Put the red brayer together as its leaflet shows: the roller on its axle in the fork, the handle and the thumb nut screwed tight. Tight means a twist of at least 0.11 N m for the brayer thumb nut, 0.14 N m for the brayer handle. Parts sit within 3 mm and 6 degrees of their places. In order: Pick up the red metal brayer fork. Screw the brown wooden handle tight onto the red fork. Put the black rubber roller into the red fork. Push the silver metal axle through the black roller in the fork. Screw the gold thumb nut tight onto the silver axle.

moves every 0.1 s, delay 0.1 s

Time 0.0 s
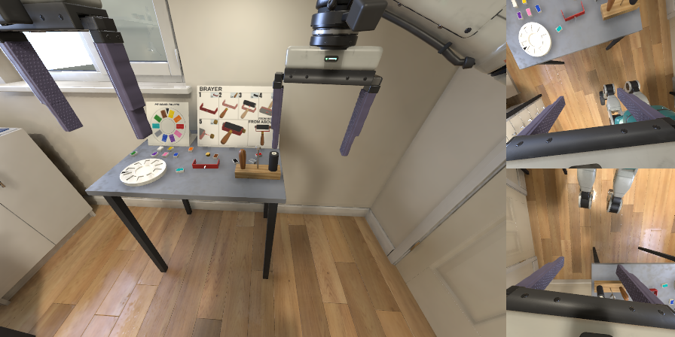C537 R530544330500600500402500521128e578509283 L441528318500600500598500479128e393481264 E512537

hold
B503500504
B511500514
B522501527
R499501502 B532501539
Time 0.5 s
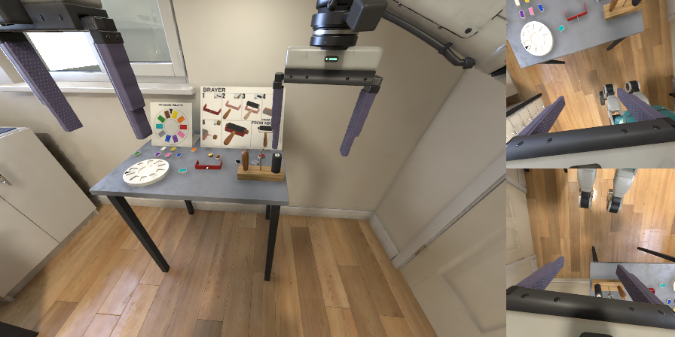C536 R530544330500600500402500521128e578509283 L441528318500600501598500479128e392482265 E512537

L499501501 B541502550
B548502560
B553503567
B557504571
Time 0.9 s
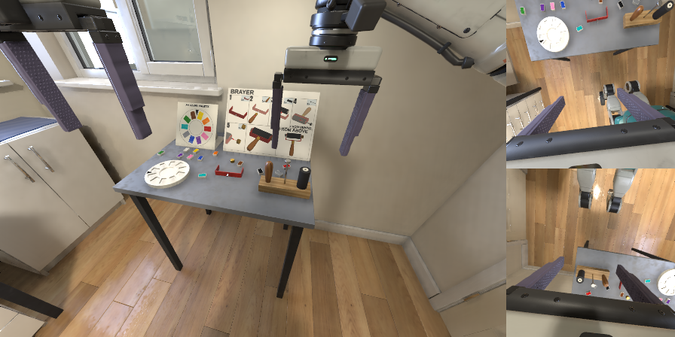C537 R529544330500600500402500521128e579509277 L441528318500600500598500479128e393482264 E512537

R499500500 L499500500 B558504572
B557504572
B555504569
B550503563
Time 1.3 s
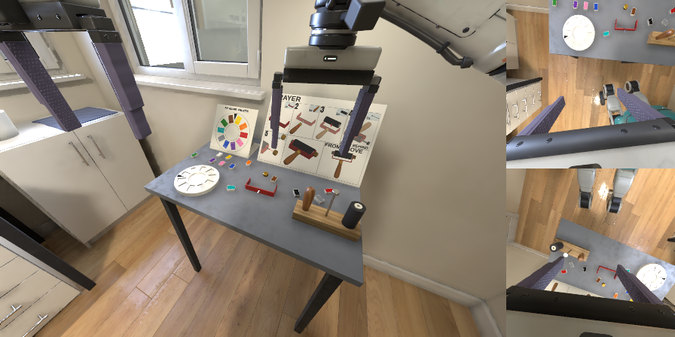C537 R529544330500600500402500521128e577509283 L441528318500600500598500479128e392482264 E512537

B544502555
B536502546
B527501534
B516500521
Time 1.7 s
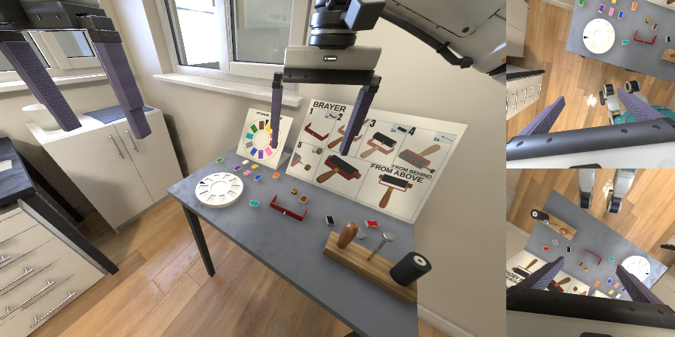C537 R529544330500600499402500521128e577509282 L441528318500600500598500479128e392482264 E512537

R501499499 L501499499 B506500508
R502499498 L502499499
R501500499
hold
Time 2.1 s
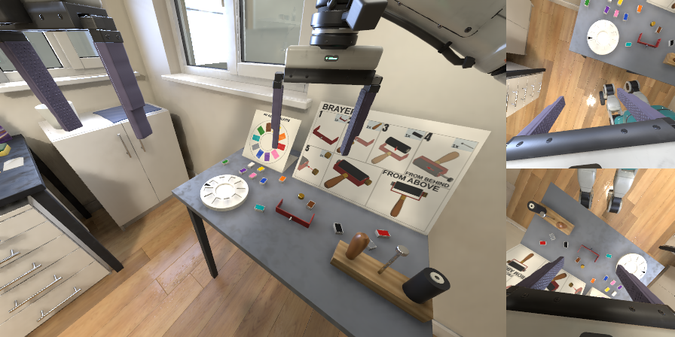C537 R530544330500600500402500521128e578509283 L441528318500600500598500479128e393481265 E512537

hold
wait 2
E491502
E468508
E438515
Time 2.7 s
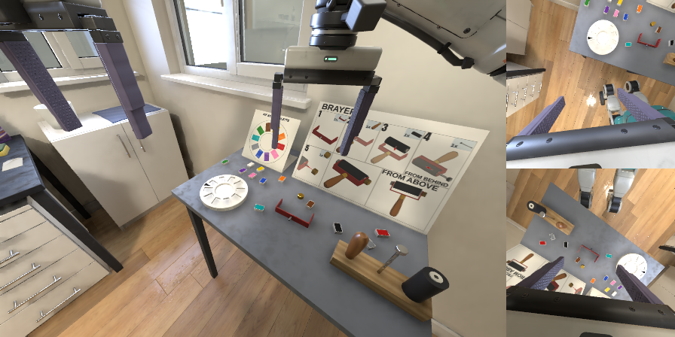C537 R527544331500600500402500519128e577509284 L439528317500600500598500481128e392481262 E511537

E417520
E416520
E437515
hold
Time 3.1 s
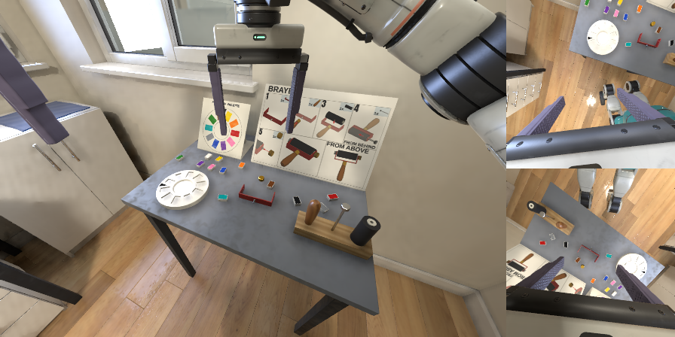C542 R490542335500600500401500483128e553507309 L413526291500600500599500517128e388480223 E490542

hold
hold
hold
hold
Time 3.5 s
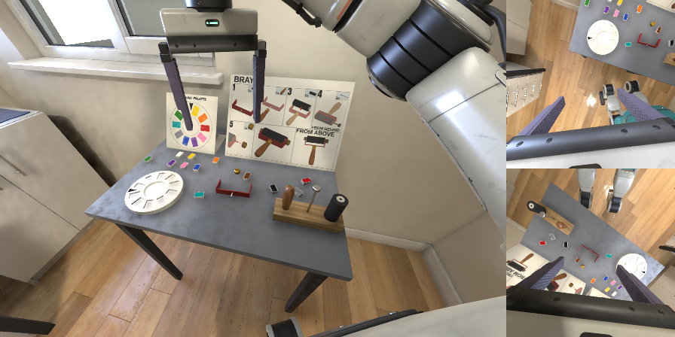C543 R485542335500600500402500478128e549507312 L410526287500600500598500522128e389480218 E487543

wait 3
L498500499500499500500
L494500498501498500500
L490499496502497499500
L486499494503496499500e495505486
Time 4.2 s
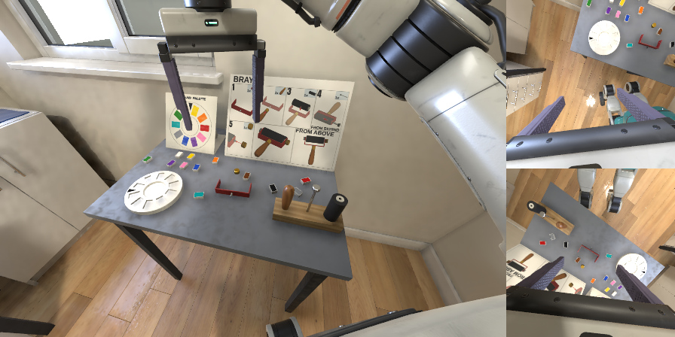C543 R485542335500600500402500478128e549507312 L407526286500600502597499525128e387481216 E487543

L483500493504495499500e494506483
L481501491504494499500e492510482
L479502490504493498500e491513480
L478504489505493497500e490515479
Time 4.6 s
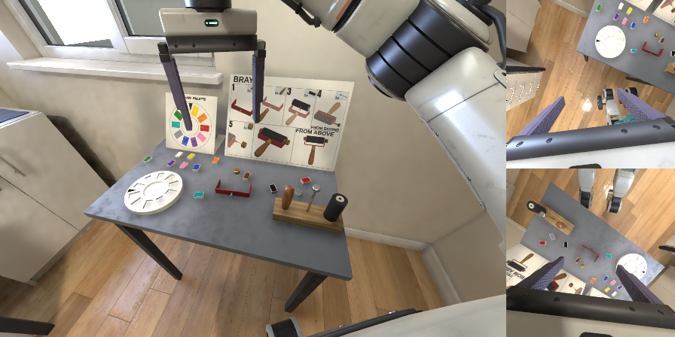C543 R485542335500600500402500478128e549507312 L399526282503600508594495533128e384485207 E487543

L478506489505493496500e489518478
L478509489505493496500e488522479
L478512489505493496500e487526479
L481515490505494495500e487529481
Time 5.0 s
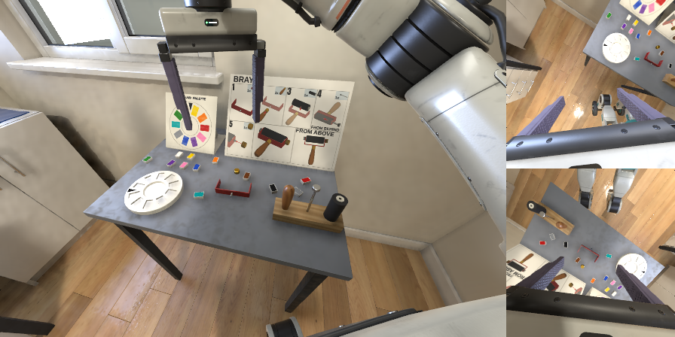C543 R485542335500600500402500478128e549507312 L389530277508598517589485543128e378496197 E487543

L485518493505495494500e487532484
L488521497505496493500e487534489
L493522501505498493500e487536493
L499523506505500494500e488536499
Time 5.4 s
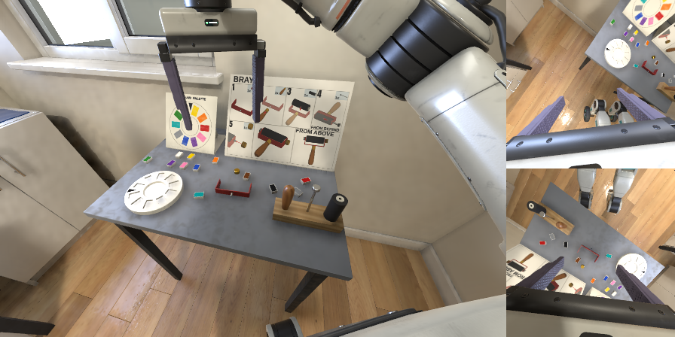C543 R485542335500600500402500478128e549507312 L384539276518595527584471546128e372512192 E487543

L505523511505502494500e488538506
L511522515505503494500e489536512
L517521519504505495500e489535518
L523519523504508496500e491532525
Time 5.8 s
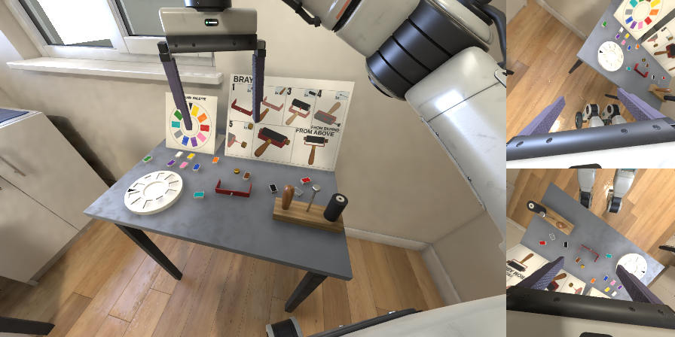C543 R485542335500600500402500478128e549507312 L390550284529590533584460537128e367528197 E487543

L528520526503512496500e493530531
Re501498500 L534522525501515496500e495525537
L538521524500517497500e497518540
L540517523500518499500e499512541
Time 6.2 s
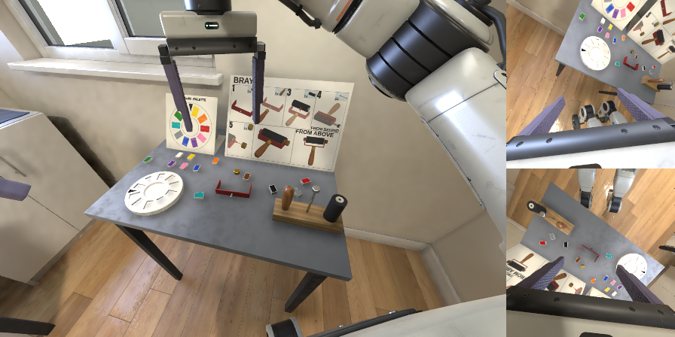C543 R485542335500600500402500478128e549507312 L403558293539588527587455519128e364540213 E487543

L542515521499519501500e502506544
L542513518499519503500e504501542
L541512515500519505500e507495541
L538510512500518507500e509491540
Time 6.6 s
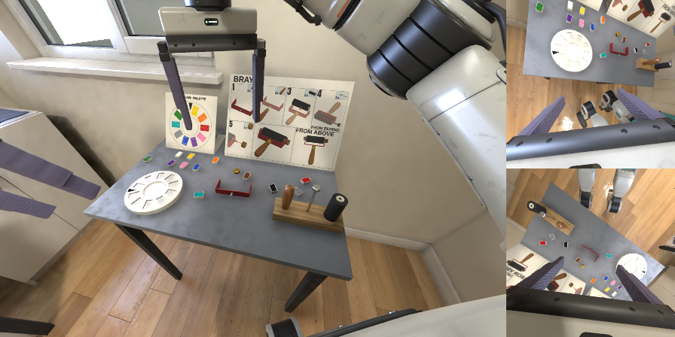C543 R485542335500600500402500478128e549507312 L424565302540591512591461489128e367540233 E487543

L534509510500517508500e510486537
Re500500500 L529508508500516509500e512483533
L525507505500515510500e513483530
L521507504500513511500e513481526
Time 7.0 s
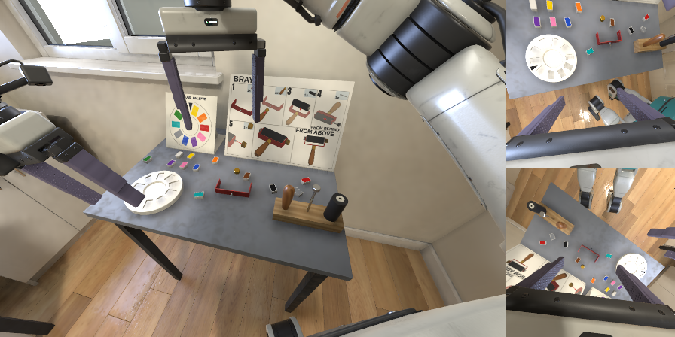C543 R485542335500600500402500478128e549507312 L435568305530595503591473469128e372533249 E487543

L516506503500512511500e513480522
L512505503501511510500e513479518
L509505503501509510500e512481515
L506504502500507509500e512482513
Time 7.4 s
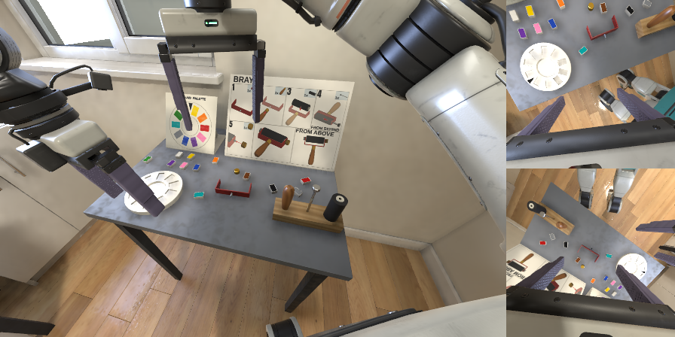C543 R485542335500600500402500478128e549507312 L441571306513599500588488454128e378524258 E487543

L504503501500506508500e511484510
L502502501501505507500e510486508
L501501501501504506500
L500500501500503504500
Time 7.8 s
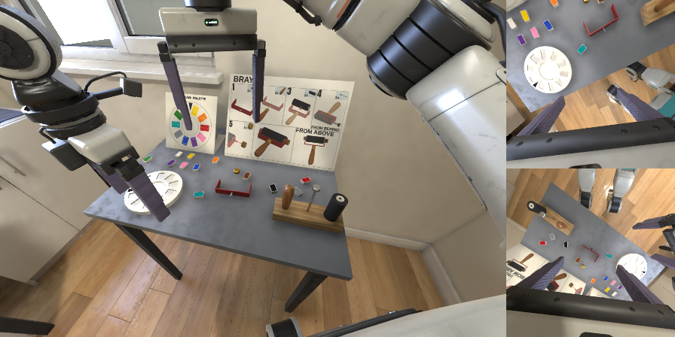C543 R485542335500600500402500478128e549507312 L442572307502600500585499447128e383518261 E487543

Le503495502
L500501500500500501500
L500500500
hold
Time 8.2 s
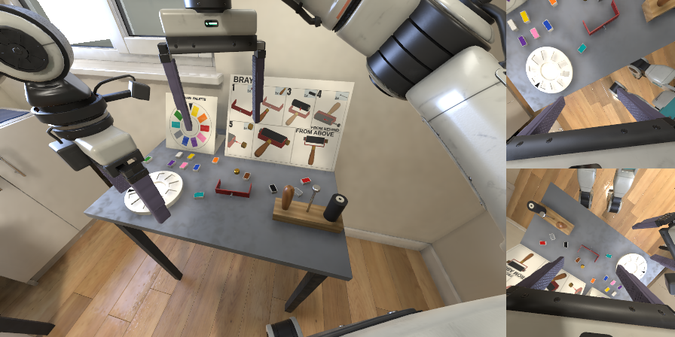C543 R485542335500600500402500478128e549507312 L442572307500600500584500446128e384517262 E487543

hold
R507500502500500500460 L503502502500503500460
R516500504500500500460e518494499 L508504505500506500460
R529500507500500500460e531487497 L515506509500510500460
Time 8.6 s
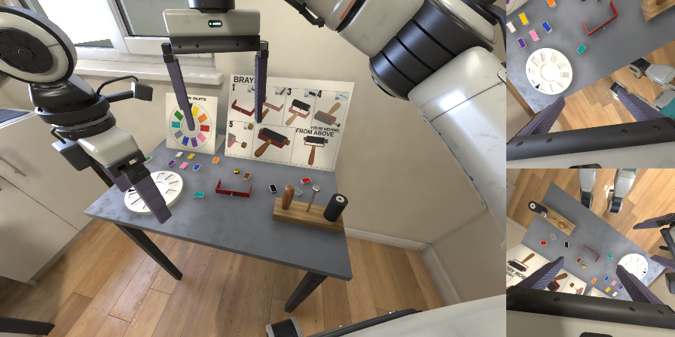C543 R489542336500600500402500478128e553506312 L444573308500600500582500443128e385517264 E487543

R539499509e540484494 L520509512500513500500
R546500510500500500460e544484491 L524511515500516500460
R548500511500500500460e543484487 L525512517500518499460
R549499511499500500474e540486485 L526512516500518499460
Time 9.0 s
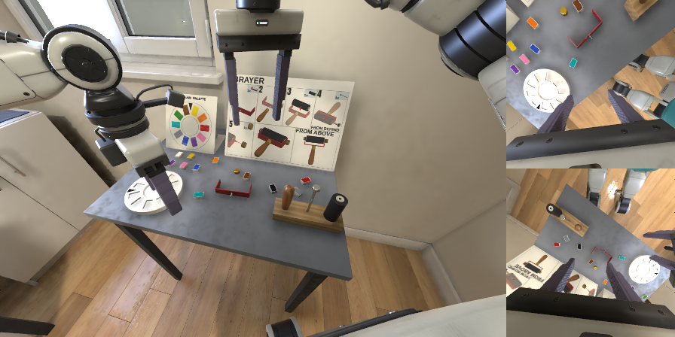C543 R508542340500600501402500478057e572499308 L454577314500600499566499424064e393519272 E487543

R548499511e537495488 L526512516501518500471
R546500511e533503492 L527512517501518500500
R542500510e528502491 L527513517501518500500
R532500508e519498490 L526513517501519500500
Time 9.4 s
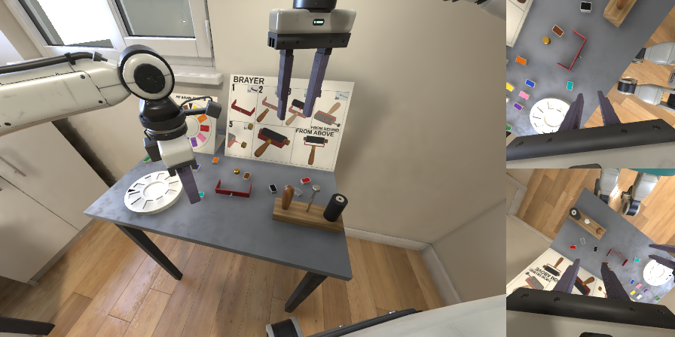C543 R528542344500600500402500478051e587498303 L466583321500600500542500409035e404522280 E487543

R520500505e511498493 L526512516500519499500
R509500502 L525512517500518499500
L526512517501518500500
L526512516501518500500
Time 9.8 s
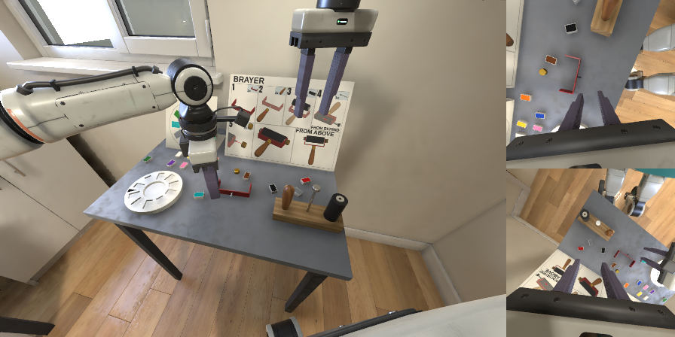C543 R534542346500600500402500478051e590497301 L478588329500600499514499401035e416525287 E487543

L526512516501518499500
L524512515501517499500
L521510514501515500500
L515507510501510500500
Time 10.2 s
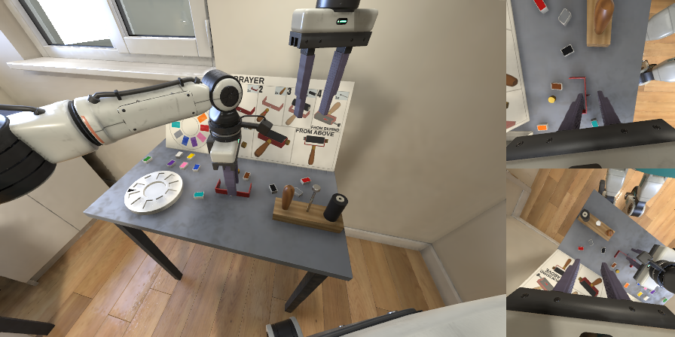C543 R534542346500600500402500478051e590497301 L488593335500600499488499401035e429529291 E487543

L509504506501506500500
R500500500 L505502503
L502501501500501500500
hold
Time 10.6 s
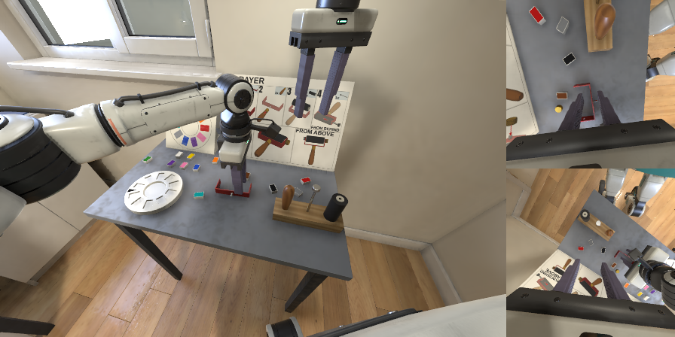C543 R534542346500600500402500478051e590497301 L491595337500600499482499402035e432530291 E487543

hold
hold
hold
L499506500e497501499
L498514500501500500500e495504499
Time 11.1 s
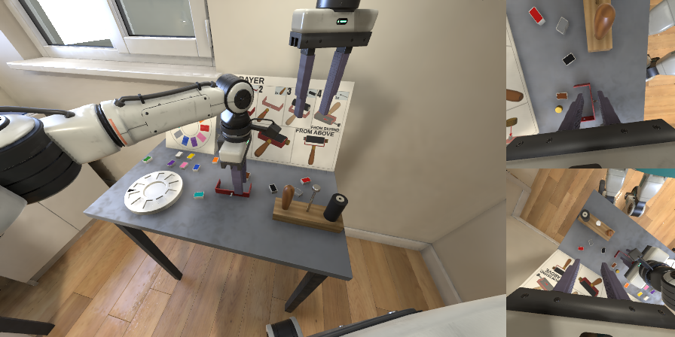C543 R534542346500600500402500478051e590497301 L491596337500600500482500402035e432530291 E487543

L498522500e495508499
L498525500
L499519499
L499511500
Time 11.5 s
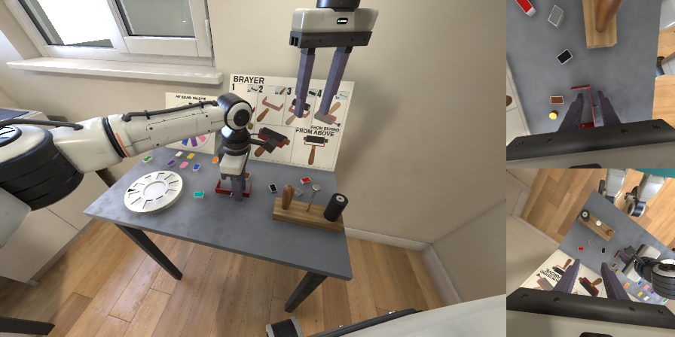C543 R534542346500600500402500478051e590497301 L490605337500600500482500402035e431534291 E487543

L499505500
hold
L500503500500500500465
hold
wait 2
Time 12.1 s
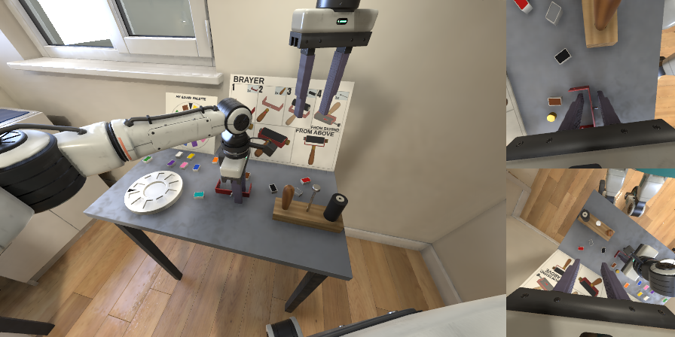C543 R534542346500600500402500478051e590497301 L490606337500600500482500402035e431534291 E487543

hold
L499503501
hold
hold
L500499501
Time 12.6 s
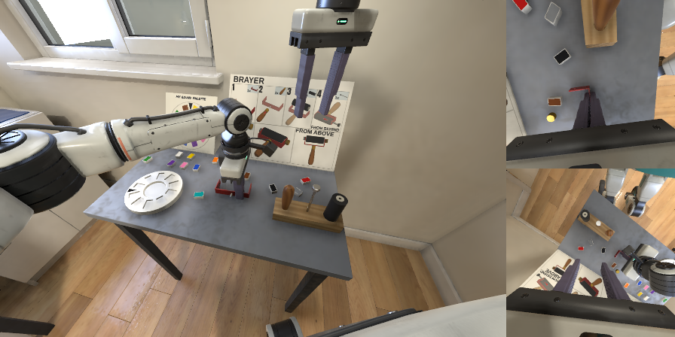C543 R534542346500600500402500478051e590497301 L490606337500600500481500402002e430534291 E487543

L500494501500499499500
L500486501499498498500
L501482499498497498500
L502483498495494495500
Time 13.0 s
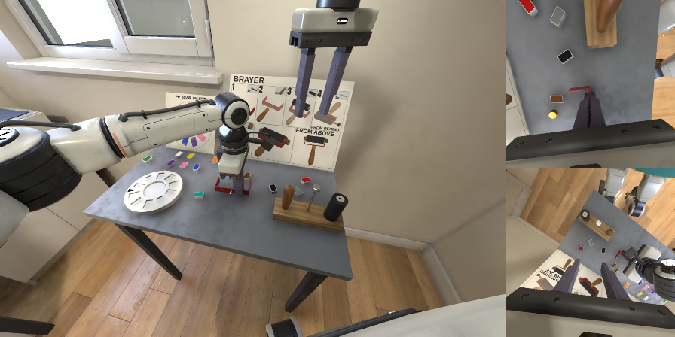C543 R534542346500600500402500478051e590497301 L490601337502600499484499401002e430533291 E487543

L502486498493492493500
L502490498491490491500
L504492498490489490500
L504492498490488489500
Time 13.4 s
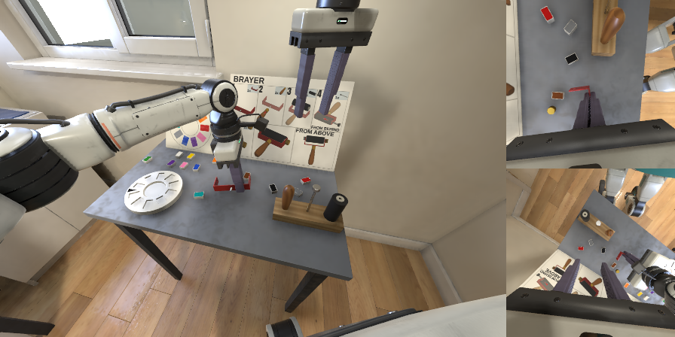C543 R534542346500600500402500478051e590497301 L492595335519597485500485401002e428534291 E487543

L503492498490488489500
L503492498490488490500
L504492498491488490500
L504492498491489490500e491505498
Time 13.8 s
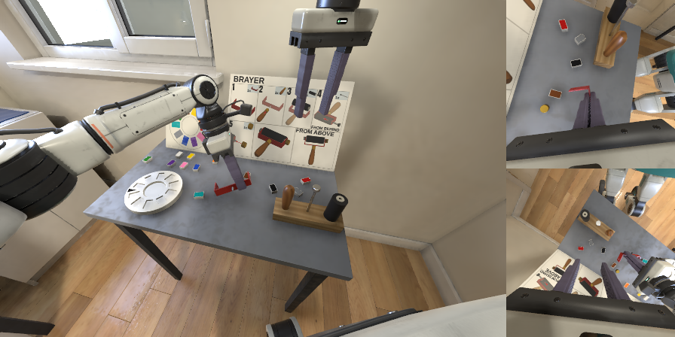C543 R534542346500600500402500478051e590497301 L493592335535591477513471405002e424538290 E487543

L504491499490489489500
L503491500490488489500
L503492499490488490500
L504492498490489490500
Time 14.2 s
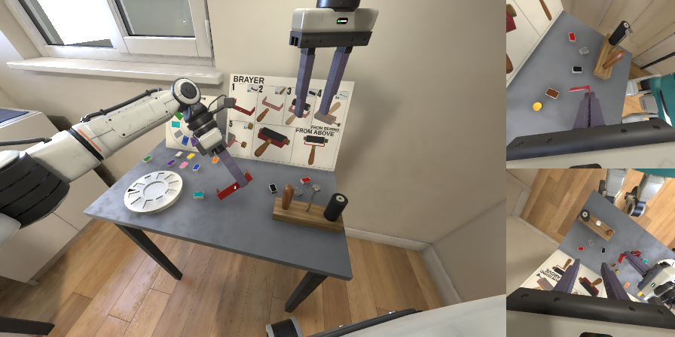C543 R534542346500600500402500478051e590497301 L495588334554579472524454414002e420542289 E487543

L505493498490489489500
L505494497490488489500
L505495495490488490500
L505496495490488490500
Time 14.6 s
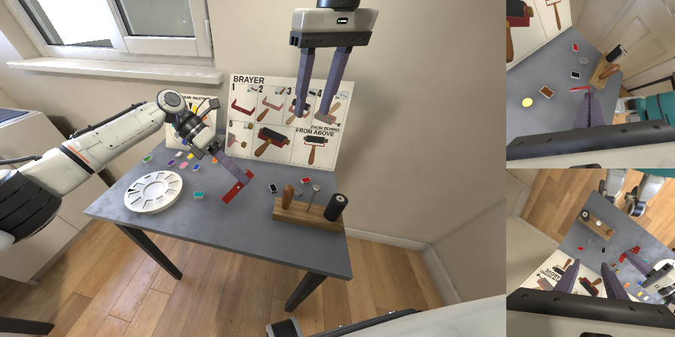C543 R534542346500600500402500478051e590497301 L497586333571565472529437428002e414549286 E487543

L505496495490489489500
L506496495490489489500
L506496495490488489500e483516487
R499503497500498500500 L505496496490488489500
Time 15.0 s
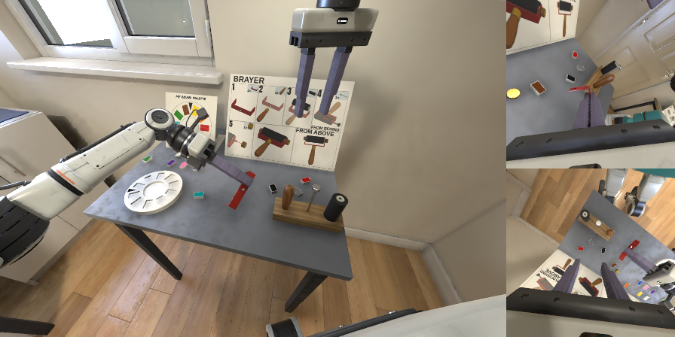C543 R534542346500600500402500478051e590497301 L499584331585548478530422444002e406557280 E487543

R498508494500495500500 L504496496490488489500
R496513489500490500500 L505496496490489489500
R494518484500487500500 L504496496491489490500
R492523481500484500500 L504496496490488490500
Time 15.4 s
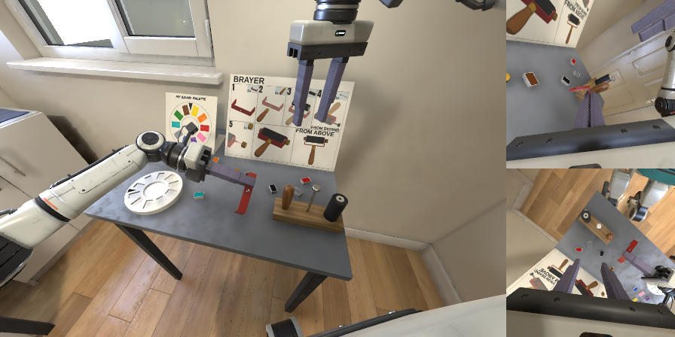C543 R532548341500600500406500465051e593500301 L501583329594531488525411462002e400565272 E487543

R492525480500482500500 L504496497490488489500
R491525480500482500500 L504496497490489489500
R491525479499482500500e505507501 L503496497490489489500
R491525479499482500500 L503496497490488489500
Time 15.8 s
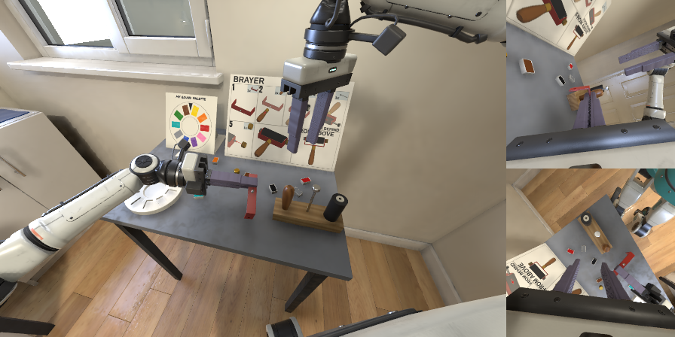C543 R528559332501600500420501440051e596504302 L503581328599515502515403481002e395574263 E487543

R492525479500483501500 L502497497491488490500
R493523481500484501500 L502497497491490490500
R494520483499486500500 L502497498492491491500e496511484
R495514488499490500500 L502498499494493494500
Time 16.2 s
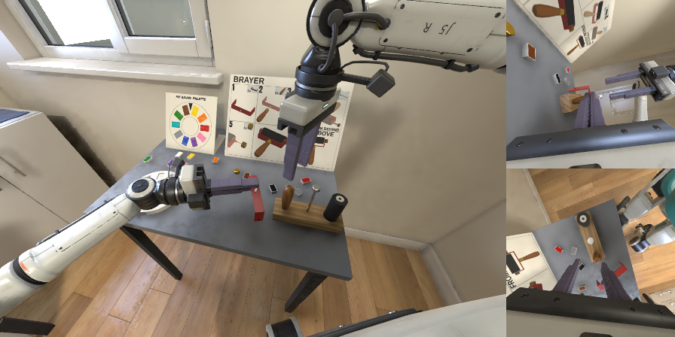C543 R525569323500600500437500422051e597508303 L504580327598501518502400496002e392580255 E487543

R497509493500494500500 L501499499497496496500
R498504497500497500500 L501499499499498498500
R499502499 L500500499499499499500
hold
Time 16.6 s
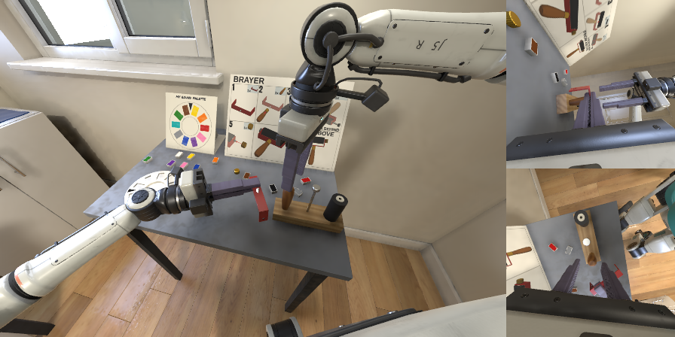C543 R524572321500600500442500419051e596509303 L504579326597498522498400499002e392581252 E487543

L500500500
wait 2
R499507499
R497516498
R497528498e499508504
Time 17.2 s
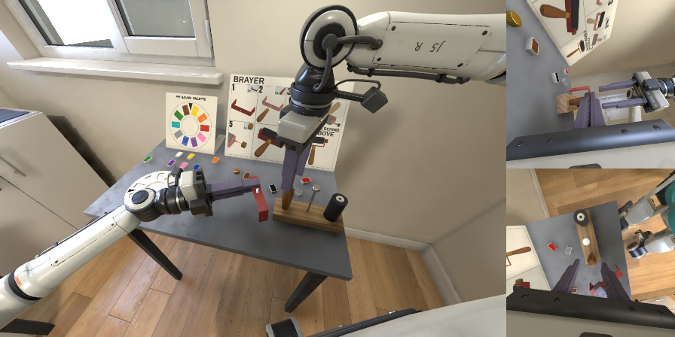C543 R523574321500600500442500419051e596510304 L504579326597498522498400499002e392581252 E487543

R497536499e499511505
R498537500e500513505
R499532500
R500522500
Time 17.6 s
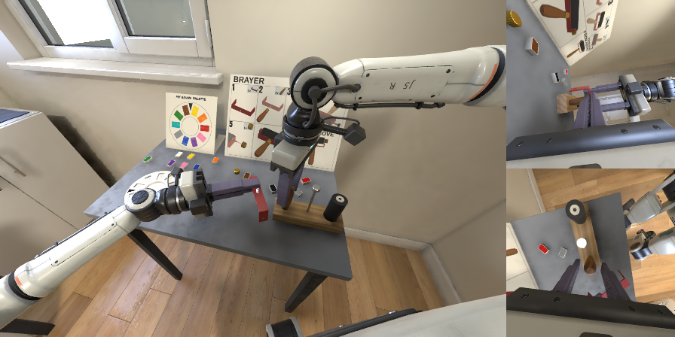C543 R522589321500600500442500419051e595515306 L504579326597498522499400499002e392581252 E487543

R500512500
R500504500
hold
R500500500
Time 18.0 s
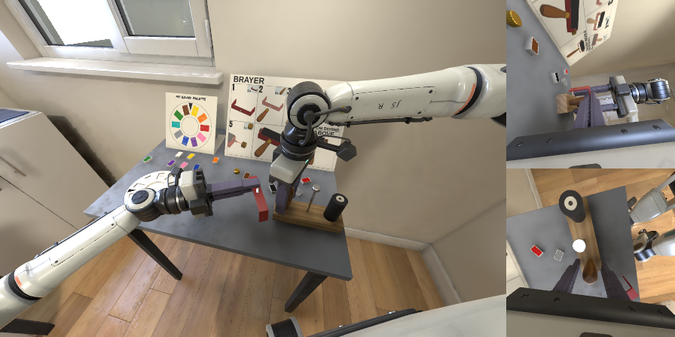C543 R522594321500600500442500419051e595517307 L504579326598498522498400499002e392581252 E487543

R500500500500499500460
R500500500500499500460
R500500500500500500460
hold
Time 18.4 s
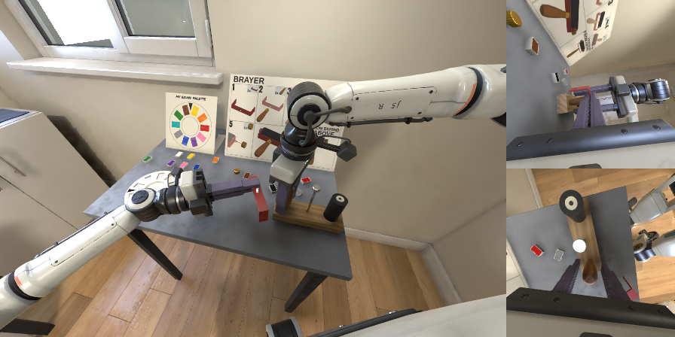C543 R522594321500600500442500418037e595517307 L504579326597498522498400499002e392581252 E487543

R500500500500500500463
hold
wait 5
R500495500
R500489500
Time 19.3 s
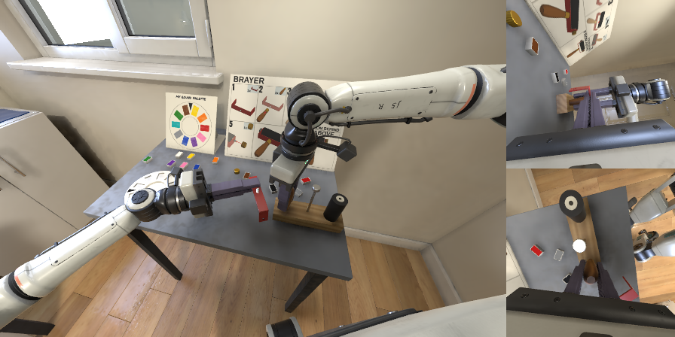C543 R522594321500600500442500418027e596517307 L504579326597498522498400499002e392581252 E487543

R500477500
R500466500
R499456500500499500500e499481494
R497452499500498500500e496478494
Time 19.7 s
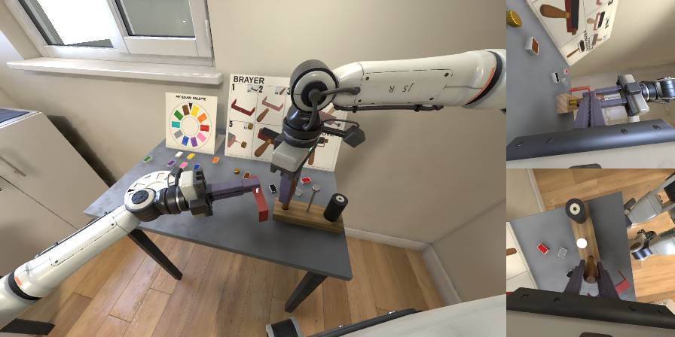C543 R522579321500600500443500418027e596511305 L504579326598498522498400499002e392581252 E487543

R488456499500497500500e487479498
R479465498500495500500
R475478498500495499500
R474489498500496499500
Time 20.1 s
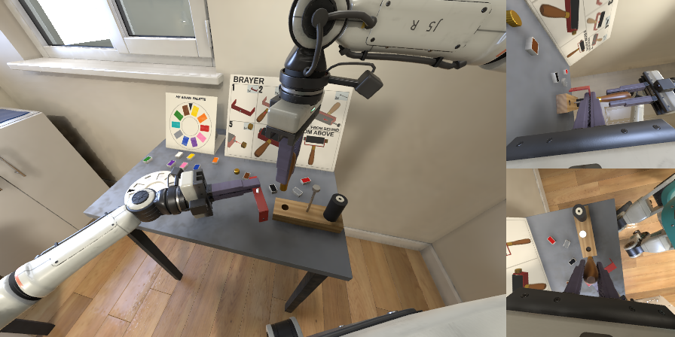C543 R516564320500600500447500415027e588503305 L504579326597498522498400499002e392582252 E487543

R476495498500497500500
R481496498500498501500
R486497499500499501500
R490498499
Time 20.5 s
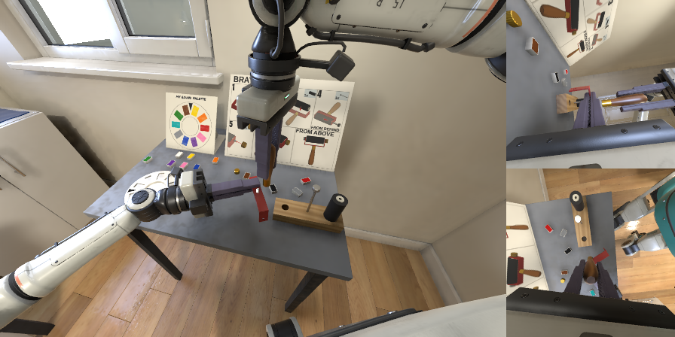C543 R506562319500600500451500413027e579502308 L504579326597498522498400499002e392581252 E487543

R494499499500499500500
R496500499
R498500500
hold
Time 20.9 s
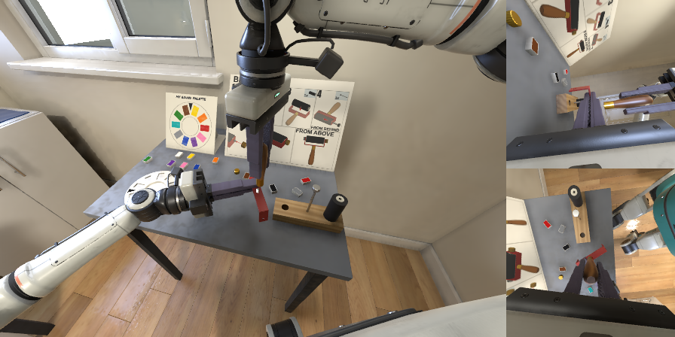C543 R504561319500600500452500412027e577502308 L504579326598498522498400499002e392581252 E487543

hold
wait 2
R499500500
R498502499
R497503498501500499500
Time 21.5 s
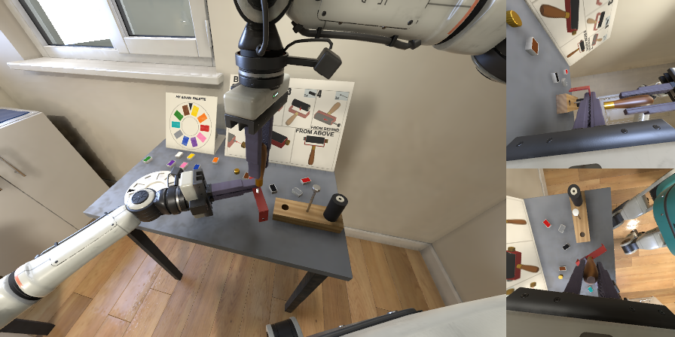C543 R503562319500600500452500412027e577502308 L504579326597498522498400499002e392581252 E487543

R498504499e497497499
R499504499
R500505499
R500505500
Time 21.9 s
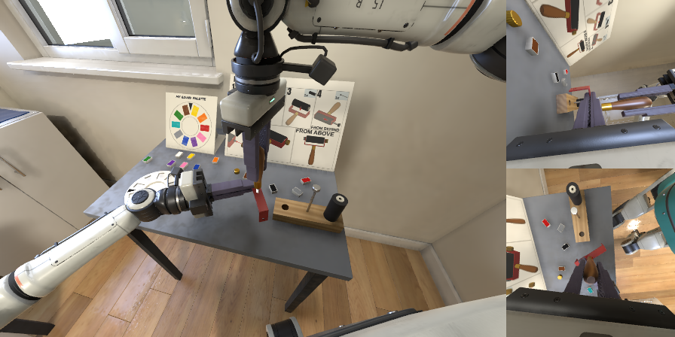C543 R503564319501600501452501412027e576501308 L504579326597498522498400499002e392581252 E487543

R500505500
R500505500
R500505501
R501504501
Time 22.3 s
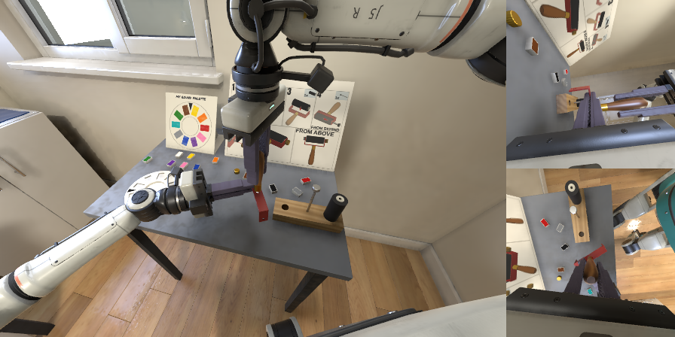C543 R503566319501600501452501412027e576502309 L504579326597498522498400499002e392581252 E487543

R501503500
R501503500
R501503500
hold
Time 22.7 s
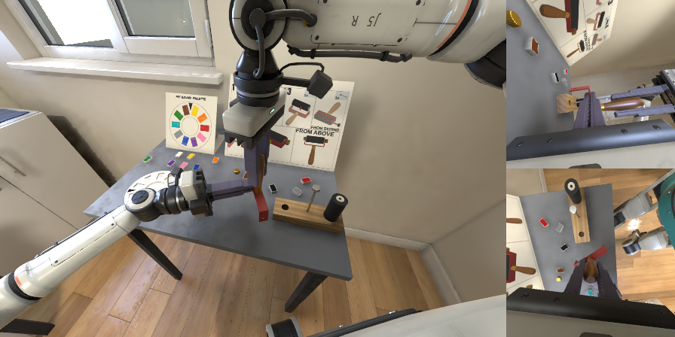C543 R503567319501600501452501412027e577503309 L504579326597499522499400499002e392581252 E487543

R501501500
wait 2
R501500500501522500500
R501500500501544500500e499488494
R501501500501551500500
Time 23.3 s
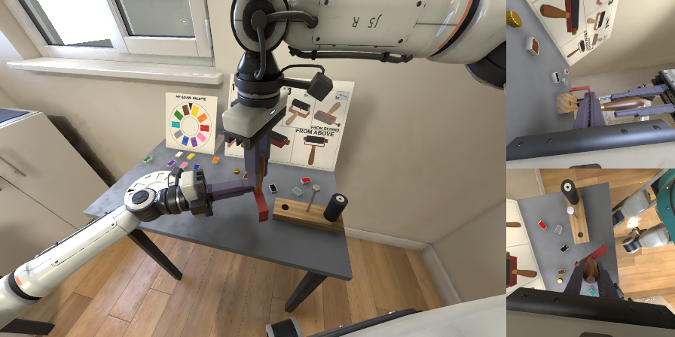C543 R503567319501600501433501426027e577501308 L504579326598499522499400499002e392581253 E487543

R500501500501552500500
R500501500501552500500e497487493
R500500500501552500500
R500500500501552500500e497486492
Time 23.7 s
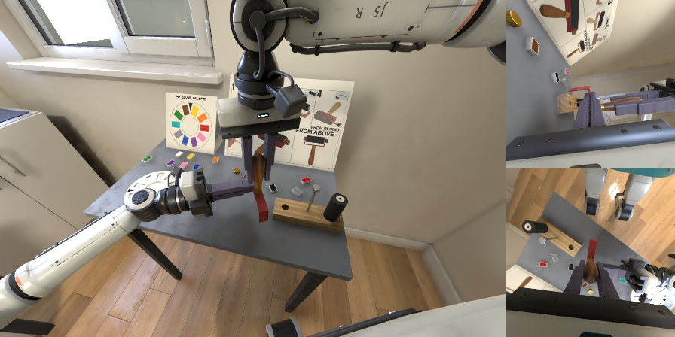C543 R503567319501600501400501497027e576495305 L504579326598498522498400499002e392582252 E487543

R500501500501551500500
R500501499501551500500
R500501499501552501500e496486491
R500501500501552501500
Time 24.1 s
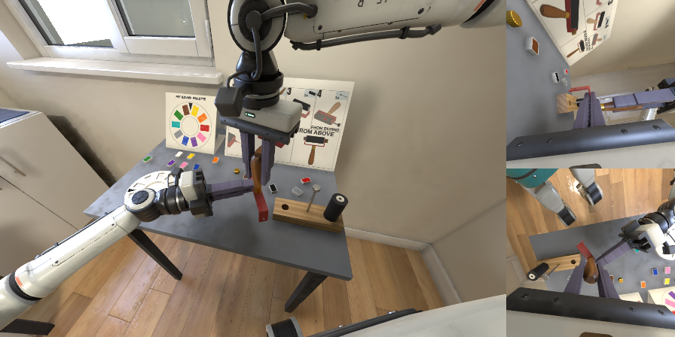C543 R503567319502600502428500569027e575490301 L504579326598498522498400499002e392582252 E487543

R500500500500552500500e494485489
R500501500500552500500
R500501499501551500500
R500501499501551500500e492485488
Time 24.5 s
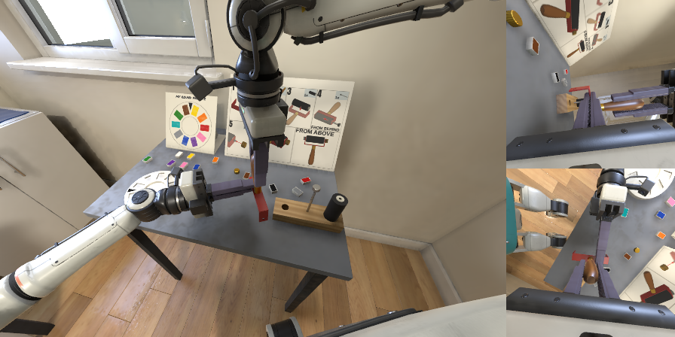C543 R503567319502600501500499600027e572483296 L504579326598498522498400500002e392582252 E487543

R500501500501552500500
R500501500501552501500
R500501500501552501500e495493493
R500501500501552500500e498500500
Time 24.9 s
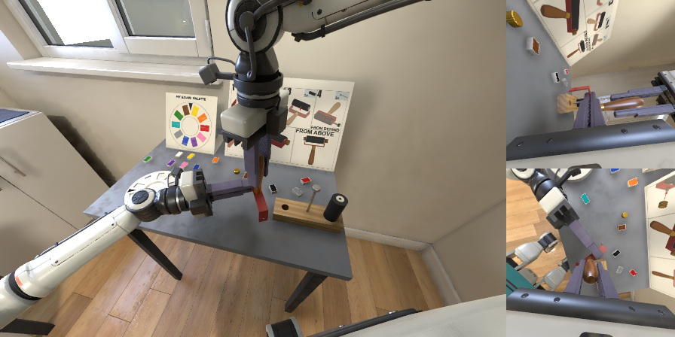C543 R503567319502600501572498570027e569478292 L504580326597499522499400500002e392581253 E487543

R499501500500551500500e500502502
R500501500500551501500e499499499
R500501500501552501500e499499499
R500501500501552500500e500501501
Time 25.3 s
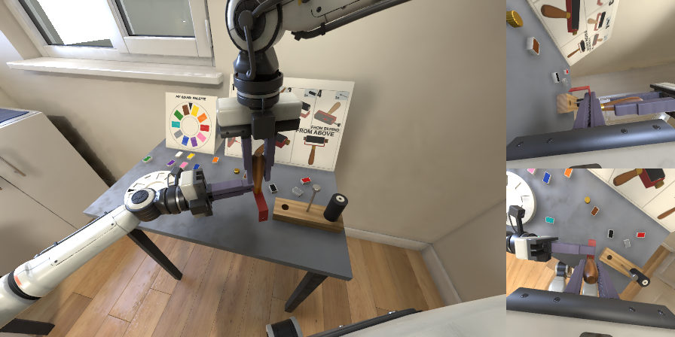C543 R503567319502600501600498497027e569478291 L504579326597499522499400500002e392581253 E487543

R500501501501551500500e500501501
R500501501501551501500e500500500
R500501501501552501500e501501501
R500501501501552501500
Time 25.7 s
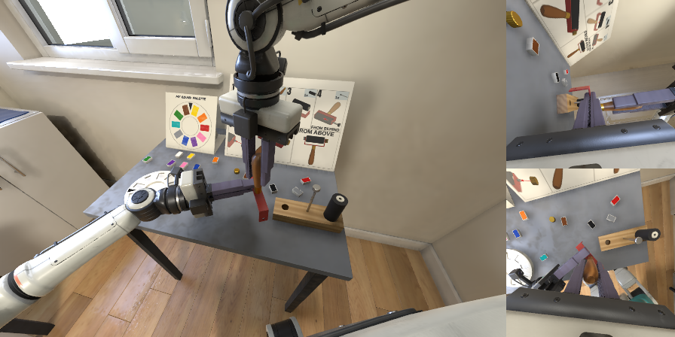C543 R503567319501600501568500426027e569478291 L504579326597499522499400499002e392581253 E487543

R500501501501548500515
R500500500501530500512
hold
R501501501500502500500
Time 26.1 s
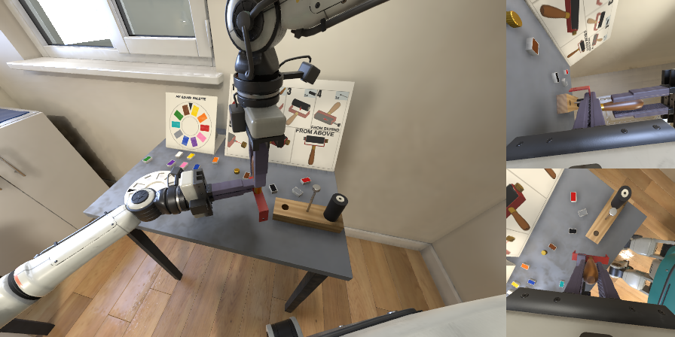C543 R503567319501600501517501401035e566475288 L504579326598499522499400499002e392581253 E487543

R500500500500497500500
R499500499500478500500
R500500499499458500500
R500500500499450499500
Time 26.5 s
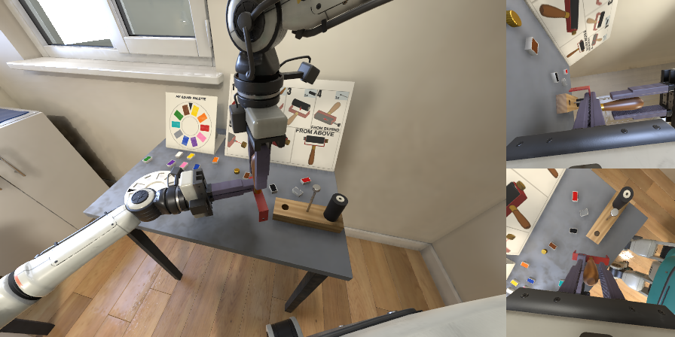C543 R503568319501600501539500408039e569478291 L504579326598498522498400499002e392581253 E487543

R500500501500448499500
R500500500499448500500
R501500500499449500500
R500499501499449499500
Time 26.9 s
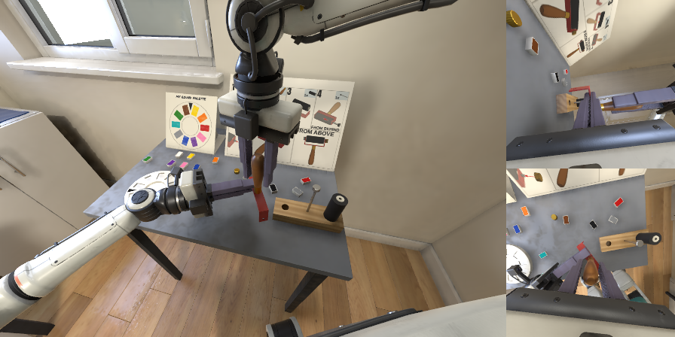C543 R503568319501600500593499464039e573485298 L504579326597498522499400499002e392581253 E487543

R500499500499448499500
R500500500499449500500e505512509
R500501500499449500500
R500500500500448500500
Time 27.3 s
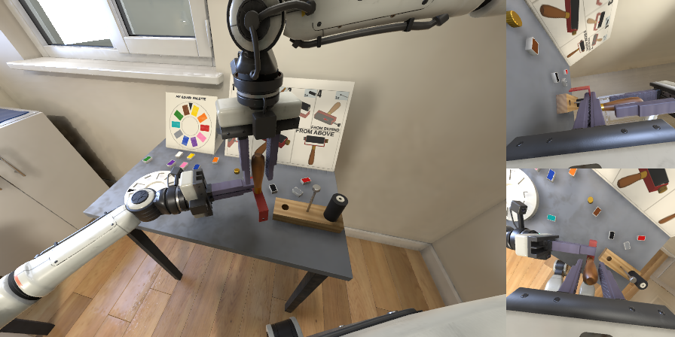C543 R503568319502600500591498541039e575491302 L504579326598498522499400499002e392581252 E487543

R500500500499448500500
R500500499499449499500e501510506
R500500500499449499500
R500500500499449499500
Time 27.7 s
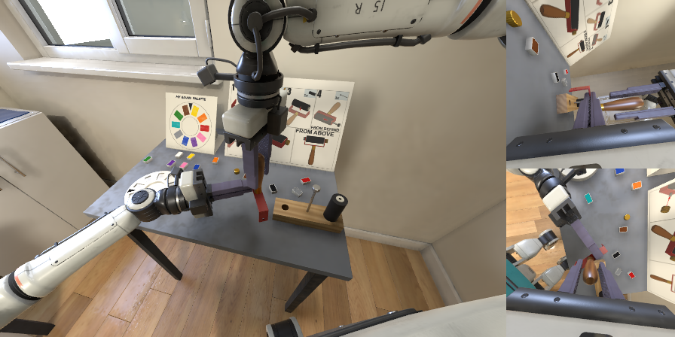C543 R503567319502600501524499597039e576497306 L504579326597498522498400499002e392581253 E487543

R500500501499449500500
R500500500499448500500e502510505
R500500499499448499500
R500500499500449499500
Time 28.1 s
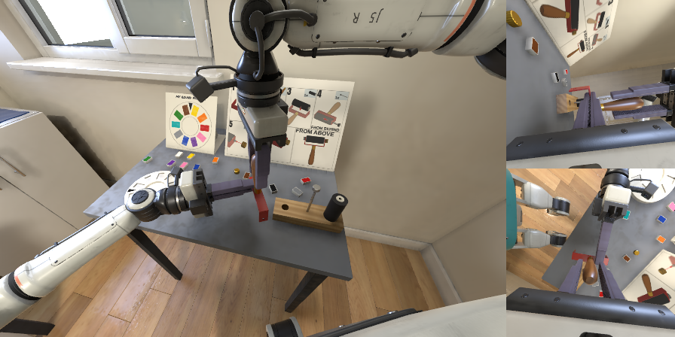C543 R503567319502600501456500590039e577502308 L504579326597498522499400499002e392581252 E487543

R499500500499449500500
R500500500499448499500e500509504
R500500500499448499500
R500500500499449499500
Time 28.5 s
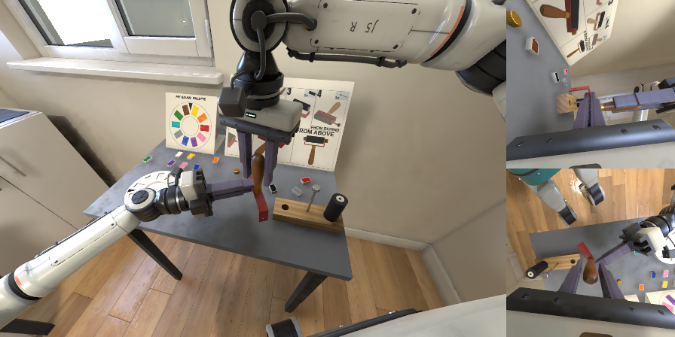C543 R503567319502600501405501531039e577507311 L504579326597498522499400499002e392581252 E487543

R500500501499449500500e500509504
R500500500499449500500
R500500499500452499461
R500501500500470499500
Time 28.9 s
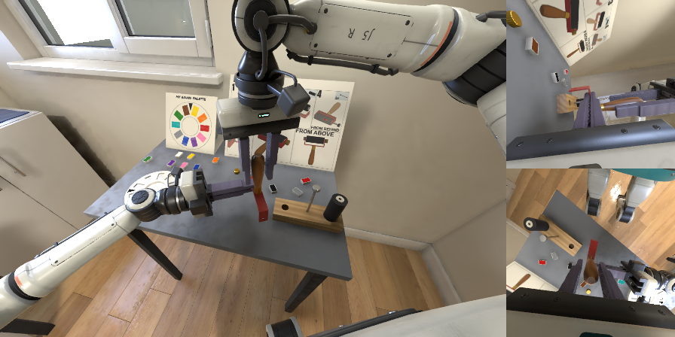C543 R503568319501600501411501455039e577511312 L504580326598498522499400499002e392582252 E487543

R500500500500490500500
hold
R500500500500500500500
hold
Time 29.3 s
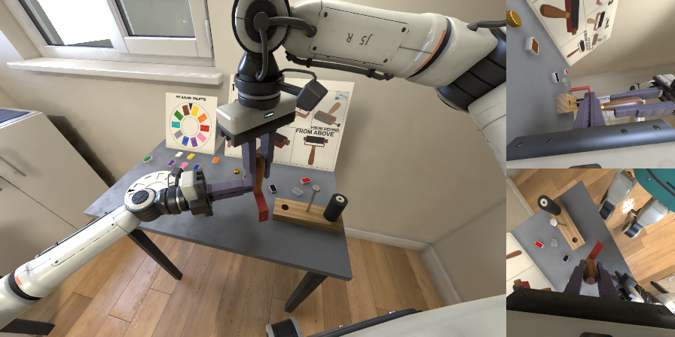C543 R503568319501600501420502440027e577512313 L504579326597499522499400499002e392581252 E487543

hold
hold
hold
R500500500500522500500
R500500500501544500500e501489496
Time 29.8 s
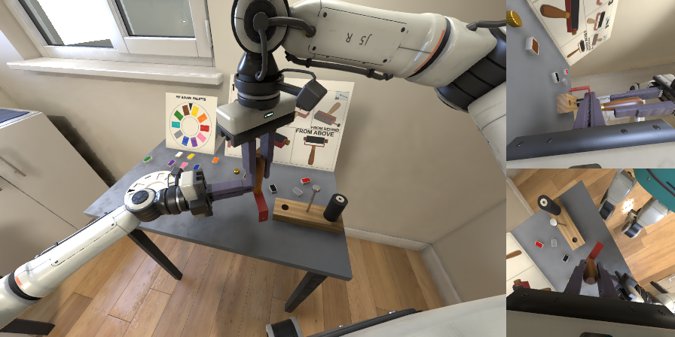C543 R503568319501600501413502452027e576511312 L504580326598498522499400499002e392581252 E487543

R500500500501550500500
R500500500501550501500
R500500500501551501500
R500500500501551501500e501488494
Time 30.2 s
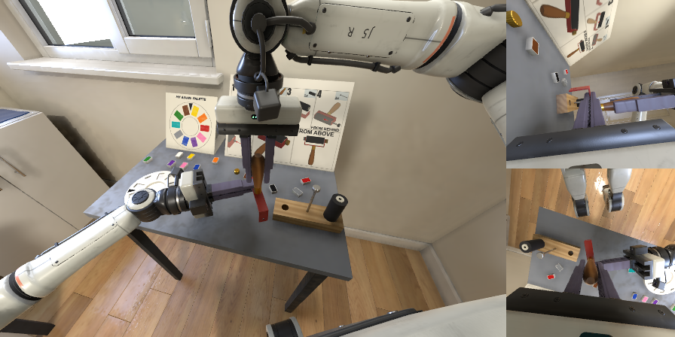C543 R503568319502600501407501536027e577507311 L504580326598498522499400499002e392581252 E487543

R500500500501551501500
R500500500501551501500
R500500500501551501500
R500500500501551501500e499487494
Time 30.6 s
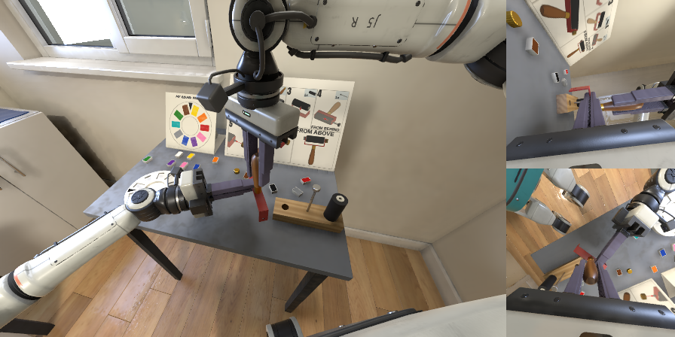C543 R503567319502600501451500587027e577502308 L504579326598499522499400499002e392581253 E487543

R500500500501551500500
R500500500501551500500
R500500500501551501500
R500500500501551501500e499486492
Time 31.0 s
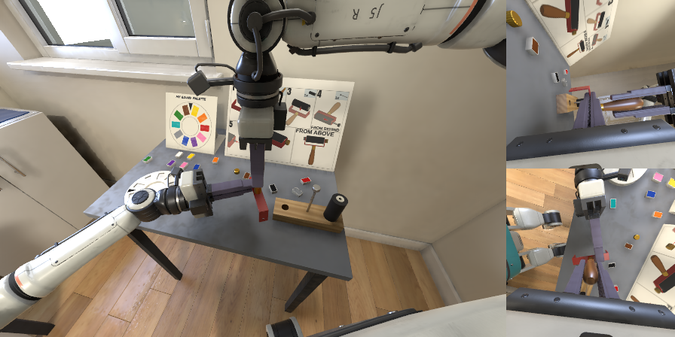C543 R503568319502600501528499596027e576497306 L504579326597498522499400499002e392581252 E487543

R500500500501551500500
R500500500501551500500
R500500500501551500500
R500500500501551500500e496486490
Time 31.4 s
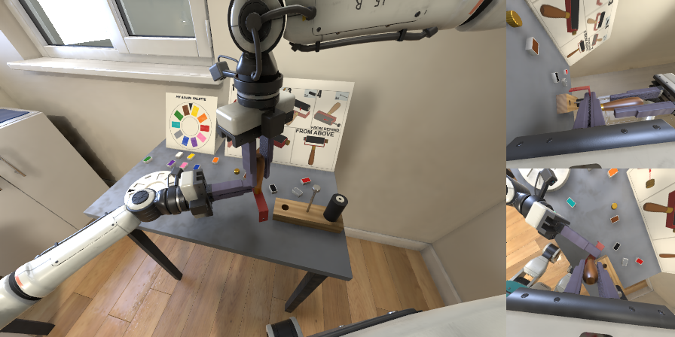C543 R503568319502600500588498548027e575492302 L504580326598498522499400499002e392582252 E487543

R500500500501551500500
R500500500501551500500
R500500500501551500500
R500500500501551500500e493484487
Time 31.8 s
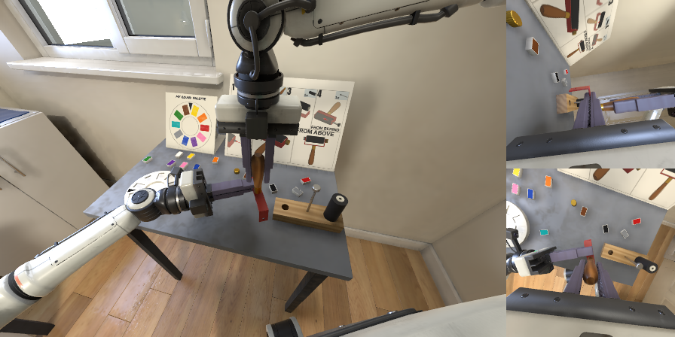C543 R503568319501600500596499471027e573485298 L504579326597498522499400499002e392581253 E487543

R500500500501551500500
R500500500501551500500
R500500500501551500500
R500500500501547500515
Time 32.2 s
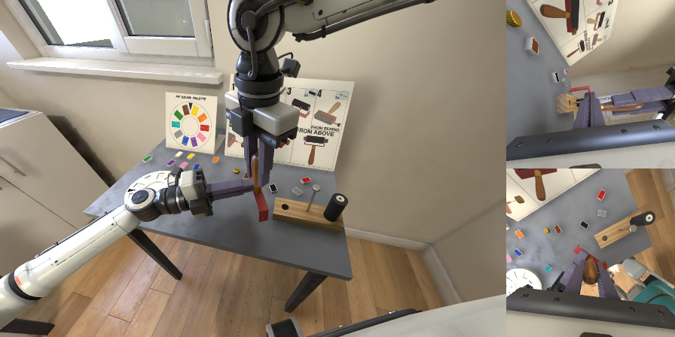C543 R503567319501600500539500408027e569479292 L504579326598498522498400499002e392581253 E487543

R500500500501529500512
R500500500500510500500
R501500500500502500500
R500500500500497500500
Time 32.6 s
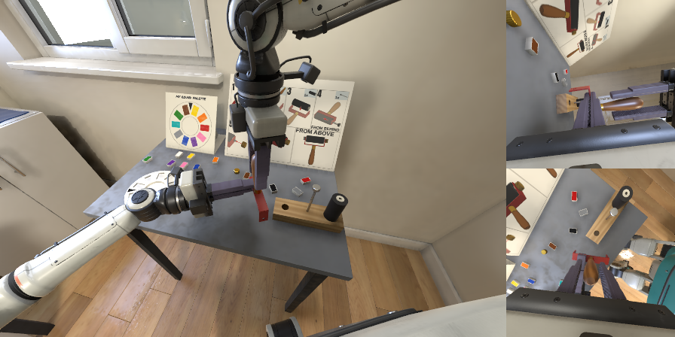C543 R503567319501600501522500403039e568477290 L504579326598498522498400499002e392581252 E487543

R500500500500478499500
R500500500500458499500
R500500500499449500500
R500500500499448499500e508513513
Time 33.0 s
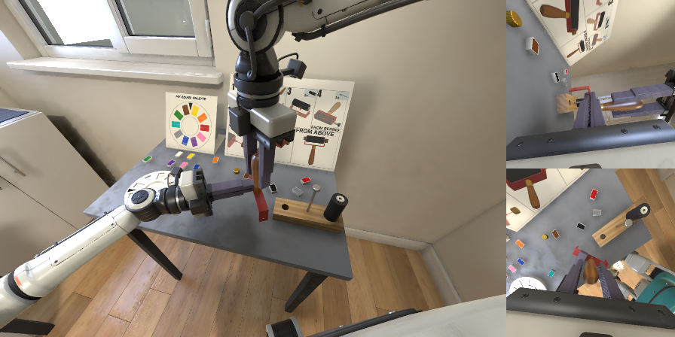C543 R503568319501600500576499435039e571481295 L504579326597498522499400499002e392581252 E487543

R500500500499448499500
R500500500499448500500
R501501500499449500500
R500500500500449499500e504512508
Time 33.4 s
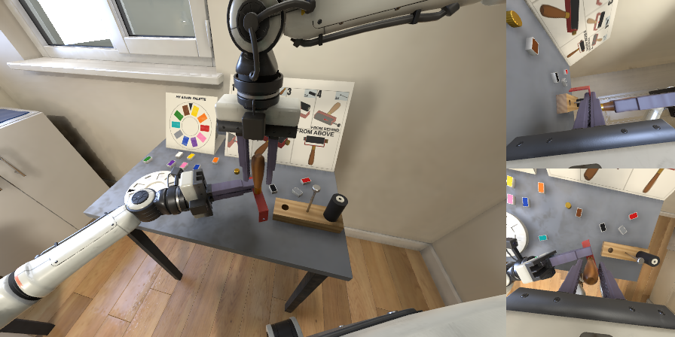C543 R503568319502600501600498508039e574488300 L504579326597498522499400499002e392581252 E487543

R500500500500448499500
R500500500499448500500
R500500500499449500500e503512508
R500500500499449499500
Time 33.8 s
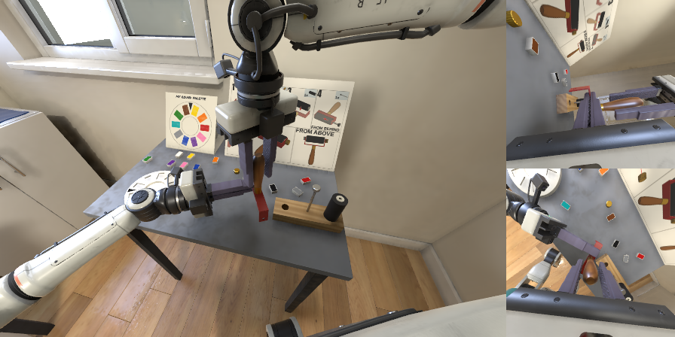C543 R503567319502600501571498571039e576493304 L504579326597498522499400499002e392581252 E487543

R500500500499448499500
R500500500499448499500
R500500500499448499500e501510506
R500500500499449500500
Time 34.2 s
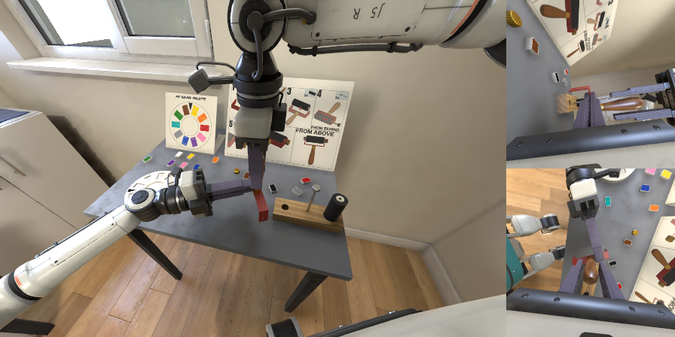C543 R503568319502600501498499600039e576499307 L504579326597498522499400499002e392581252 E487543

R500500500499449500500
R500501500499448499500e500510505
R499500500499448499500
R500500500499448499500
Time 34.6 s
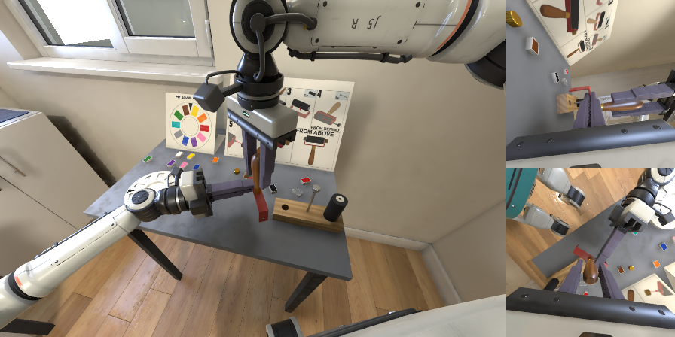C543 R503568319502600501427500568039e577504309 L504579326597498522499400499002e392581252 E487543

R500500500499449499500
R500500500499449500500e500508503
R500500500499448500500
R500500499500448499500
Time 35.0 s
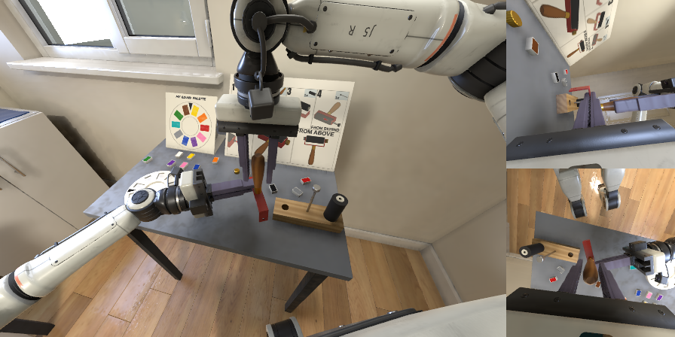C543 R503567319501600501400501495039e577509311 L504579326598498522499400499002e392581253 E487543

R500500500500448499500
R500500500499452499461e499507503
R500500500499471500500
R500500500500490500500
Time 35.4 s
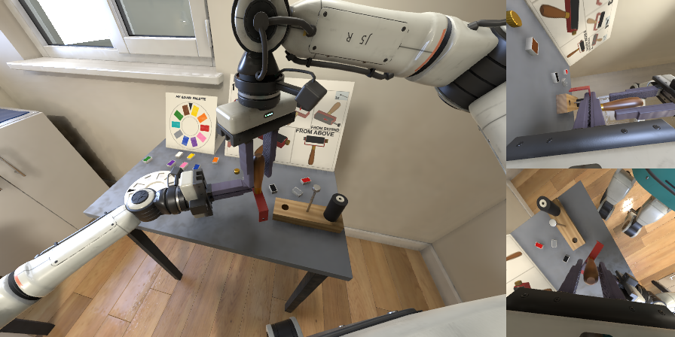C543 R503568319501600501424501436039e577512313 L504579326597498522499400499002e392581252 E487543

hold
hold
R500500500
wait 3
R500500500500522500500
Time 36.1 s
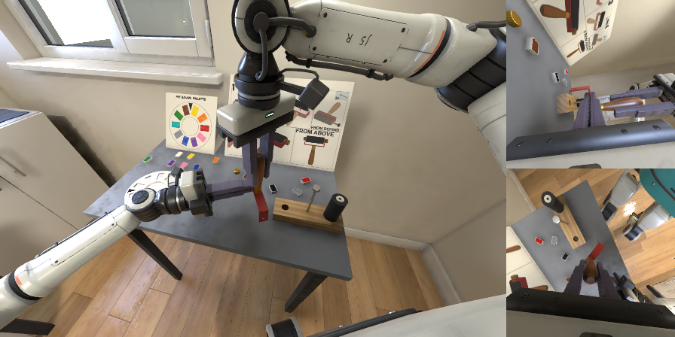C543 R503568319501600501425502434027e577512313 L504579326598498522499400499002e392581253 E487543

R500500500501544500500
R500500500501551500500e501489496
R500500500501552501500
R500500500501552501500
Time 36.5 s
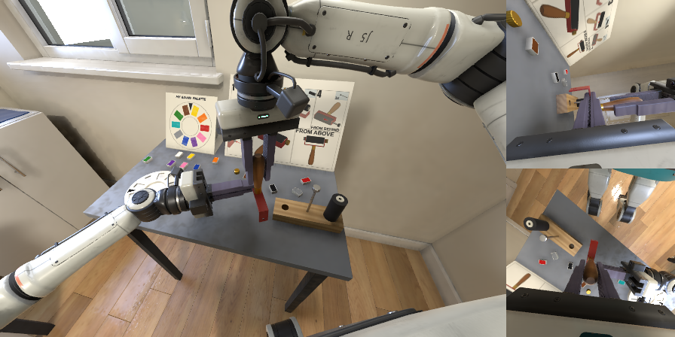C543 R503568319502600501400502492027e577508311 L504580326597498522498400499002e392582252 E487543

R500500500501551501500e500489495
R500500500501551501500
R500500500501552501500
R500500500501552501500
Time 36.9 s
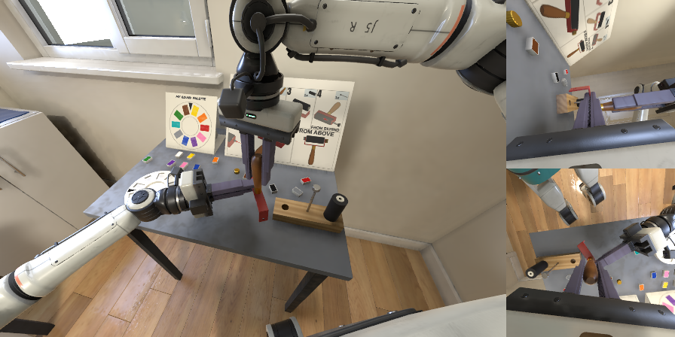C543 R503568319502600501425500566027e577504309 L504579326597498522499400499002e392581253 E487543

R500500500501552501500e499488494
R500500500501552501500
R500500500501552501500
R500500500501551500500e498487493
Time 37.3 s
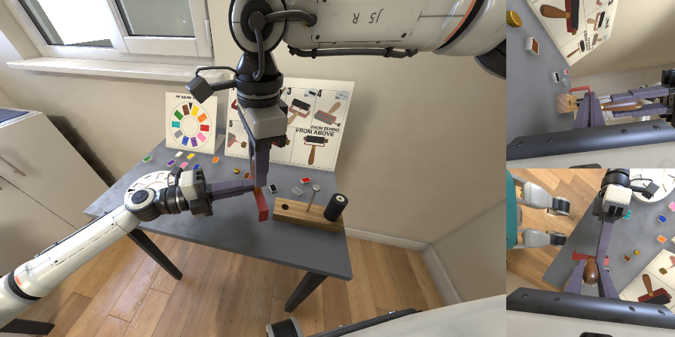C543 R503568319502600501505499600027e576499307 L504579326597499522499400499002e392581253 E487543

R500500500501551500500
R500500500501552500500
R500500500501552501500
R500500500501552501500e497485491
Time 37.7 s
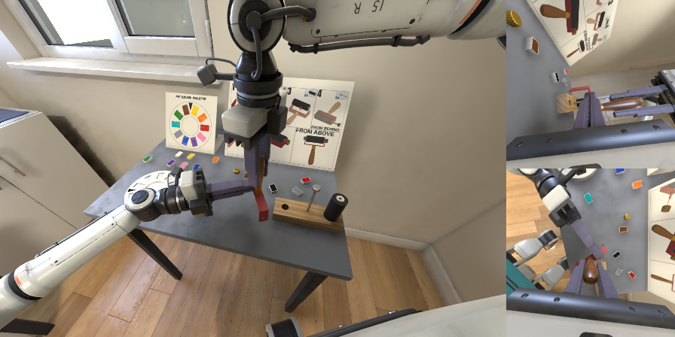C543 R503567319502600500568498573027e576494304 L504579326597498522498400499002e392581253 E487543

R500500500501551500500
R500500500501551500500
R500501500501552500500
R500500500501552500500e494484488
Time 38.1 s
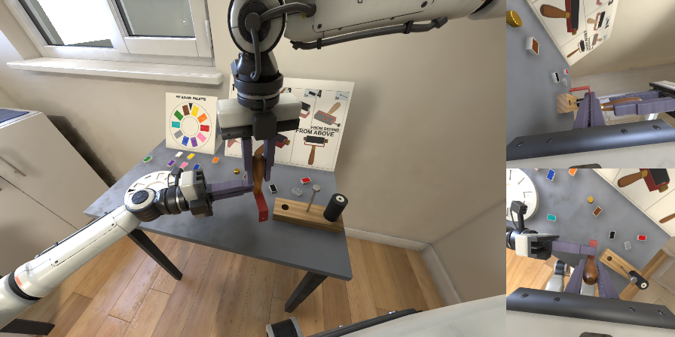C543 R503568319502600500600498503027e574488300 L504579326597498522499400499002e392581252 E487543

R500500500501552500500
R500500500501552500500
R500500500501551500500
R500500500501551500500
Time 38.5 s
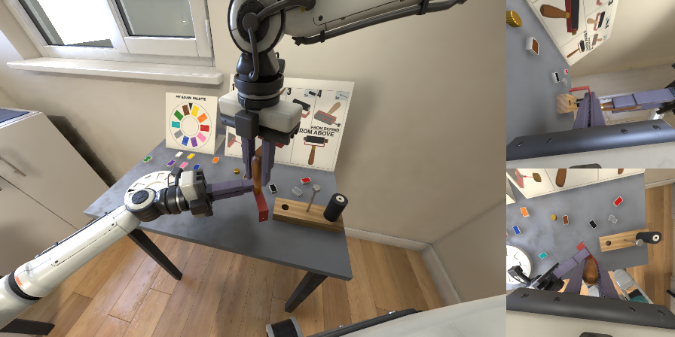C543 R503568319501600500571499430027e571481294 L504579326597498522499400499002e392581252 E487543

R500500500501548500514
R500500500501530500512
hold
R500500500500502500500
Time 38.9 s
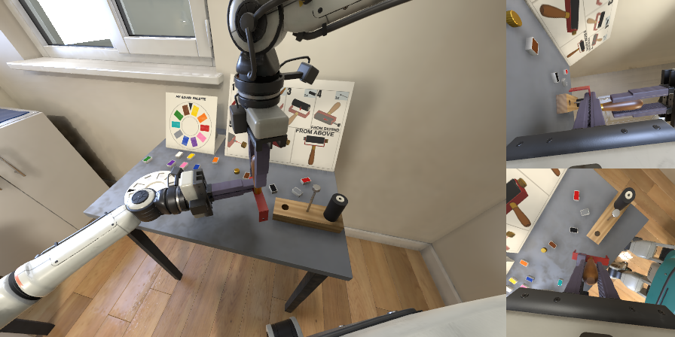C543 R503568319501600501523501403041e569477291 L504579326598498522498400499002e392581253 E487543

R500500500500497500500
R500500500500478499500
R500500500499458499500e506510510
R500500500499449500500
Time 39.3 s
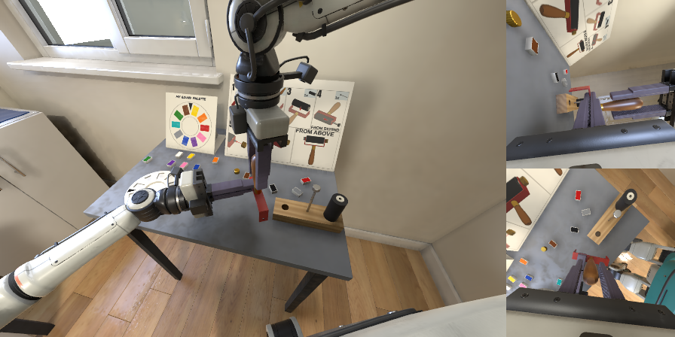C543 R503568319502600501544500410039e570480293 L504579326597498522499400499002e392581253 E487543

R501500500499448500500
R501501500499449499500
R500500500500449499500
R499500500500448500500
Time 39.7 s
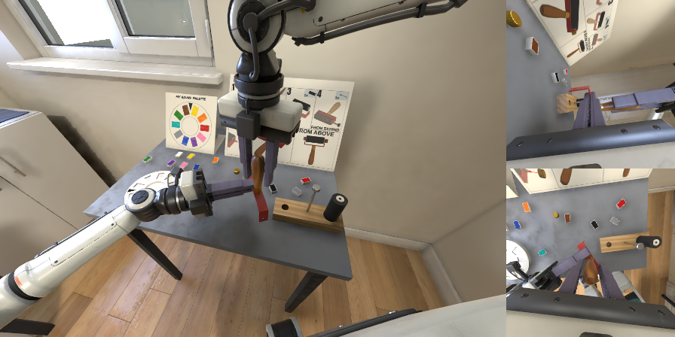C543 R503568319502600500595498469039e573487299 L504579326597498522499400499002e392581252 E487543

R500500500499448500500e504512509
R500500500499448499500
R500500500499449499500
R500500500499449500500
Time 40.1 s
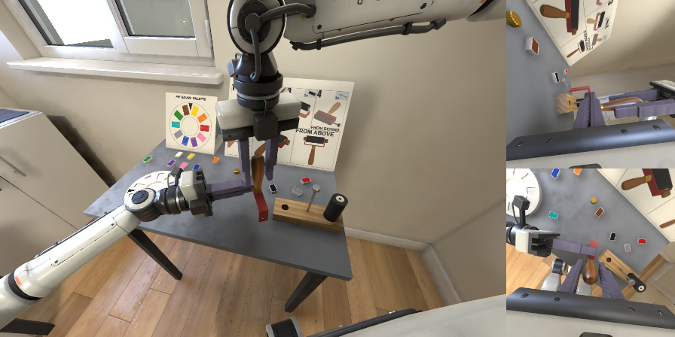C543 R503568319502600501588498547039e575493303 L504579326597498522499400499002e392581252 E487543

R500500500499448500500
R500500500499448499500e501510506
R500500500499449499500
R500500500499449499500
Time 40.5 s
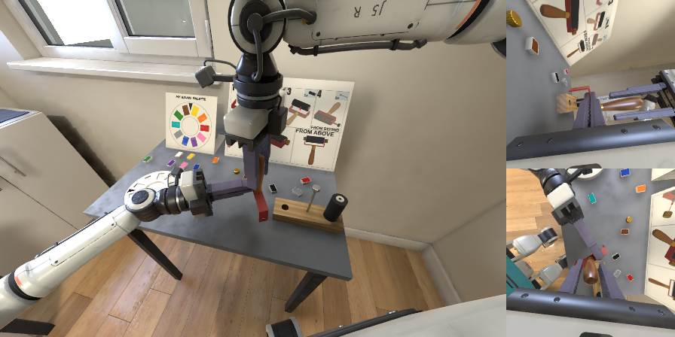C543 R503568319502600501528498596039e576498306 L504579326597498522499400499002e392581252 E487543

R500501500499448500500
R500501500499448500500e502510505
R500500500500448499500
R500499500499448499500
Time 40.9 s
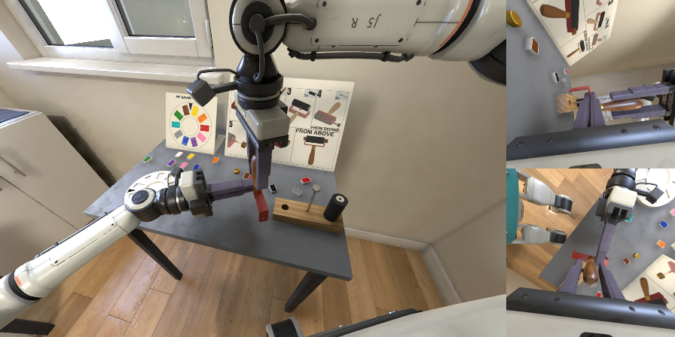C543 R503568319502600501450500587039e577503309 L504580326598498522499400499002e392581252 E487543

R500500500499449499500
R500501500499449500500e500508503
R500500500499448499500
R500499500499448499500
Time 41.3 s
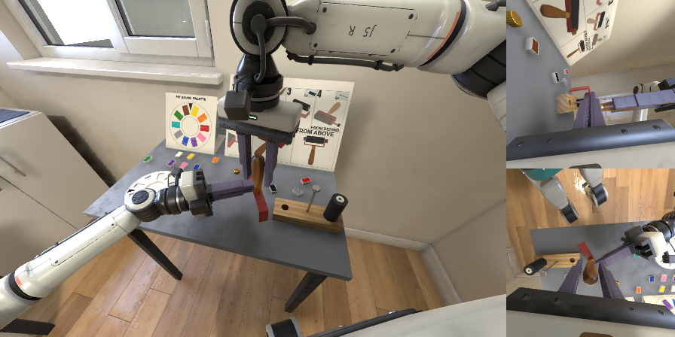C543 R503568319501600501403501525039e577508311 L504579326598498522499400499002e392581252 E487543

R500500500499448499500
R500501500499449500500e500508503
R500500500499452500482
R500500500500470500500
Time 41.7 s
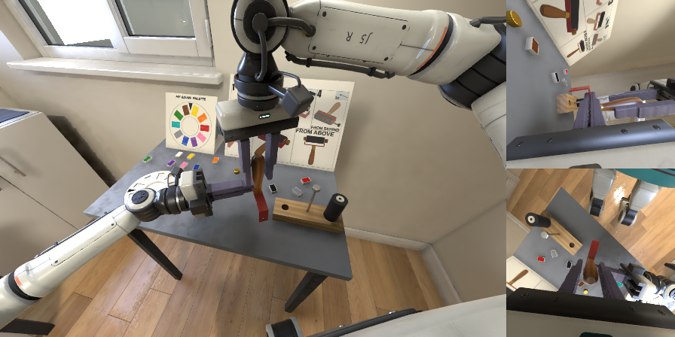C543 R503568319501600501414501449039e577512313 L504579326597498522499400499002e392581252 E487543

R500500500500490500500
hold
R500500500
hold
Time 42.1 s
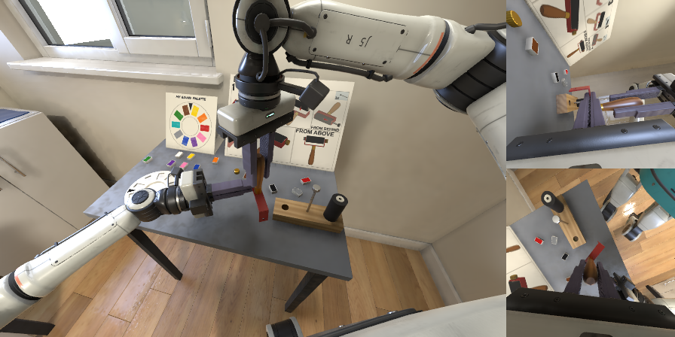C543 R503568319501600501425501434027e577513313 L504579326598498522499400499002e392581252 E487543

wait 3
R500500500501522500500
R500500500501544500500
R500500500501551500500e500489496
R500500500501552500500
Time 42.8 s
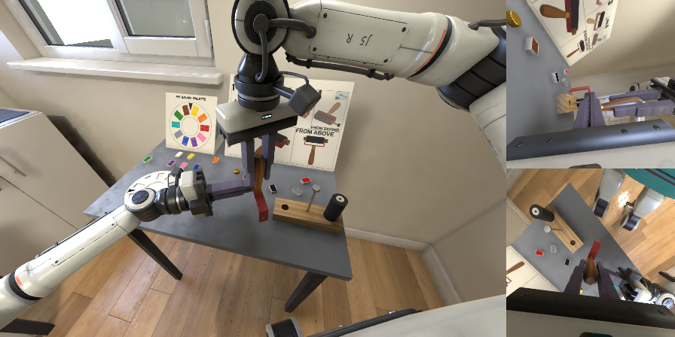C543 R503568319501600501404502472027e577510312 L504579326597498522498400499002e392582252 E487543

R500500500501552501500
R500500500501552501500e501489495
R500500500501552501500
R500500500501551501500
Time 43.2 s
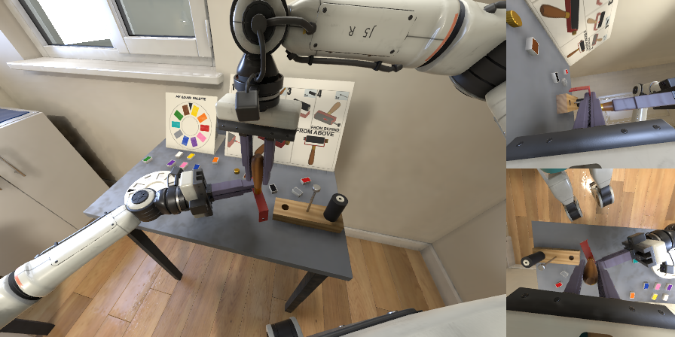C543 R503568319502600502413501550027e577505310 L504579326598498522498400499002e392581252 E487543

R500500500501551501500
R500500500501552501500e499487494
R500500500501552501500
R500500500501552501500
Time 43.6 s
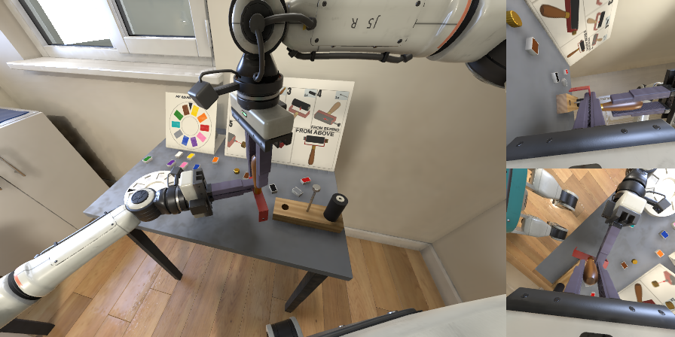C543 R503568319502600501475499597027e577500308 L504579326597498522499400499002e392581253 E487543

R500500500501552500500
R500500500501551500500e497486493
R500500500501551501500
R500500500501552501500
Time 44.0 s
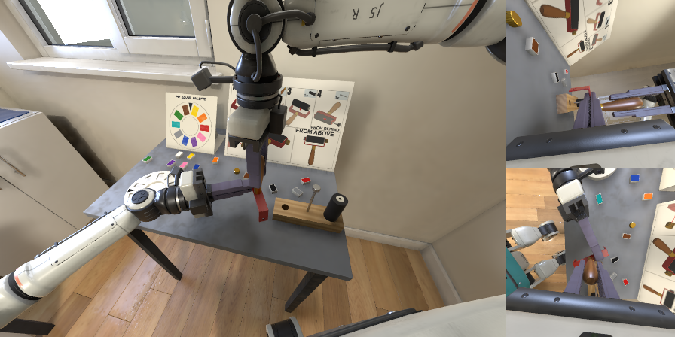C543 R503568319502600501552498586027e576495305 L504579326597498522498400499002e392581252 E487543

R500500500501552500500e497486491
R500500500501552500500
R500500500501552500500
R500500500501551501500
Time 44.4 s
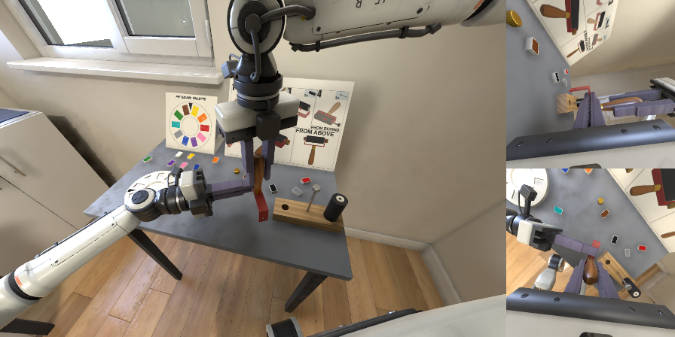C543 R503568319502600501598498522027e574490301 L504579326597498522498400499002e392581253 E487543

R500500500501551501500e495485489
R500500500501552500500
R500500500501552500500
R500500500501551500500
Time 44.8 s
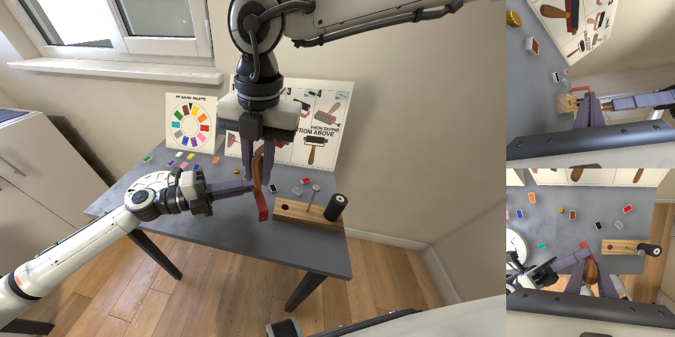C543 R503568319502600500584499445027e572483296 L504579326597498522498400499002e392581253 E487543

R500500500501551500500
R500500500501548501514
R500500500501530500511e493489489
R500500500500511500500
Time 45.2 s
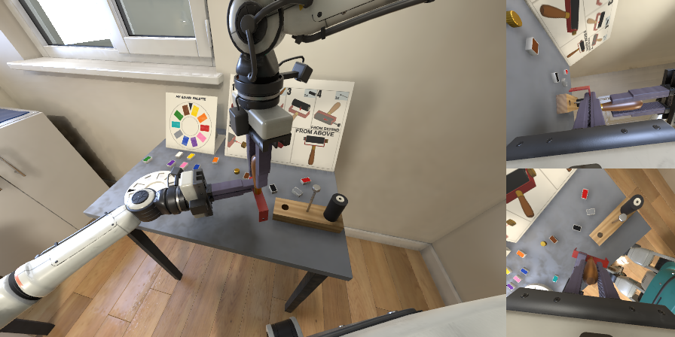C543 R503568319501600501526500404027e569478291 L504579326597498522499400499002e392581253 E487543

hold
R500500500500496500500
R500500500500477499500
R500500500500457499500
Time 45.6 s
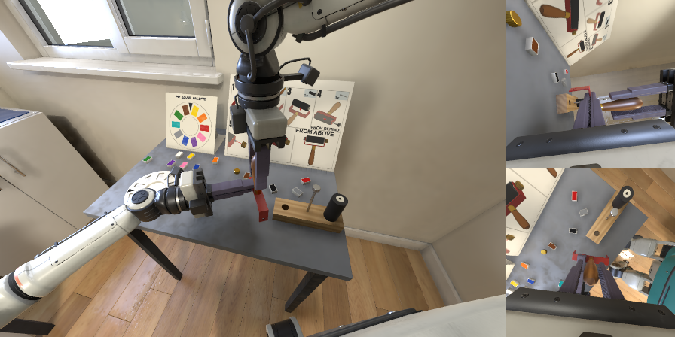C543 R503568319501600501529500404038e569479292 L504579326598498522498400499002e392581253 E487543

R500500500499448500500
R501500500499447500500
R500500500499447499500
R500500500499447499500e504513510
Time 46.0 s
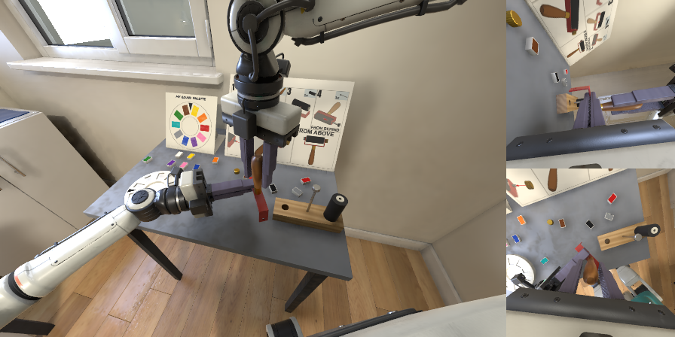C543 R503568319502600501588499453038e573486299 L504579326597498522499400499002e392581252 E487543

R500500500499447500500
R500500500499447500500
R500500500500447500500
R500500500500447499500e503511508
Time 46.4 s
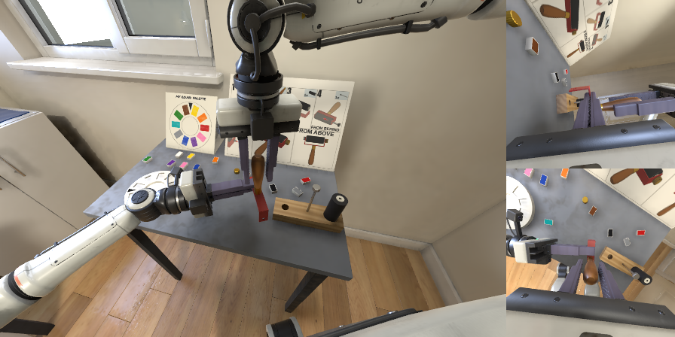C543 R503568319502600501594498533038e575492303 L504579326597498522499400499002e392581252 E487543

R500500500499447499500
R500500500499447499500
R500501500499447500500e502512506
R500500500499447500500
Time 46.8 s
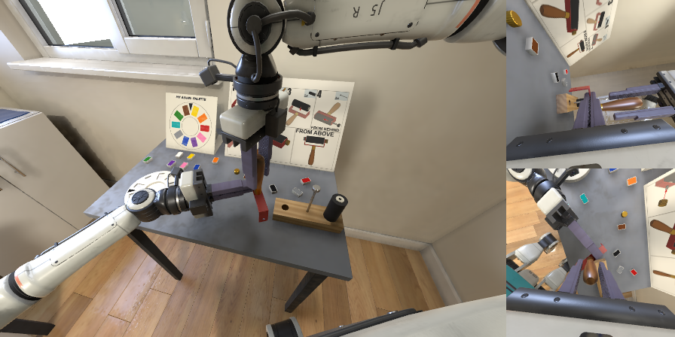C543 R503568319502600501540498592038e576498306 L504580326597498522499400499002e392582252 E487543

R500500500499447499500
R500500500499447499500
R500500500499447499500e500509505
R500500500499447499500
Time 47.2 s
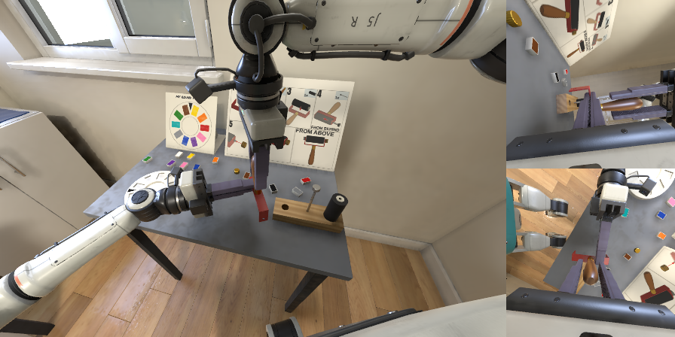C543 R503568319502600501460499592038e577503309 L504579326597498522499400499002e392581252 E487543

R500500500499447499500
R500501500499447500500
R500500500499447500500e501509503
R500500500499447499500
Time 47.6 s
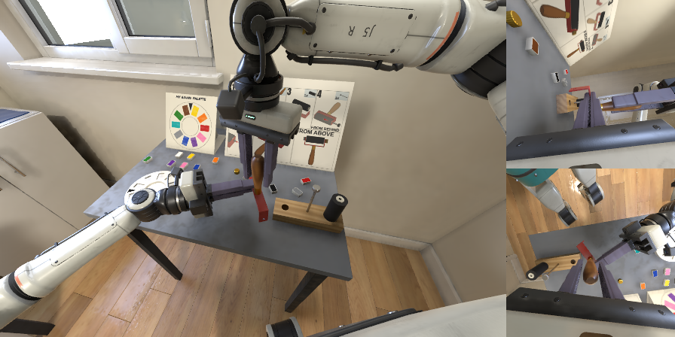C543 R503568319501600501406501533038e577508311 L504580326597498522499400499002e392582252 E487543

R500500499499447499500
R500500500499447499500
R500500500500447499500e499507503
R499500500500451500483
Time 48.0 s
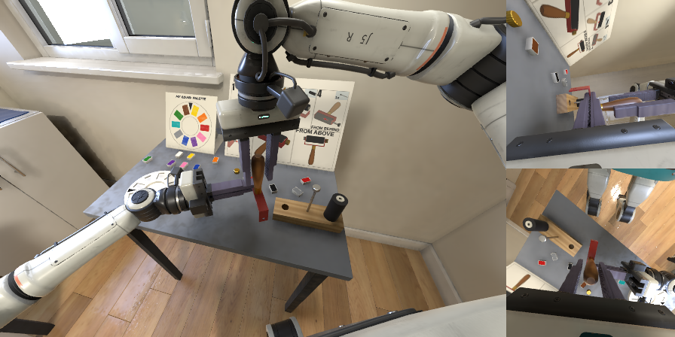C543 R503568319501600501411502454038e576512313 L504579326597498522499400499002e392581252 E487543

R500500500500470500500
R500500500500490499500
R500500500500498499500
hold
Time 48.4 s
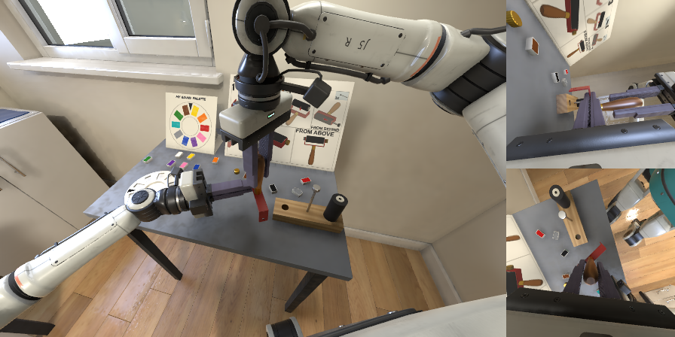C543 R503568319501600501434502424028e576514313 L504579326597498522498400499002e392582252 E487543

hold
R500500500500500500493
R500500500500500500504
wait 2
R500500500500522500500
R500500500501544501500e501492497
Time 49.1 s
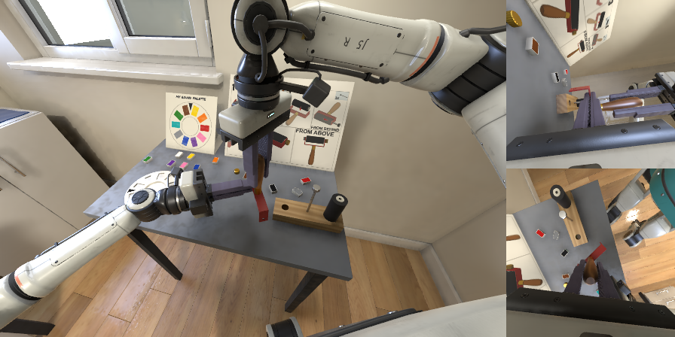C543 R503568319501600501431502428028e576513313 L504579326597498522498400499002e392581252 E487543

R500500500501551501500
R500500500501551501500e501489496
R500500500501551501500
R500500500501551501500
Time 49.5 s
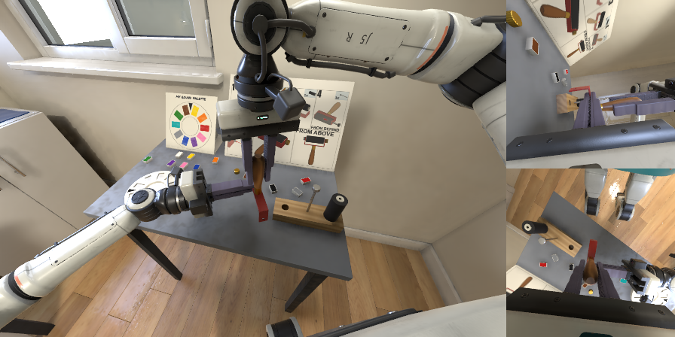C543 R503568319502600502400502497028e577509311 L504579326598499522499400499002e392581252 E487543

R500500500500551501500e500490496
R500500500501552501500
R500500500501552501500
R500500500501551501500
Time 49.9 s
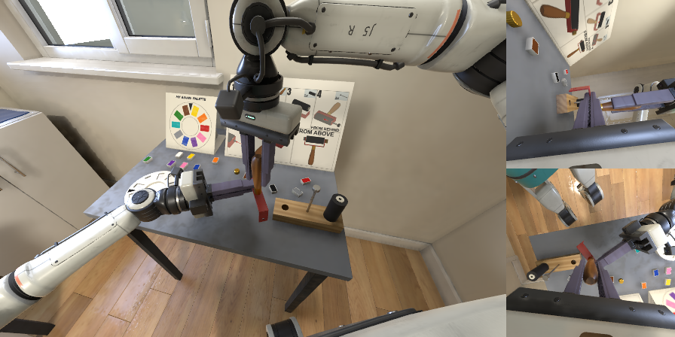C543 R503568319502600501428500569028e577505310 L504580326598499522499400499002e392581253 E487543

R500500500501551501500e500488494
R500500500501551501500
R500500500501551500500
R500500500501551500500e498487493
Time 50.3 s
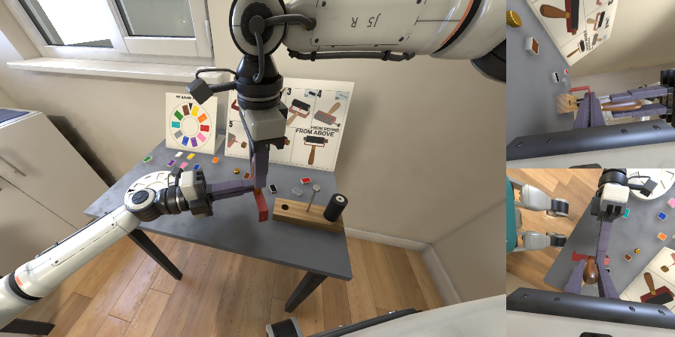C543 R503568319502600501498499600028e576500307 L504580326597498522499400499002e392581253 E487543

R500500500501551500500
R500500500502551500500
R500500500502551501500
R500500500501551501500e498486491
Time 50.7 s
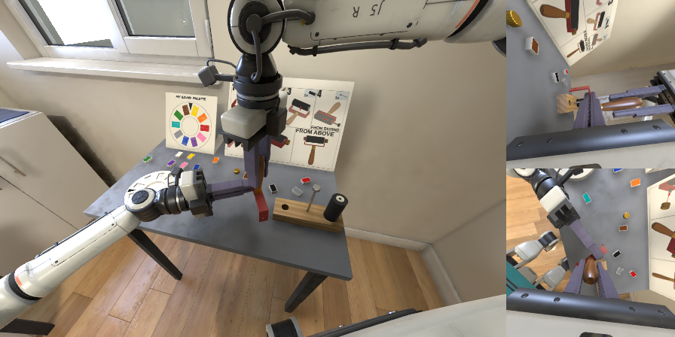C543 R503568319502600501570498571028e576494304 L504579326597498522498400499002e392582252 E487543

R500500500501551500500
R500500500501550500500
R500500500501544500500
R500500500501537500500
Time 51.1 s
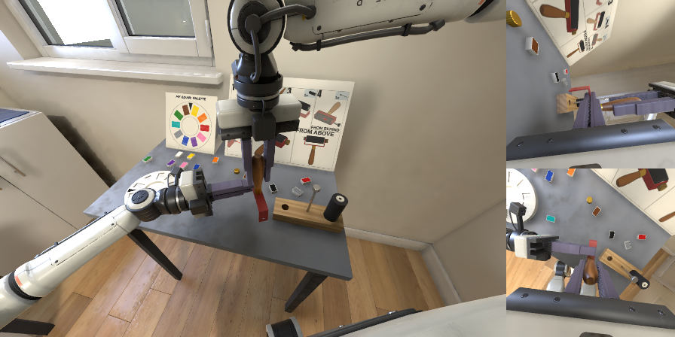C543 R503568319502600501600498503028e574489301 L504579326598498522498400499002e392581253 E487543

R500500500500533500500
R500500500500532500500e496489492
R500500500501533500500
R500500500501534500500
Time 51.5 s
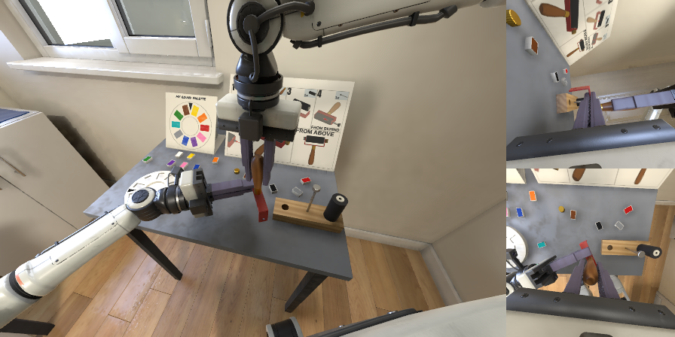C543 R503568319502600501589499454028e572484297 L504579326598498521498400499002e392581253 E487543

R500500500501533501500
R500500500501533501500
R500500500500533500500
R500500500500531500500
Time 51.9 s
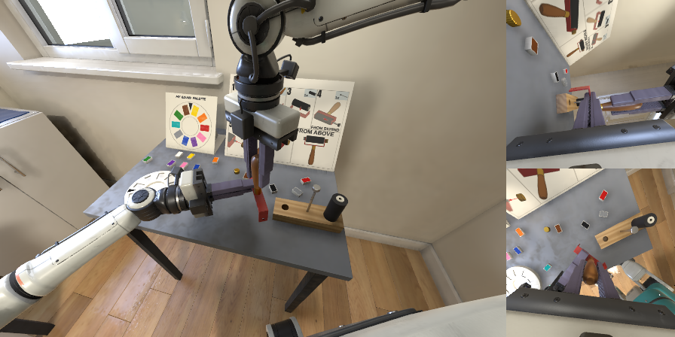C543 R503568319502600501550500414028e571481294 L504579326598498521498400499002e392581253 E487543

R500500500500519500500
R500500500500506500500
hold
R500500500500501500500
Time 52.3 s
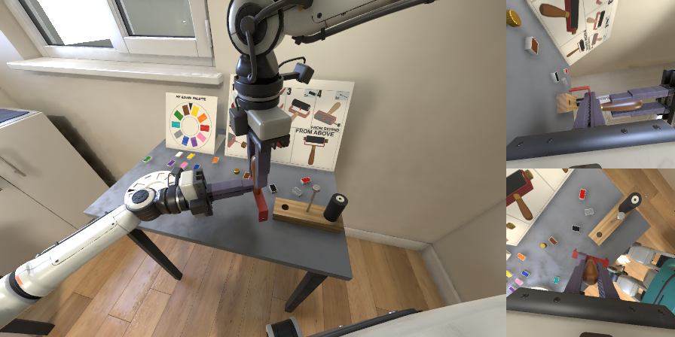C543 R503568319501600501536500407027e570480293 L504579326598498522498400499002e392581253 E487543

hold
R500500500500501500524
hold
L500500500500499500500
R500500500500500500500
hold
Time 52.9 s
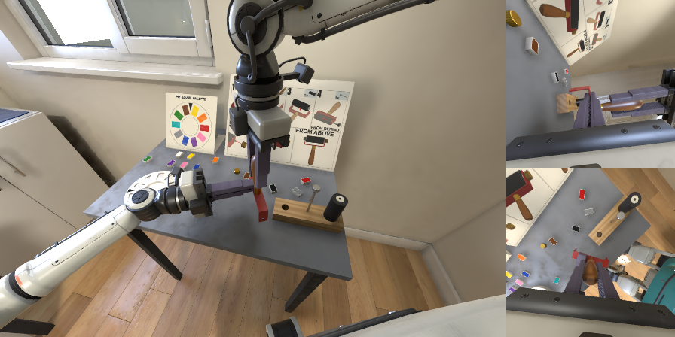C543 R503568319501600501535500406044e570480293 L504579326597498522498400499002e392581252 E487543

hold
R501500500
R503500502500498500500
R507499505500495500500
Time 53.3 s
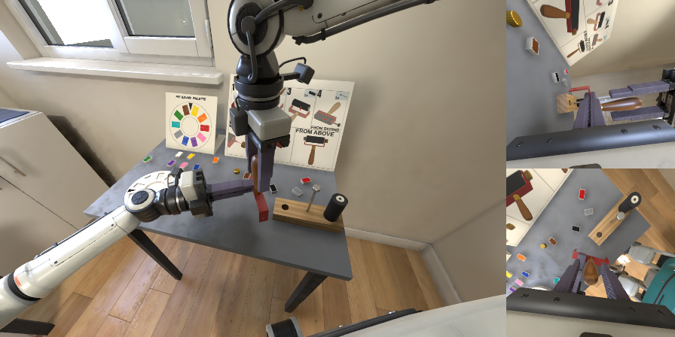C543 R504568319501600501536500407051e570480293 L504579326597498522499400499002e392581252 E487543

R513499509500491500500 L500499500497501499500
R518500512500487500500 L500499500494501498500
R522500514500484500500 L501500500490500498500e502503499
R524500516500483500500 L500500501487500497500
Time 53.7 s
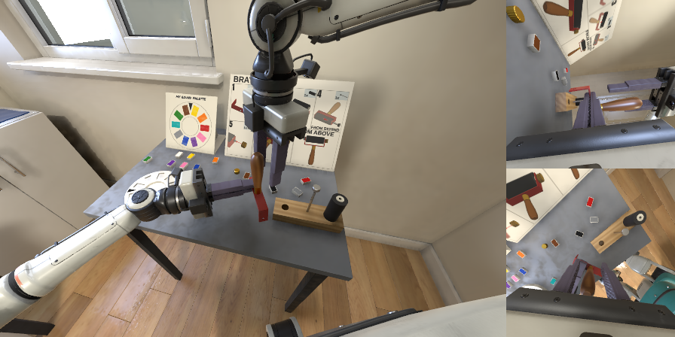C543 R511568324501600501553500415051e578483294 L504579326598499522497400509002e392582252 E487543

R524499517500482500500 L500500500485500496500
R525500517500482500500 L500500500483500496500
R525500516500482500500 L500500500483500496500e500500500
R525499514500482499500 L500500500483500496500
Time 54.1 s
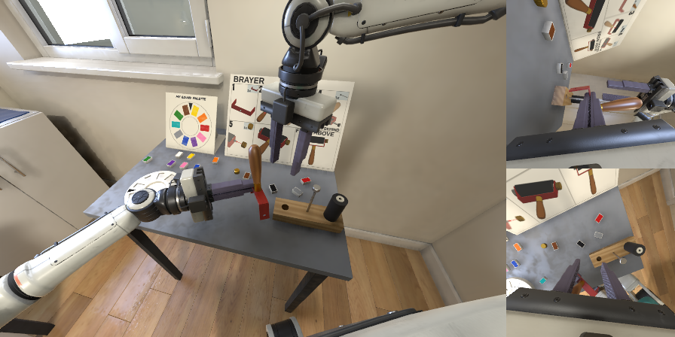C543 R524568332500600500577500436051e588489295 L504580326597499522490407536002e392581252 E487543

R523499509500482499500 L500500500483500496500e501501500
R522500501500482500500 L500499500483501497500e501501500
R522500492500482500500e526514495 L501500499483501496500
R522499486500483500500e527514492 L500500500483500496500
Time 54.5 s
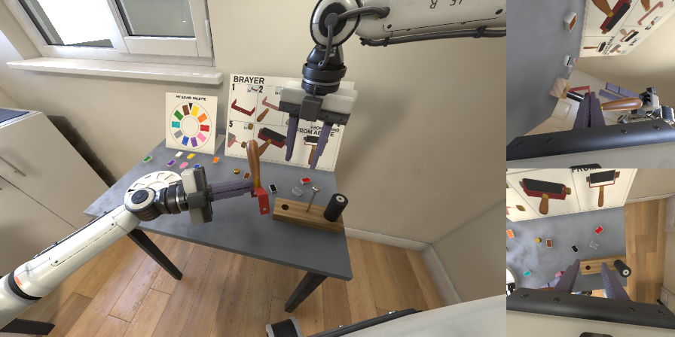C543 R533568332500600500590500457051e597494294 L504580326598499522486419557002e392581253 E487543

R522499482500483500500 L500500500483500496500e498498501
R521499479500482500500 L500499499483500496500e500501500
R521499478500482499500 L500499500483500496500
R521500479500482499500 L500500500483500496500e501500500
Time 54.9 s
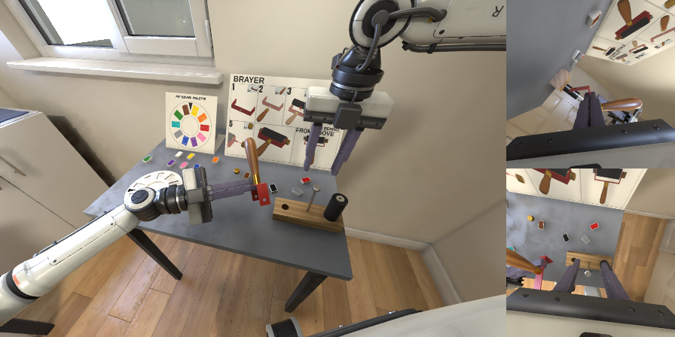C543 R542567323500600501599500483051e609499288 L504579326597499522482438576002e391580253 E487543

R520501481499482500500 L500501500483500496500e502502499
R519503482499483500500 L500500500483500497500
R515506485499484500500 L500500500483501497500
R510509490499486499500 L500500500483501496500e500500501
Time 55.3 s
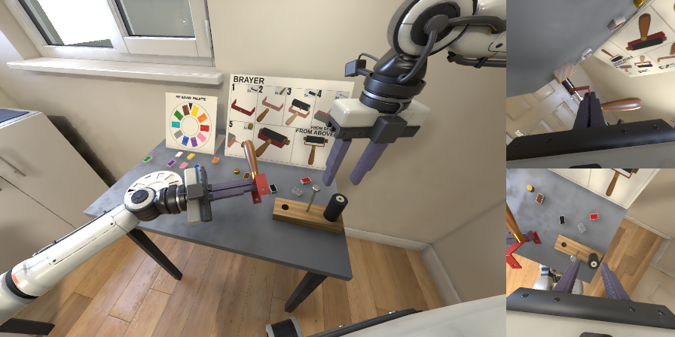C543 R551569315499600500599501513051e618505282 L504580326598501522480465591002e391579254 E487543

R505510495500490499500 L500500500483500496500
R502508498500494500500 L500500500484500496500e500501499
R501504499500497500500 L500499500485500496500e502503499
L500500500485500497500e502503498
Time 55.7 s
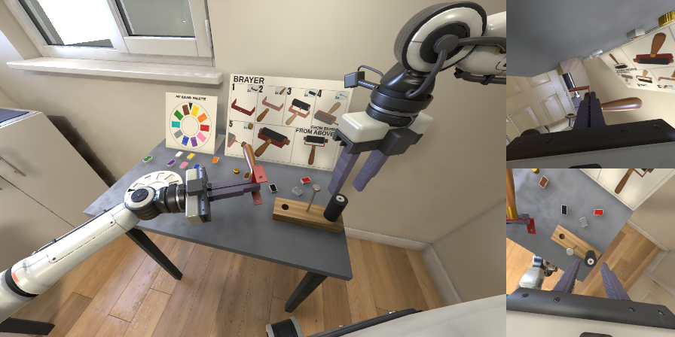C543 R552572314500600500598500521051e620508281 L504580326598500522479487597002e391580253 E487543

L500500500489500498500
L501499499494500498500
L500500500497500499500
L500500500
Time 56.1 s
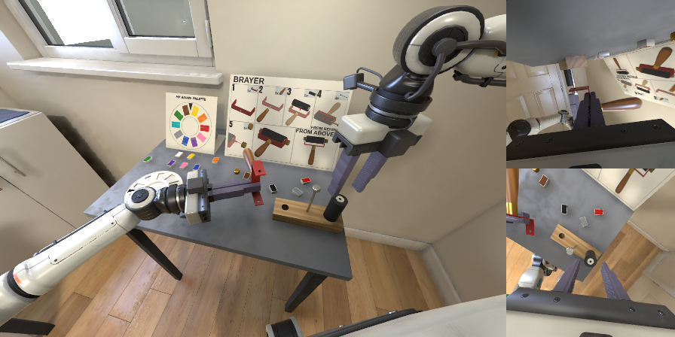C543 R552572314500600500598500521051e620508281 L505580326598501522478500598002e391580253 E487543

hold
hold
R501507501
R503515501
R505526501499500500500
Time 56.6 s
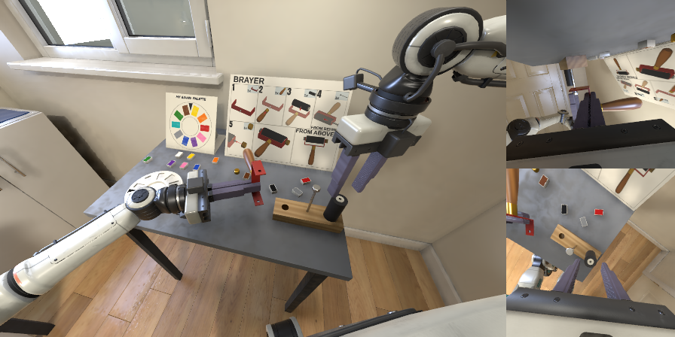C543 R552575314500600500598500521051e620509281 L505580326598501522479500598002e391580253 E487543

R505534501
R502535501e504518504
R500531501
R500521500
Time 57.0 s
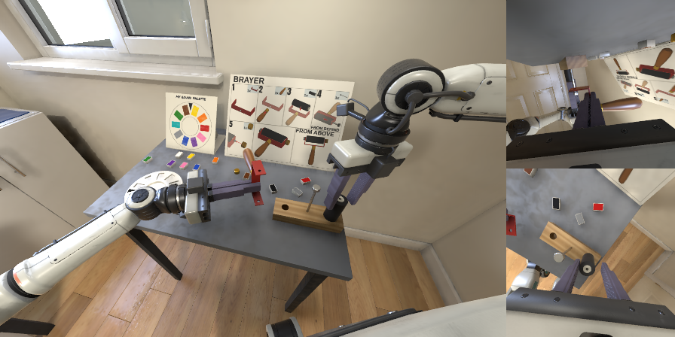C543 R554589314500600499598500521051e621516283 L505580326598501522478500598002e391580253 E487543

R500511500
R500505500
hold
hold
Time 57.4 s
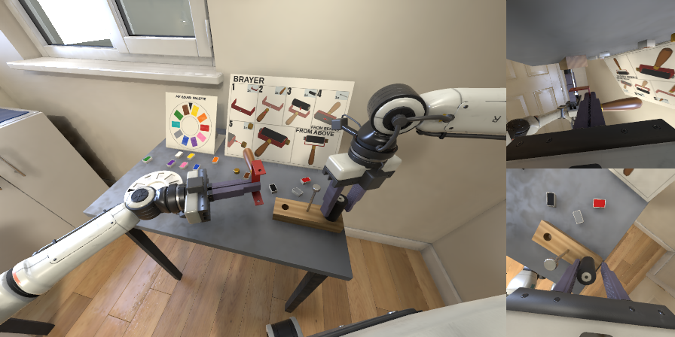C543 R554593314500600499598500521051e621517284 L505580326598501521479500598002e391580253 E487543

R500499500500500500460
R500500500500500500460
R500500500500500500460
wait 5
R503501500500500499460
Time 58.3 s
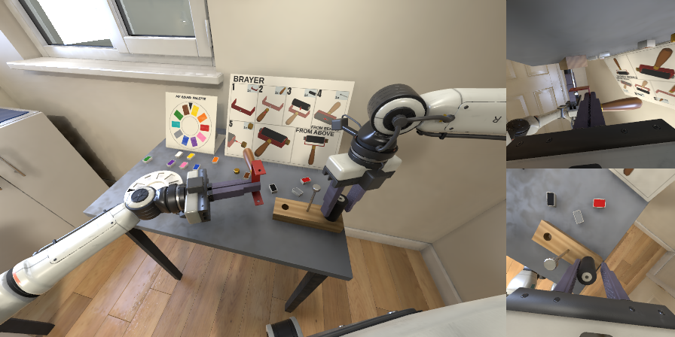C543 R553593314499600499598502521037e622517284 L505580326598501521479500598002e391580253 E487543

hold
hold
hold
hold
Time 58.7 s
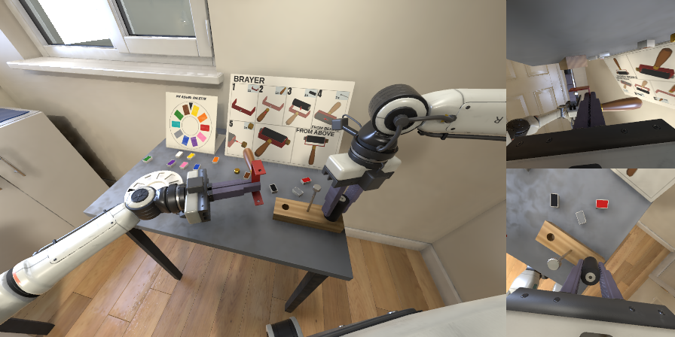C543 R553593314497600499598503521035e622517283 L505580326598501521479500598002e392580253 E487543

hold
R506497501
R506491501
R506479501
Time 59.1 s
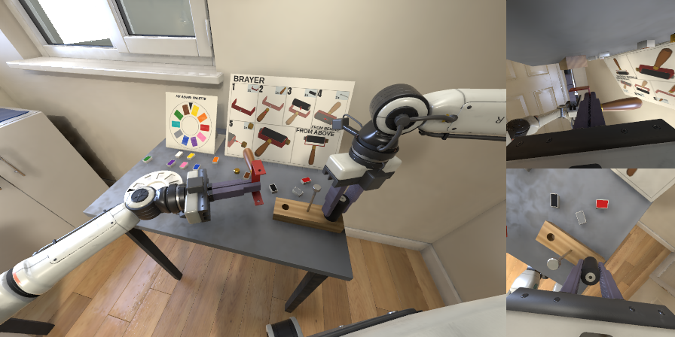C543 R552592314497600499598503521035e622517282 L505580326598501521479500598002e391580253 E487543

R506467501
R504461500
R498458498e493480500
R487465494e490478503
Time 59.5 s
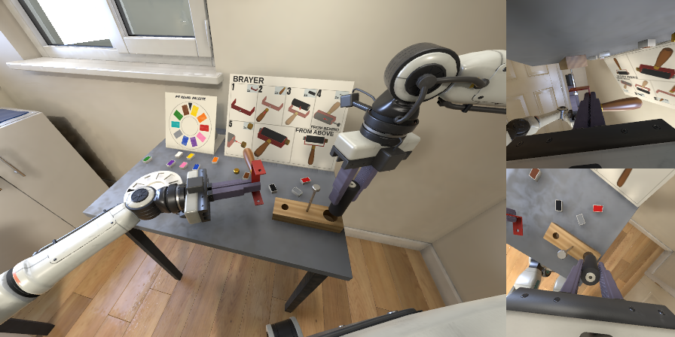C543 R553576314500600500598500521035e621512282 L505580326598501521479500598002e391580253 E487543

R478476488e486479507
R468488483e480479512
R460497480e473477516
R456502483e467477519
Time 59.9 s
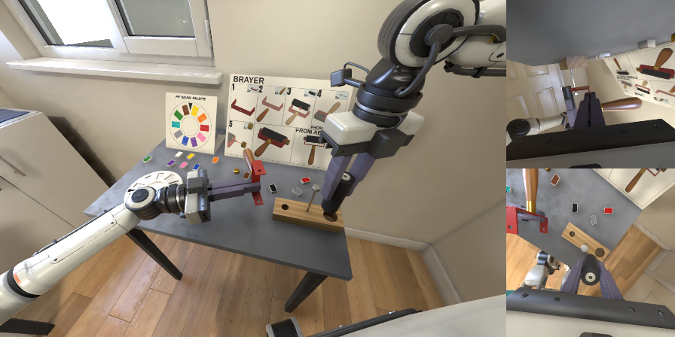C543 R537570306501600500598499521035e611502287 L505580326598501521479500598002e391580253 E487543

R455504489500500501500e462479520
R453505498e458483521
R453505505e456487520
R461504508
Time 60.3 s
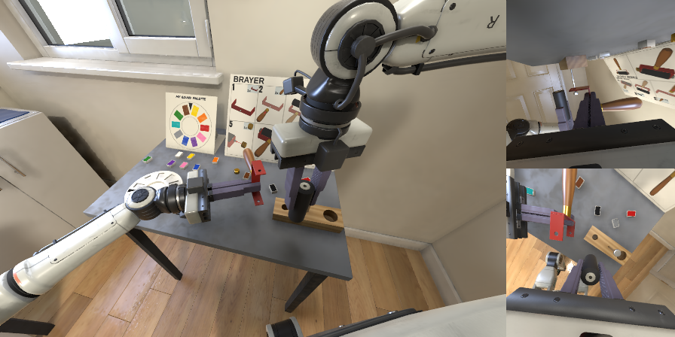C543 R519572306501600500598499521035e592493297 L505580326598501522478500598002e391580253 E487543

R470502508
R478501507
R483501506
R487501505
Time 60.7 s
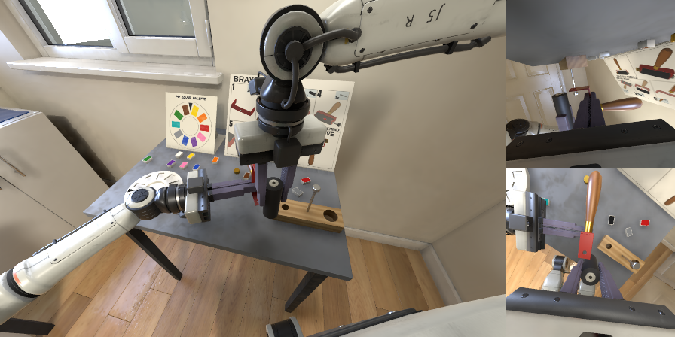C543 R509573309500600500598500521035e582492301 L505580326598501522478500598002e391580253 E487543

R491501503
R494500501
R496500501
hold
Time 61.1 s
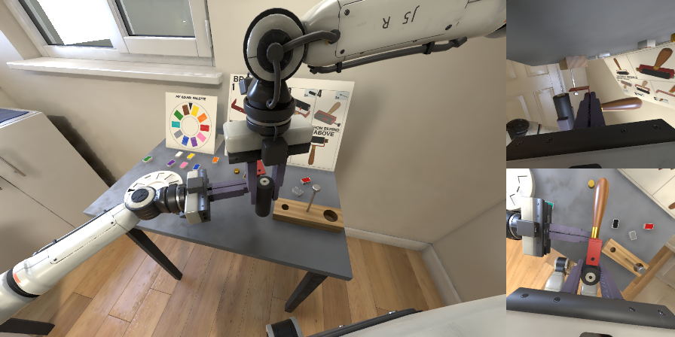C543 R506573310500600500598500521035e579492302 L505580326598501521479500598002e391580253 E487543

hold
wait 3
R500500501
R499502502501500502500
R499503504501500503500
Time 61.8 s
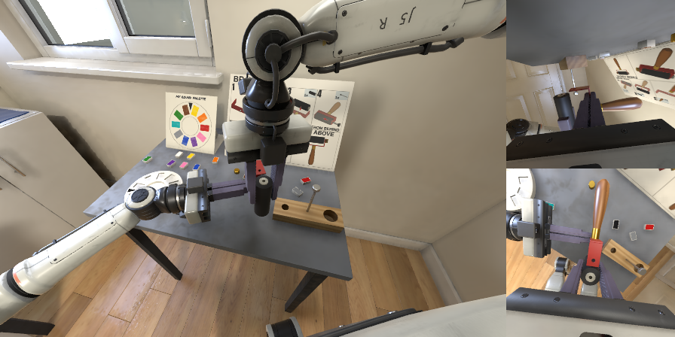C543 R505574310498600501598502521035e580493302 L505580326598501521479500598002e391580253 E487543

R500502504503500502500
R500500504505500502500
R499499503505500501500
R499499504
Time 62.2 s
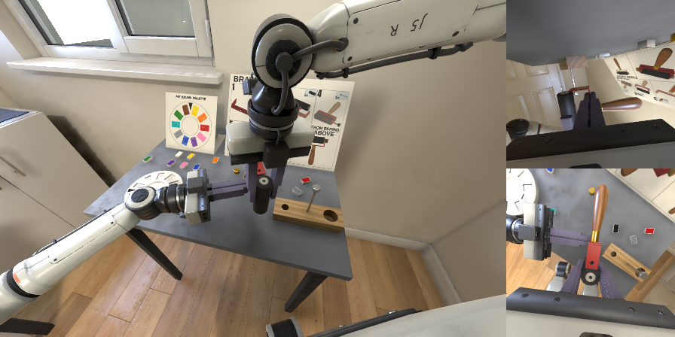C543 R505574312496600506598503521035e581492301 L505580326598501521479500598002e391580253 E487543

R499500504501500500500
R500501503
R500501502
R499501503498500500500
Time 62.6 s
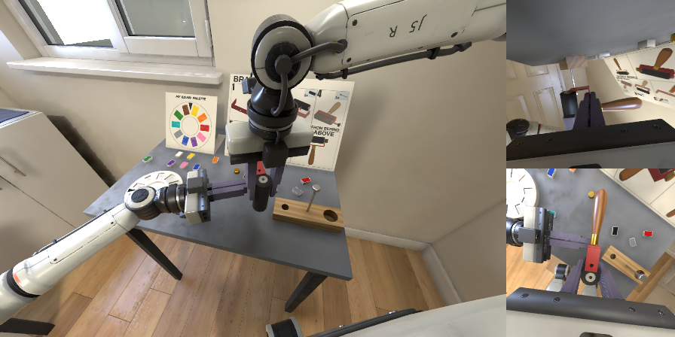C543 R505574313496600507598502521035e581492301 L505580326598501521479500598002e391580253 E487543

R499500503497500500500
R499499504497500499500
R499499504497500499500
R499499504
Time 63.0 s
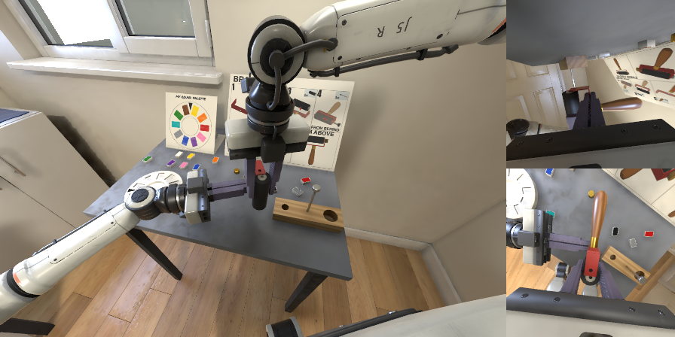C543 R504574315497600502598503521035e580494303 L505580326598501522478500598002e391580253 E487543

R499499504499500500500
R499499504
R499500504
R499500504
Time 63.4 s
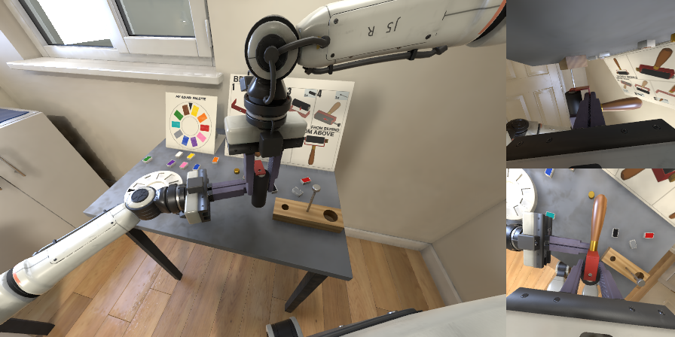C543 R504574317497600501598503521035e579495303 L505580326598501522478500598002e391580253 E487543

R500499503
hold
hold
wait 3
R499499500499500500500
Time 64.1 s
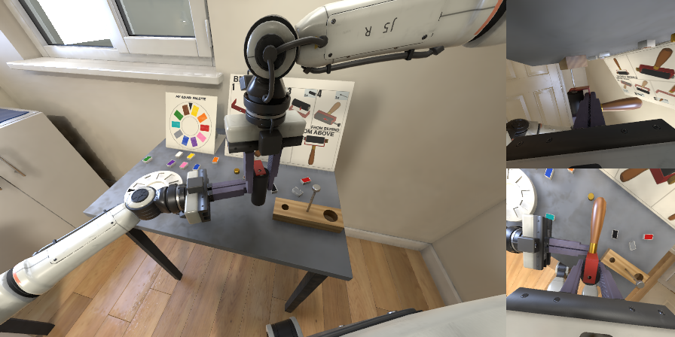C543 R504574318497600501598503521035e579495304 L505580326598501522478500598002e391580253 E487543

hold
R500500500
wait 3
R500500500500500500516
hold
hold
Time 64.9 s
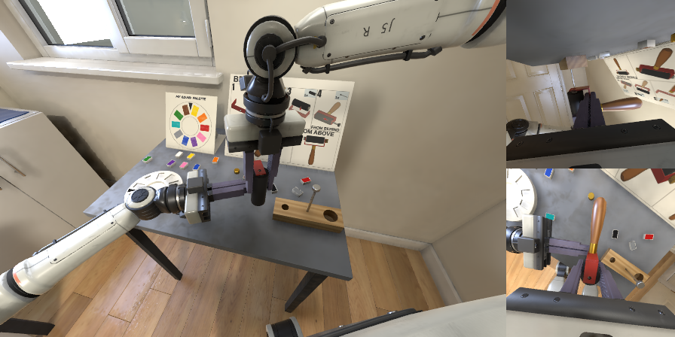C543 R504574318497600500598503521035e579495304 L505580326598501521479500598002e391580253 E487543

hold
hold
hold
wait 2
R500498500
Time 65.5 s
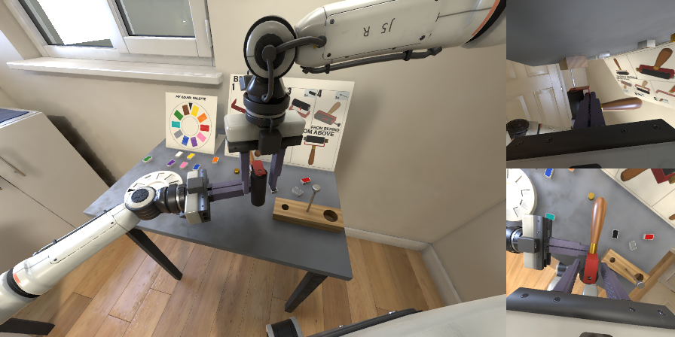C543 R504574318497600500598503521051e579495304 L505580326598501521479499598002e391580253 E487543

R500495500
R500490500
R500481500
R500472500
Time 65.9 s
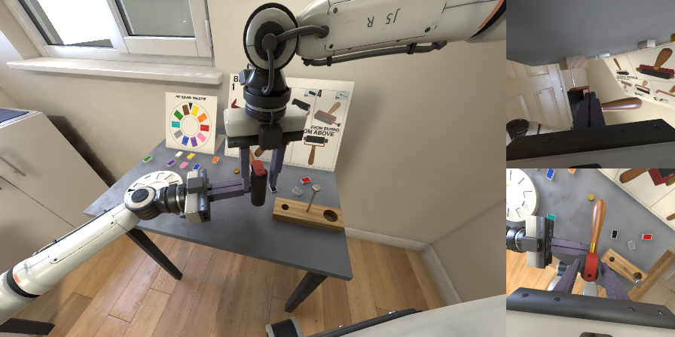C543 R504569318497600500598503521051e579494303 L505580326598501521479499598002e391580253 E487543

R502465500e500486490
R506465500500500499490
R514475500
R523489501
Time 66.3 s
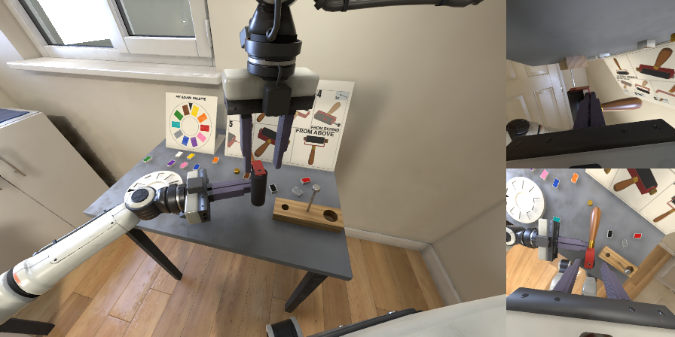C543 R507555318497600500598502521051e582489299 L505580326598501521479499598002e392580253 E487543

R532505501500500499500
R539516501
R542520501
R542521500500500498500
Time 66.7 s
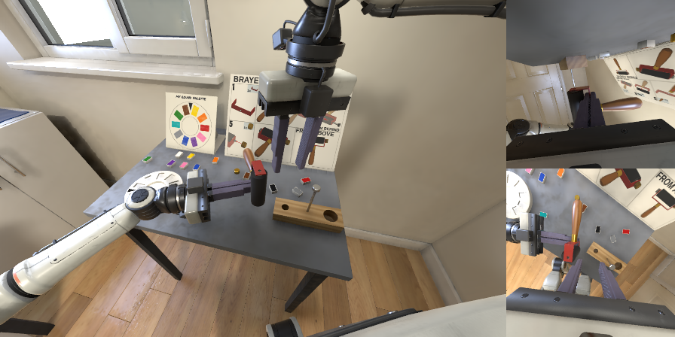C543 R523560318498600501598502521041e597495295 L505580326598501521479500598002e391580253 E487543

R538520500e529515489
R531516501e524513489
R522511501
R513507500
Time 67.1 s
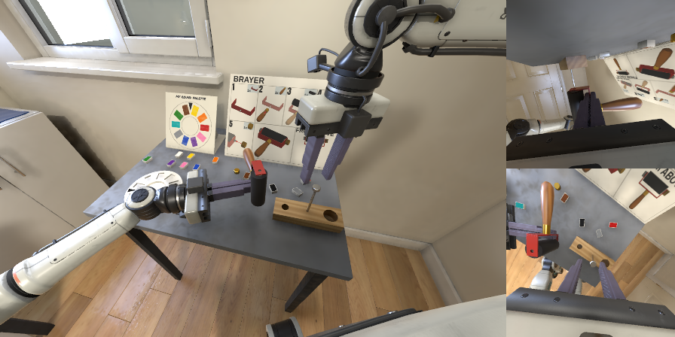C543 R537568318499600501598501521041e608501291 L505580326598501521479499598002e391580253 E487543

R506503500499500499500
hold
R500500500
hold
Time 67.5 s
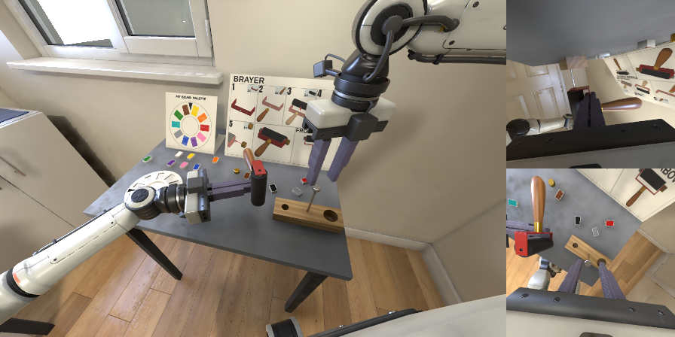C543 R539568318500600500598500521041e609502290 L505580326598501521479499598002e391580253 E487543

hold
R499504498
R497509497
R497513496
R497515496501500500500
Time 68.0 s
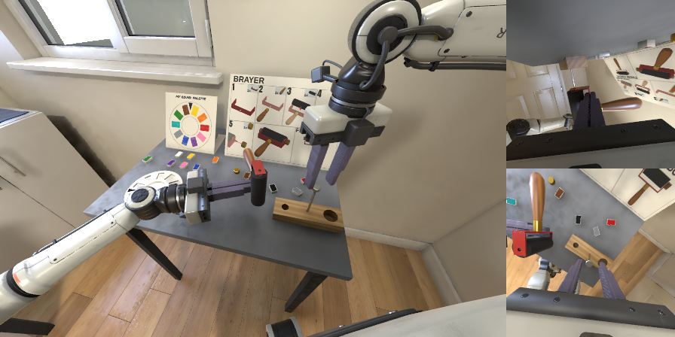C543 R538573317500600500598500521041e608503291 L505580326598501522479499598002e391580253 E487543

R498512497
R500507499
hold
R500501500
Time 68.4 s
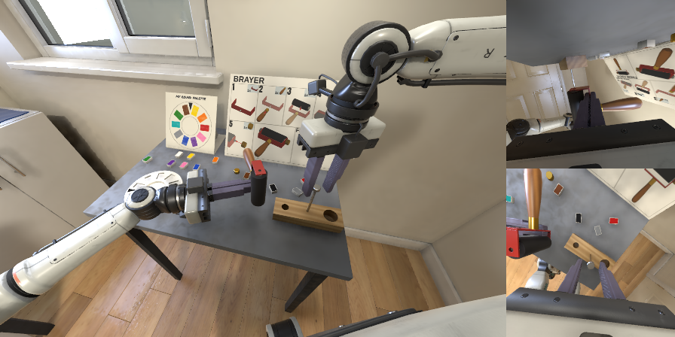C543 R538576316500600501598500521041e609504292 L505580326598501521479499598002e391580253 E487543

R500500500500500500460
R500500500
hold
hold
hold
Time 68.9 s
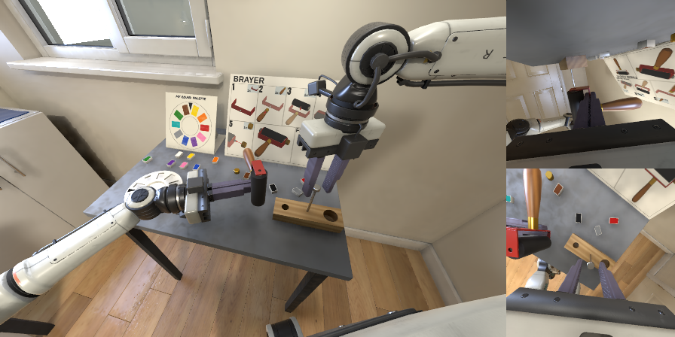C543 R538576317500600501598500521017e609504292 L505580326598501521479499598002e391580253 E487543

hold
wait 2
R500497500
R500492500
R500482500
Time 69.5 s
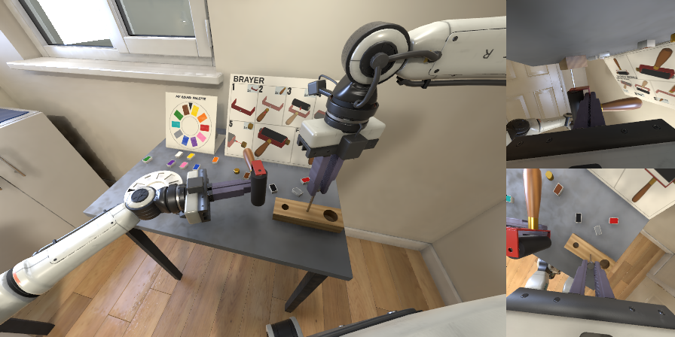C543 R538575317500600501598500521016e609504291 L505580326598501521479499598002e391580253 E487543

R500472500
R499463500e496485494
R497458500e492481494
R491457500
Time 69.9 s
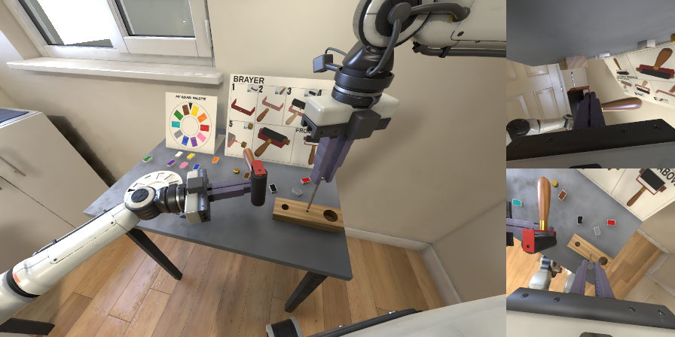C543 R537559317500600501598500521016e607498289 L505580326598501521479499598002e391580253 E487543

R484459500
R475462500
R469466500
R465468501
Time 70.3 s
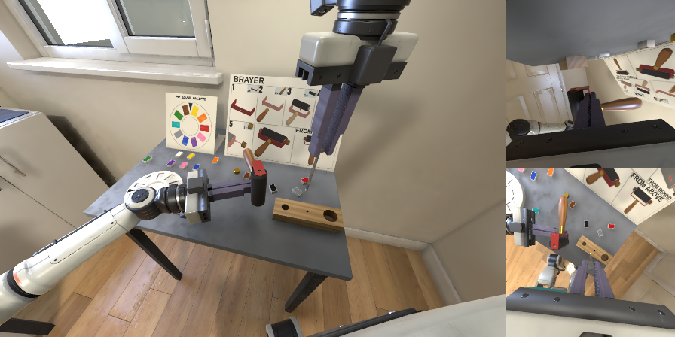C543 R529543317500600500598500521016e596489291 L505580326598501522478499598002e391580253 E487543

R464469501e463479502
R464470501e462481500
R467473501e464485500
R475483501
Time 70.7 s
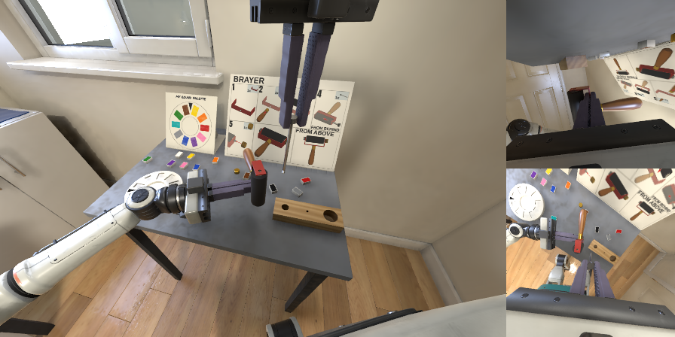C543 R513530317500600500598500521016e579480292 L505580326598501521479499598002e391580253 E487543

R484493500
R489497500
R492498500
R495501500
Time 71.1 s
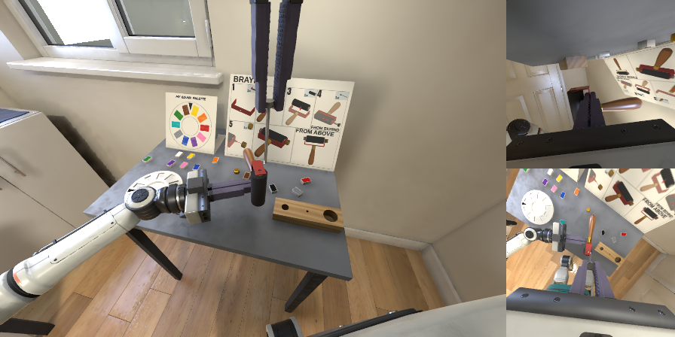C543 R506526318500600501598500521016e573479292 L505580326598501521479499598002e391580253 E487543

R497503500
hold
R499501500499500500500
R499501500
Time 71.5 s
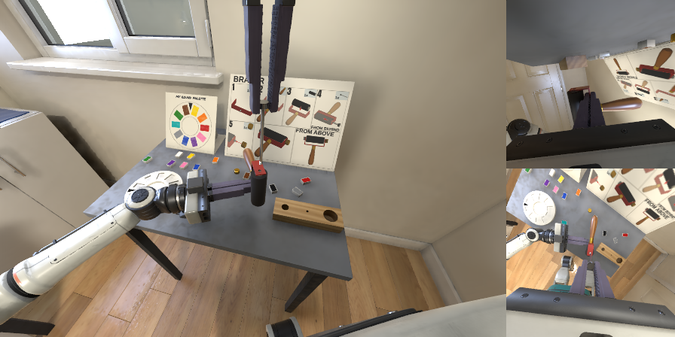C543 R505527318500600500598500521016e572479292 L505580326598501521479499598002e391580253 E487543

hold
hold
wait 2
R500501500
R500502499
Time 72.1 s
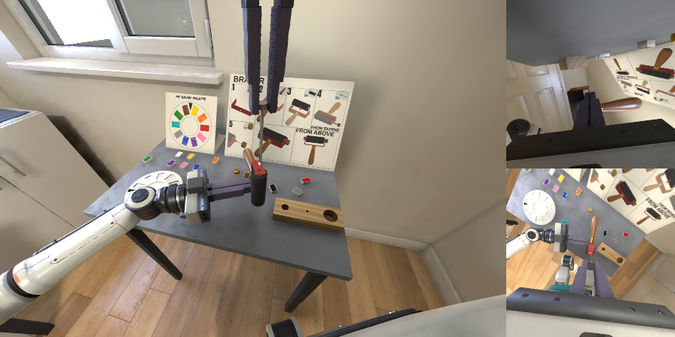C543 R504527318500600500598500521016e572480293 L505580326598501521479499598002e391580253 E487543

R500504498
R500505498
R500505499
R499505499
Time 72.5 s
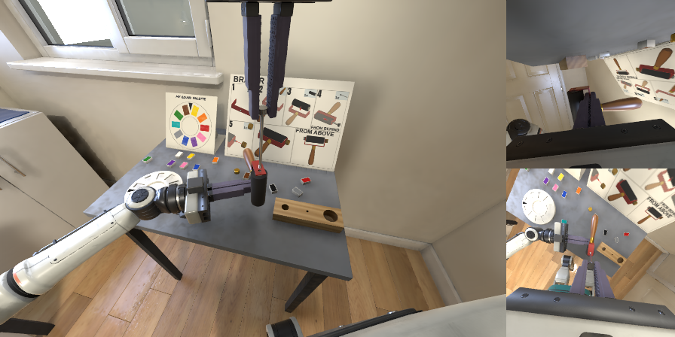C543 R504529317500600500598500521016e573480293 L505580326598501521479499598002e391580253 E487543

R499505500
R500505500
R501505500
R500505500
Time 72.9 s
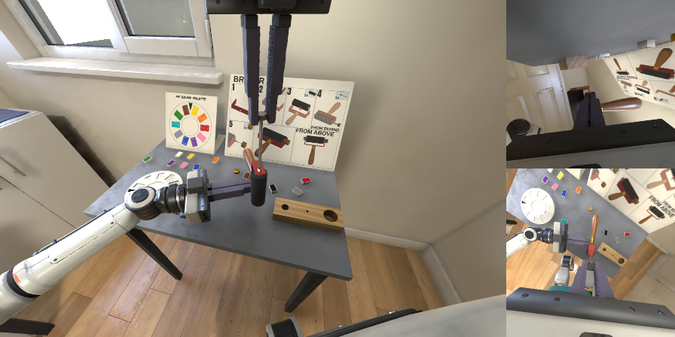C543 R504532317500600500598500521016e573481294 L505580326598501521479499598002e391580253 E487543

R500505500
R500506499
R500505499
R500504500
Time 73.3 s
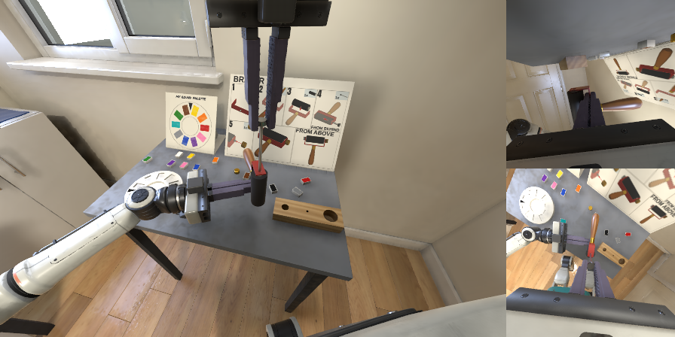C543 R504534317500600500598500521016e574481294 L505580326598501521479499598002e391580253 E487543

R500503500
R500502500
hold
hold
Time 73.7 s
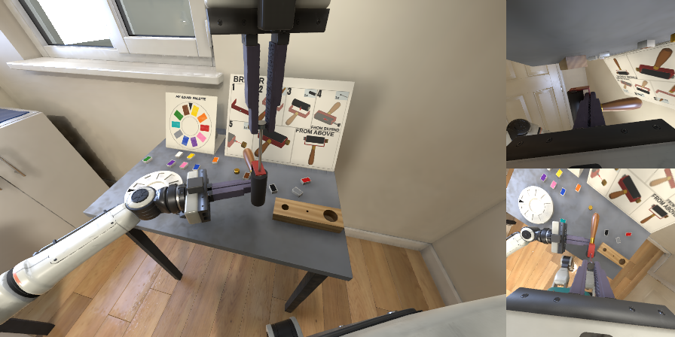C543 R504535317500600500598500521016e574482294 L505580326598501521479499598002e391580253 E487543

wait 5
R501505499
R501512499501500500500
R501521499
R500529499500500501500
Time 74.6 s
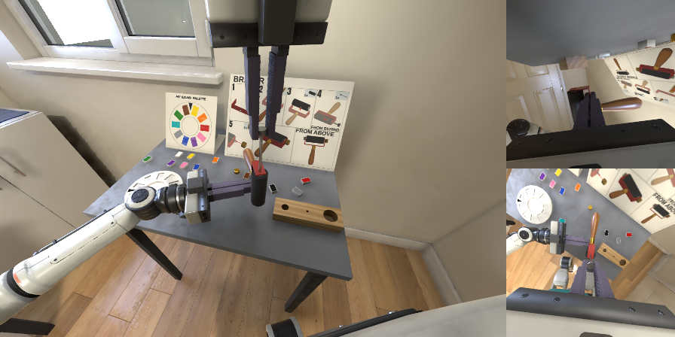C543 R504542317500600501598500521016e576483295 L505580326598501521479499598002e391580253 E487543

R500533500e506507505
R500532500500500500500
R500524500
R500516500
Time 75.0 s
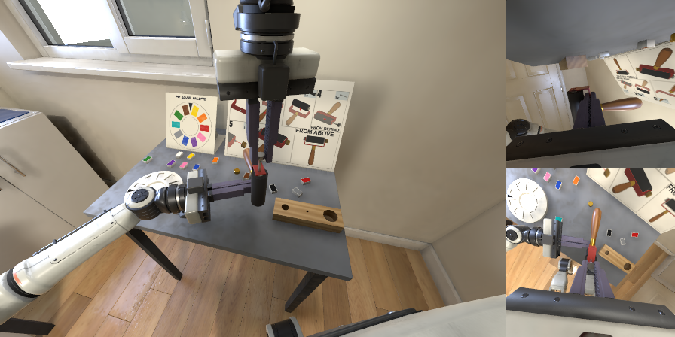C543 R504554317499600501598501521016e578486298 L505580326598501522478499598002e391580253 E487543

R500508500
hold
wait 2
R500501500
R500503500
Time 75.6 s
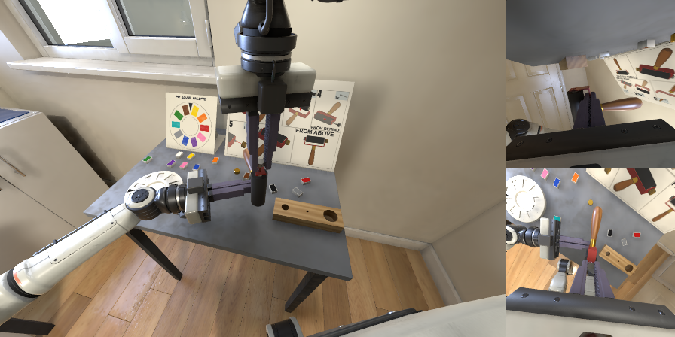C543 R504556317499600501598501521016e578487298 L505580326598501522478499598002e391580253 E487543

R500505500
R500505500
R500505500
R500505500
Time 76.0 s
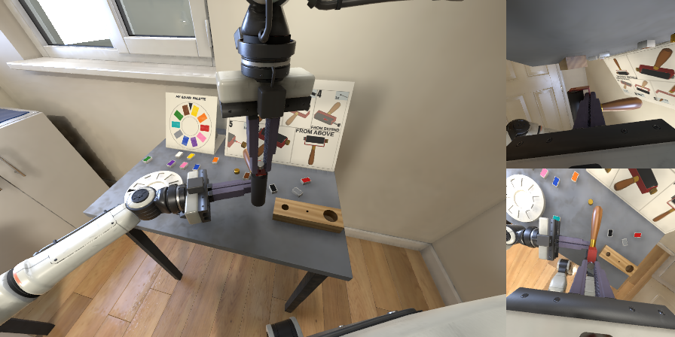C543 R504558317499600501598501521016e578488299 L505580326598501522478499598002e391580253 E487543

R500505500
R500504500
hold
R500502500
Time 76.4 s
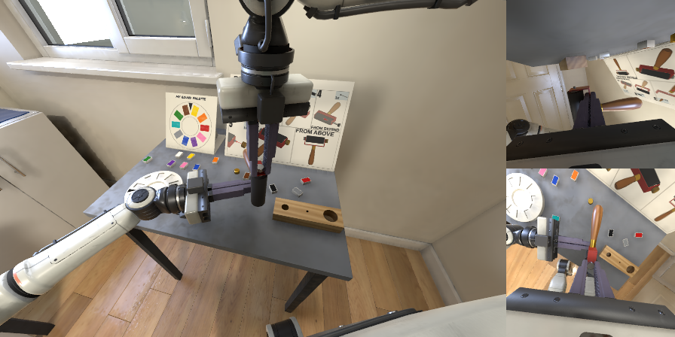C543 R504560317499600501598501521016e578488299 L504580326598501522478499598002e391580253 E487543

hold
R500501500500500499500
hold
hold
R501502500500522500500
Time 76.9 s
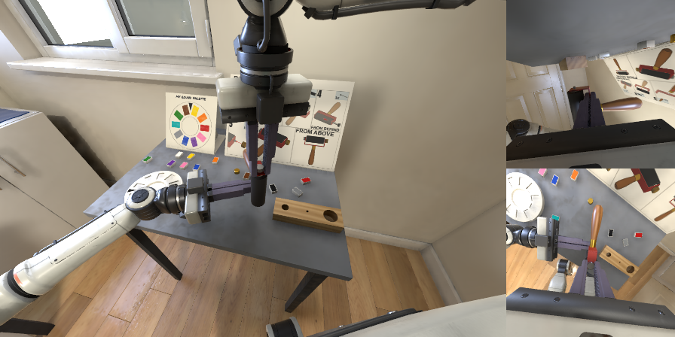C543 R504560317500600501598500521016e577488299 L504580326598501522478499598002e391581253 E487543

R501502500500537500500
R500501500500507500500
R500501500500468499500e501507506
R500502500500451499500
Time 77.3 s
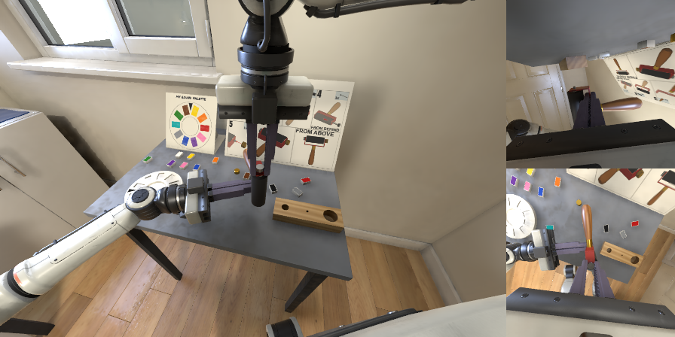C543 R504560317500600501599500515016e577488299 L504580326598501522478499598002e391581253 E487543

R500502500500456500500
R500502500500492500500
R500502500500527500500e498492494
R500501500500527500500
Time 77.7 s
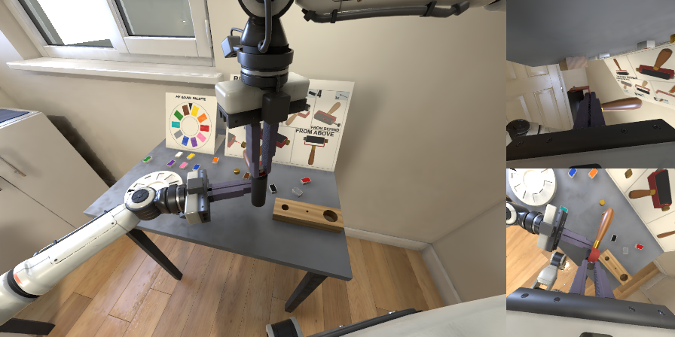C543 R504560317500600501595500530016e578489300 L504580326598501521479499598002e391580253 E487543

hold
hold
hold
R500502500500501500520
hold
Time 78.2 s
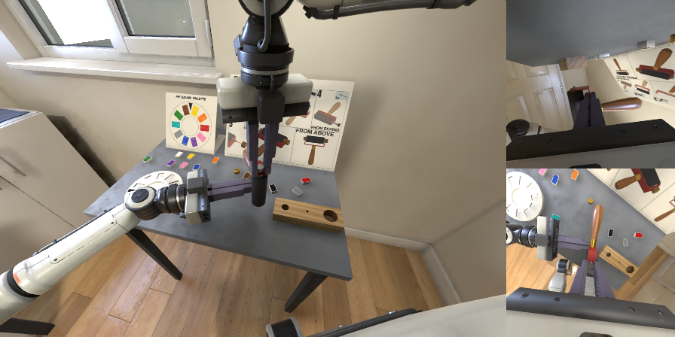C543 R504560317500600501598500521016e578488299 L505580326598501522479499598002e391580253 E487543

hold
hold
hold
R499495501500499500500 L499501500502500501500
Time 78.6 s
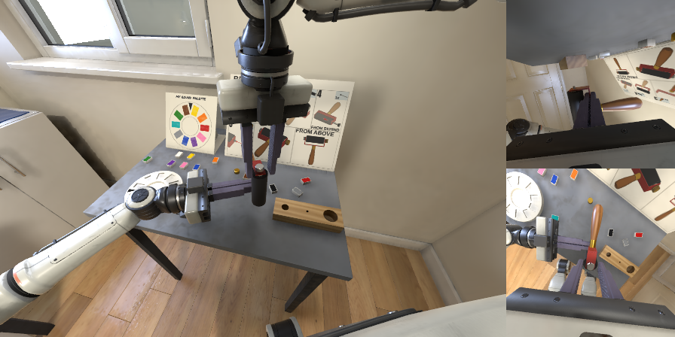C543 R504560317500600500598500521036e577488299 L505580326598501521479499598002e391580253 E487543

R497491501500498500500 L498501501505501502500
R493492504500495500500 L496500502509501503500
R487496507500492500500 L495501502513502504500
R481504511500488500500 L495503502515502505500
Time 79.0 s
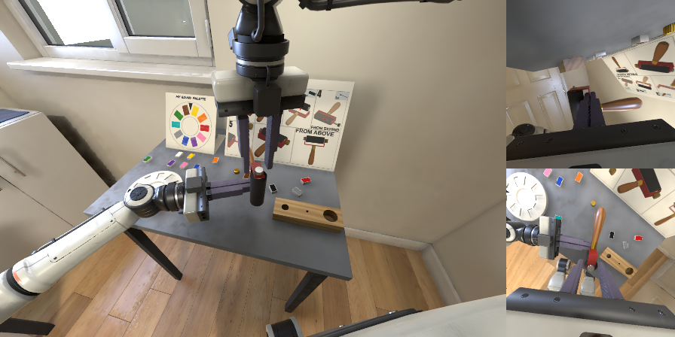C543 R501558319500600500596500528036e574488300 L503580327598503520481485597002e392580254 E487543

R476512514500485500500 L495503503516502506500
R474516516500484500500 L494504503517502506500
R473518516501483500500 L494504502517502506500
R472519517501483500500 L494504502516502506500
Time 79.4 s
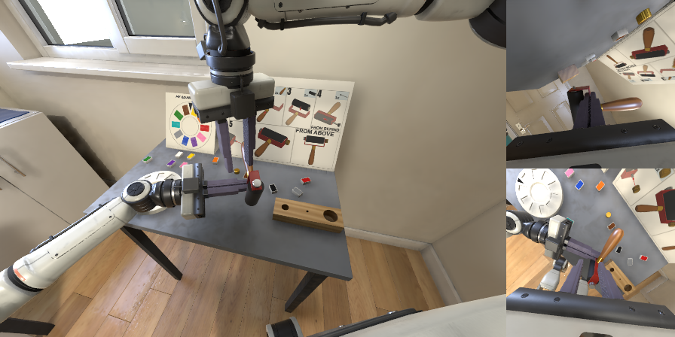C543 R488565326500600500584500554036e562494306 L500583328598508517488456589002e392581254 E487543

R473519517500483501500 L494503502515503506500
R477519518500482501500 L494503503515503506500
R483518520501482501500 L494504503516502505500
R491518523501483500500 L494504503516502505500e499498501
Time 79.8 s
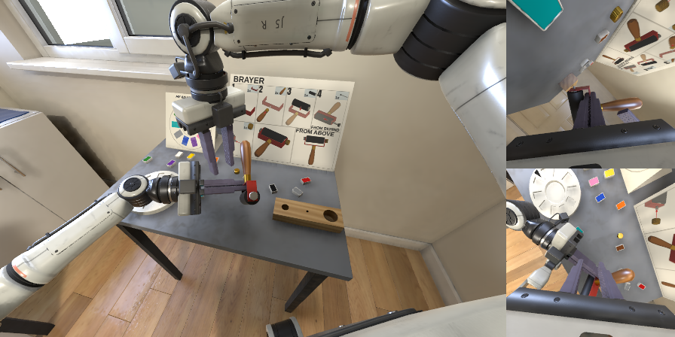C543 R480572334500600500569500573036e551502310 L498584329598512516495437577002e393581254 E487543

R498519526501483500500 L494504503516502506500
R504519528501483501500 L494504503516502506500
R508519529500483501500 L494504503516502506500
R510518531500483500500 L494504503516503506500
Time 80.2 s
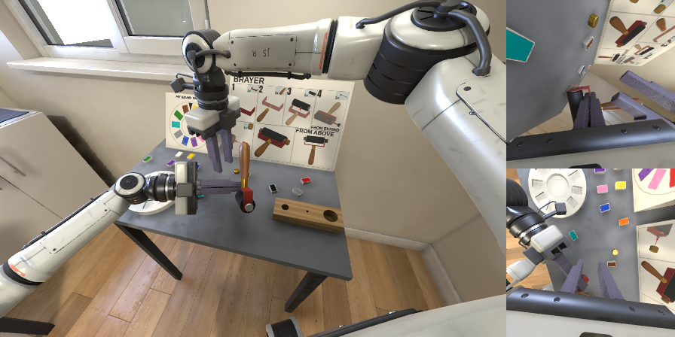C543 R481581346500600500547501588036e548510313 L495586330597517516504419559002e392580254 E487543

R510519531501483500500 L494504503516503506500
R510519529501482500500 L494504503516502506500
R509519527501483500500 L494504503516502506500
R507520522500484500500 L493504503516503506500
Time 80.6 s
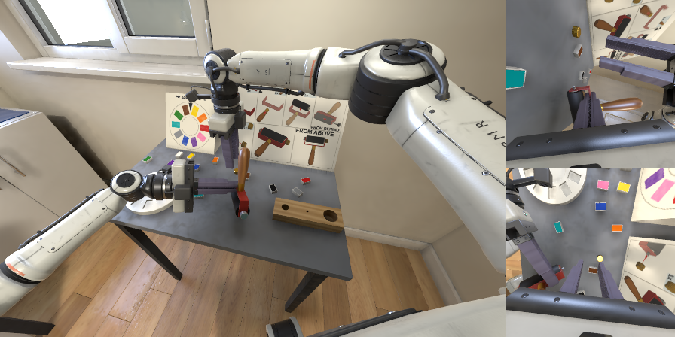C543 R485590359500600500522500597036e546519315 L492588332596522518515408536002e392580254 E487543

R505519516501486500500 L494504503516503506500
R503515509501490500500 L494503504515502505500
R501510504501494500500 L495503503513502505500
R500506501 L496503502510501503500
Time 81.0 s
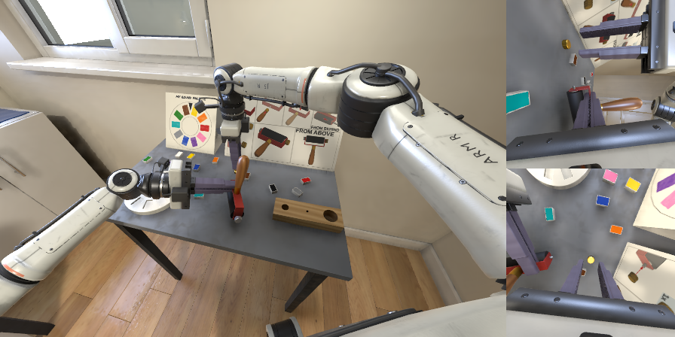C543 R487597364500600500506500600036e545524316 L490590333594527520524404513002e392581254 E487543

R500501500500499500500 L497501501506501502500
R500499500 L499500500503500501500
L500499501501500500500
L500499500
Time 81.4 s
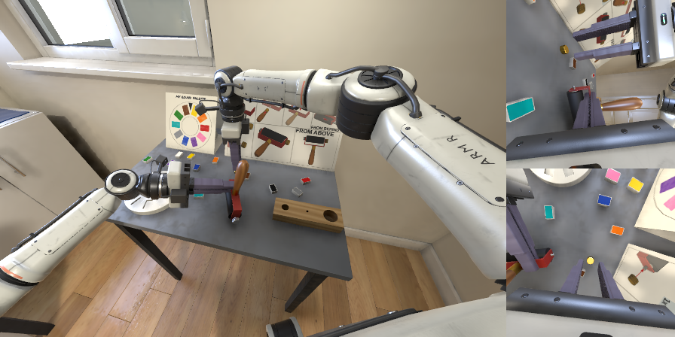C543 R487597364500600500505500600036e544524316 L489591334594527521526404506002e392581253 E487543

hold
R500500500
hold
hold
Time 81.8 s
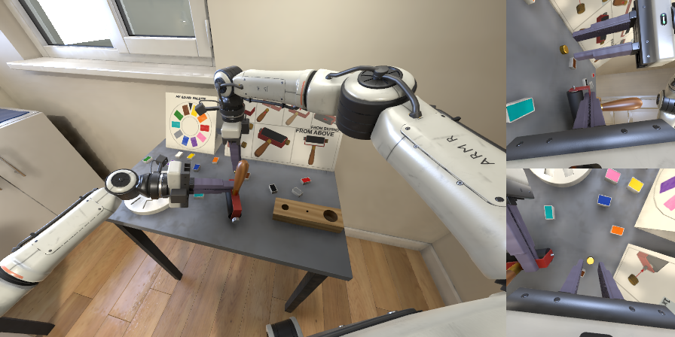C543 R487597364500600500505500600036e544524316 L489591334594527521526404506002e392581253 E487543

hold
R500505500
R499512500 L500499500500500500500
R499518499
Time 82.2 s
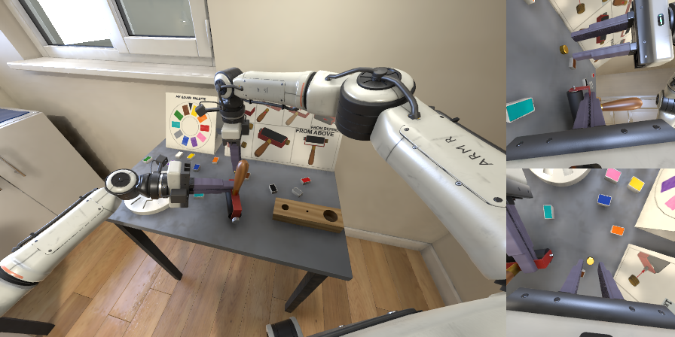C543 R487600364500600500505500600036e544525316 L489591334594527521527404506002e392581253 E487543

R500520499
R500515500
R500509500
hold
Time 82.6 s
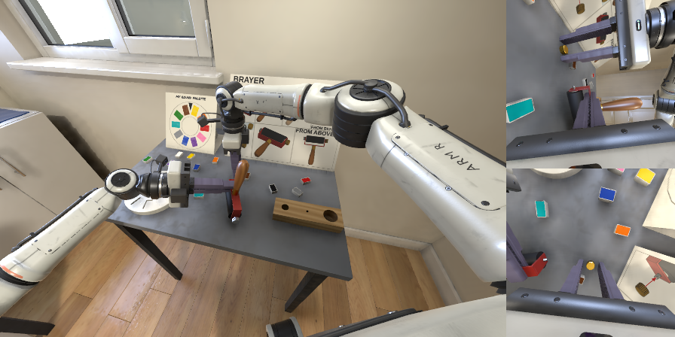C543 R487606364500600500505500600036e544528316 L489591334594527521527404506002e392581253 E487543

R500502500 L500500500
hold
R500502500500500500464
hold
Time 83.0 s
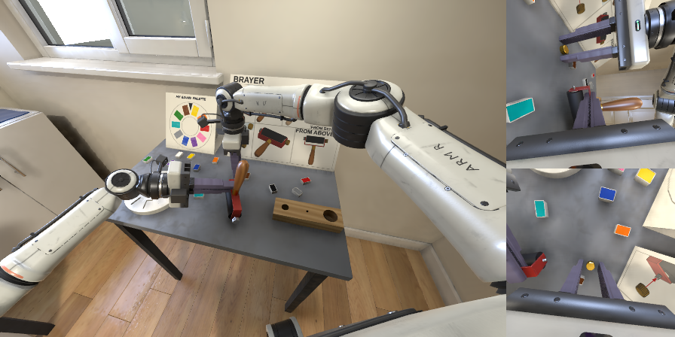C543 R487606364500600500505500600036e544528317 L489591334594527521527404506002e392581253 E487543

hold
hold
hold
hold
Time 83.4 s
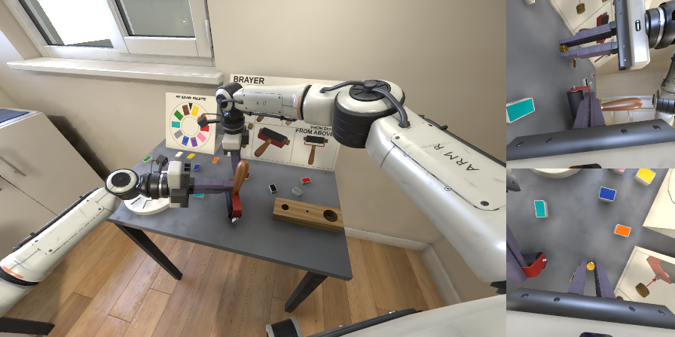C543 R487606364500600500506500600019e544528316 L489591334594527521527404506002e392581253 E487543

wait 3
R500498500 L500499499502501500500
R500493500500499500500 L501498498505502501500e498498500
R500482500500496500500 L503497497510503502500
R500472500500493500500 L504495495514504503500
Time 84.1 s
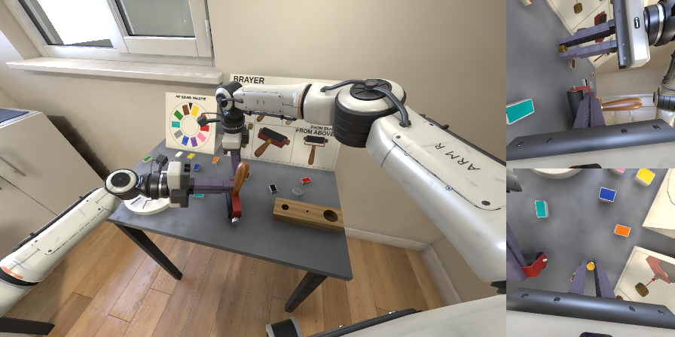C543 R487604364500600500504500600019e544527316 L489590333594527520528404499002e392580253 E487543

R500466499500489500500e500481497 L505495493515504503500
R500464498500485500500e500480496 L505495493516504503500
R500467494500483500500 L504495492516505503500
R501471489500482500500 L504495491516505502500
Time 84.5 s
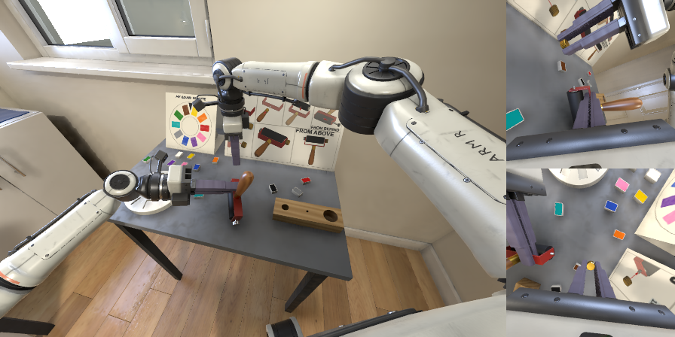C543 R487589363500600500485500599019e545518315 L492588330594527521532409474002e391582252 E487543

R502477481500481500500 L504495490517505501500
R502483473499481500500 L503495490517504501500
R501487468499482499500 L502495489517504501500
R502488466499482499500 L501496488518504500500
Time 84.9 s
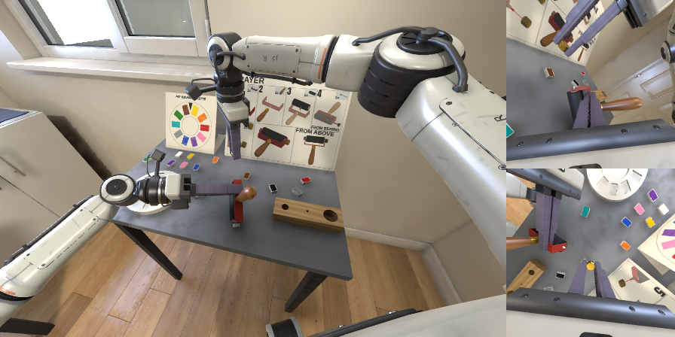C543 R487579354500600501457499590019e553512314 L493586326595523521531419450002e391585248 E487543

R502489465499482500500 L501497488518504500500
R502489465499482500500 L501499488518504500500e499506487
R502489466499481500500 L500501487519504500500
R502489466499481500500 L500502487519503500500
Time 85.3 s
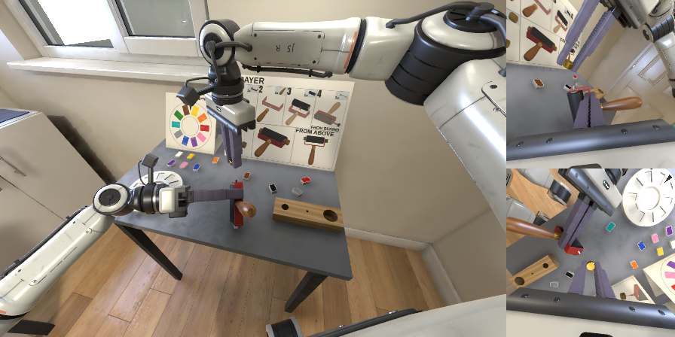C543 R488574338500600501433499574019e560508313 L494583320597516520526435428002e391588242 E487543

R502489465499482500500 L500505487519502501500
R502489465499482499500e506490495 L500507487519502501500
R502490467499482499500e504489495 L499509487519502501500
R501492470499482500500e504494497 L499511488519502501500
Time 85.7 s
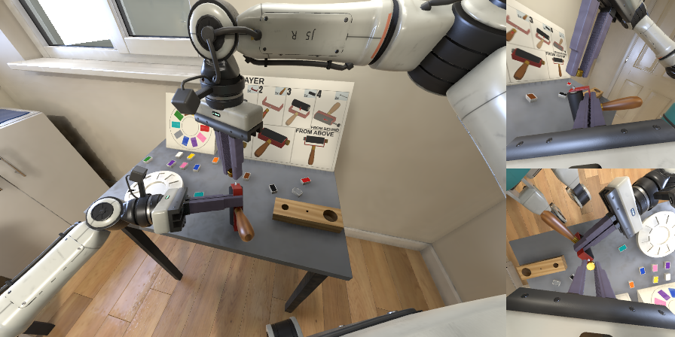C542 R489569322500600501415500552019e563504312 L494581314597509521523457412003e392592235 E487543

R501497477499485500500 L499514488519501501500
R501502486499489500500 L499516489518500501500
R500504491499491500500 L499517492515500502500
R500505494499493500500 L499518495512500503500
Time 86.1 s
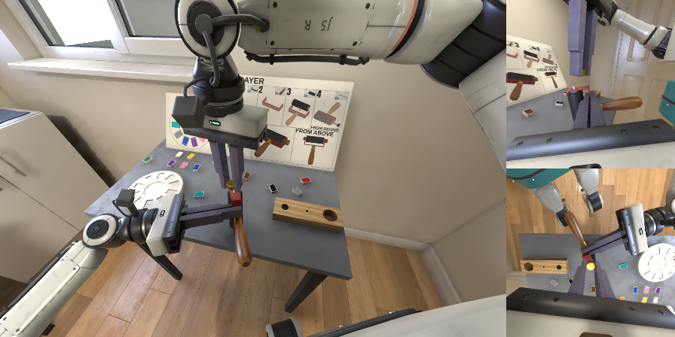C542 R489568313500600500405500531019e564504312 L494581307598500520520486403002e395597227 E487543

R500505497500495500500 L499518497508499503500
R500505500500497500500 L498517498505499503500
R500504501 L498517500503499503500
R500503501499499499500 L498516502501499503500
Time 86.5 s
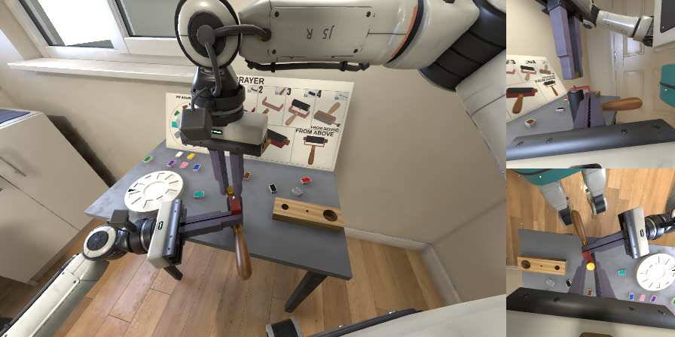C542 R489570311500600500404500526019e564505312 L494582304598497520520498402002e397599224 E487543

hold
R500501502500499500500 L498516504498499503500
hold
hold
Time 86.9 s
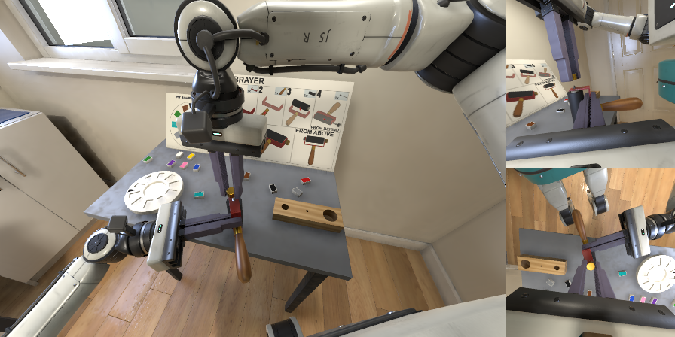C542 R489571311500600500403500525019e564505312 L494583303598496519519501402002e397599223 E487543

hold
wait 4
R500501503
hold
hold
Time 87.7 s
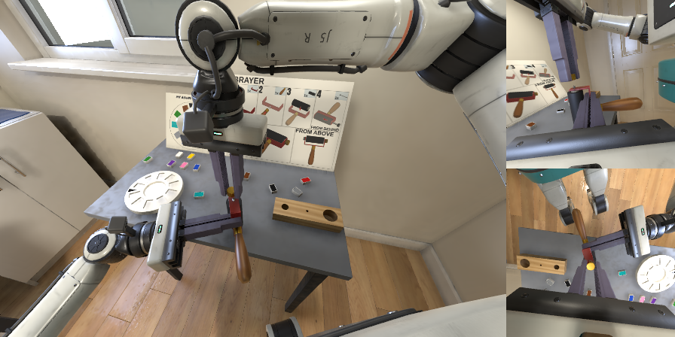C542 R489571312500600500403500525019e564505312 L494583303598496519519501402002e398599223 E487543

hold
L499514504
L500512504
L501510503497500503500
L501508502
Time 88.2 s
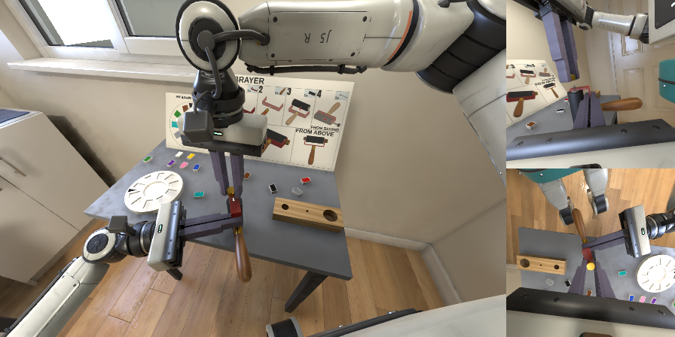C542 R489571312500600500403500525019e564505312 L494583303598497519519501402002e397599223 E487543

L501507502498500502500
L501505502
hold
L501505501
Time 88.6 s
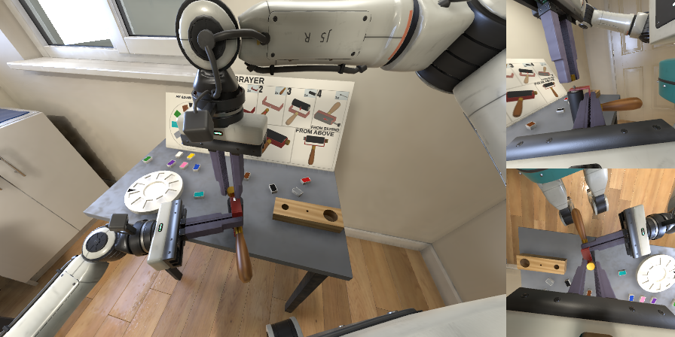C543 R489571312500600500403500525019e564505312 L494583303598499519520501402002e397599224 E487543

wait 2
R501501500
R502503500
R503504499501500501500
R504504499
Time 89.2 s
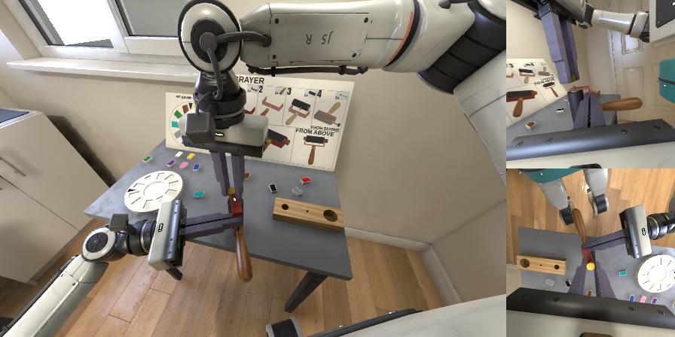C543 R490572311500600501403499525019e565505312 L494583303598499519519501402002e397598224 E487543

R503505500
R501506500
R500506500
R499505500
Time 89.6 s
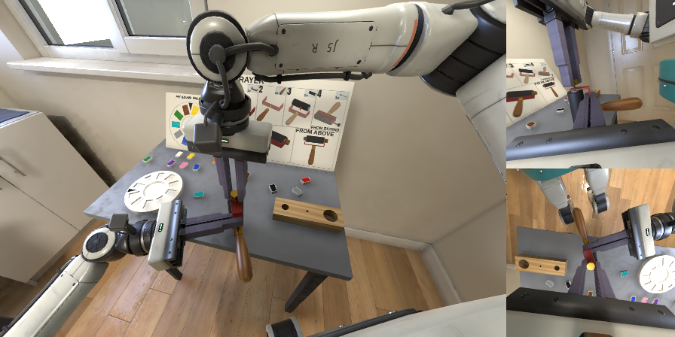C543 R491574311499600501403499525019e566506312 L494583303598499519520501402002e397599224 E487543

R499504500
R499504499
R499503499
hold
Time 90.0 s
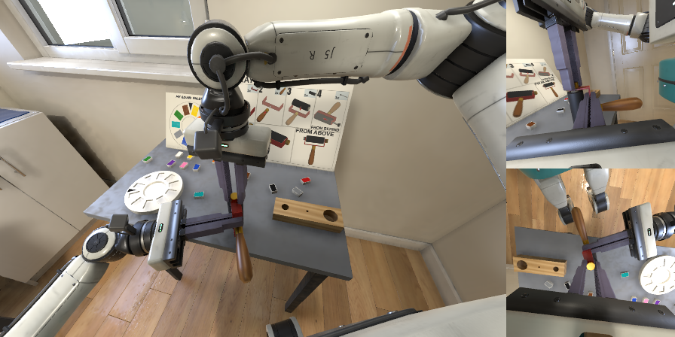C543 R490575311499600501403499525019e566507313 L494583303598498520520501402002e397599223 E487543

hold
R499501499
R499501498
R498501497
R498501497
hold
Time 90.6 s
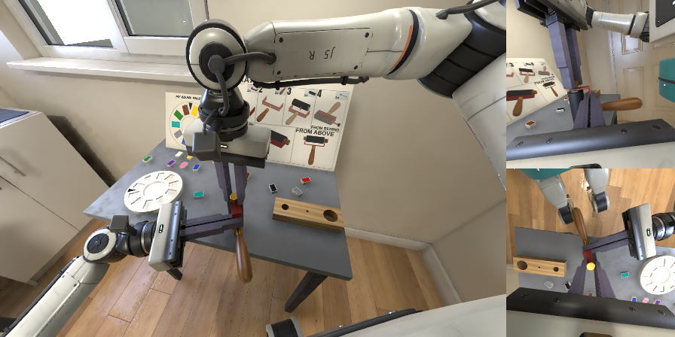C543 R490575311500600502403499525019e566507312 L494583303598498520520501402002e397599223 E487543

R499501497499500501500
R499501499
R499501500
hold
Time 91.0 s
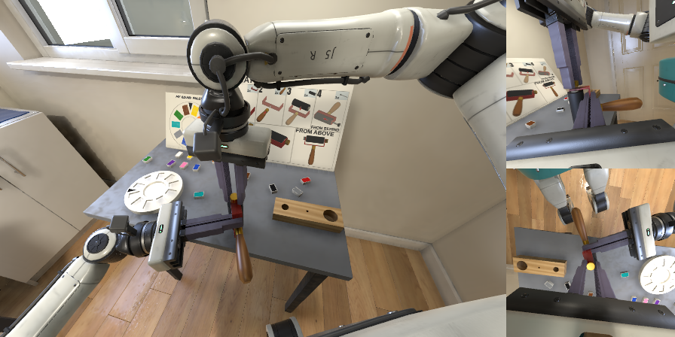C543 R490575311499600501403499525019e566507312 L494583303598498520520501402002e397599223 E487543

hold
L501503501
L501504501
L501505501
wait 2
R500502500499523501500
R500502500499546501500e500488495
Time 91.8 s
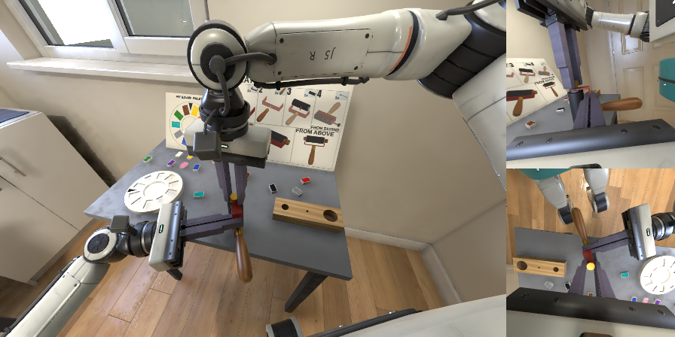C543 R490575311499600501405499530019e566506312 L494583303598498520520501402002e397599223 E487543

R499502500499553501500
R499502500500553501500
R499502500500553501500
R499502500499554501500
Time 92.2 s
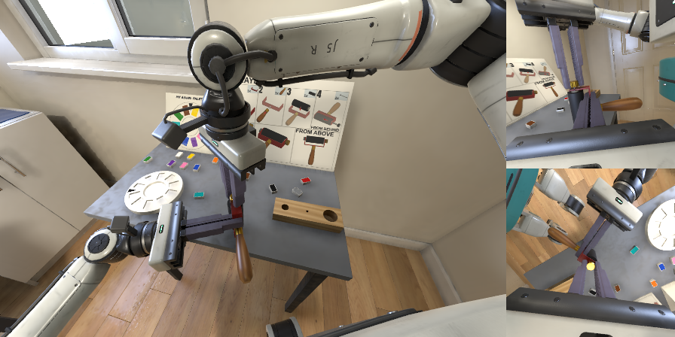C543 R490575311499600501455499589019e566501310 L494584303598498520520501402002e397599223 E487543

R499502501499554501500e497485492
R499502501500554501500
R499502501500554501500
R499502501500554501500
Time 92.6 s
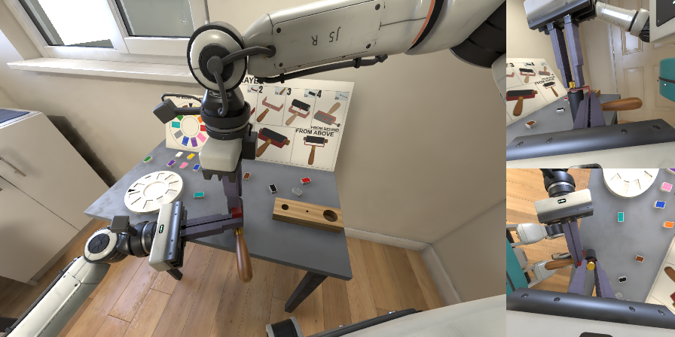C542 R490575311499600501536500593019e565495307 L494584303598498520520501402002e397599223 E487543

R499502501500554500500e495484489
R499502501500553500500
R500502501500553500500
R500502501500554500500
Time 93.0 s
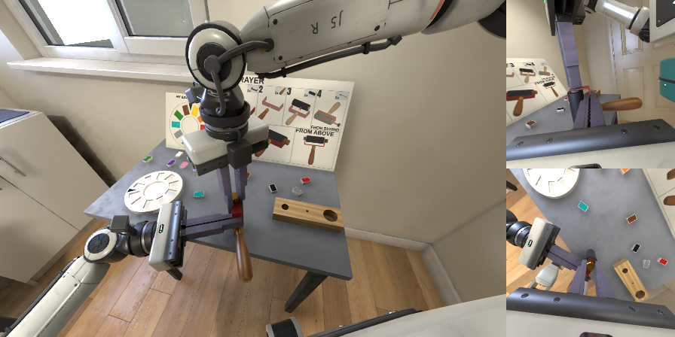C542 R490575311499600500593501538019e563488302 L494583303598498520520501402002e397599223 E487543

R500502501500554500500e491482486
R500502501500554500500
R500502501500554500500
R500502501500554500500
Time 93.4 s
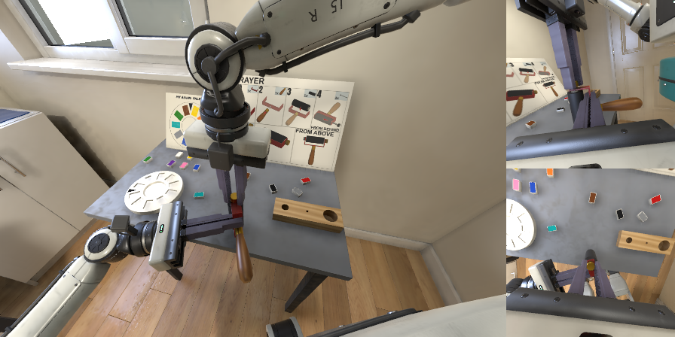C542 R490576311499600501590501457019e560481296 L494584303598498520520501402002e397599223 E487543

R501502501500554500500
R501502501500550500515
R501502501500531500511
R500502501500511500500
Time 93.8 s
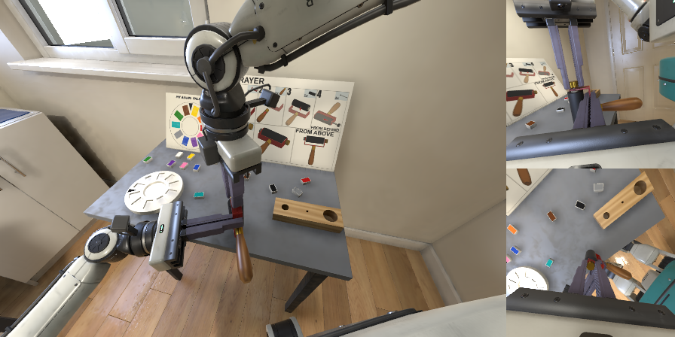C543 R490576311499600501537501407019e556476290 L494584303598499520520501402002e397599223 E487543

hold
R500502501500497499500
R501500500500478499500
R500499500500458500500
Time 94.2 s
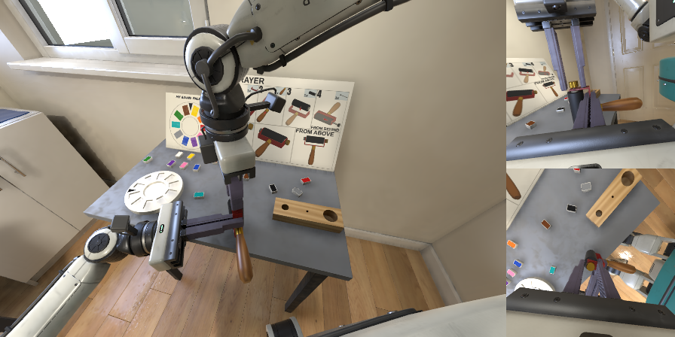C543 R490576311500600501539501408030e556477291 L494584303598499520520501402002e397599223 E487543

R500499501500451500500
R500500501501450500500e509513513
R500500500501449500500
R500500500501449499500
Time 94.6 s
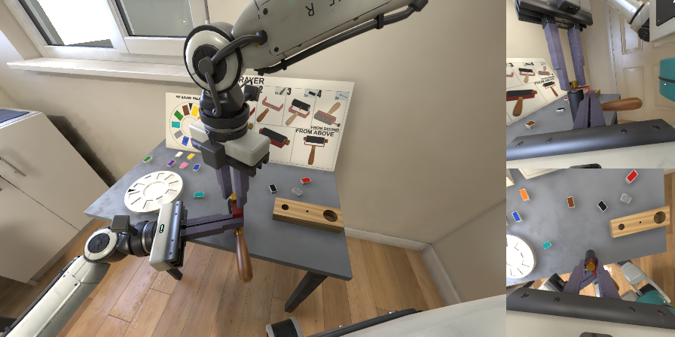C543 R490575311499600501595501469030e561483298 L494583303598498520520501402002e397599223 E487543

R500500501500449499500
R500500501500449500500
R500500500500449500500e506513510
R500500500501449499500
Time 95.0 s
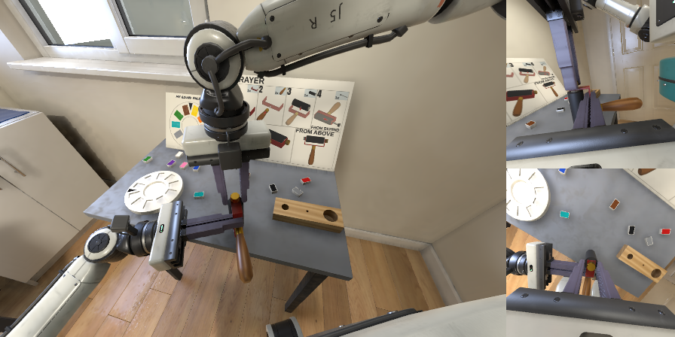C543 R490575311499600501593501536030e563490303 L494583303598499520520501402002e397599223 E487543

R500500501501449499500
R500500500500450500500
R500499500500450500500
R500500500500449499500e502511507
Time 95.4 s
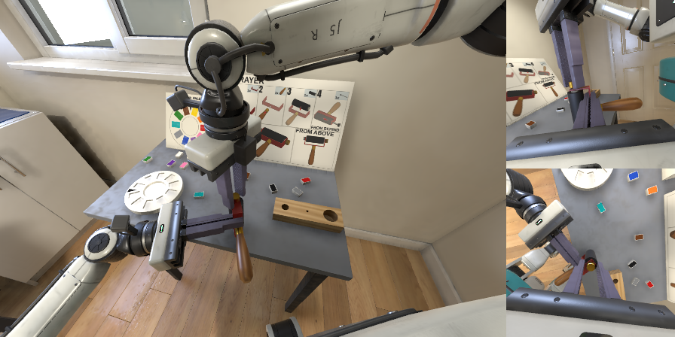C543 R490575311499600501540499592030e565496307 L494583303598499520520501402002e397599223 E487543

R500500500500449499500
R500500501500449500500
R500500501500449500500
R500500500501449500500e500511505
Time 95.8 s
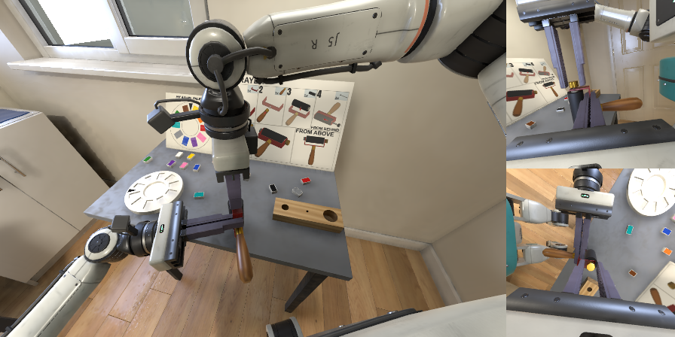C543 R490575311499600501463499593030e566503311 L494584303598498520520501402002e397599223 E487543

R500501500501449499500
R500501500501449499500
R500500500500449499500e500509504
R500500500500449499500
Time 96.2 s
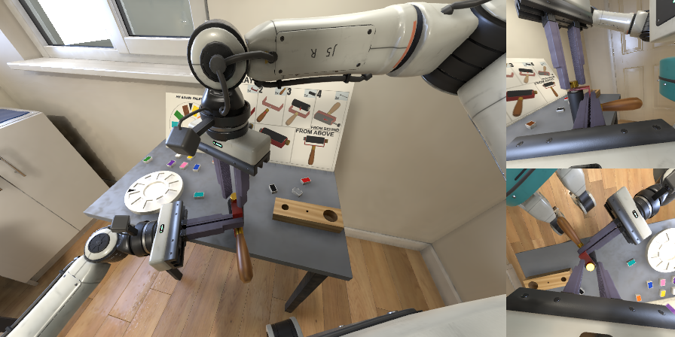C543 R490575311499600501408498539030e566507313 L494584303598498520520501402002e397599223 E487543

R500500500500449500500
R500501501500453500470
R500501501501471499500
R499500500501490499500
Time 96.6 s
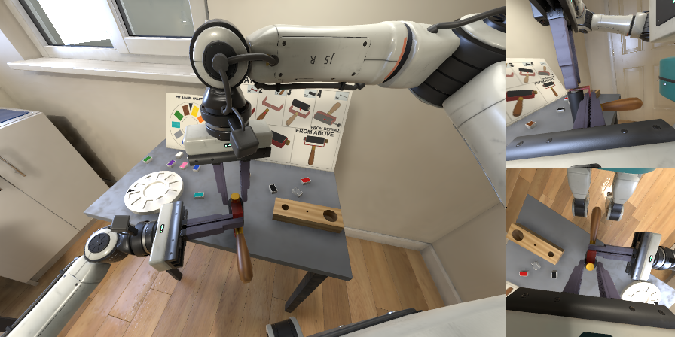C543 R490575311499600500405499469030e566512314 L494584303598498520520501402002e397599223 E487543

R500500500
hold
hold
hold
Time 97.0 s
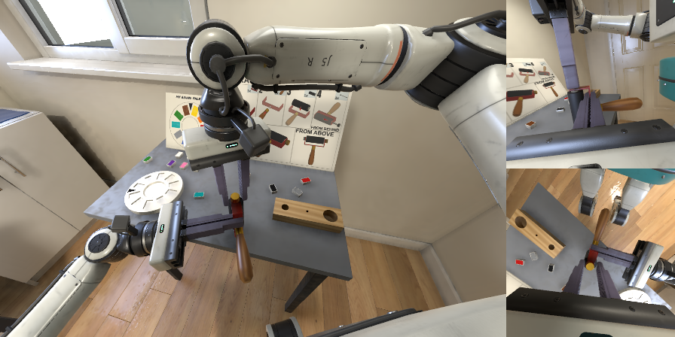C543 R490575311499600501406500465030e566511314 L494584303598498520520501402002e397599223 E487543

hold
hold
hold
hold
R499500500499522501500e502493497
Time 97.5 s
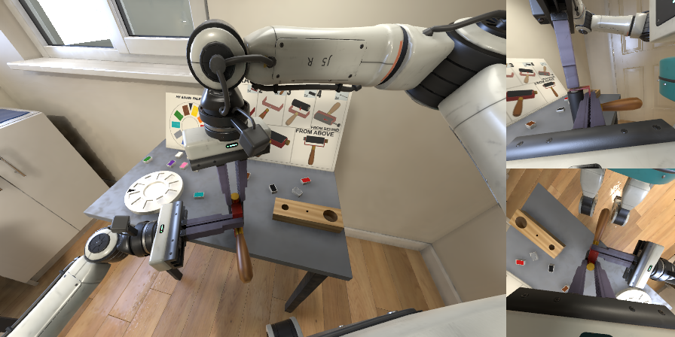C543 R490575311500600501406500465019e566511314 L494584303598498520520501402002e397599223 E487543

R499500500499543501500
R499500500499550501500
R499500500500551501500
R499500500500551501500e501488495
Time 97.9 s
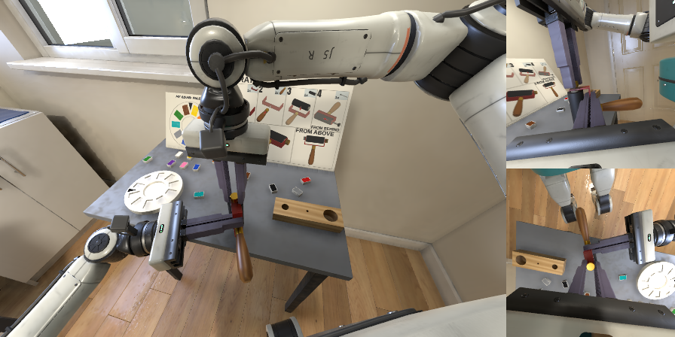C543 R490575311500600501407499536019e566507312 L494583303598498520520501402002e397599223 E487543

R500500500500550501500
R500500500500550501500
R499500500500551501500e500487494
R499500501500551501500
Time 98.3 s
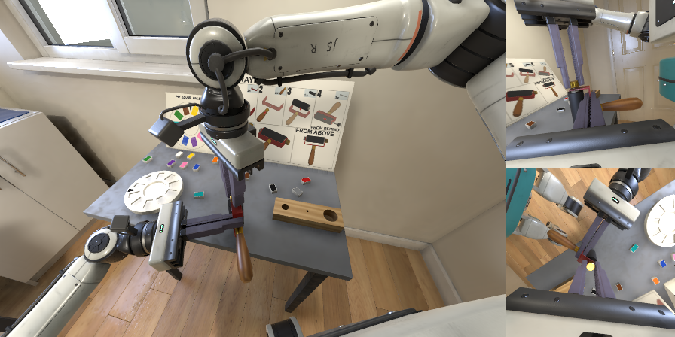C543 R490575311499600501459499591019e566501310 L494583303598498520520501402002e397599223 E487543

R499500501500551501500
R500500501500550501500e499486493
R500500501500550501500
R500500500500551500500
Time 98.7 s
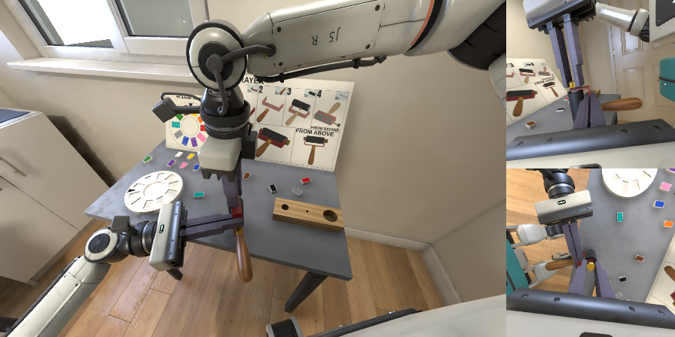C543 R490575311499600500545500590019e565496307 L494584303598498520520501402002e398599223 E487543

R500500500500551500500
R500500501500551500500e495484489
R500500501500550500500
R500500501500550500500
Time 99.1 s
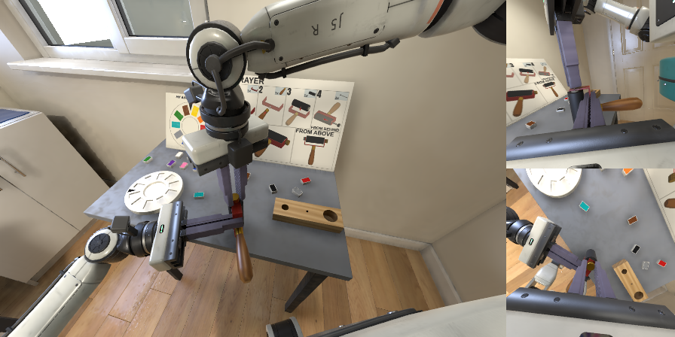C543 R490575311499600500591501541019e564490303 L494584303598498520520501402002e398599223 E487543

R500500500500551500500
R500500500500551500500e491483485
R500500500500551500500
R500500500500551500500
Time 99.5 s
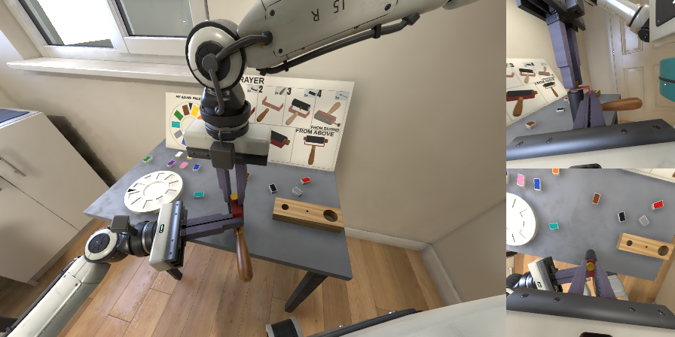C543 R490575311499600501593502464019e561483297 L494583303598498520520501402002e397599223 E487543

R500500500500550500500
R500500500499550500500
R500500500499547500514
R500500500500529500511
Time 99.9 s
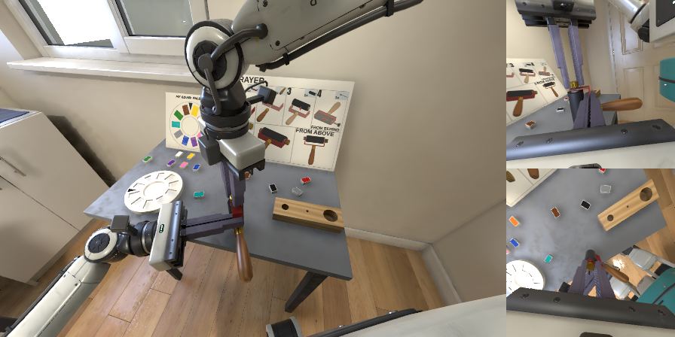C543 R490575311499600501543501410019e557476291 L494583303598498520520501402002e397599223 E487543

R500500500500510500500
hold
R500501501500497499500
R500501500500478499500
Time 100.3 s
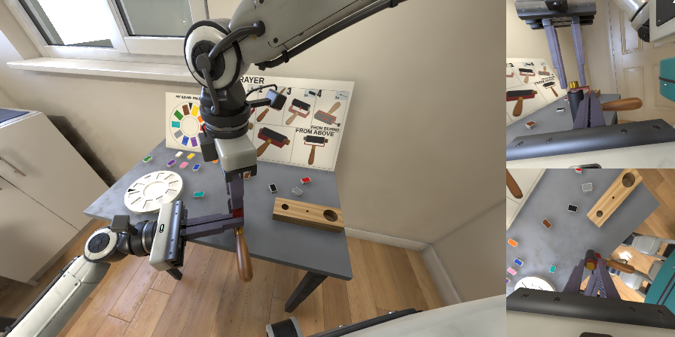C543 R490575311499600501536501407030e556476290 L494583303598498520520501402002e397599223 E487543

R500500500500458499500
R500500501500450500500
R500500501500449500500e509513514
R500500500501449500500
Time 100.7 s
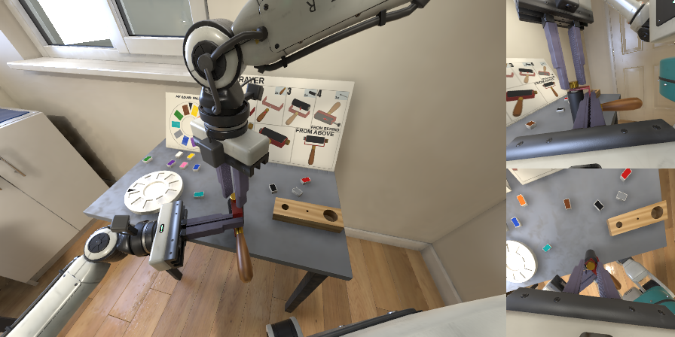C543 R490575311499600500588501453030e560482296 L494583303598498520520501402002e397599223 E487543

R500500500501449500500
R500501501500450499500
R500501501500450499500
R500500500501449500500
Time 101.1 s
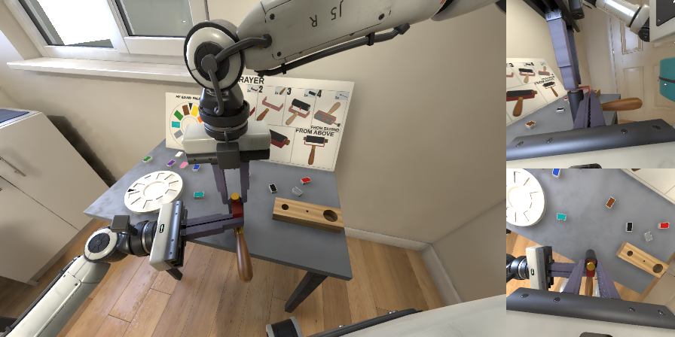C543 R490575311500600501596500529030e563489303 L494583303598498520520501402002e397599223 E487543

R500500500501449500500e505512509
R499500500500449499500
R500500500500449499500
R500501501500449500500
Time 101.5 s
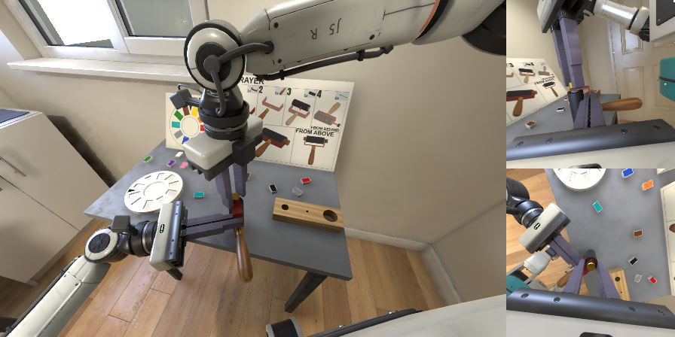C543 R490575311499600501547499589030e565495307 L494584303598498520520501402002e397599223 E487543

R500501500500449500500e503512507
R500500500501449500500
R500500500501449500500
R500501500500449499500
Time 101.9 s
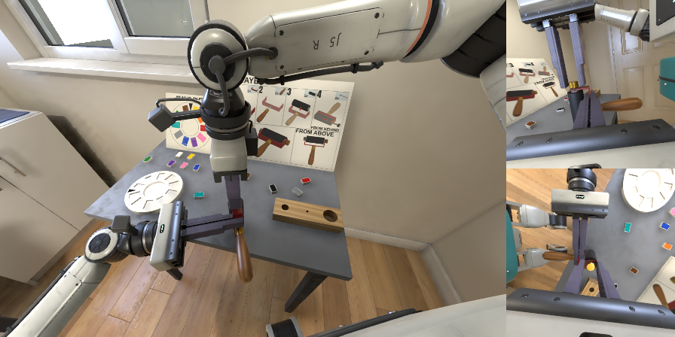C543 R490575311499600501461498592030e566501310 L494584303598498520520501402002e397599223 E487543

R500501500500449499500e499511505
R500500500501449499500
R500500500501449499500
R500501501500449499500
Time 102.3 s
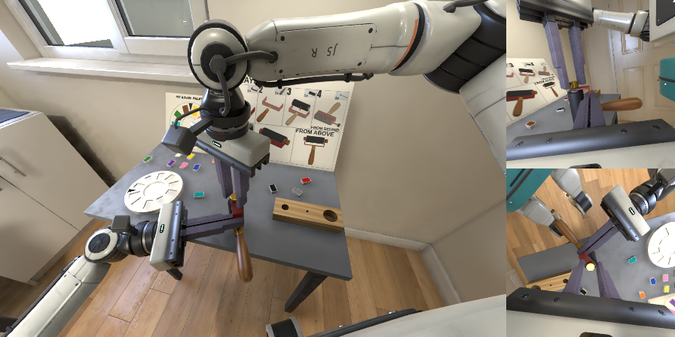C543 R490575311499600501411498545030e566507312 L494584303598498520520501402002e397599223 E487543

R500501501500450499500e500510504
R500500500500450500500
R500500500500452500470
R500500501501470499500
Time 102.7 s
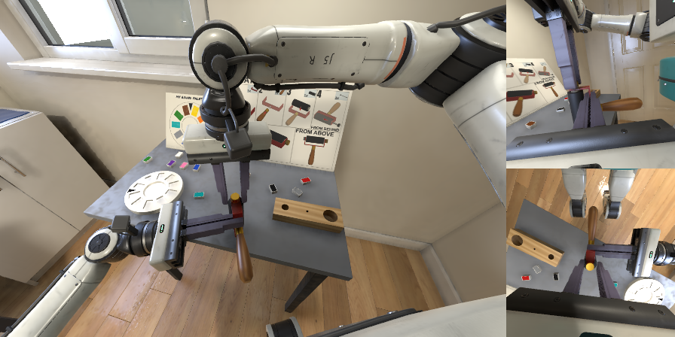C543 R490575311499600500404499471030e566512314 L494584303598498520520501402002e397599223 E487543

hold
R500500500500499500500
hold
hold
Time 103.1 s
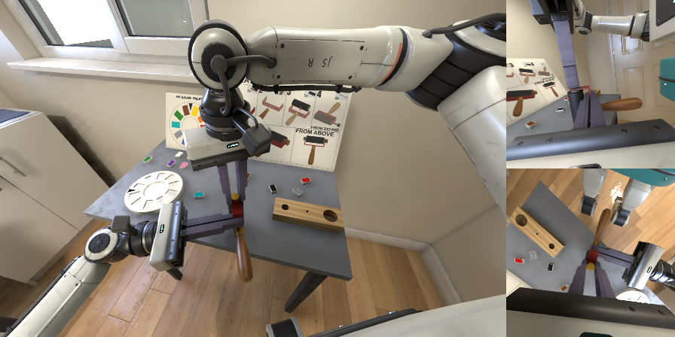C543 R490575311499600501407500463019e566512314 L494584303598498520520501402002e397599223 E487543

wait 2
R499500500499522500500e501494498
R499501500499544501500
R499501500500550501500
R500500500500550501500e501488495
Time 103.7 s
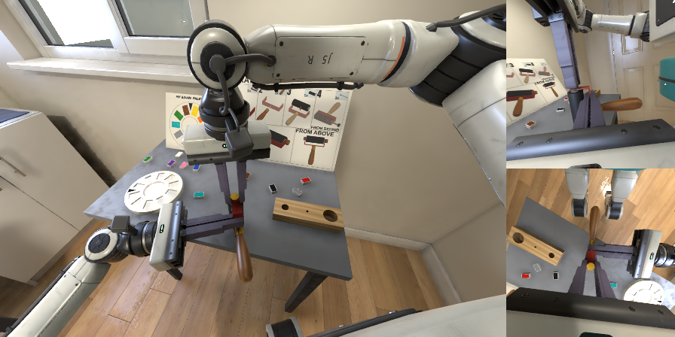C543 R490575311499600501400499505019e566509313 L494584303598498520520501402002e397599223 E487543

R500500500499551501500
R499500500499551501500
R499501500500551501500
R499501500500551501500e499486494
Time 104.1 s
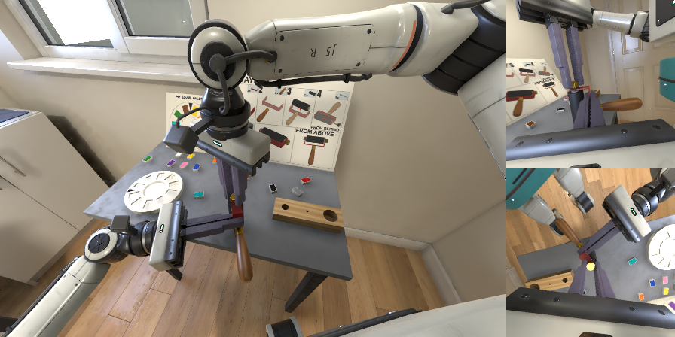C543 R490575311499600501433499574019e566504311 L494583303598498520520501402002e397599223 E487543

R499500500500551501500
R499500500500551501500
R500500500500551501500
R500501501500551501500e498486492
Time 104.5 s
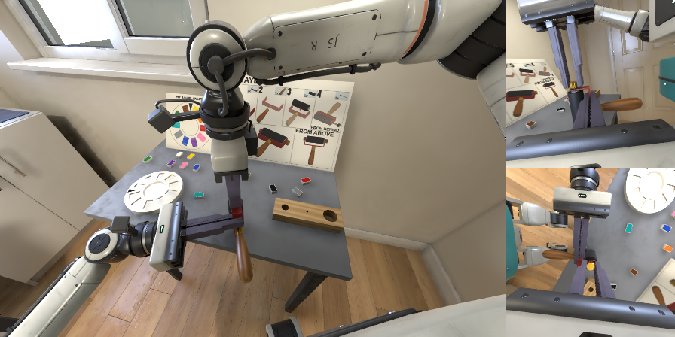C543 R490575311499600501506499600019e566498309 L494584303598498520520501402002e398599223 E487543

R500500501500551500500
R499500501500551500500
R499500501500551500500e496484490
R500500500500551500500
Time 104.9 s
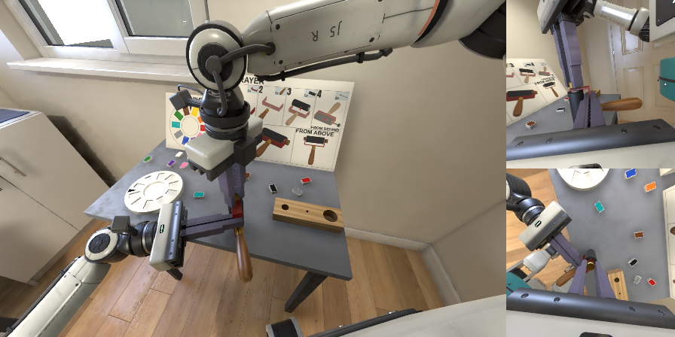C543 R490575311499600501575500566019e564492305 L494584303598498520520501402002e398599223 E487543

R500500500500551500500
R500501500500551500500
R500501501500551500500e493483486
R500500500500551500500
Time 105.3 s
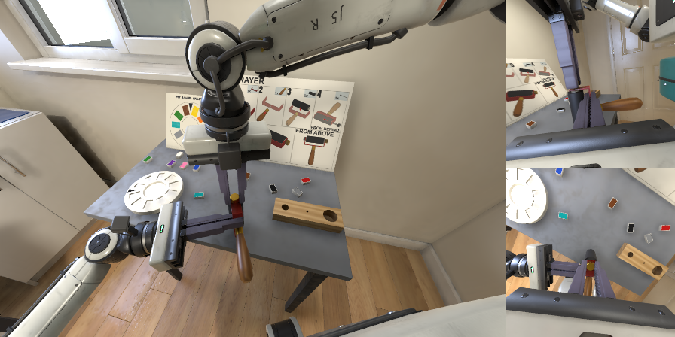C543 R490575311499600501600501493019e562485300 L494584303598498520520501402002e398599223 E487543

R500500500500551500500
R500501500499550500500
R500501500499550500500
R500501500499547500514
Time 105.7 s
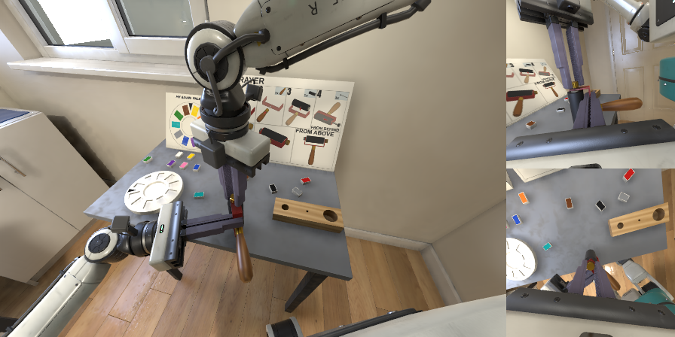C543 R490575311499600501566501425019e558479293 L494584303598498520520501402002e397599223 E487543

R500501500500530500511
hold
R500500500500502499500
R500500501500497499500
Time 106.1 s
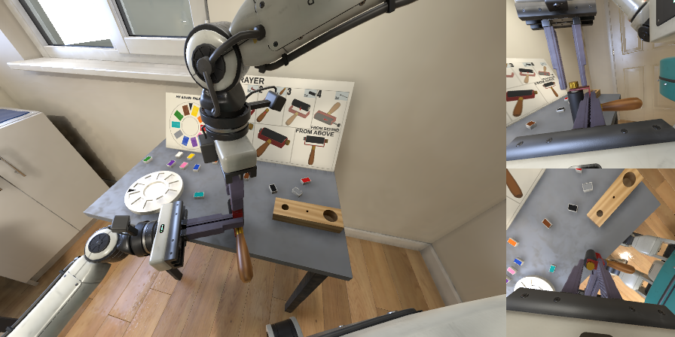C543 R490575311499600501534501406033e556476291 L494584303598498520520501402002e397599223 E487543

R500500501500478500500
R500500500500458500500
R501500500500450499500
R500500501501449499500e508513513
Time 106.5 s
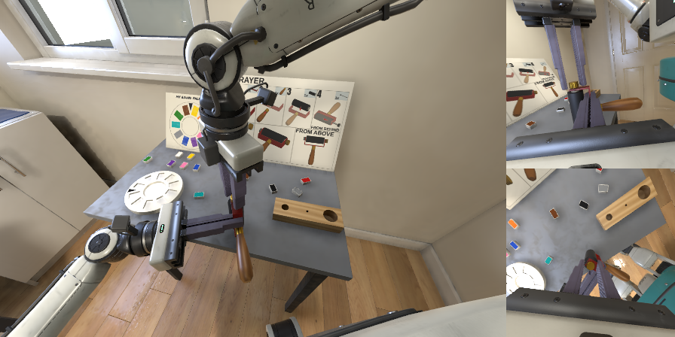C543 R490575310499600501571501429030e559481296 L494584303598498520520501402002e397599223 E487543

R500500501501449500500
R500500500500449500500
R500501501500449499500
R500501501501449499500
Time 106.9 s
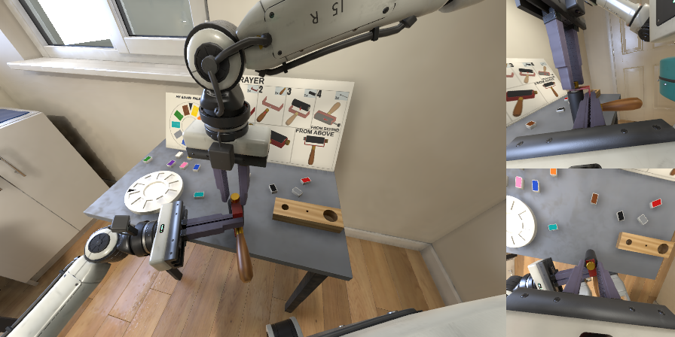C543 R490575311499600501600501500030e563488302 L494584303598498520520501402002e397599223 E487543

R500500500501450500500e505513509
R500500500500450500500
R500500500500449499500
R500501501500449499500e502512508
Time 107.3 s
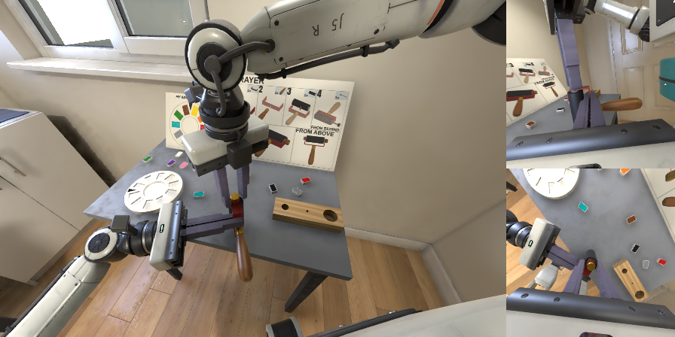C543 R490575311499600501571500571030e565494306 L494583303598498520520501402002e397599223 E487543

R500501500500449500500
R500500500501449500500
R500500500501449499500
R500500500500449499500
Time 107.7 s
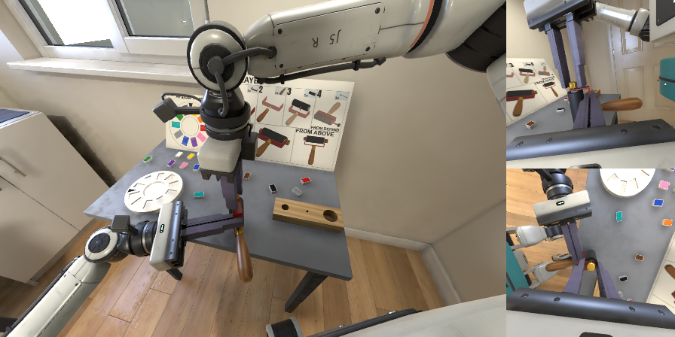C543 R490575311499600502499498600030e566500310 L494584303598498520520501402002e397599223 E487543

R500501501500449500500e501511505
R500501501500449500500
R500500500501449499500
R500500500501449499500
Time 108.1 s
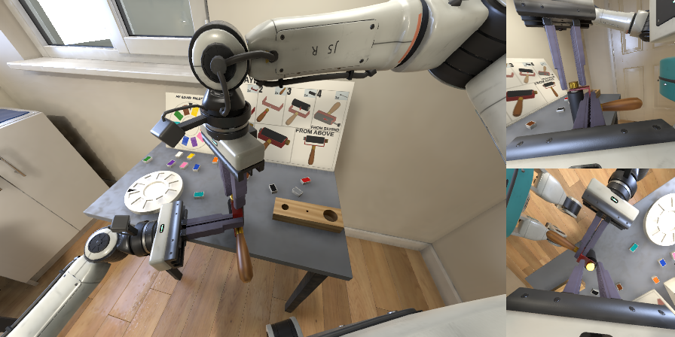C543 R490575311499600501422498562030e566506312 L494583303598498520520501402002e397599223 E487543

R500500500500449499500e499509504
R500500500500449499500
R500500500501449499500
R500501500500453500470
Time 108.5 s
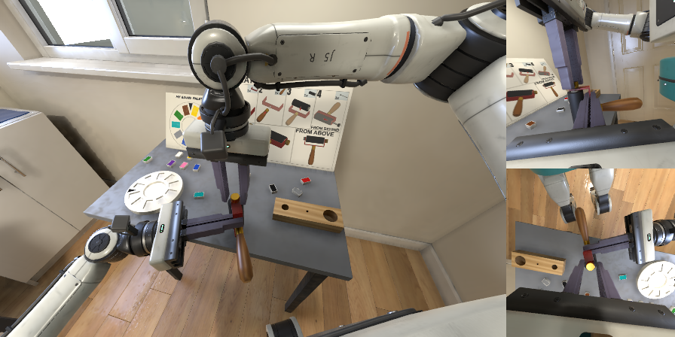C543 R490575311499600501400499498030e566510314 L494584303598498520520501402002e397599223 E487543

R500501500500471500500
R500500501500490500500
R500500500
R499500500
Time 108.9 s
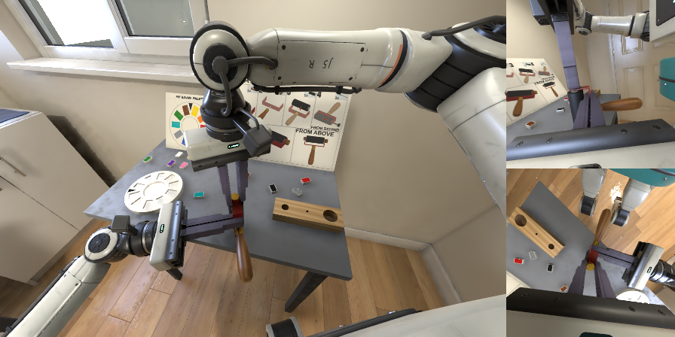C543 R490575311499600501407499462019e566512315 L494584303598498520520501402002e397599223 E487543

hold
R499500500500500500500
hold
hold
R500500500500522500500e501494498
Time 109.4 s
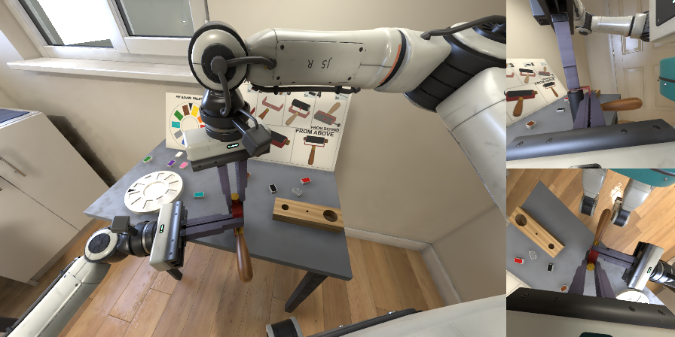C543 R490575311499600501407500463019e566512315 L494584303598498520520501402002e397599223 E487543

R500500500500544501500
R500500500500550501500e501489496
R499500500499551501500
R499500500499551501500e500488495
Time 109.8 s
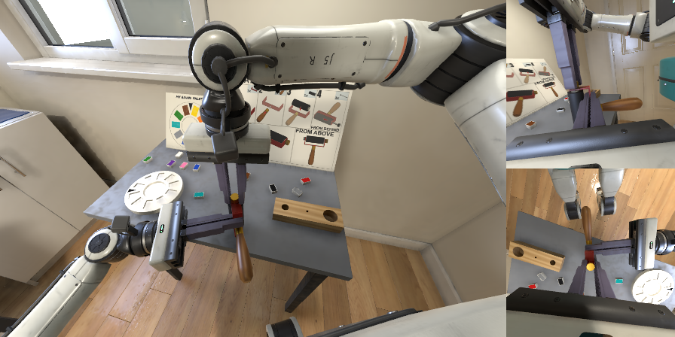C543 R490575311499600501403499524019e566508313 L494584303598498520520501402002e397599223 E487543

R500500500499551500500
R500500500500551501500
R500500500500551501500
R500500501499551500500e498486494
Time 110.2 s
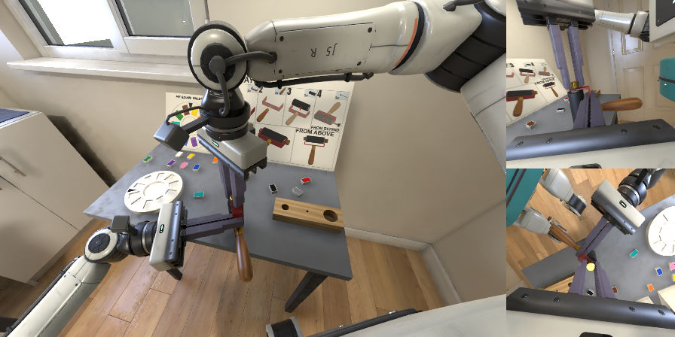C543 R490575311499600501458498591019e566503311 L494584303598498520520501402002e397599223 E487543

R500500501499551500500
R500500500500551500500
R500500500500551500500
R500500500500551500500e497485491
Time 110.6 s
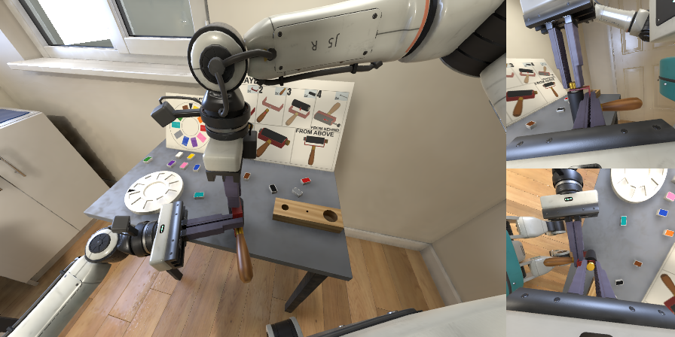C543 R490576311499600501525499597019e565498308 L494584303598498520520501402002e398599223 E487543

R500500500500551501500
R500500500500551500500
R500500501500551500500
R499500501500551500500e494483488
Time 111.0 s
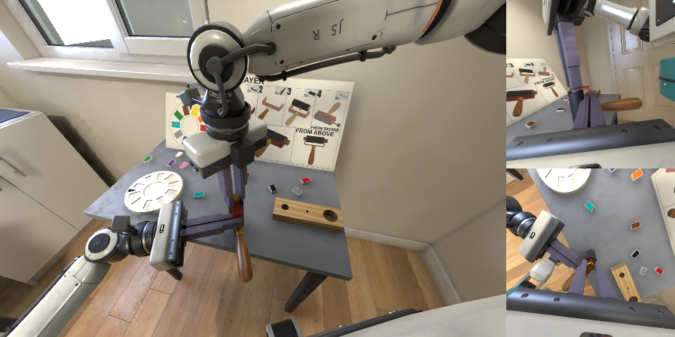C543 R490575311499600501586500550019e564491304 L494584303598498520520501402002e397599223 E487543

R500500500500551500500
R500500500500551500500
R500500500500550500500
R500500500499550500500
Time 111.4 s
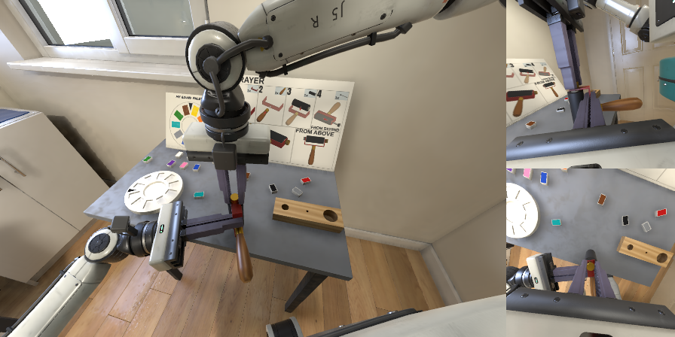C543 R490575311499600501597501474019e562484299 L494584303598498520520501402002e398599223 E487543

R500500500499551500500
R500500500499551500500e488483482
R500500500500547500514
R500500500500530499511
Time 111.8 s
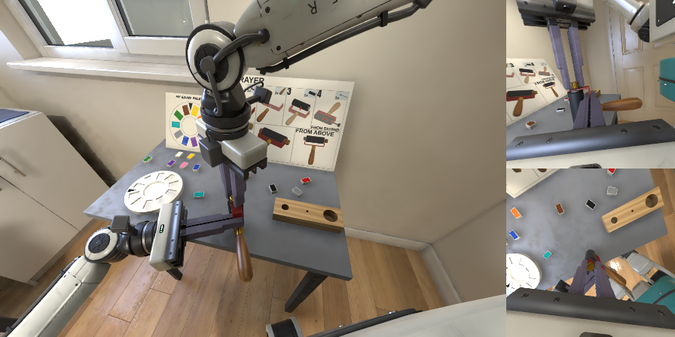C543 R490575311499600501551501414019e557477292 L494583303598498520520501402002e397599223 E487543

hold
R499500500500502500500
R500500500500497500500
R500500500500478499500
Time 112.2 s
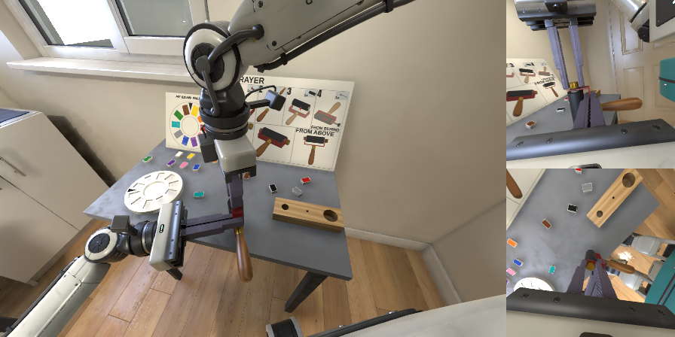C543 R490575311499600501535501406030e556477291 L494583303598498520520501402002e397599223 E487543

R500501501500458499500
R501501501500450500500
R500500501500449500500
R500500500501449500500
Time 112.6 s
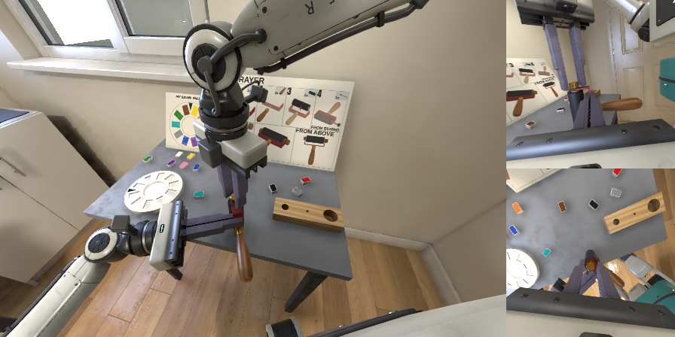C543 R490575311499600500583501444030e561483298 L494583303598498520520501402002e397599223 E487543

R500500500501449500500
R500500500501449499500
R500500501501449499500
R500500501500450500500e504513509
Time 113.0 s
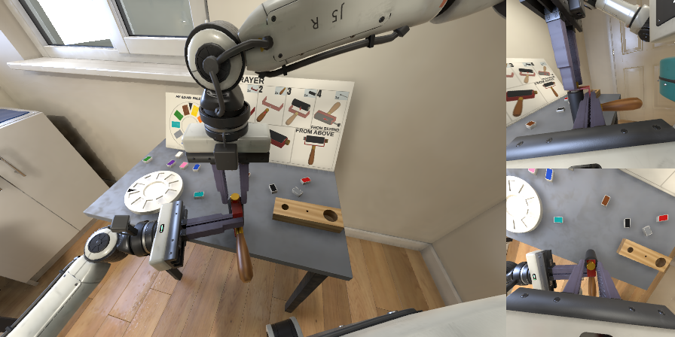C543 R490575311499600501598500520030e563490303 L494583303598498520520501402002e397599223 E487543

R500501500500450499500
R500501500500449499500
R500500500500449500500
R500500500500449500500e503512507
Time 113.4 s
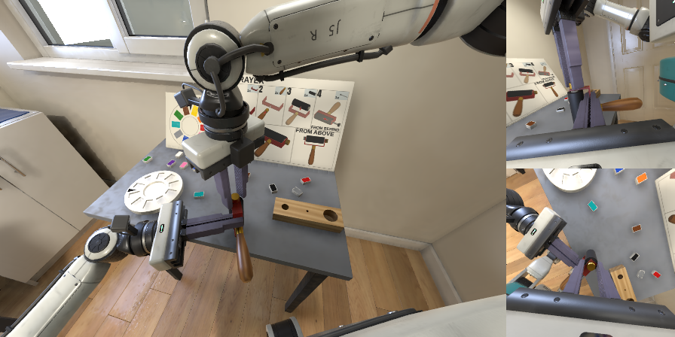C543 R490575311499600501555500583030e565497307 L494583303598498520520501402002e397599223 E487543

R500500500501449499500
R500500501501449500500
R500501500500449500500
R500501500500449499500e500511506
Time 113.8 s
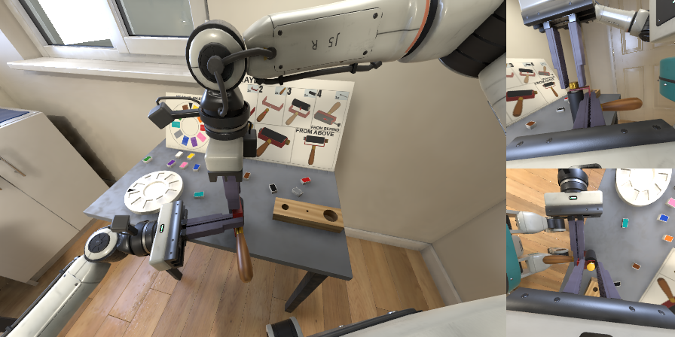C543 R490575311498600501479498598030e566502311 L494583303598498520520501402002e397599223 E487543

R499500500500449499500
R500500500500449499500
R500501501501449500500
R500501500501449500500e500508503
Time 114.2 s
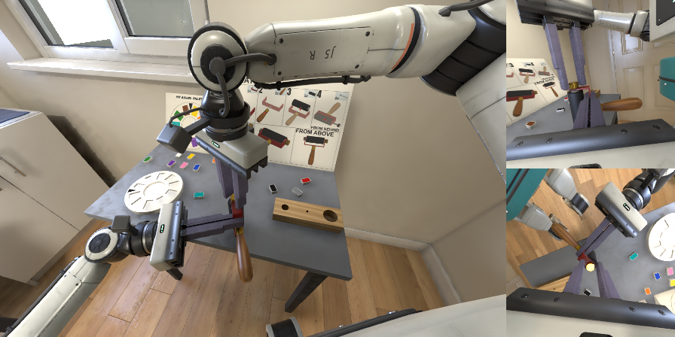C543 R490576311499600501416499554030e566508313 L494584303598498520520501402002e397599223 E487543

R500500500501449499500
R500500500500449499500
R500500500500453499481
R500500501500471500500
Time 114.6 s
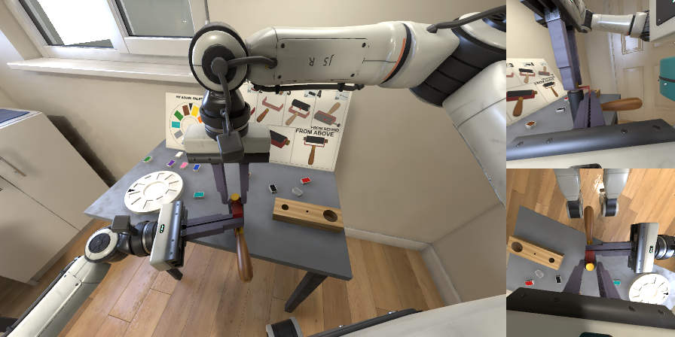C543 R490576311499600501404499471030e566512314 L494584303598498520520501402002e397599223 E487543

R500500500500490500500
hold
hold
R499501500500500500500
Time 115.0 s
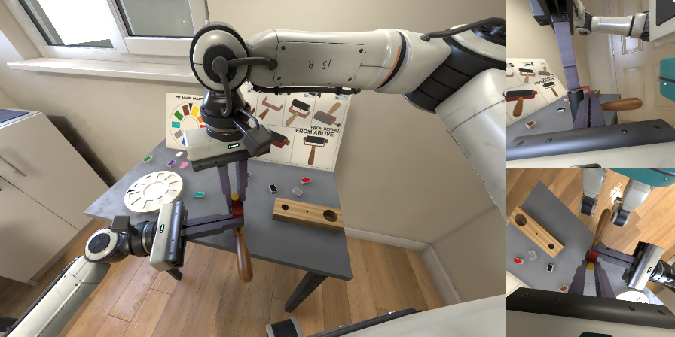C543 R490576311499600501407499463019e566513315 L494584303598498520520501402002e397599223 E487543

R499501500500500500491
hold
hold
R500501500500522500500e501494498
R500501500500544501500
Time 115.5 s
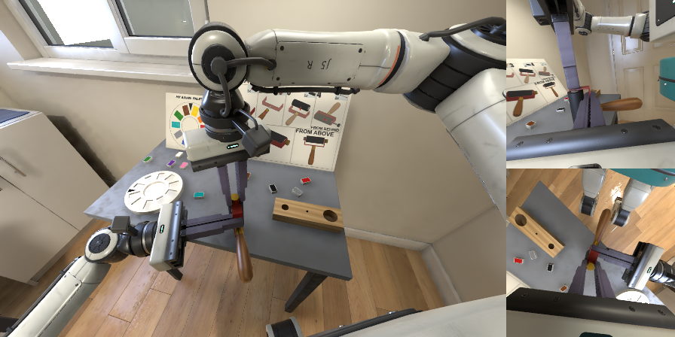C543 R490576311499600501403499476019e566512314 L494584303598498520520501402002e398599223 E487543

R500501500499550501500
R500501500499551501500e500489496
R500501500499551500500
R499501500500551500500
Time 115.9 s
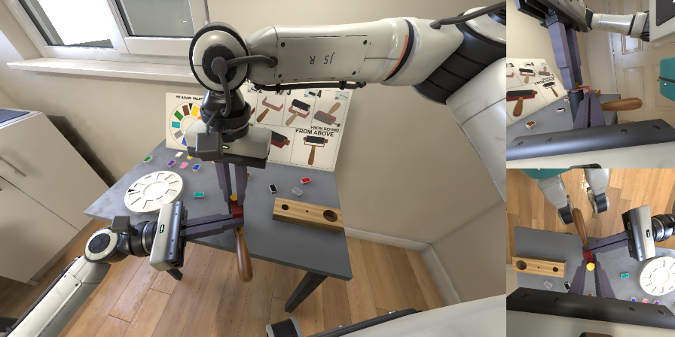C543 R490576311499600501414499551019e566507313 L494584303598498520520501402002e398599223 E487543

R500501500500551500500e499489495
R500501500499551501500
R500501500499551501500e500487494
R499501500499551501500
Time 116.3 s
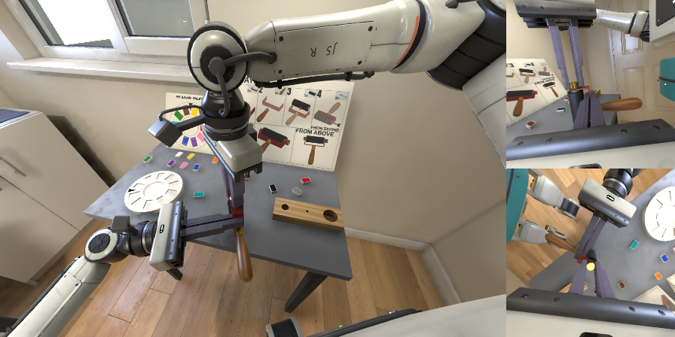C543 R490575311499600501467499594019e566502310 L494584303598498520520501402002e397599223 E487543

R499501500500551500500
R499501500500551500500
R500501501500551501500e498486492
R500501501500551501500
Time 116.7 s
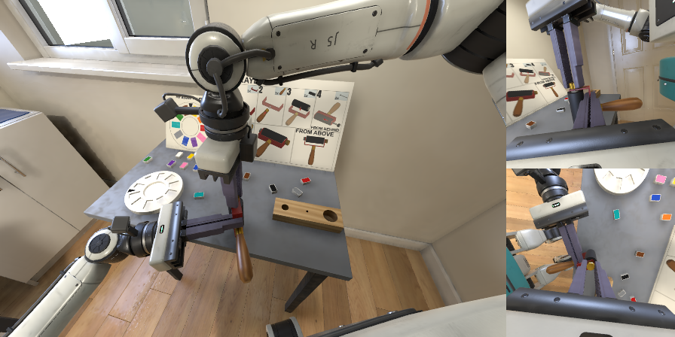C543 R490576311499600501544499590019e565496307 L494584303598498520520501402002e398599223 E487543

R500501500500551500500
R500501500500551500500e495485490
R500501500500551500500
R500501500500551500500
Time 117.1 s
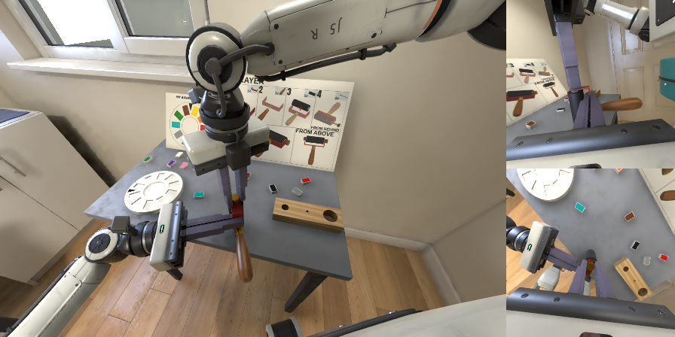C543 R490576311499600501595501532019e563490303 L494584303598498520520501402002e398599223 E487543

R500501501499551500500
R500501500499550500500e493484486
R500501500500550500500
R500501500500551500500
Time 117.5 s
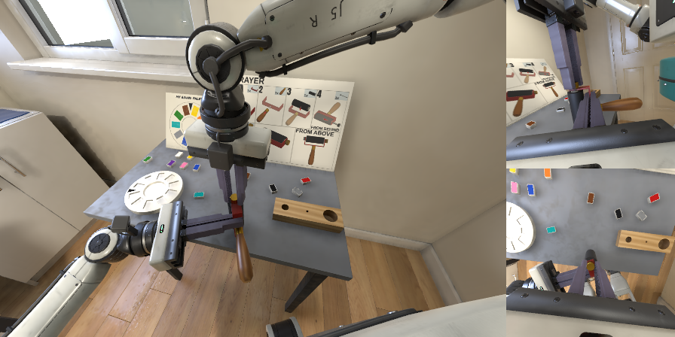C543 R490575311499600501590501456019e561483297 L494583303598498520520501402002e397599223 E487543

R500501500499551500500
R500501500499547500515
R500501500500529500511
R500501500500510499500
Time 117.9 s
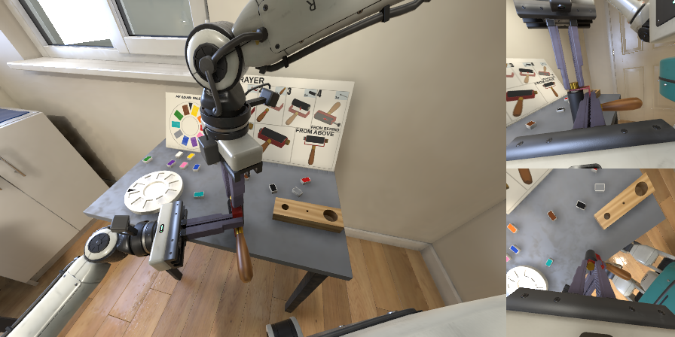C543 R490575311499600501539501408019e558478292 L494583303598498520520501402002e397599223 E487543

R500501500500502499500
R500500501500497500500
R500499501500478500500
R500500501500457500500
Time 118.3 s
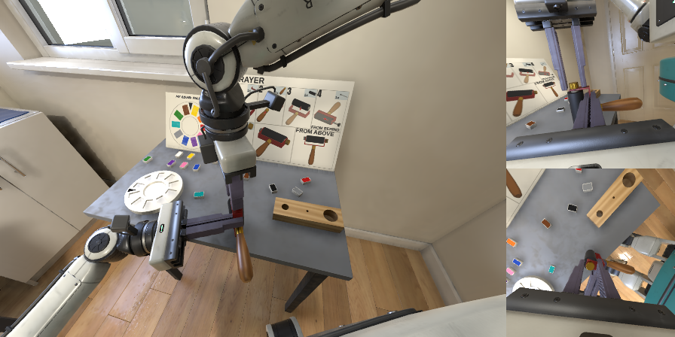C543 R490575311499600501541501409030e558479293 L494583303598498520520501402002e397599223 E487543

R500501501501449500500
R500500500501448499500
R500500500500448499500
R500500501500448500500e506514512
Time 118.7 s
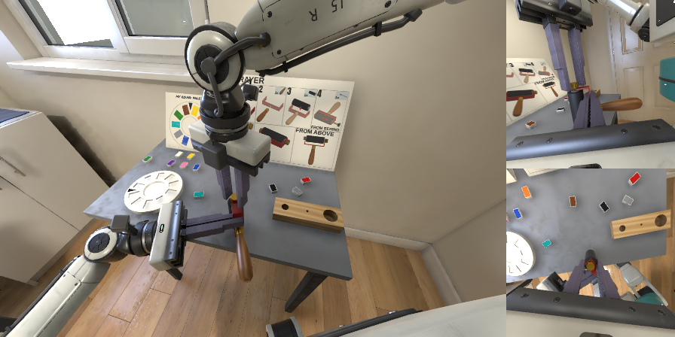C543 R490575311500600501593501463030e562486300 L494583303598498520520501402002e397599223 E487543

R500500501501448500500
R500501500501448500500
R500501500500448499500
R500500500500448499500
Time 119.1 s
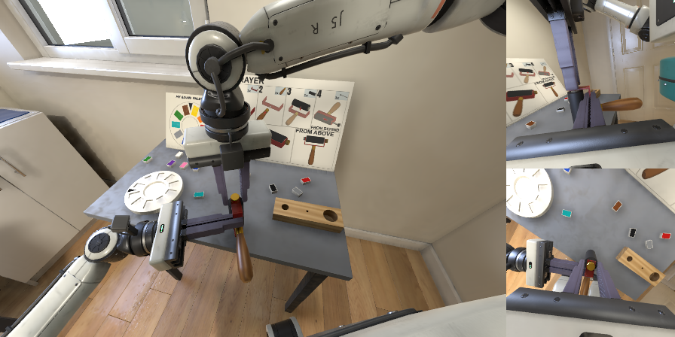C543 R490576311499600501591500542030e564493305 L494584303598498520520501402002e397599223 E487543

R500500500501448500500e503512508
R500501500501448500500
R500501500500448499500
R500500500500448499500
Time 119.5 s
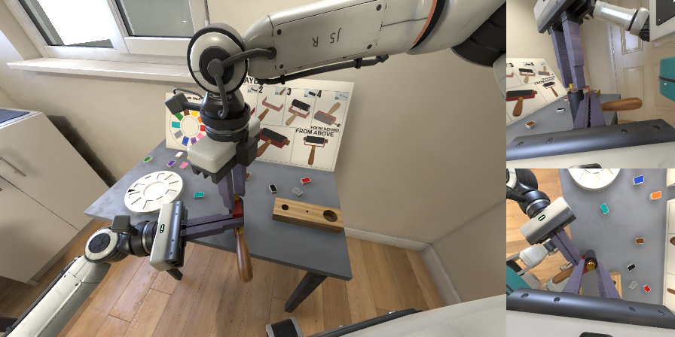C543 R490576311499600501532499595030e565499309 L494584303598498520520501402002e397599223 E487543

R500500501500448500500e502511505
R500501500500448500500
R500500500501448499500
R500500500501447499500
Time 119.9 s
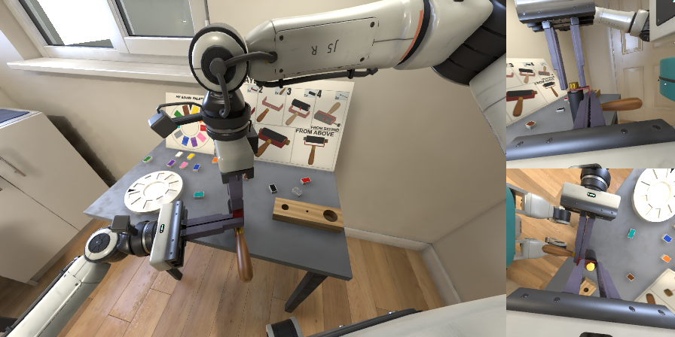C543 R490576311499600501454499589030e566504311 L494584303598498520520501402002e397599223 E487543

R500500500500447499500
R500501501500448499500e500509504
R500501501501448500500
R500500500501448500500
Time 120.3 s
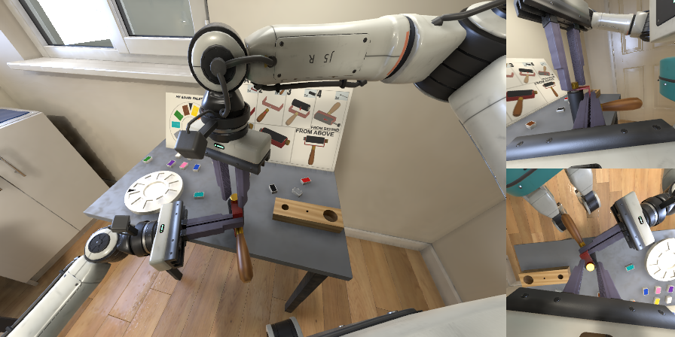C543 R490576311499600501404499528030e566510314 L494584303598498520520501402002e397599223 E487543

R500500500500448499500
R500500500500452499481
R500501500500470500500e499504501
R500501500500489500500
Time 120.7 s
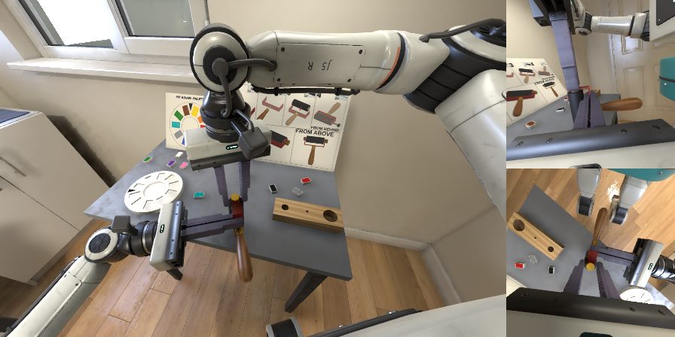C543 R490576311499600500410499456030e566514315 L494584303598498520520501402002e397599223 E487543

hold
hold
hold
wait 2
R499500500500522500500
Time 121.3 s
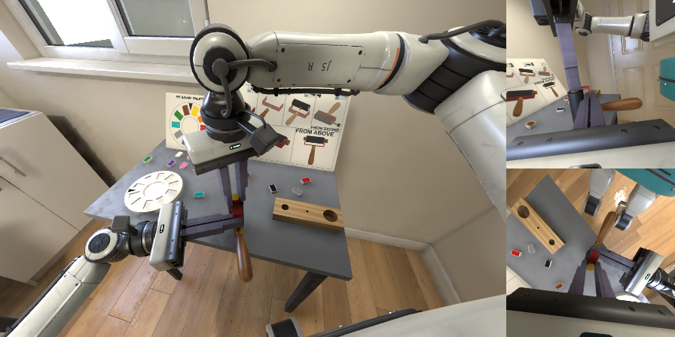C543 R490576311499600501412499452019e566513315 L494584303598498520520501402002e397599223 E487543

R499500500500543500500
R500500500500550501500e501489496
R500500500500550501500
R500500501499550501500
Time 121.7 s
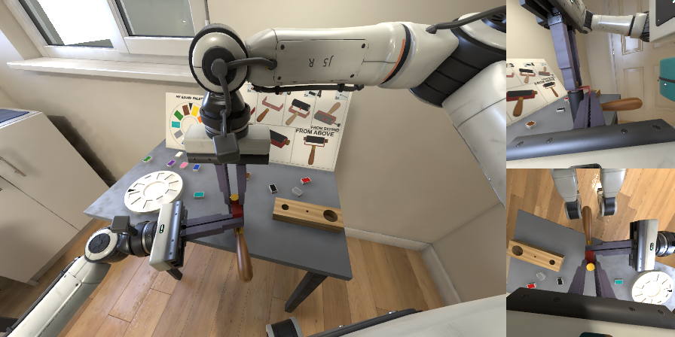C543 R490576311499600501402499522019e566509313 L494584303598498520520501402002e397599223 E487543

R500500501499550500500e500489496
R500500500500550500500
R500500500500550500500
R500500500499550501500e499488494
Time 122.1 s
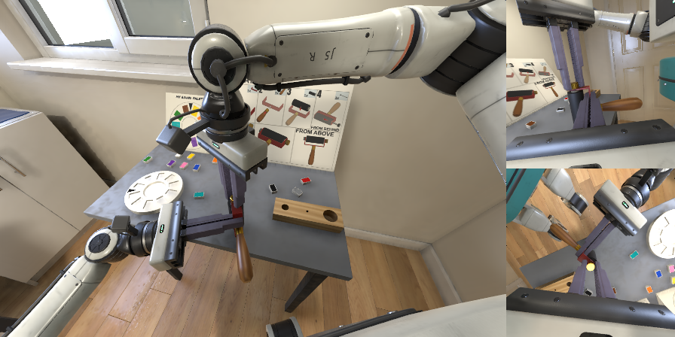C543 R490576311499600501446499584019e566505312 L494584303598498520520501402002e398599223 E487543

R500500500499550501500
R500500500500550500500
R500500500500551500500
R500500500499551501500e498486493
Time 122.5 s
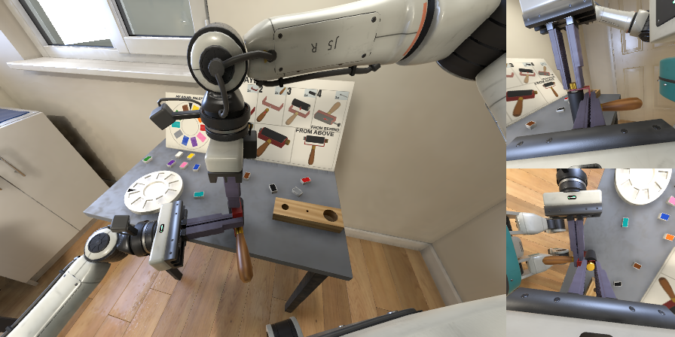C543 R490576311499600501520499598019e566499309 L494583303598498520520501402002e397599223 E487543

R500500501499550501500
R499500500500550500500
R499500500500550500500
R500500500500550500500
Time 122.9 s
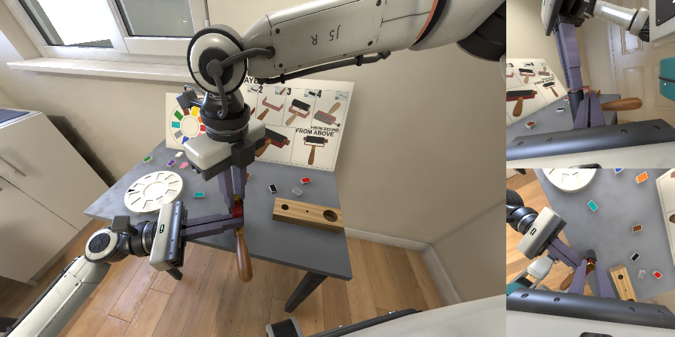C543 R490576311499600501588500548019e564494306 L494584303598498519519501402002e398599223 E487543

R500500500500549500500e496484489
R500500500500543500500
R499500500500536500500
R499500501500533500500
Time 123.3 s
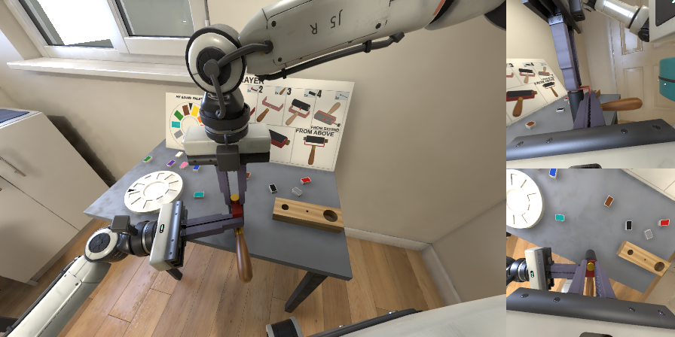C543 R490576311500600501600501494019e562488302 L494584303598498519519501402002e398599223 E487543

R500500500499533501500
R500500500500533501500
R500500500500533500500
R499500500499532500500e493488489
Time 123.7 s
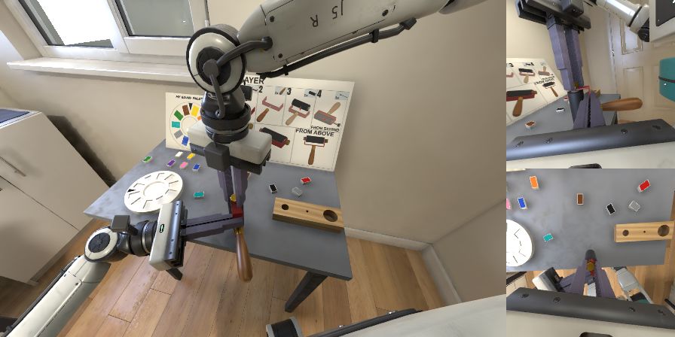C543 R490576311499600501584501446019e561484299 L494584303598498519519501402002e397599223 E487543

R499500500499532500500
R500500500500533500500
R500500501500531500500
R500499501500519500500
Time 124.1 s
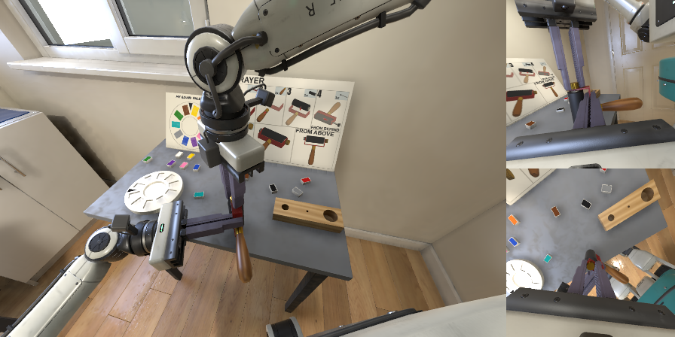C543 R490576311499600501547501412019e558479294 L494584304598498519519501402002e397599224 E487543

hold
R500500500500501500500
hold
R500500500500502500500
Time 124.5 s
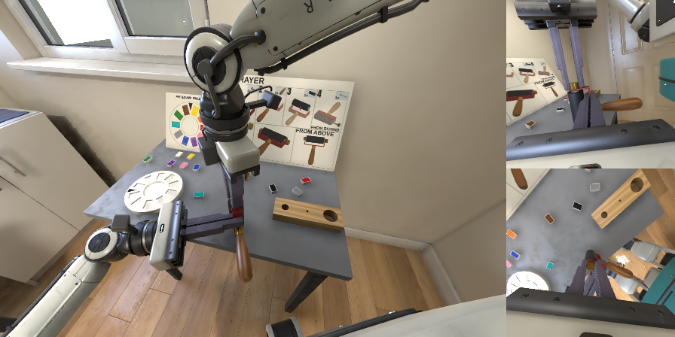C543 R490576311499600501545501410019e558479293 L494584303598498519519501402002e397599223 E487543

R500500501500511500500
R500500501500520500500
R500500500499525500500
R500500500499524500500
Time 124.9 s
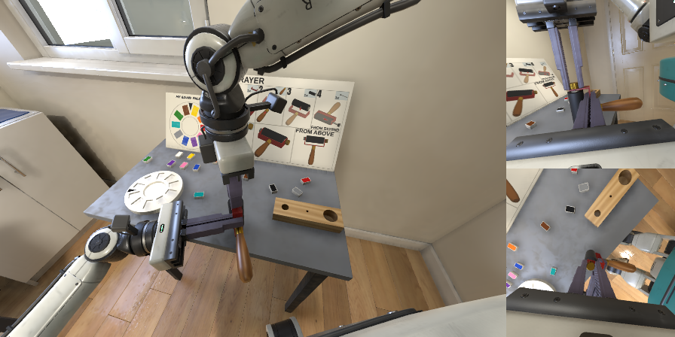C543 R490576311499600501520501402019e556477291 L494584303598498519519501402002e397599224 E487543

R500500500500515500500
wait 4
R500499500
R500499499
hold
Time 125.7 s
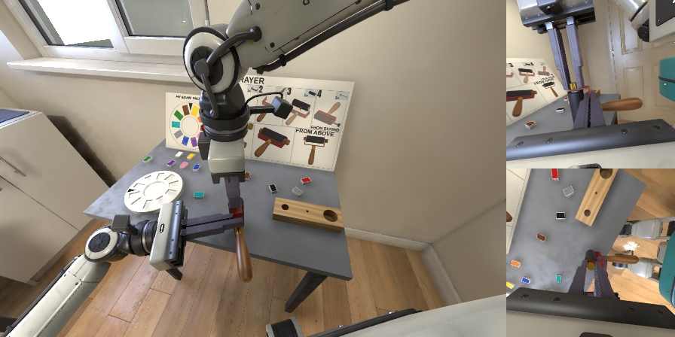C543 R490576311499600501508501400019e555475289 L494584303598498519519501402002e397599223 E487543

hold
hold
R500499499499501500517
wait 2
R500499500500500500500
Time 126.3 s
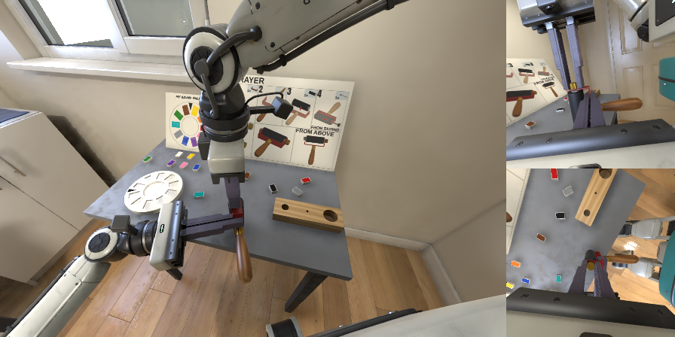C543 R490576310499600501507501400033e555475289 L494584303598498519519501402002e397599223 E487543

hold
hold
R501498500 L500502500
R502493500 L500499500
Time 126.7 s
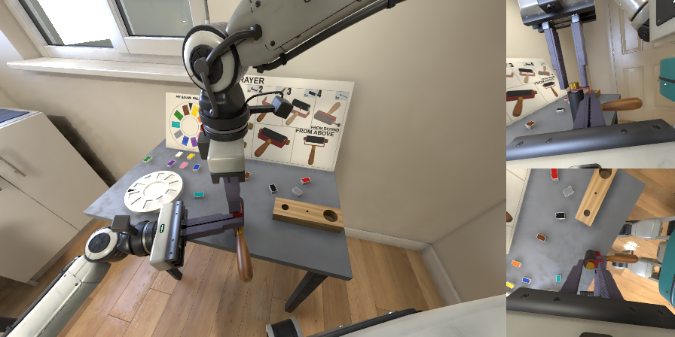C543 R490575310499600501507501400036e555475289 L494584303598498520520501402002e397599223 E487543

R508488502 L500494500497500503500
R517484504 L500488500497499505500
R528484506 L500486501497498508500
R537487509 L500488501496498511500e477476517
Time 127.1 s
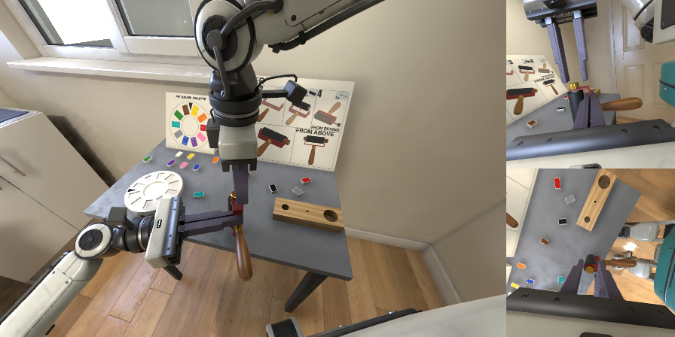C543 R498569312499600501507501400036e564474287 L494580304597508521521498402002e392594227 E487543

R544489511 L501493502494497514500e478472522
R546491510e546508497 L502499505493496515500
R547492510e552520504 L504503507493496515500
R547492511e554529506 L505508508493496516500
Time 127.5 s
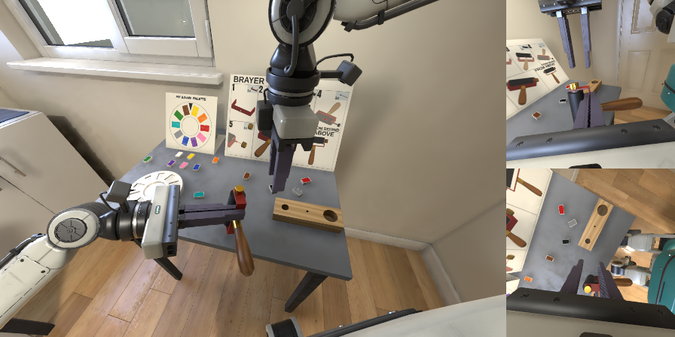C543 R518564316499600501507501400036e585478286 L495579306591532524528494404002e385583238 E487543

R546492511e547528502 L505510509493496516500
R541493510e539526499 L504510510493496516500
R532495508e528521498 L504510510493495516500
R522497506 L504511510494495517500
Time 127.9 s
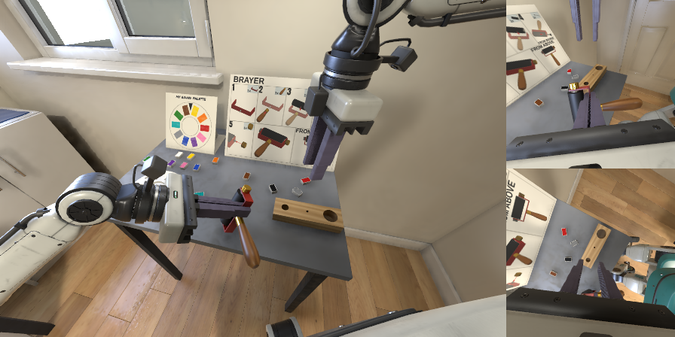C543 R537561321499600501507501400036e603490285 L498585310576560525537492408002e388577254 E487543

R512497503 L503510509494496517500
R505499501 L503510508493496516500
L504510508493496516500
L503509509493496516500
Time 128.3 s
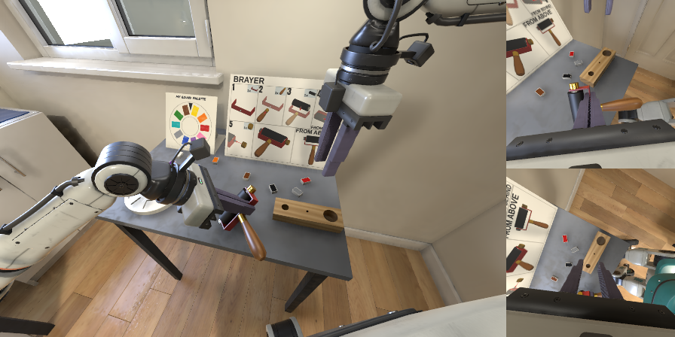C543 R539561321499600501507501400036e605491284 L499589314559578523544493410002e398569269 E487543

L503509509493495516500
L503509508493495517500
L503508508493496517500
L503507508493496516500
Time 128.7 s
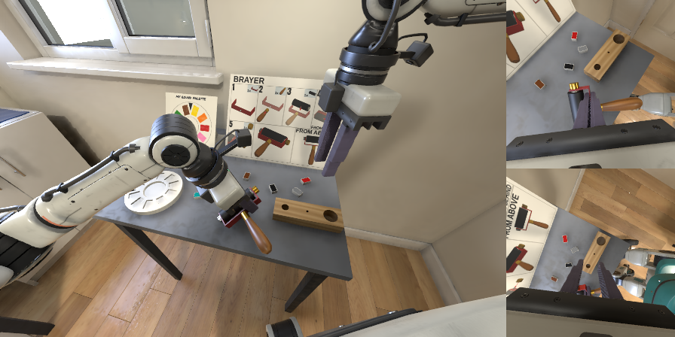C543 R539561321500600501507501400036e605491284 L501593318535592516552495414002e412560282 E487543

L502508507493496516500
L502508507494496516500
L502507507495496514500
L502507505496497512500
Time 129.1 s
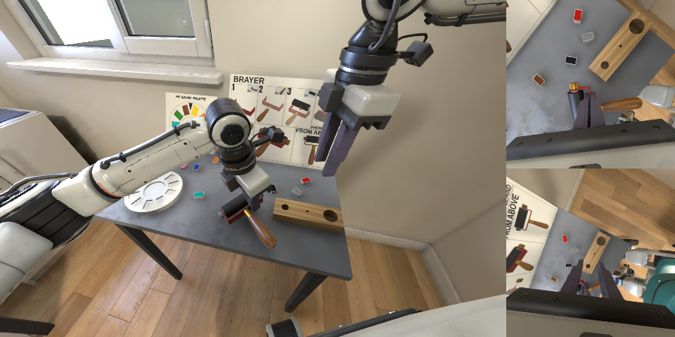C543 R539561321500600501507501400036e605491284 L502597321511599508558500418002e427552289 E487543

L501508503497498508500e519487506
L501509502498499504500e507489503
L500509501e501496501
L500509500
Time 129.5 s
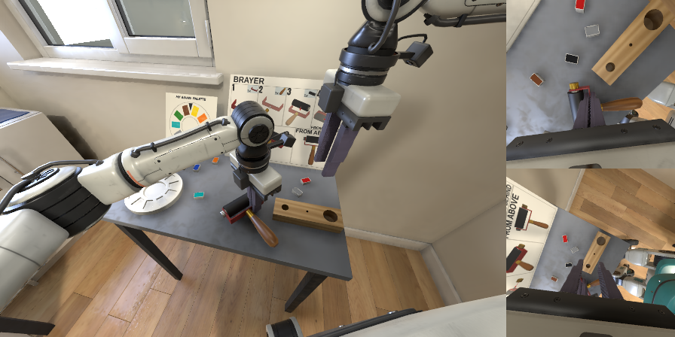C543 R539561321499600501507501400036e605491284 L502602322503600505559502419002e432549290 E487543

L500507500
L500505500500500501500
hold
L500500499
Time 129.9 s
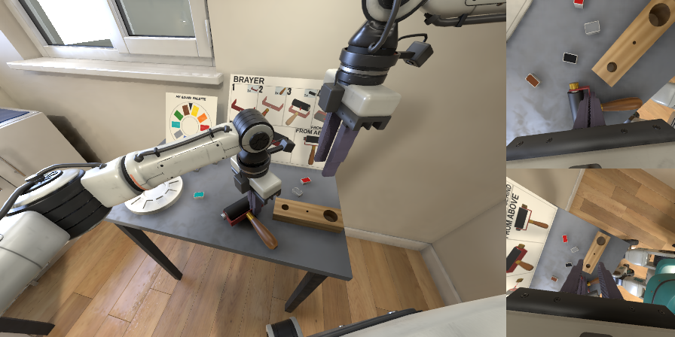C543 R539561321499600501507501400036e605491284 L502604322502600505559502419002e432550290 E487543

hold
hold
L500501500500500500515
L500500500500500500507
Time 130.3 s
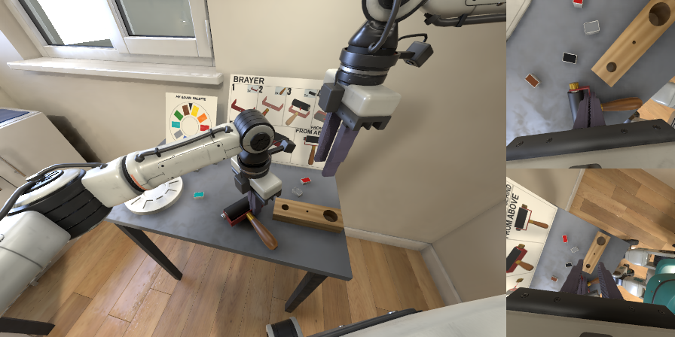C543 R539561321499600501507501400036e605491284 L502604322502600505559502419002e432550290 E487543

L500500500
hold
hold
hold
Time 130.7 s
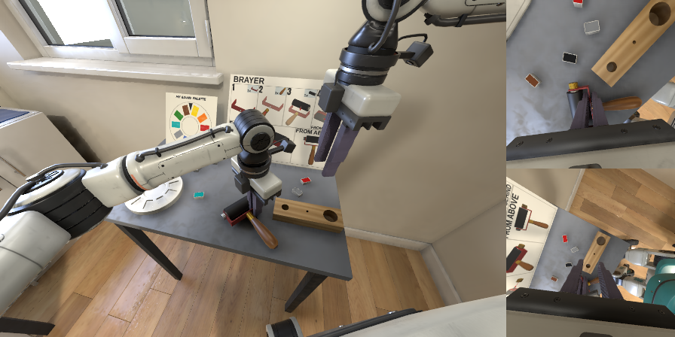C543 R539561321499600501507501400036e605491284 L502604322502600505559502419008e432550290 E487543

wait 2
L501500499
L501498499
L500494499
L500487500
L500479500
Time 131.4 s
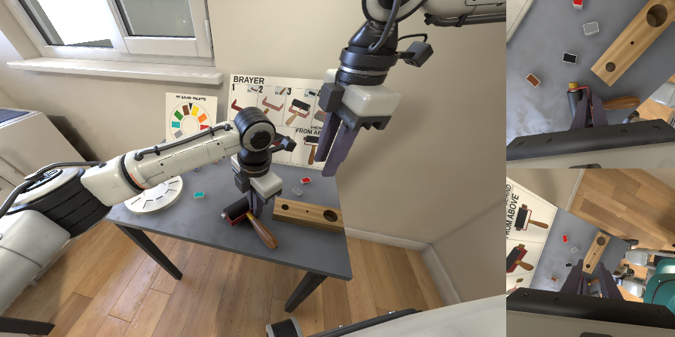C543 R539561321499600501507501400036e605491284 L502601322503600505559502419008e433548290 E487543

L500470500e502480503
L500463500500500500540e499466503
Re501501500 L500461500500499500540e499459502
R500499500 L500463500499499500540e502464500
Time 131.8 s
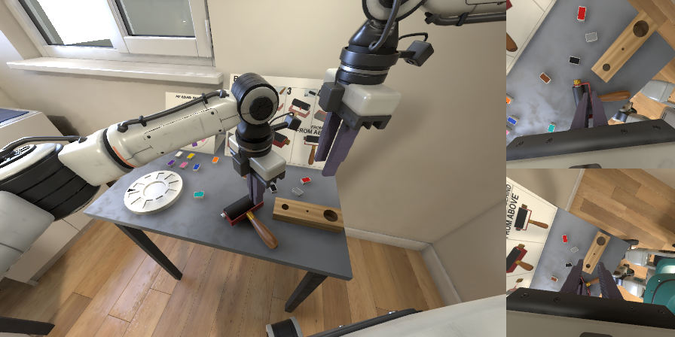C543 R539561321499600501507501400036e605491284 L502584322503600505560503420008e433535292 E487543

L500471500499500500540
L500482500500500500540e501486499
L500491500500500500539e500490499
hold
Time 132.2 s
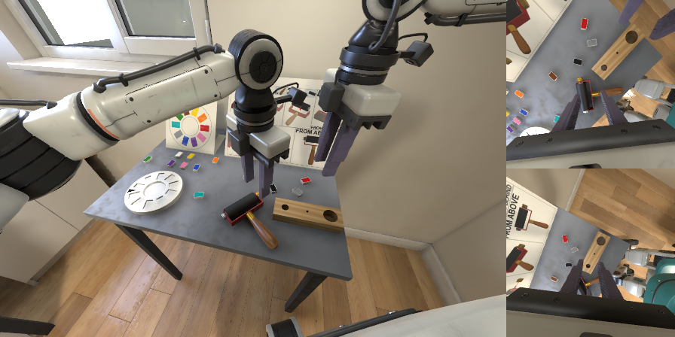C543 R539561321499600501507501400036e605491285 L502577322503600505559502420070e433527291 E487543

hold
hold
hold
hold
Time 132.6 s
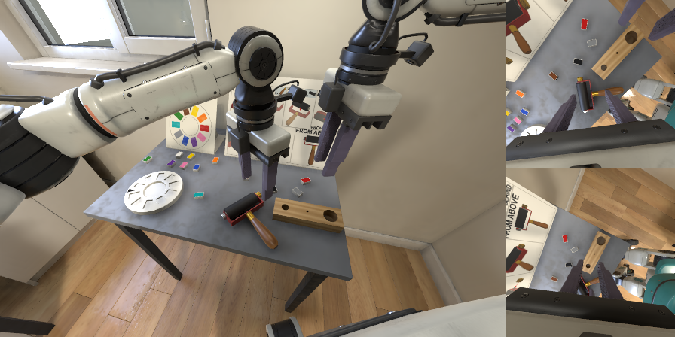C543 R539561321499600501507501400036e605491284 L502577322503600504559502420070e433527291 E487543

hold
hold
hold
hold
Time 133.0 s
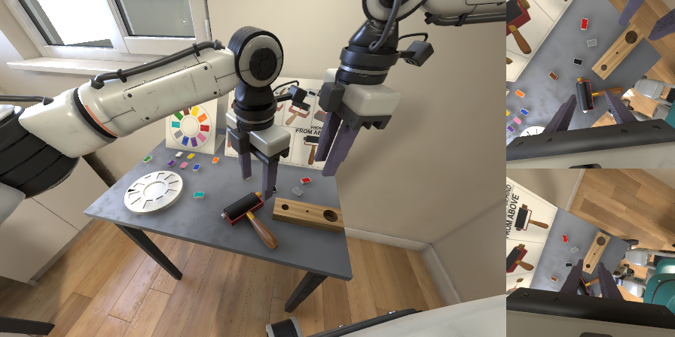C543 R539561321499600501507501400036e605491284 L502577322503600504559502420070e433527291 E487543

done
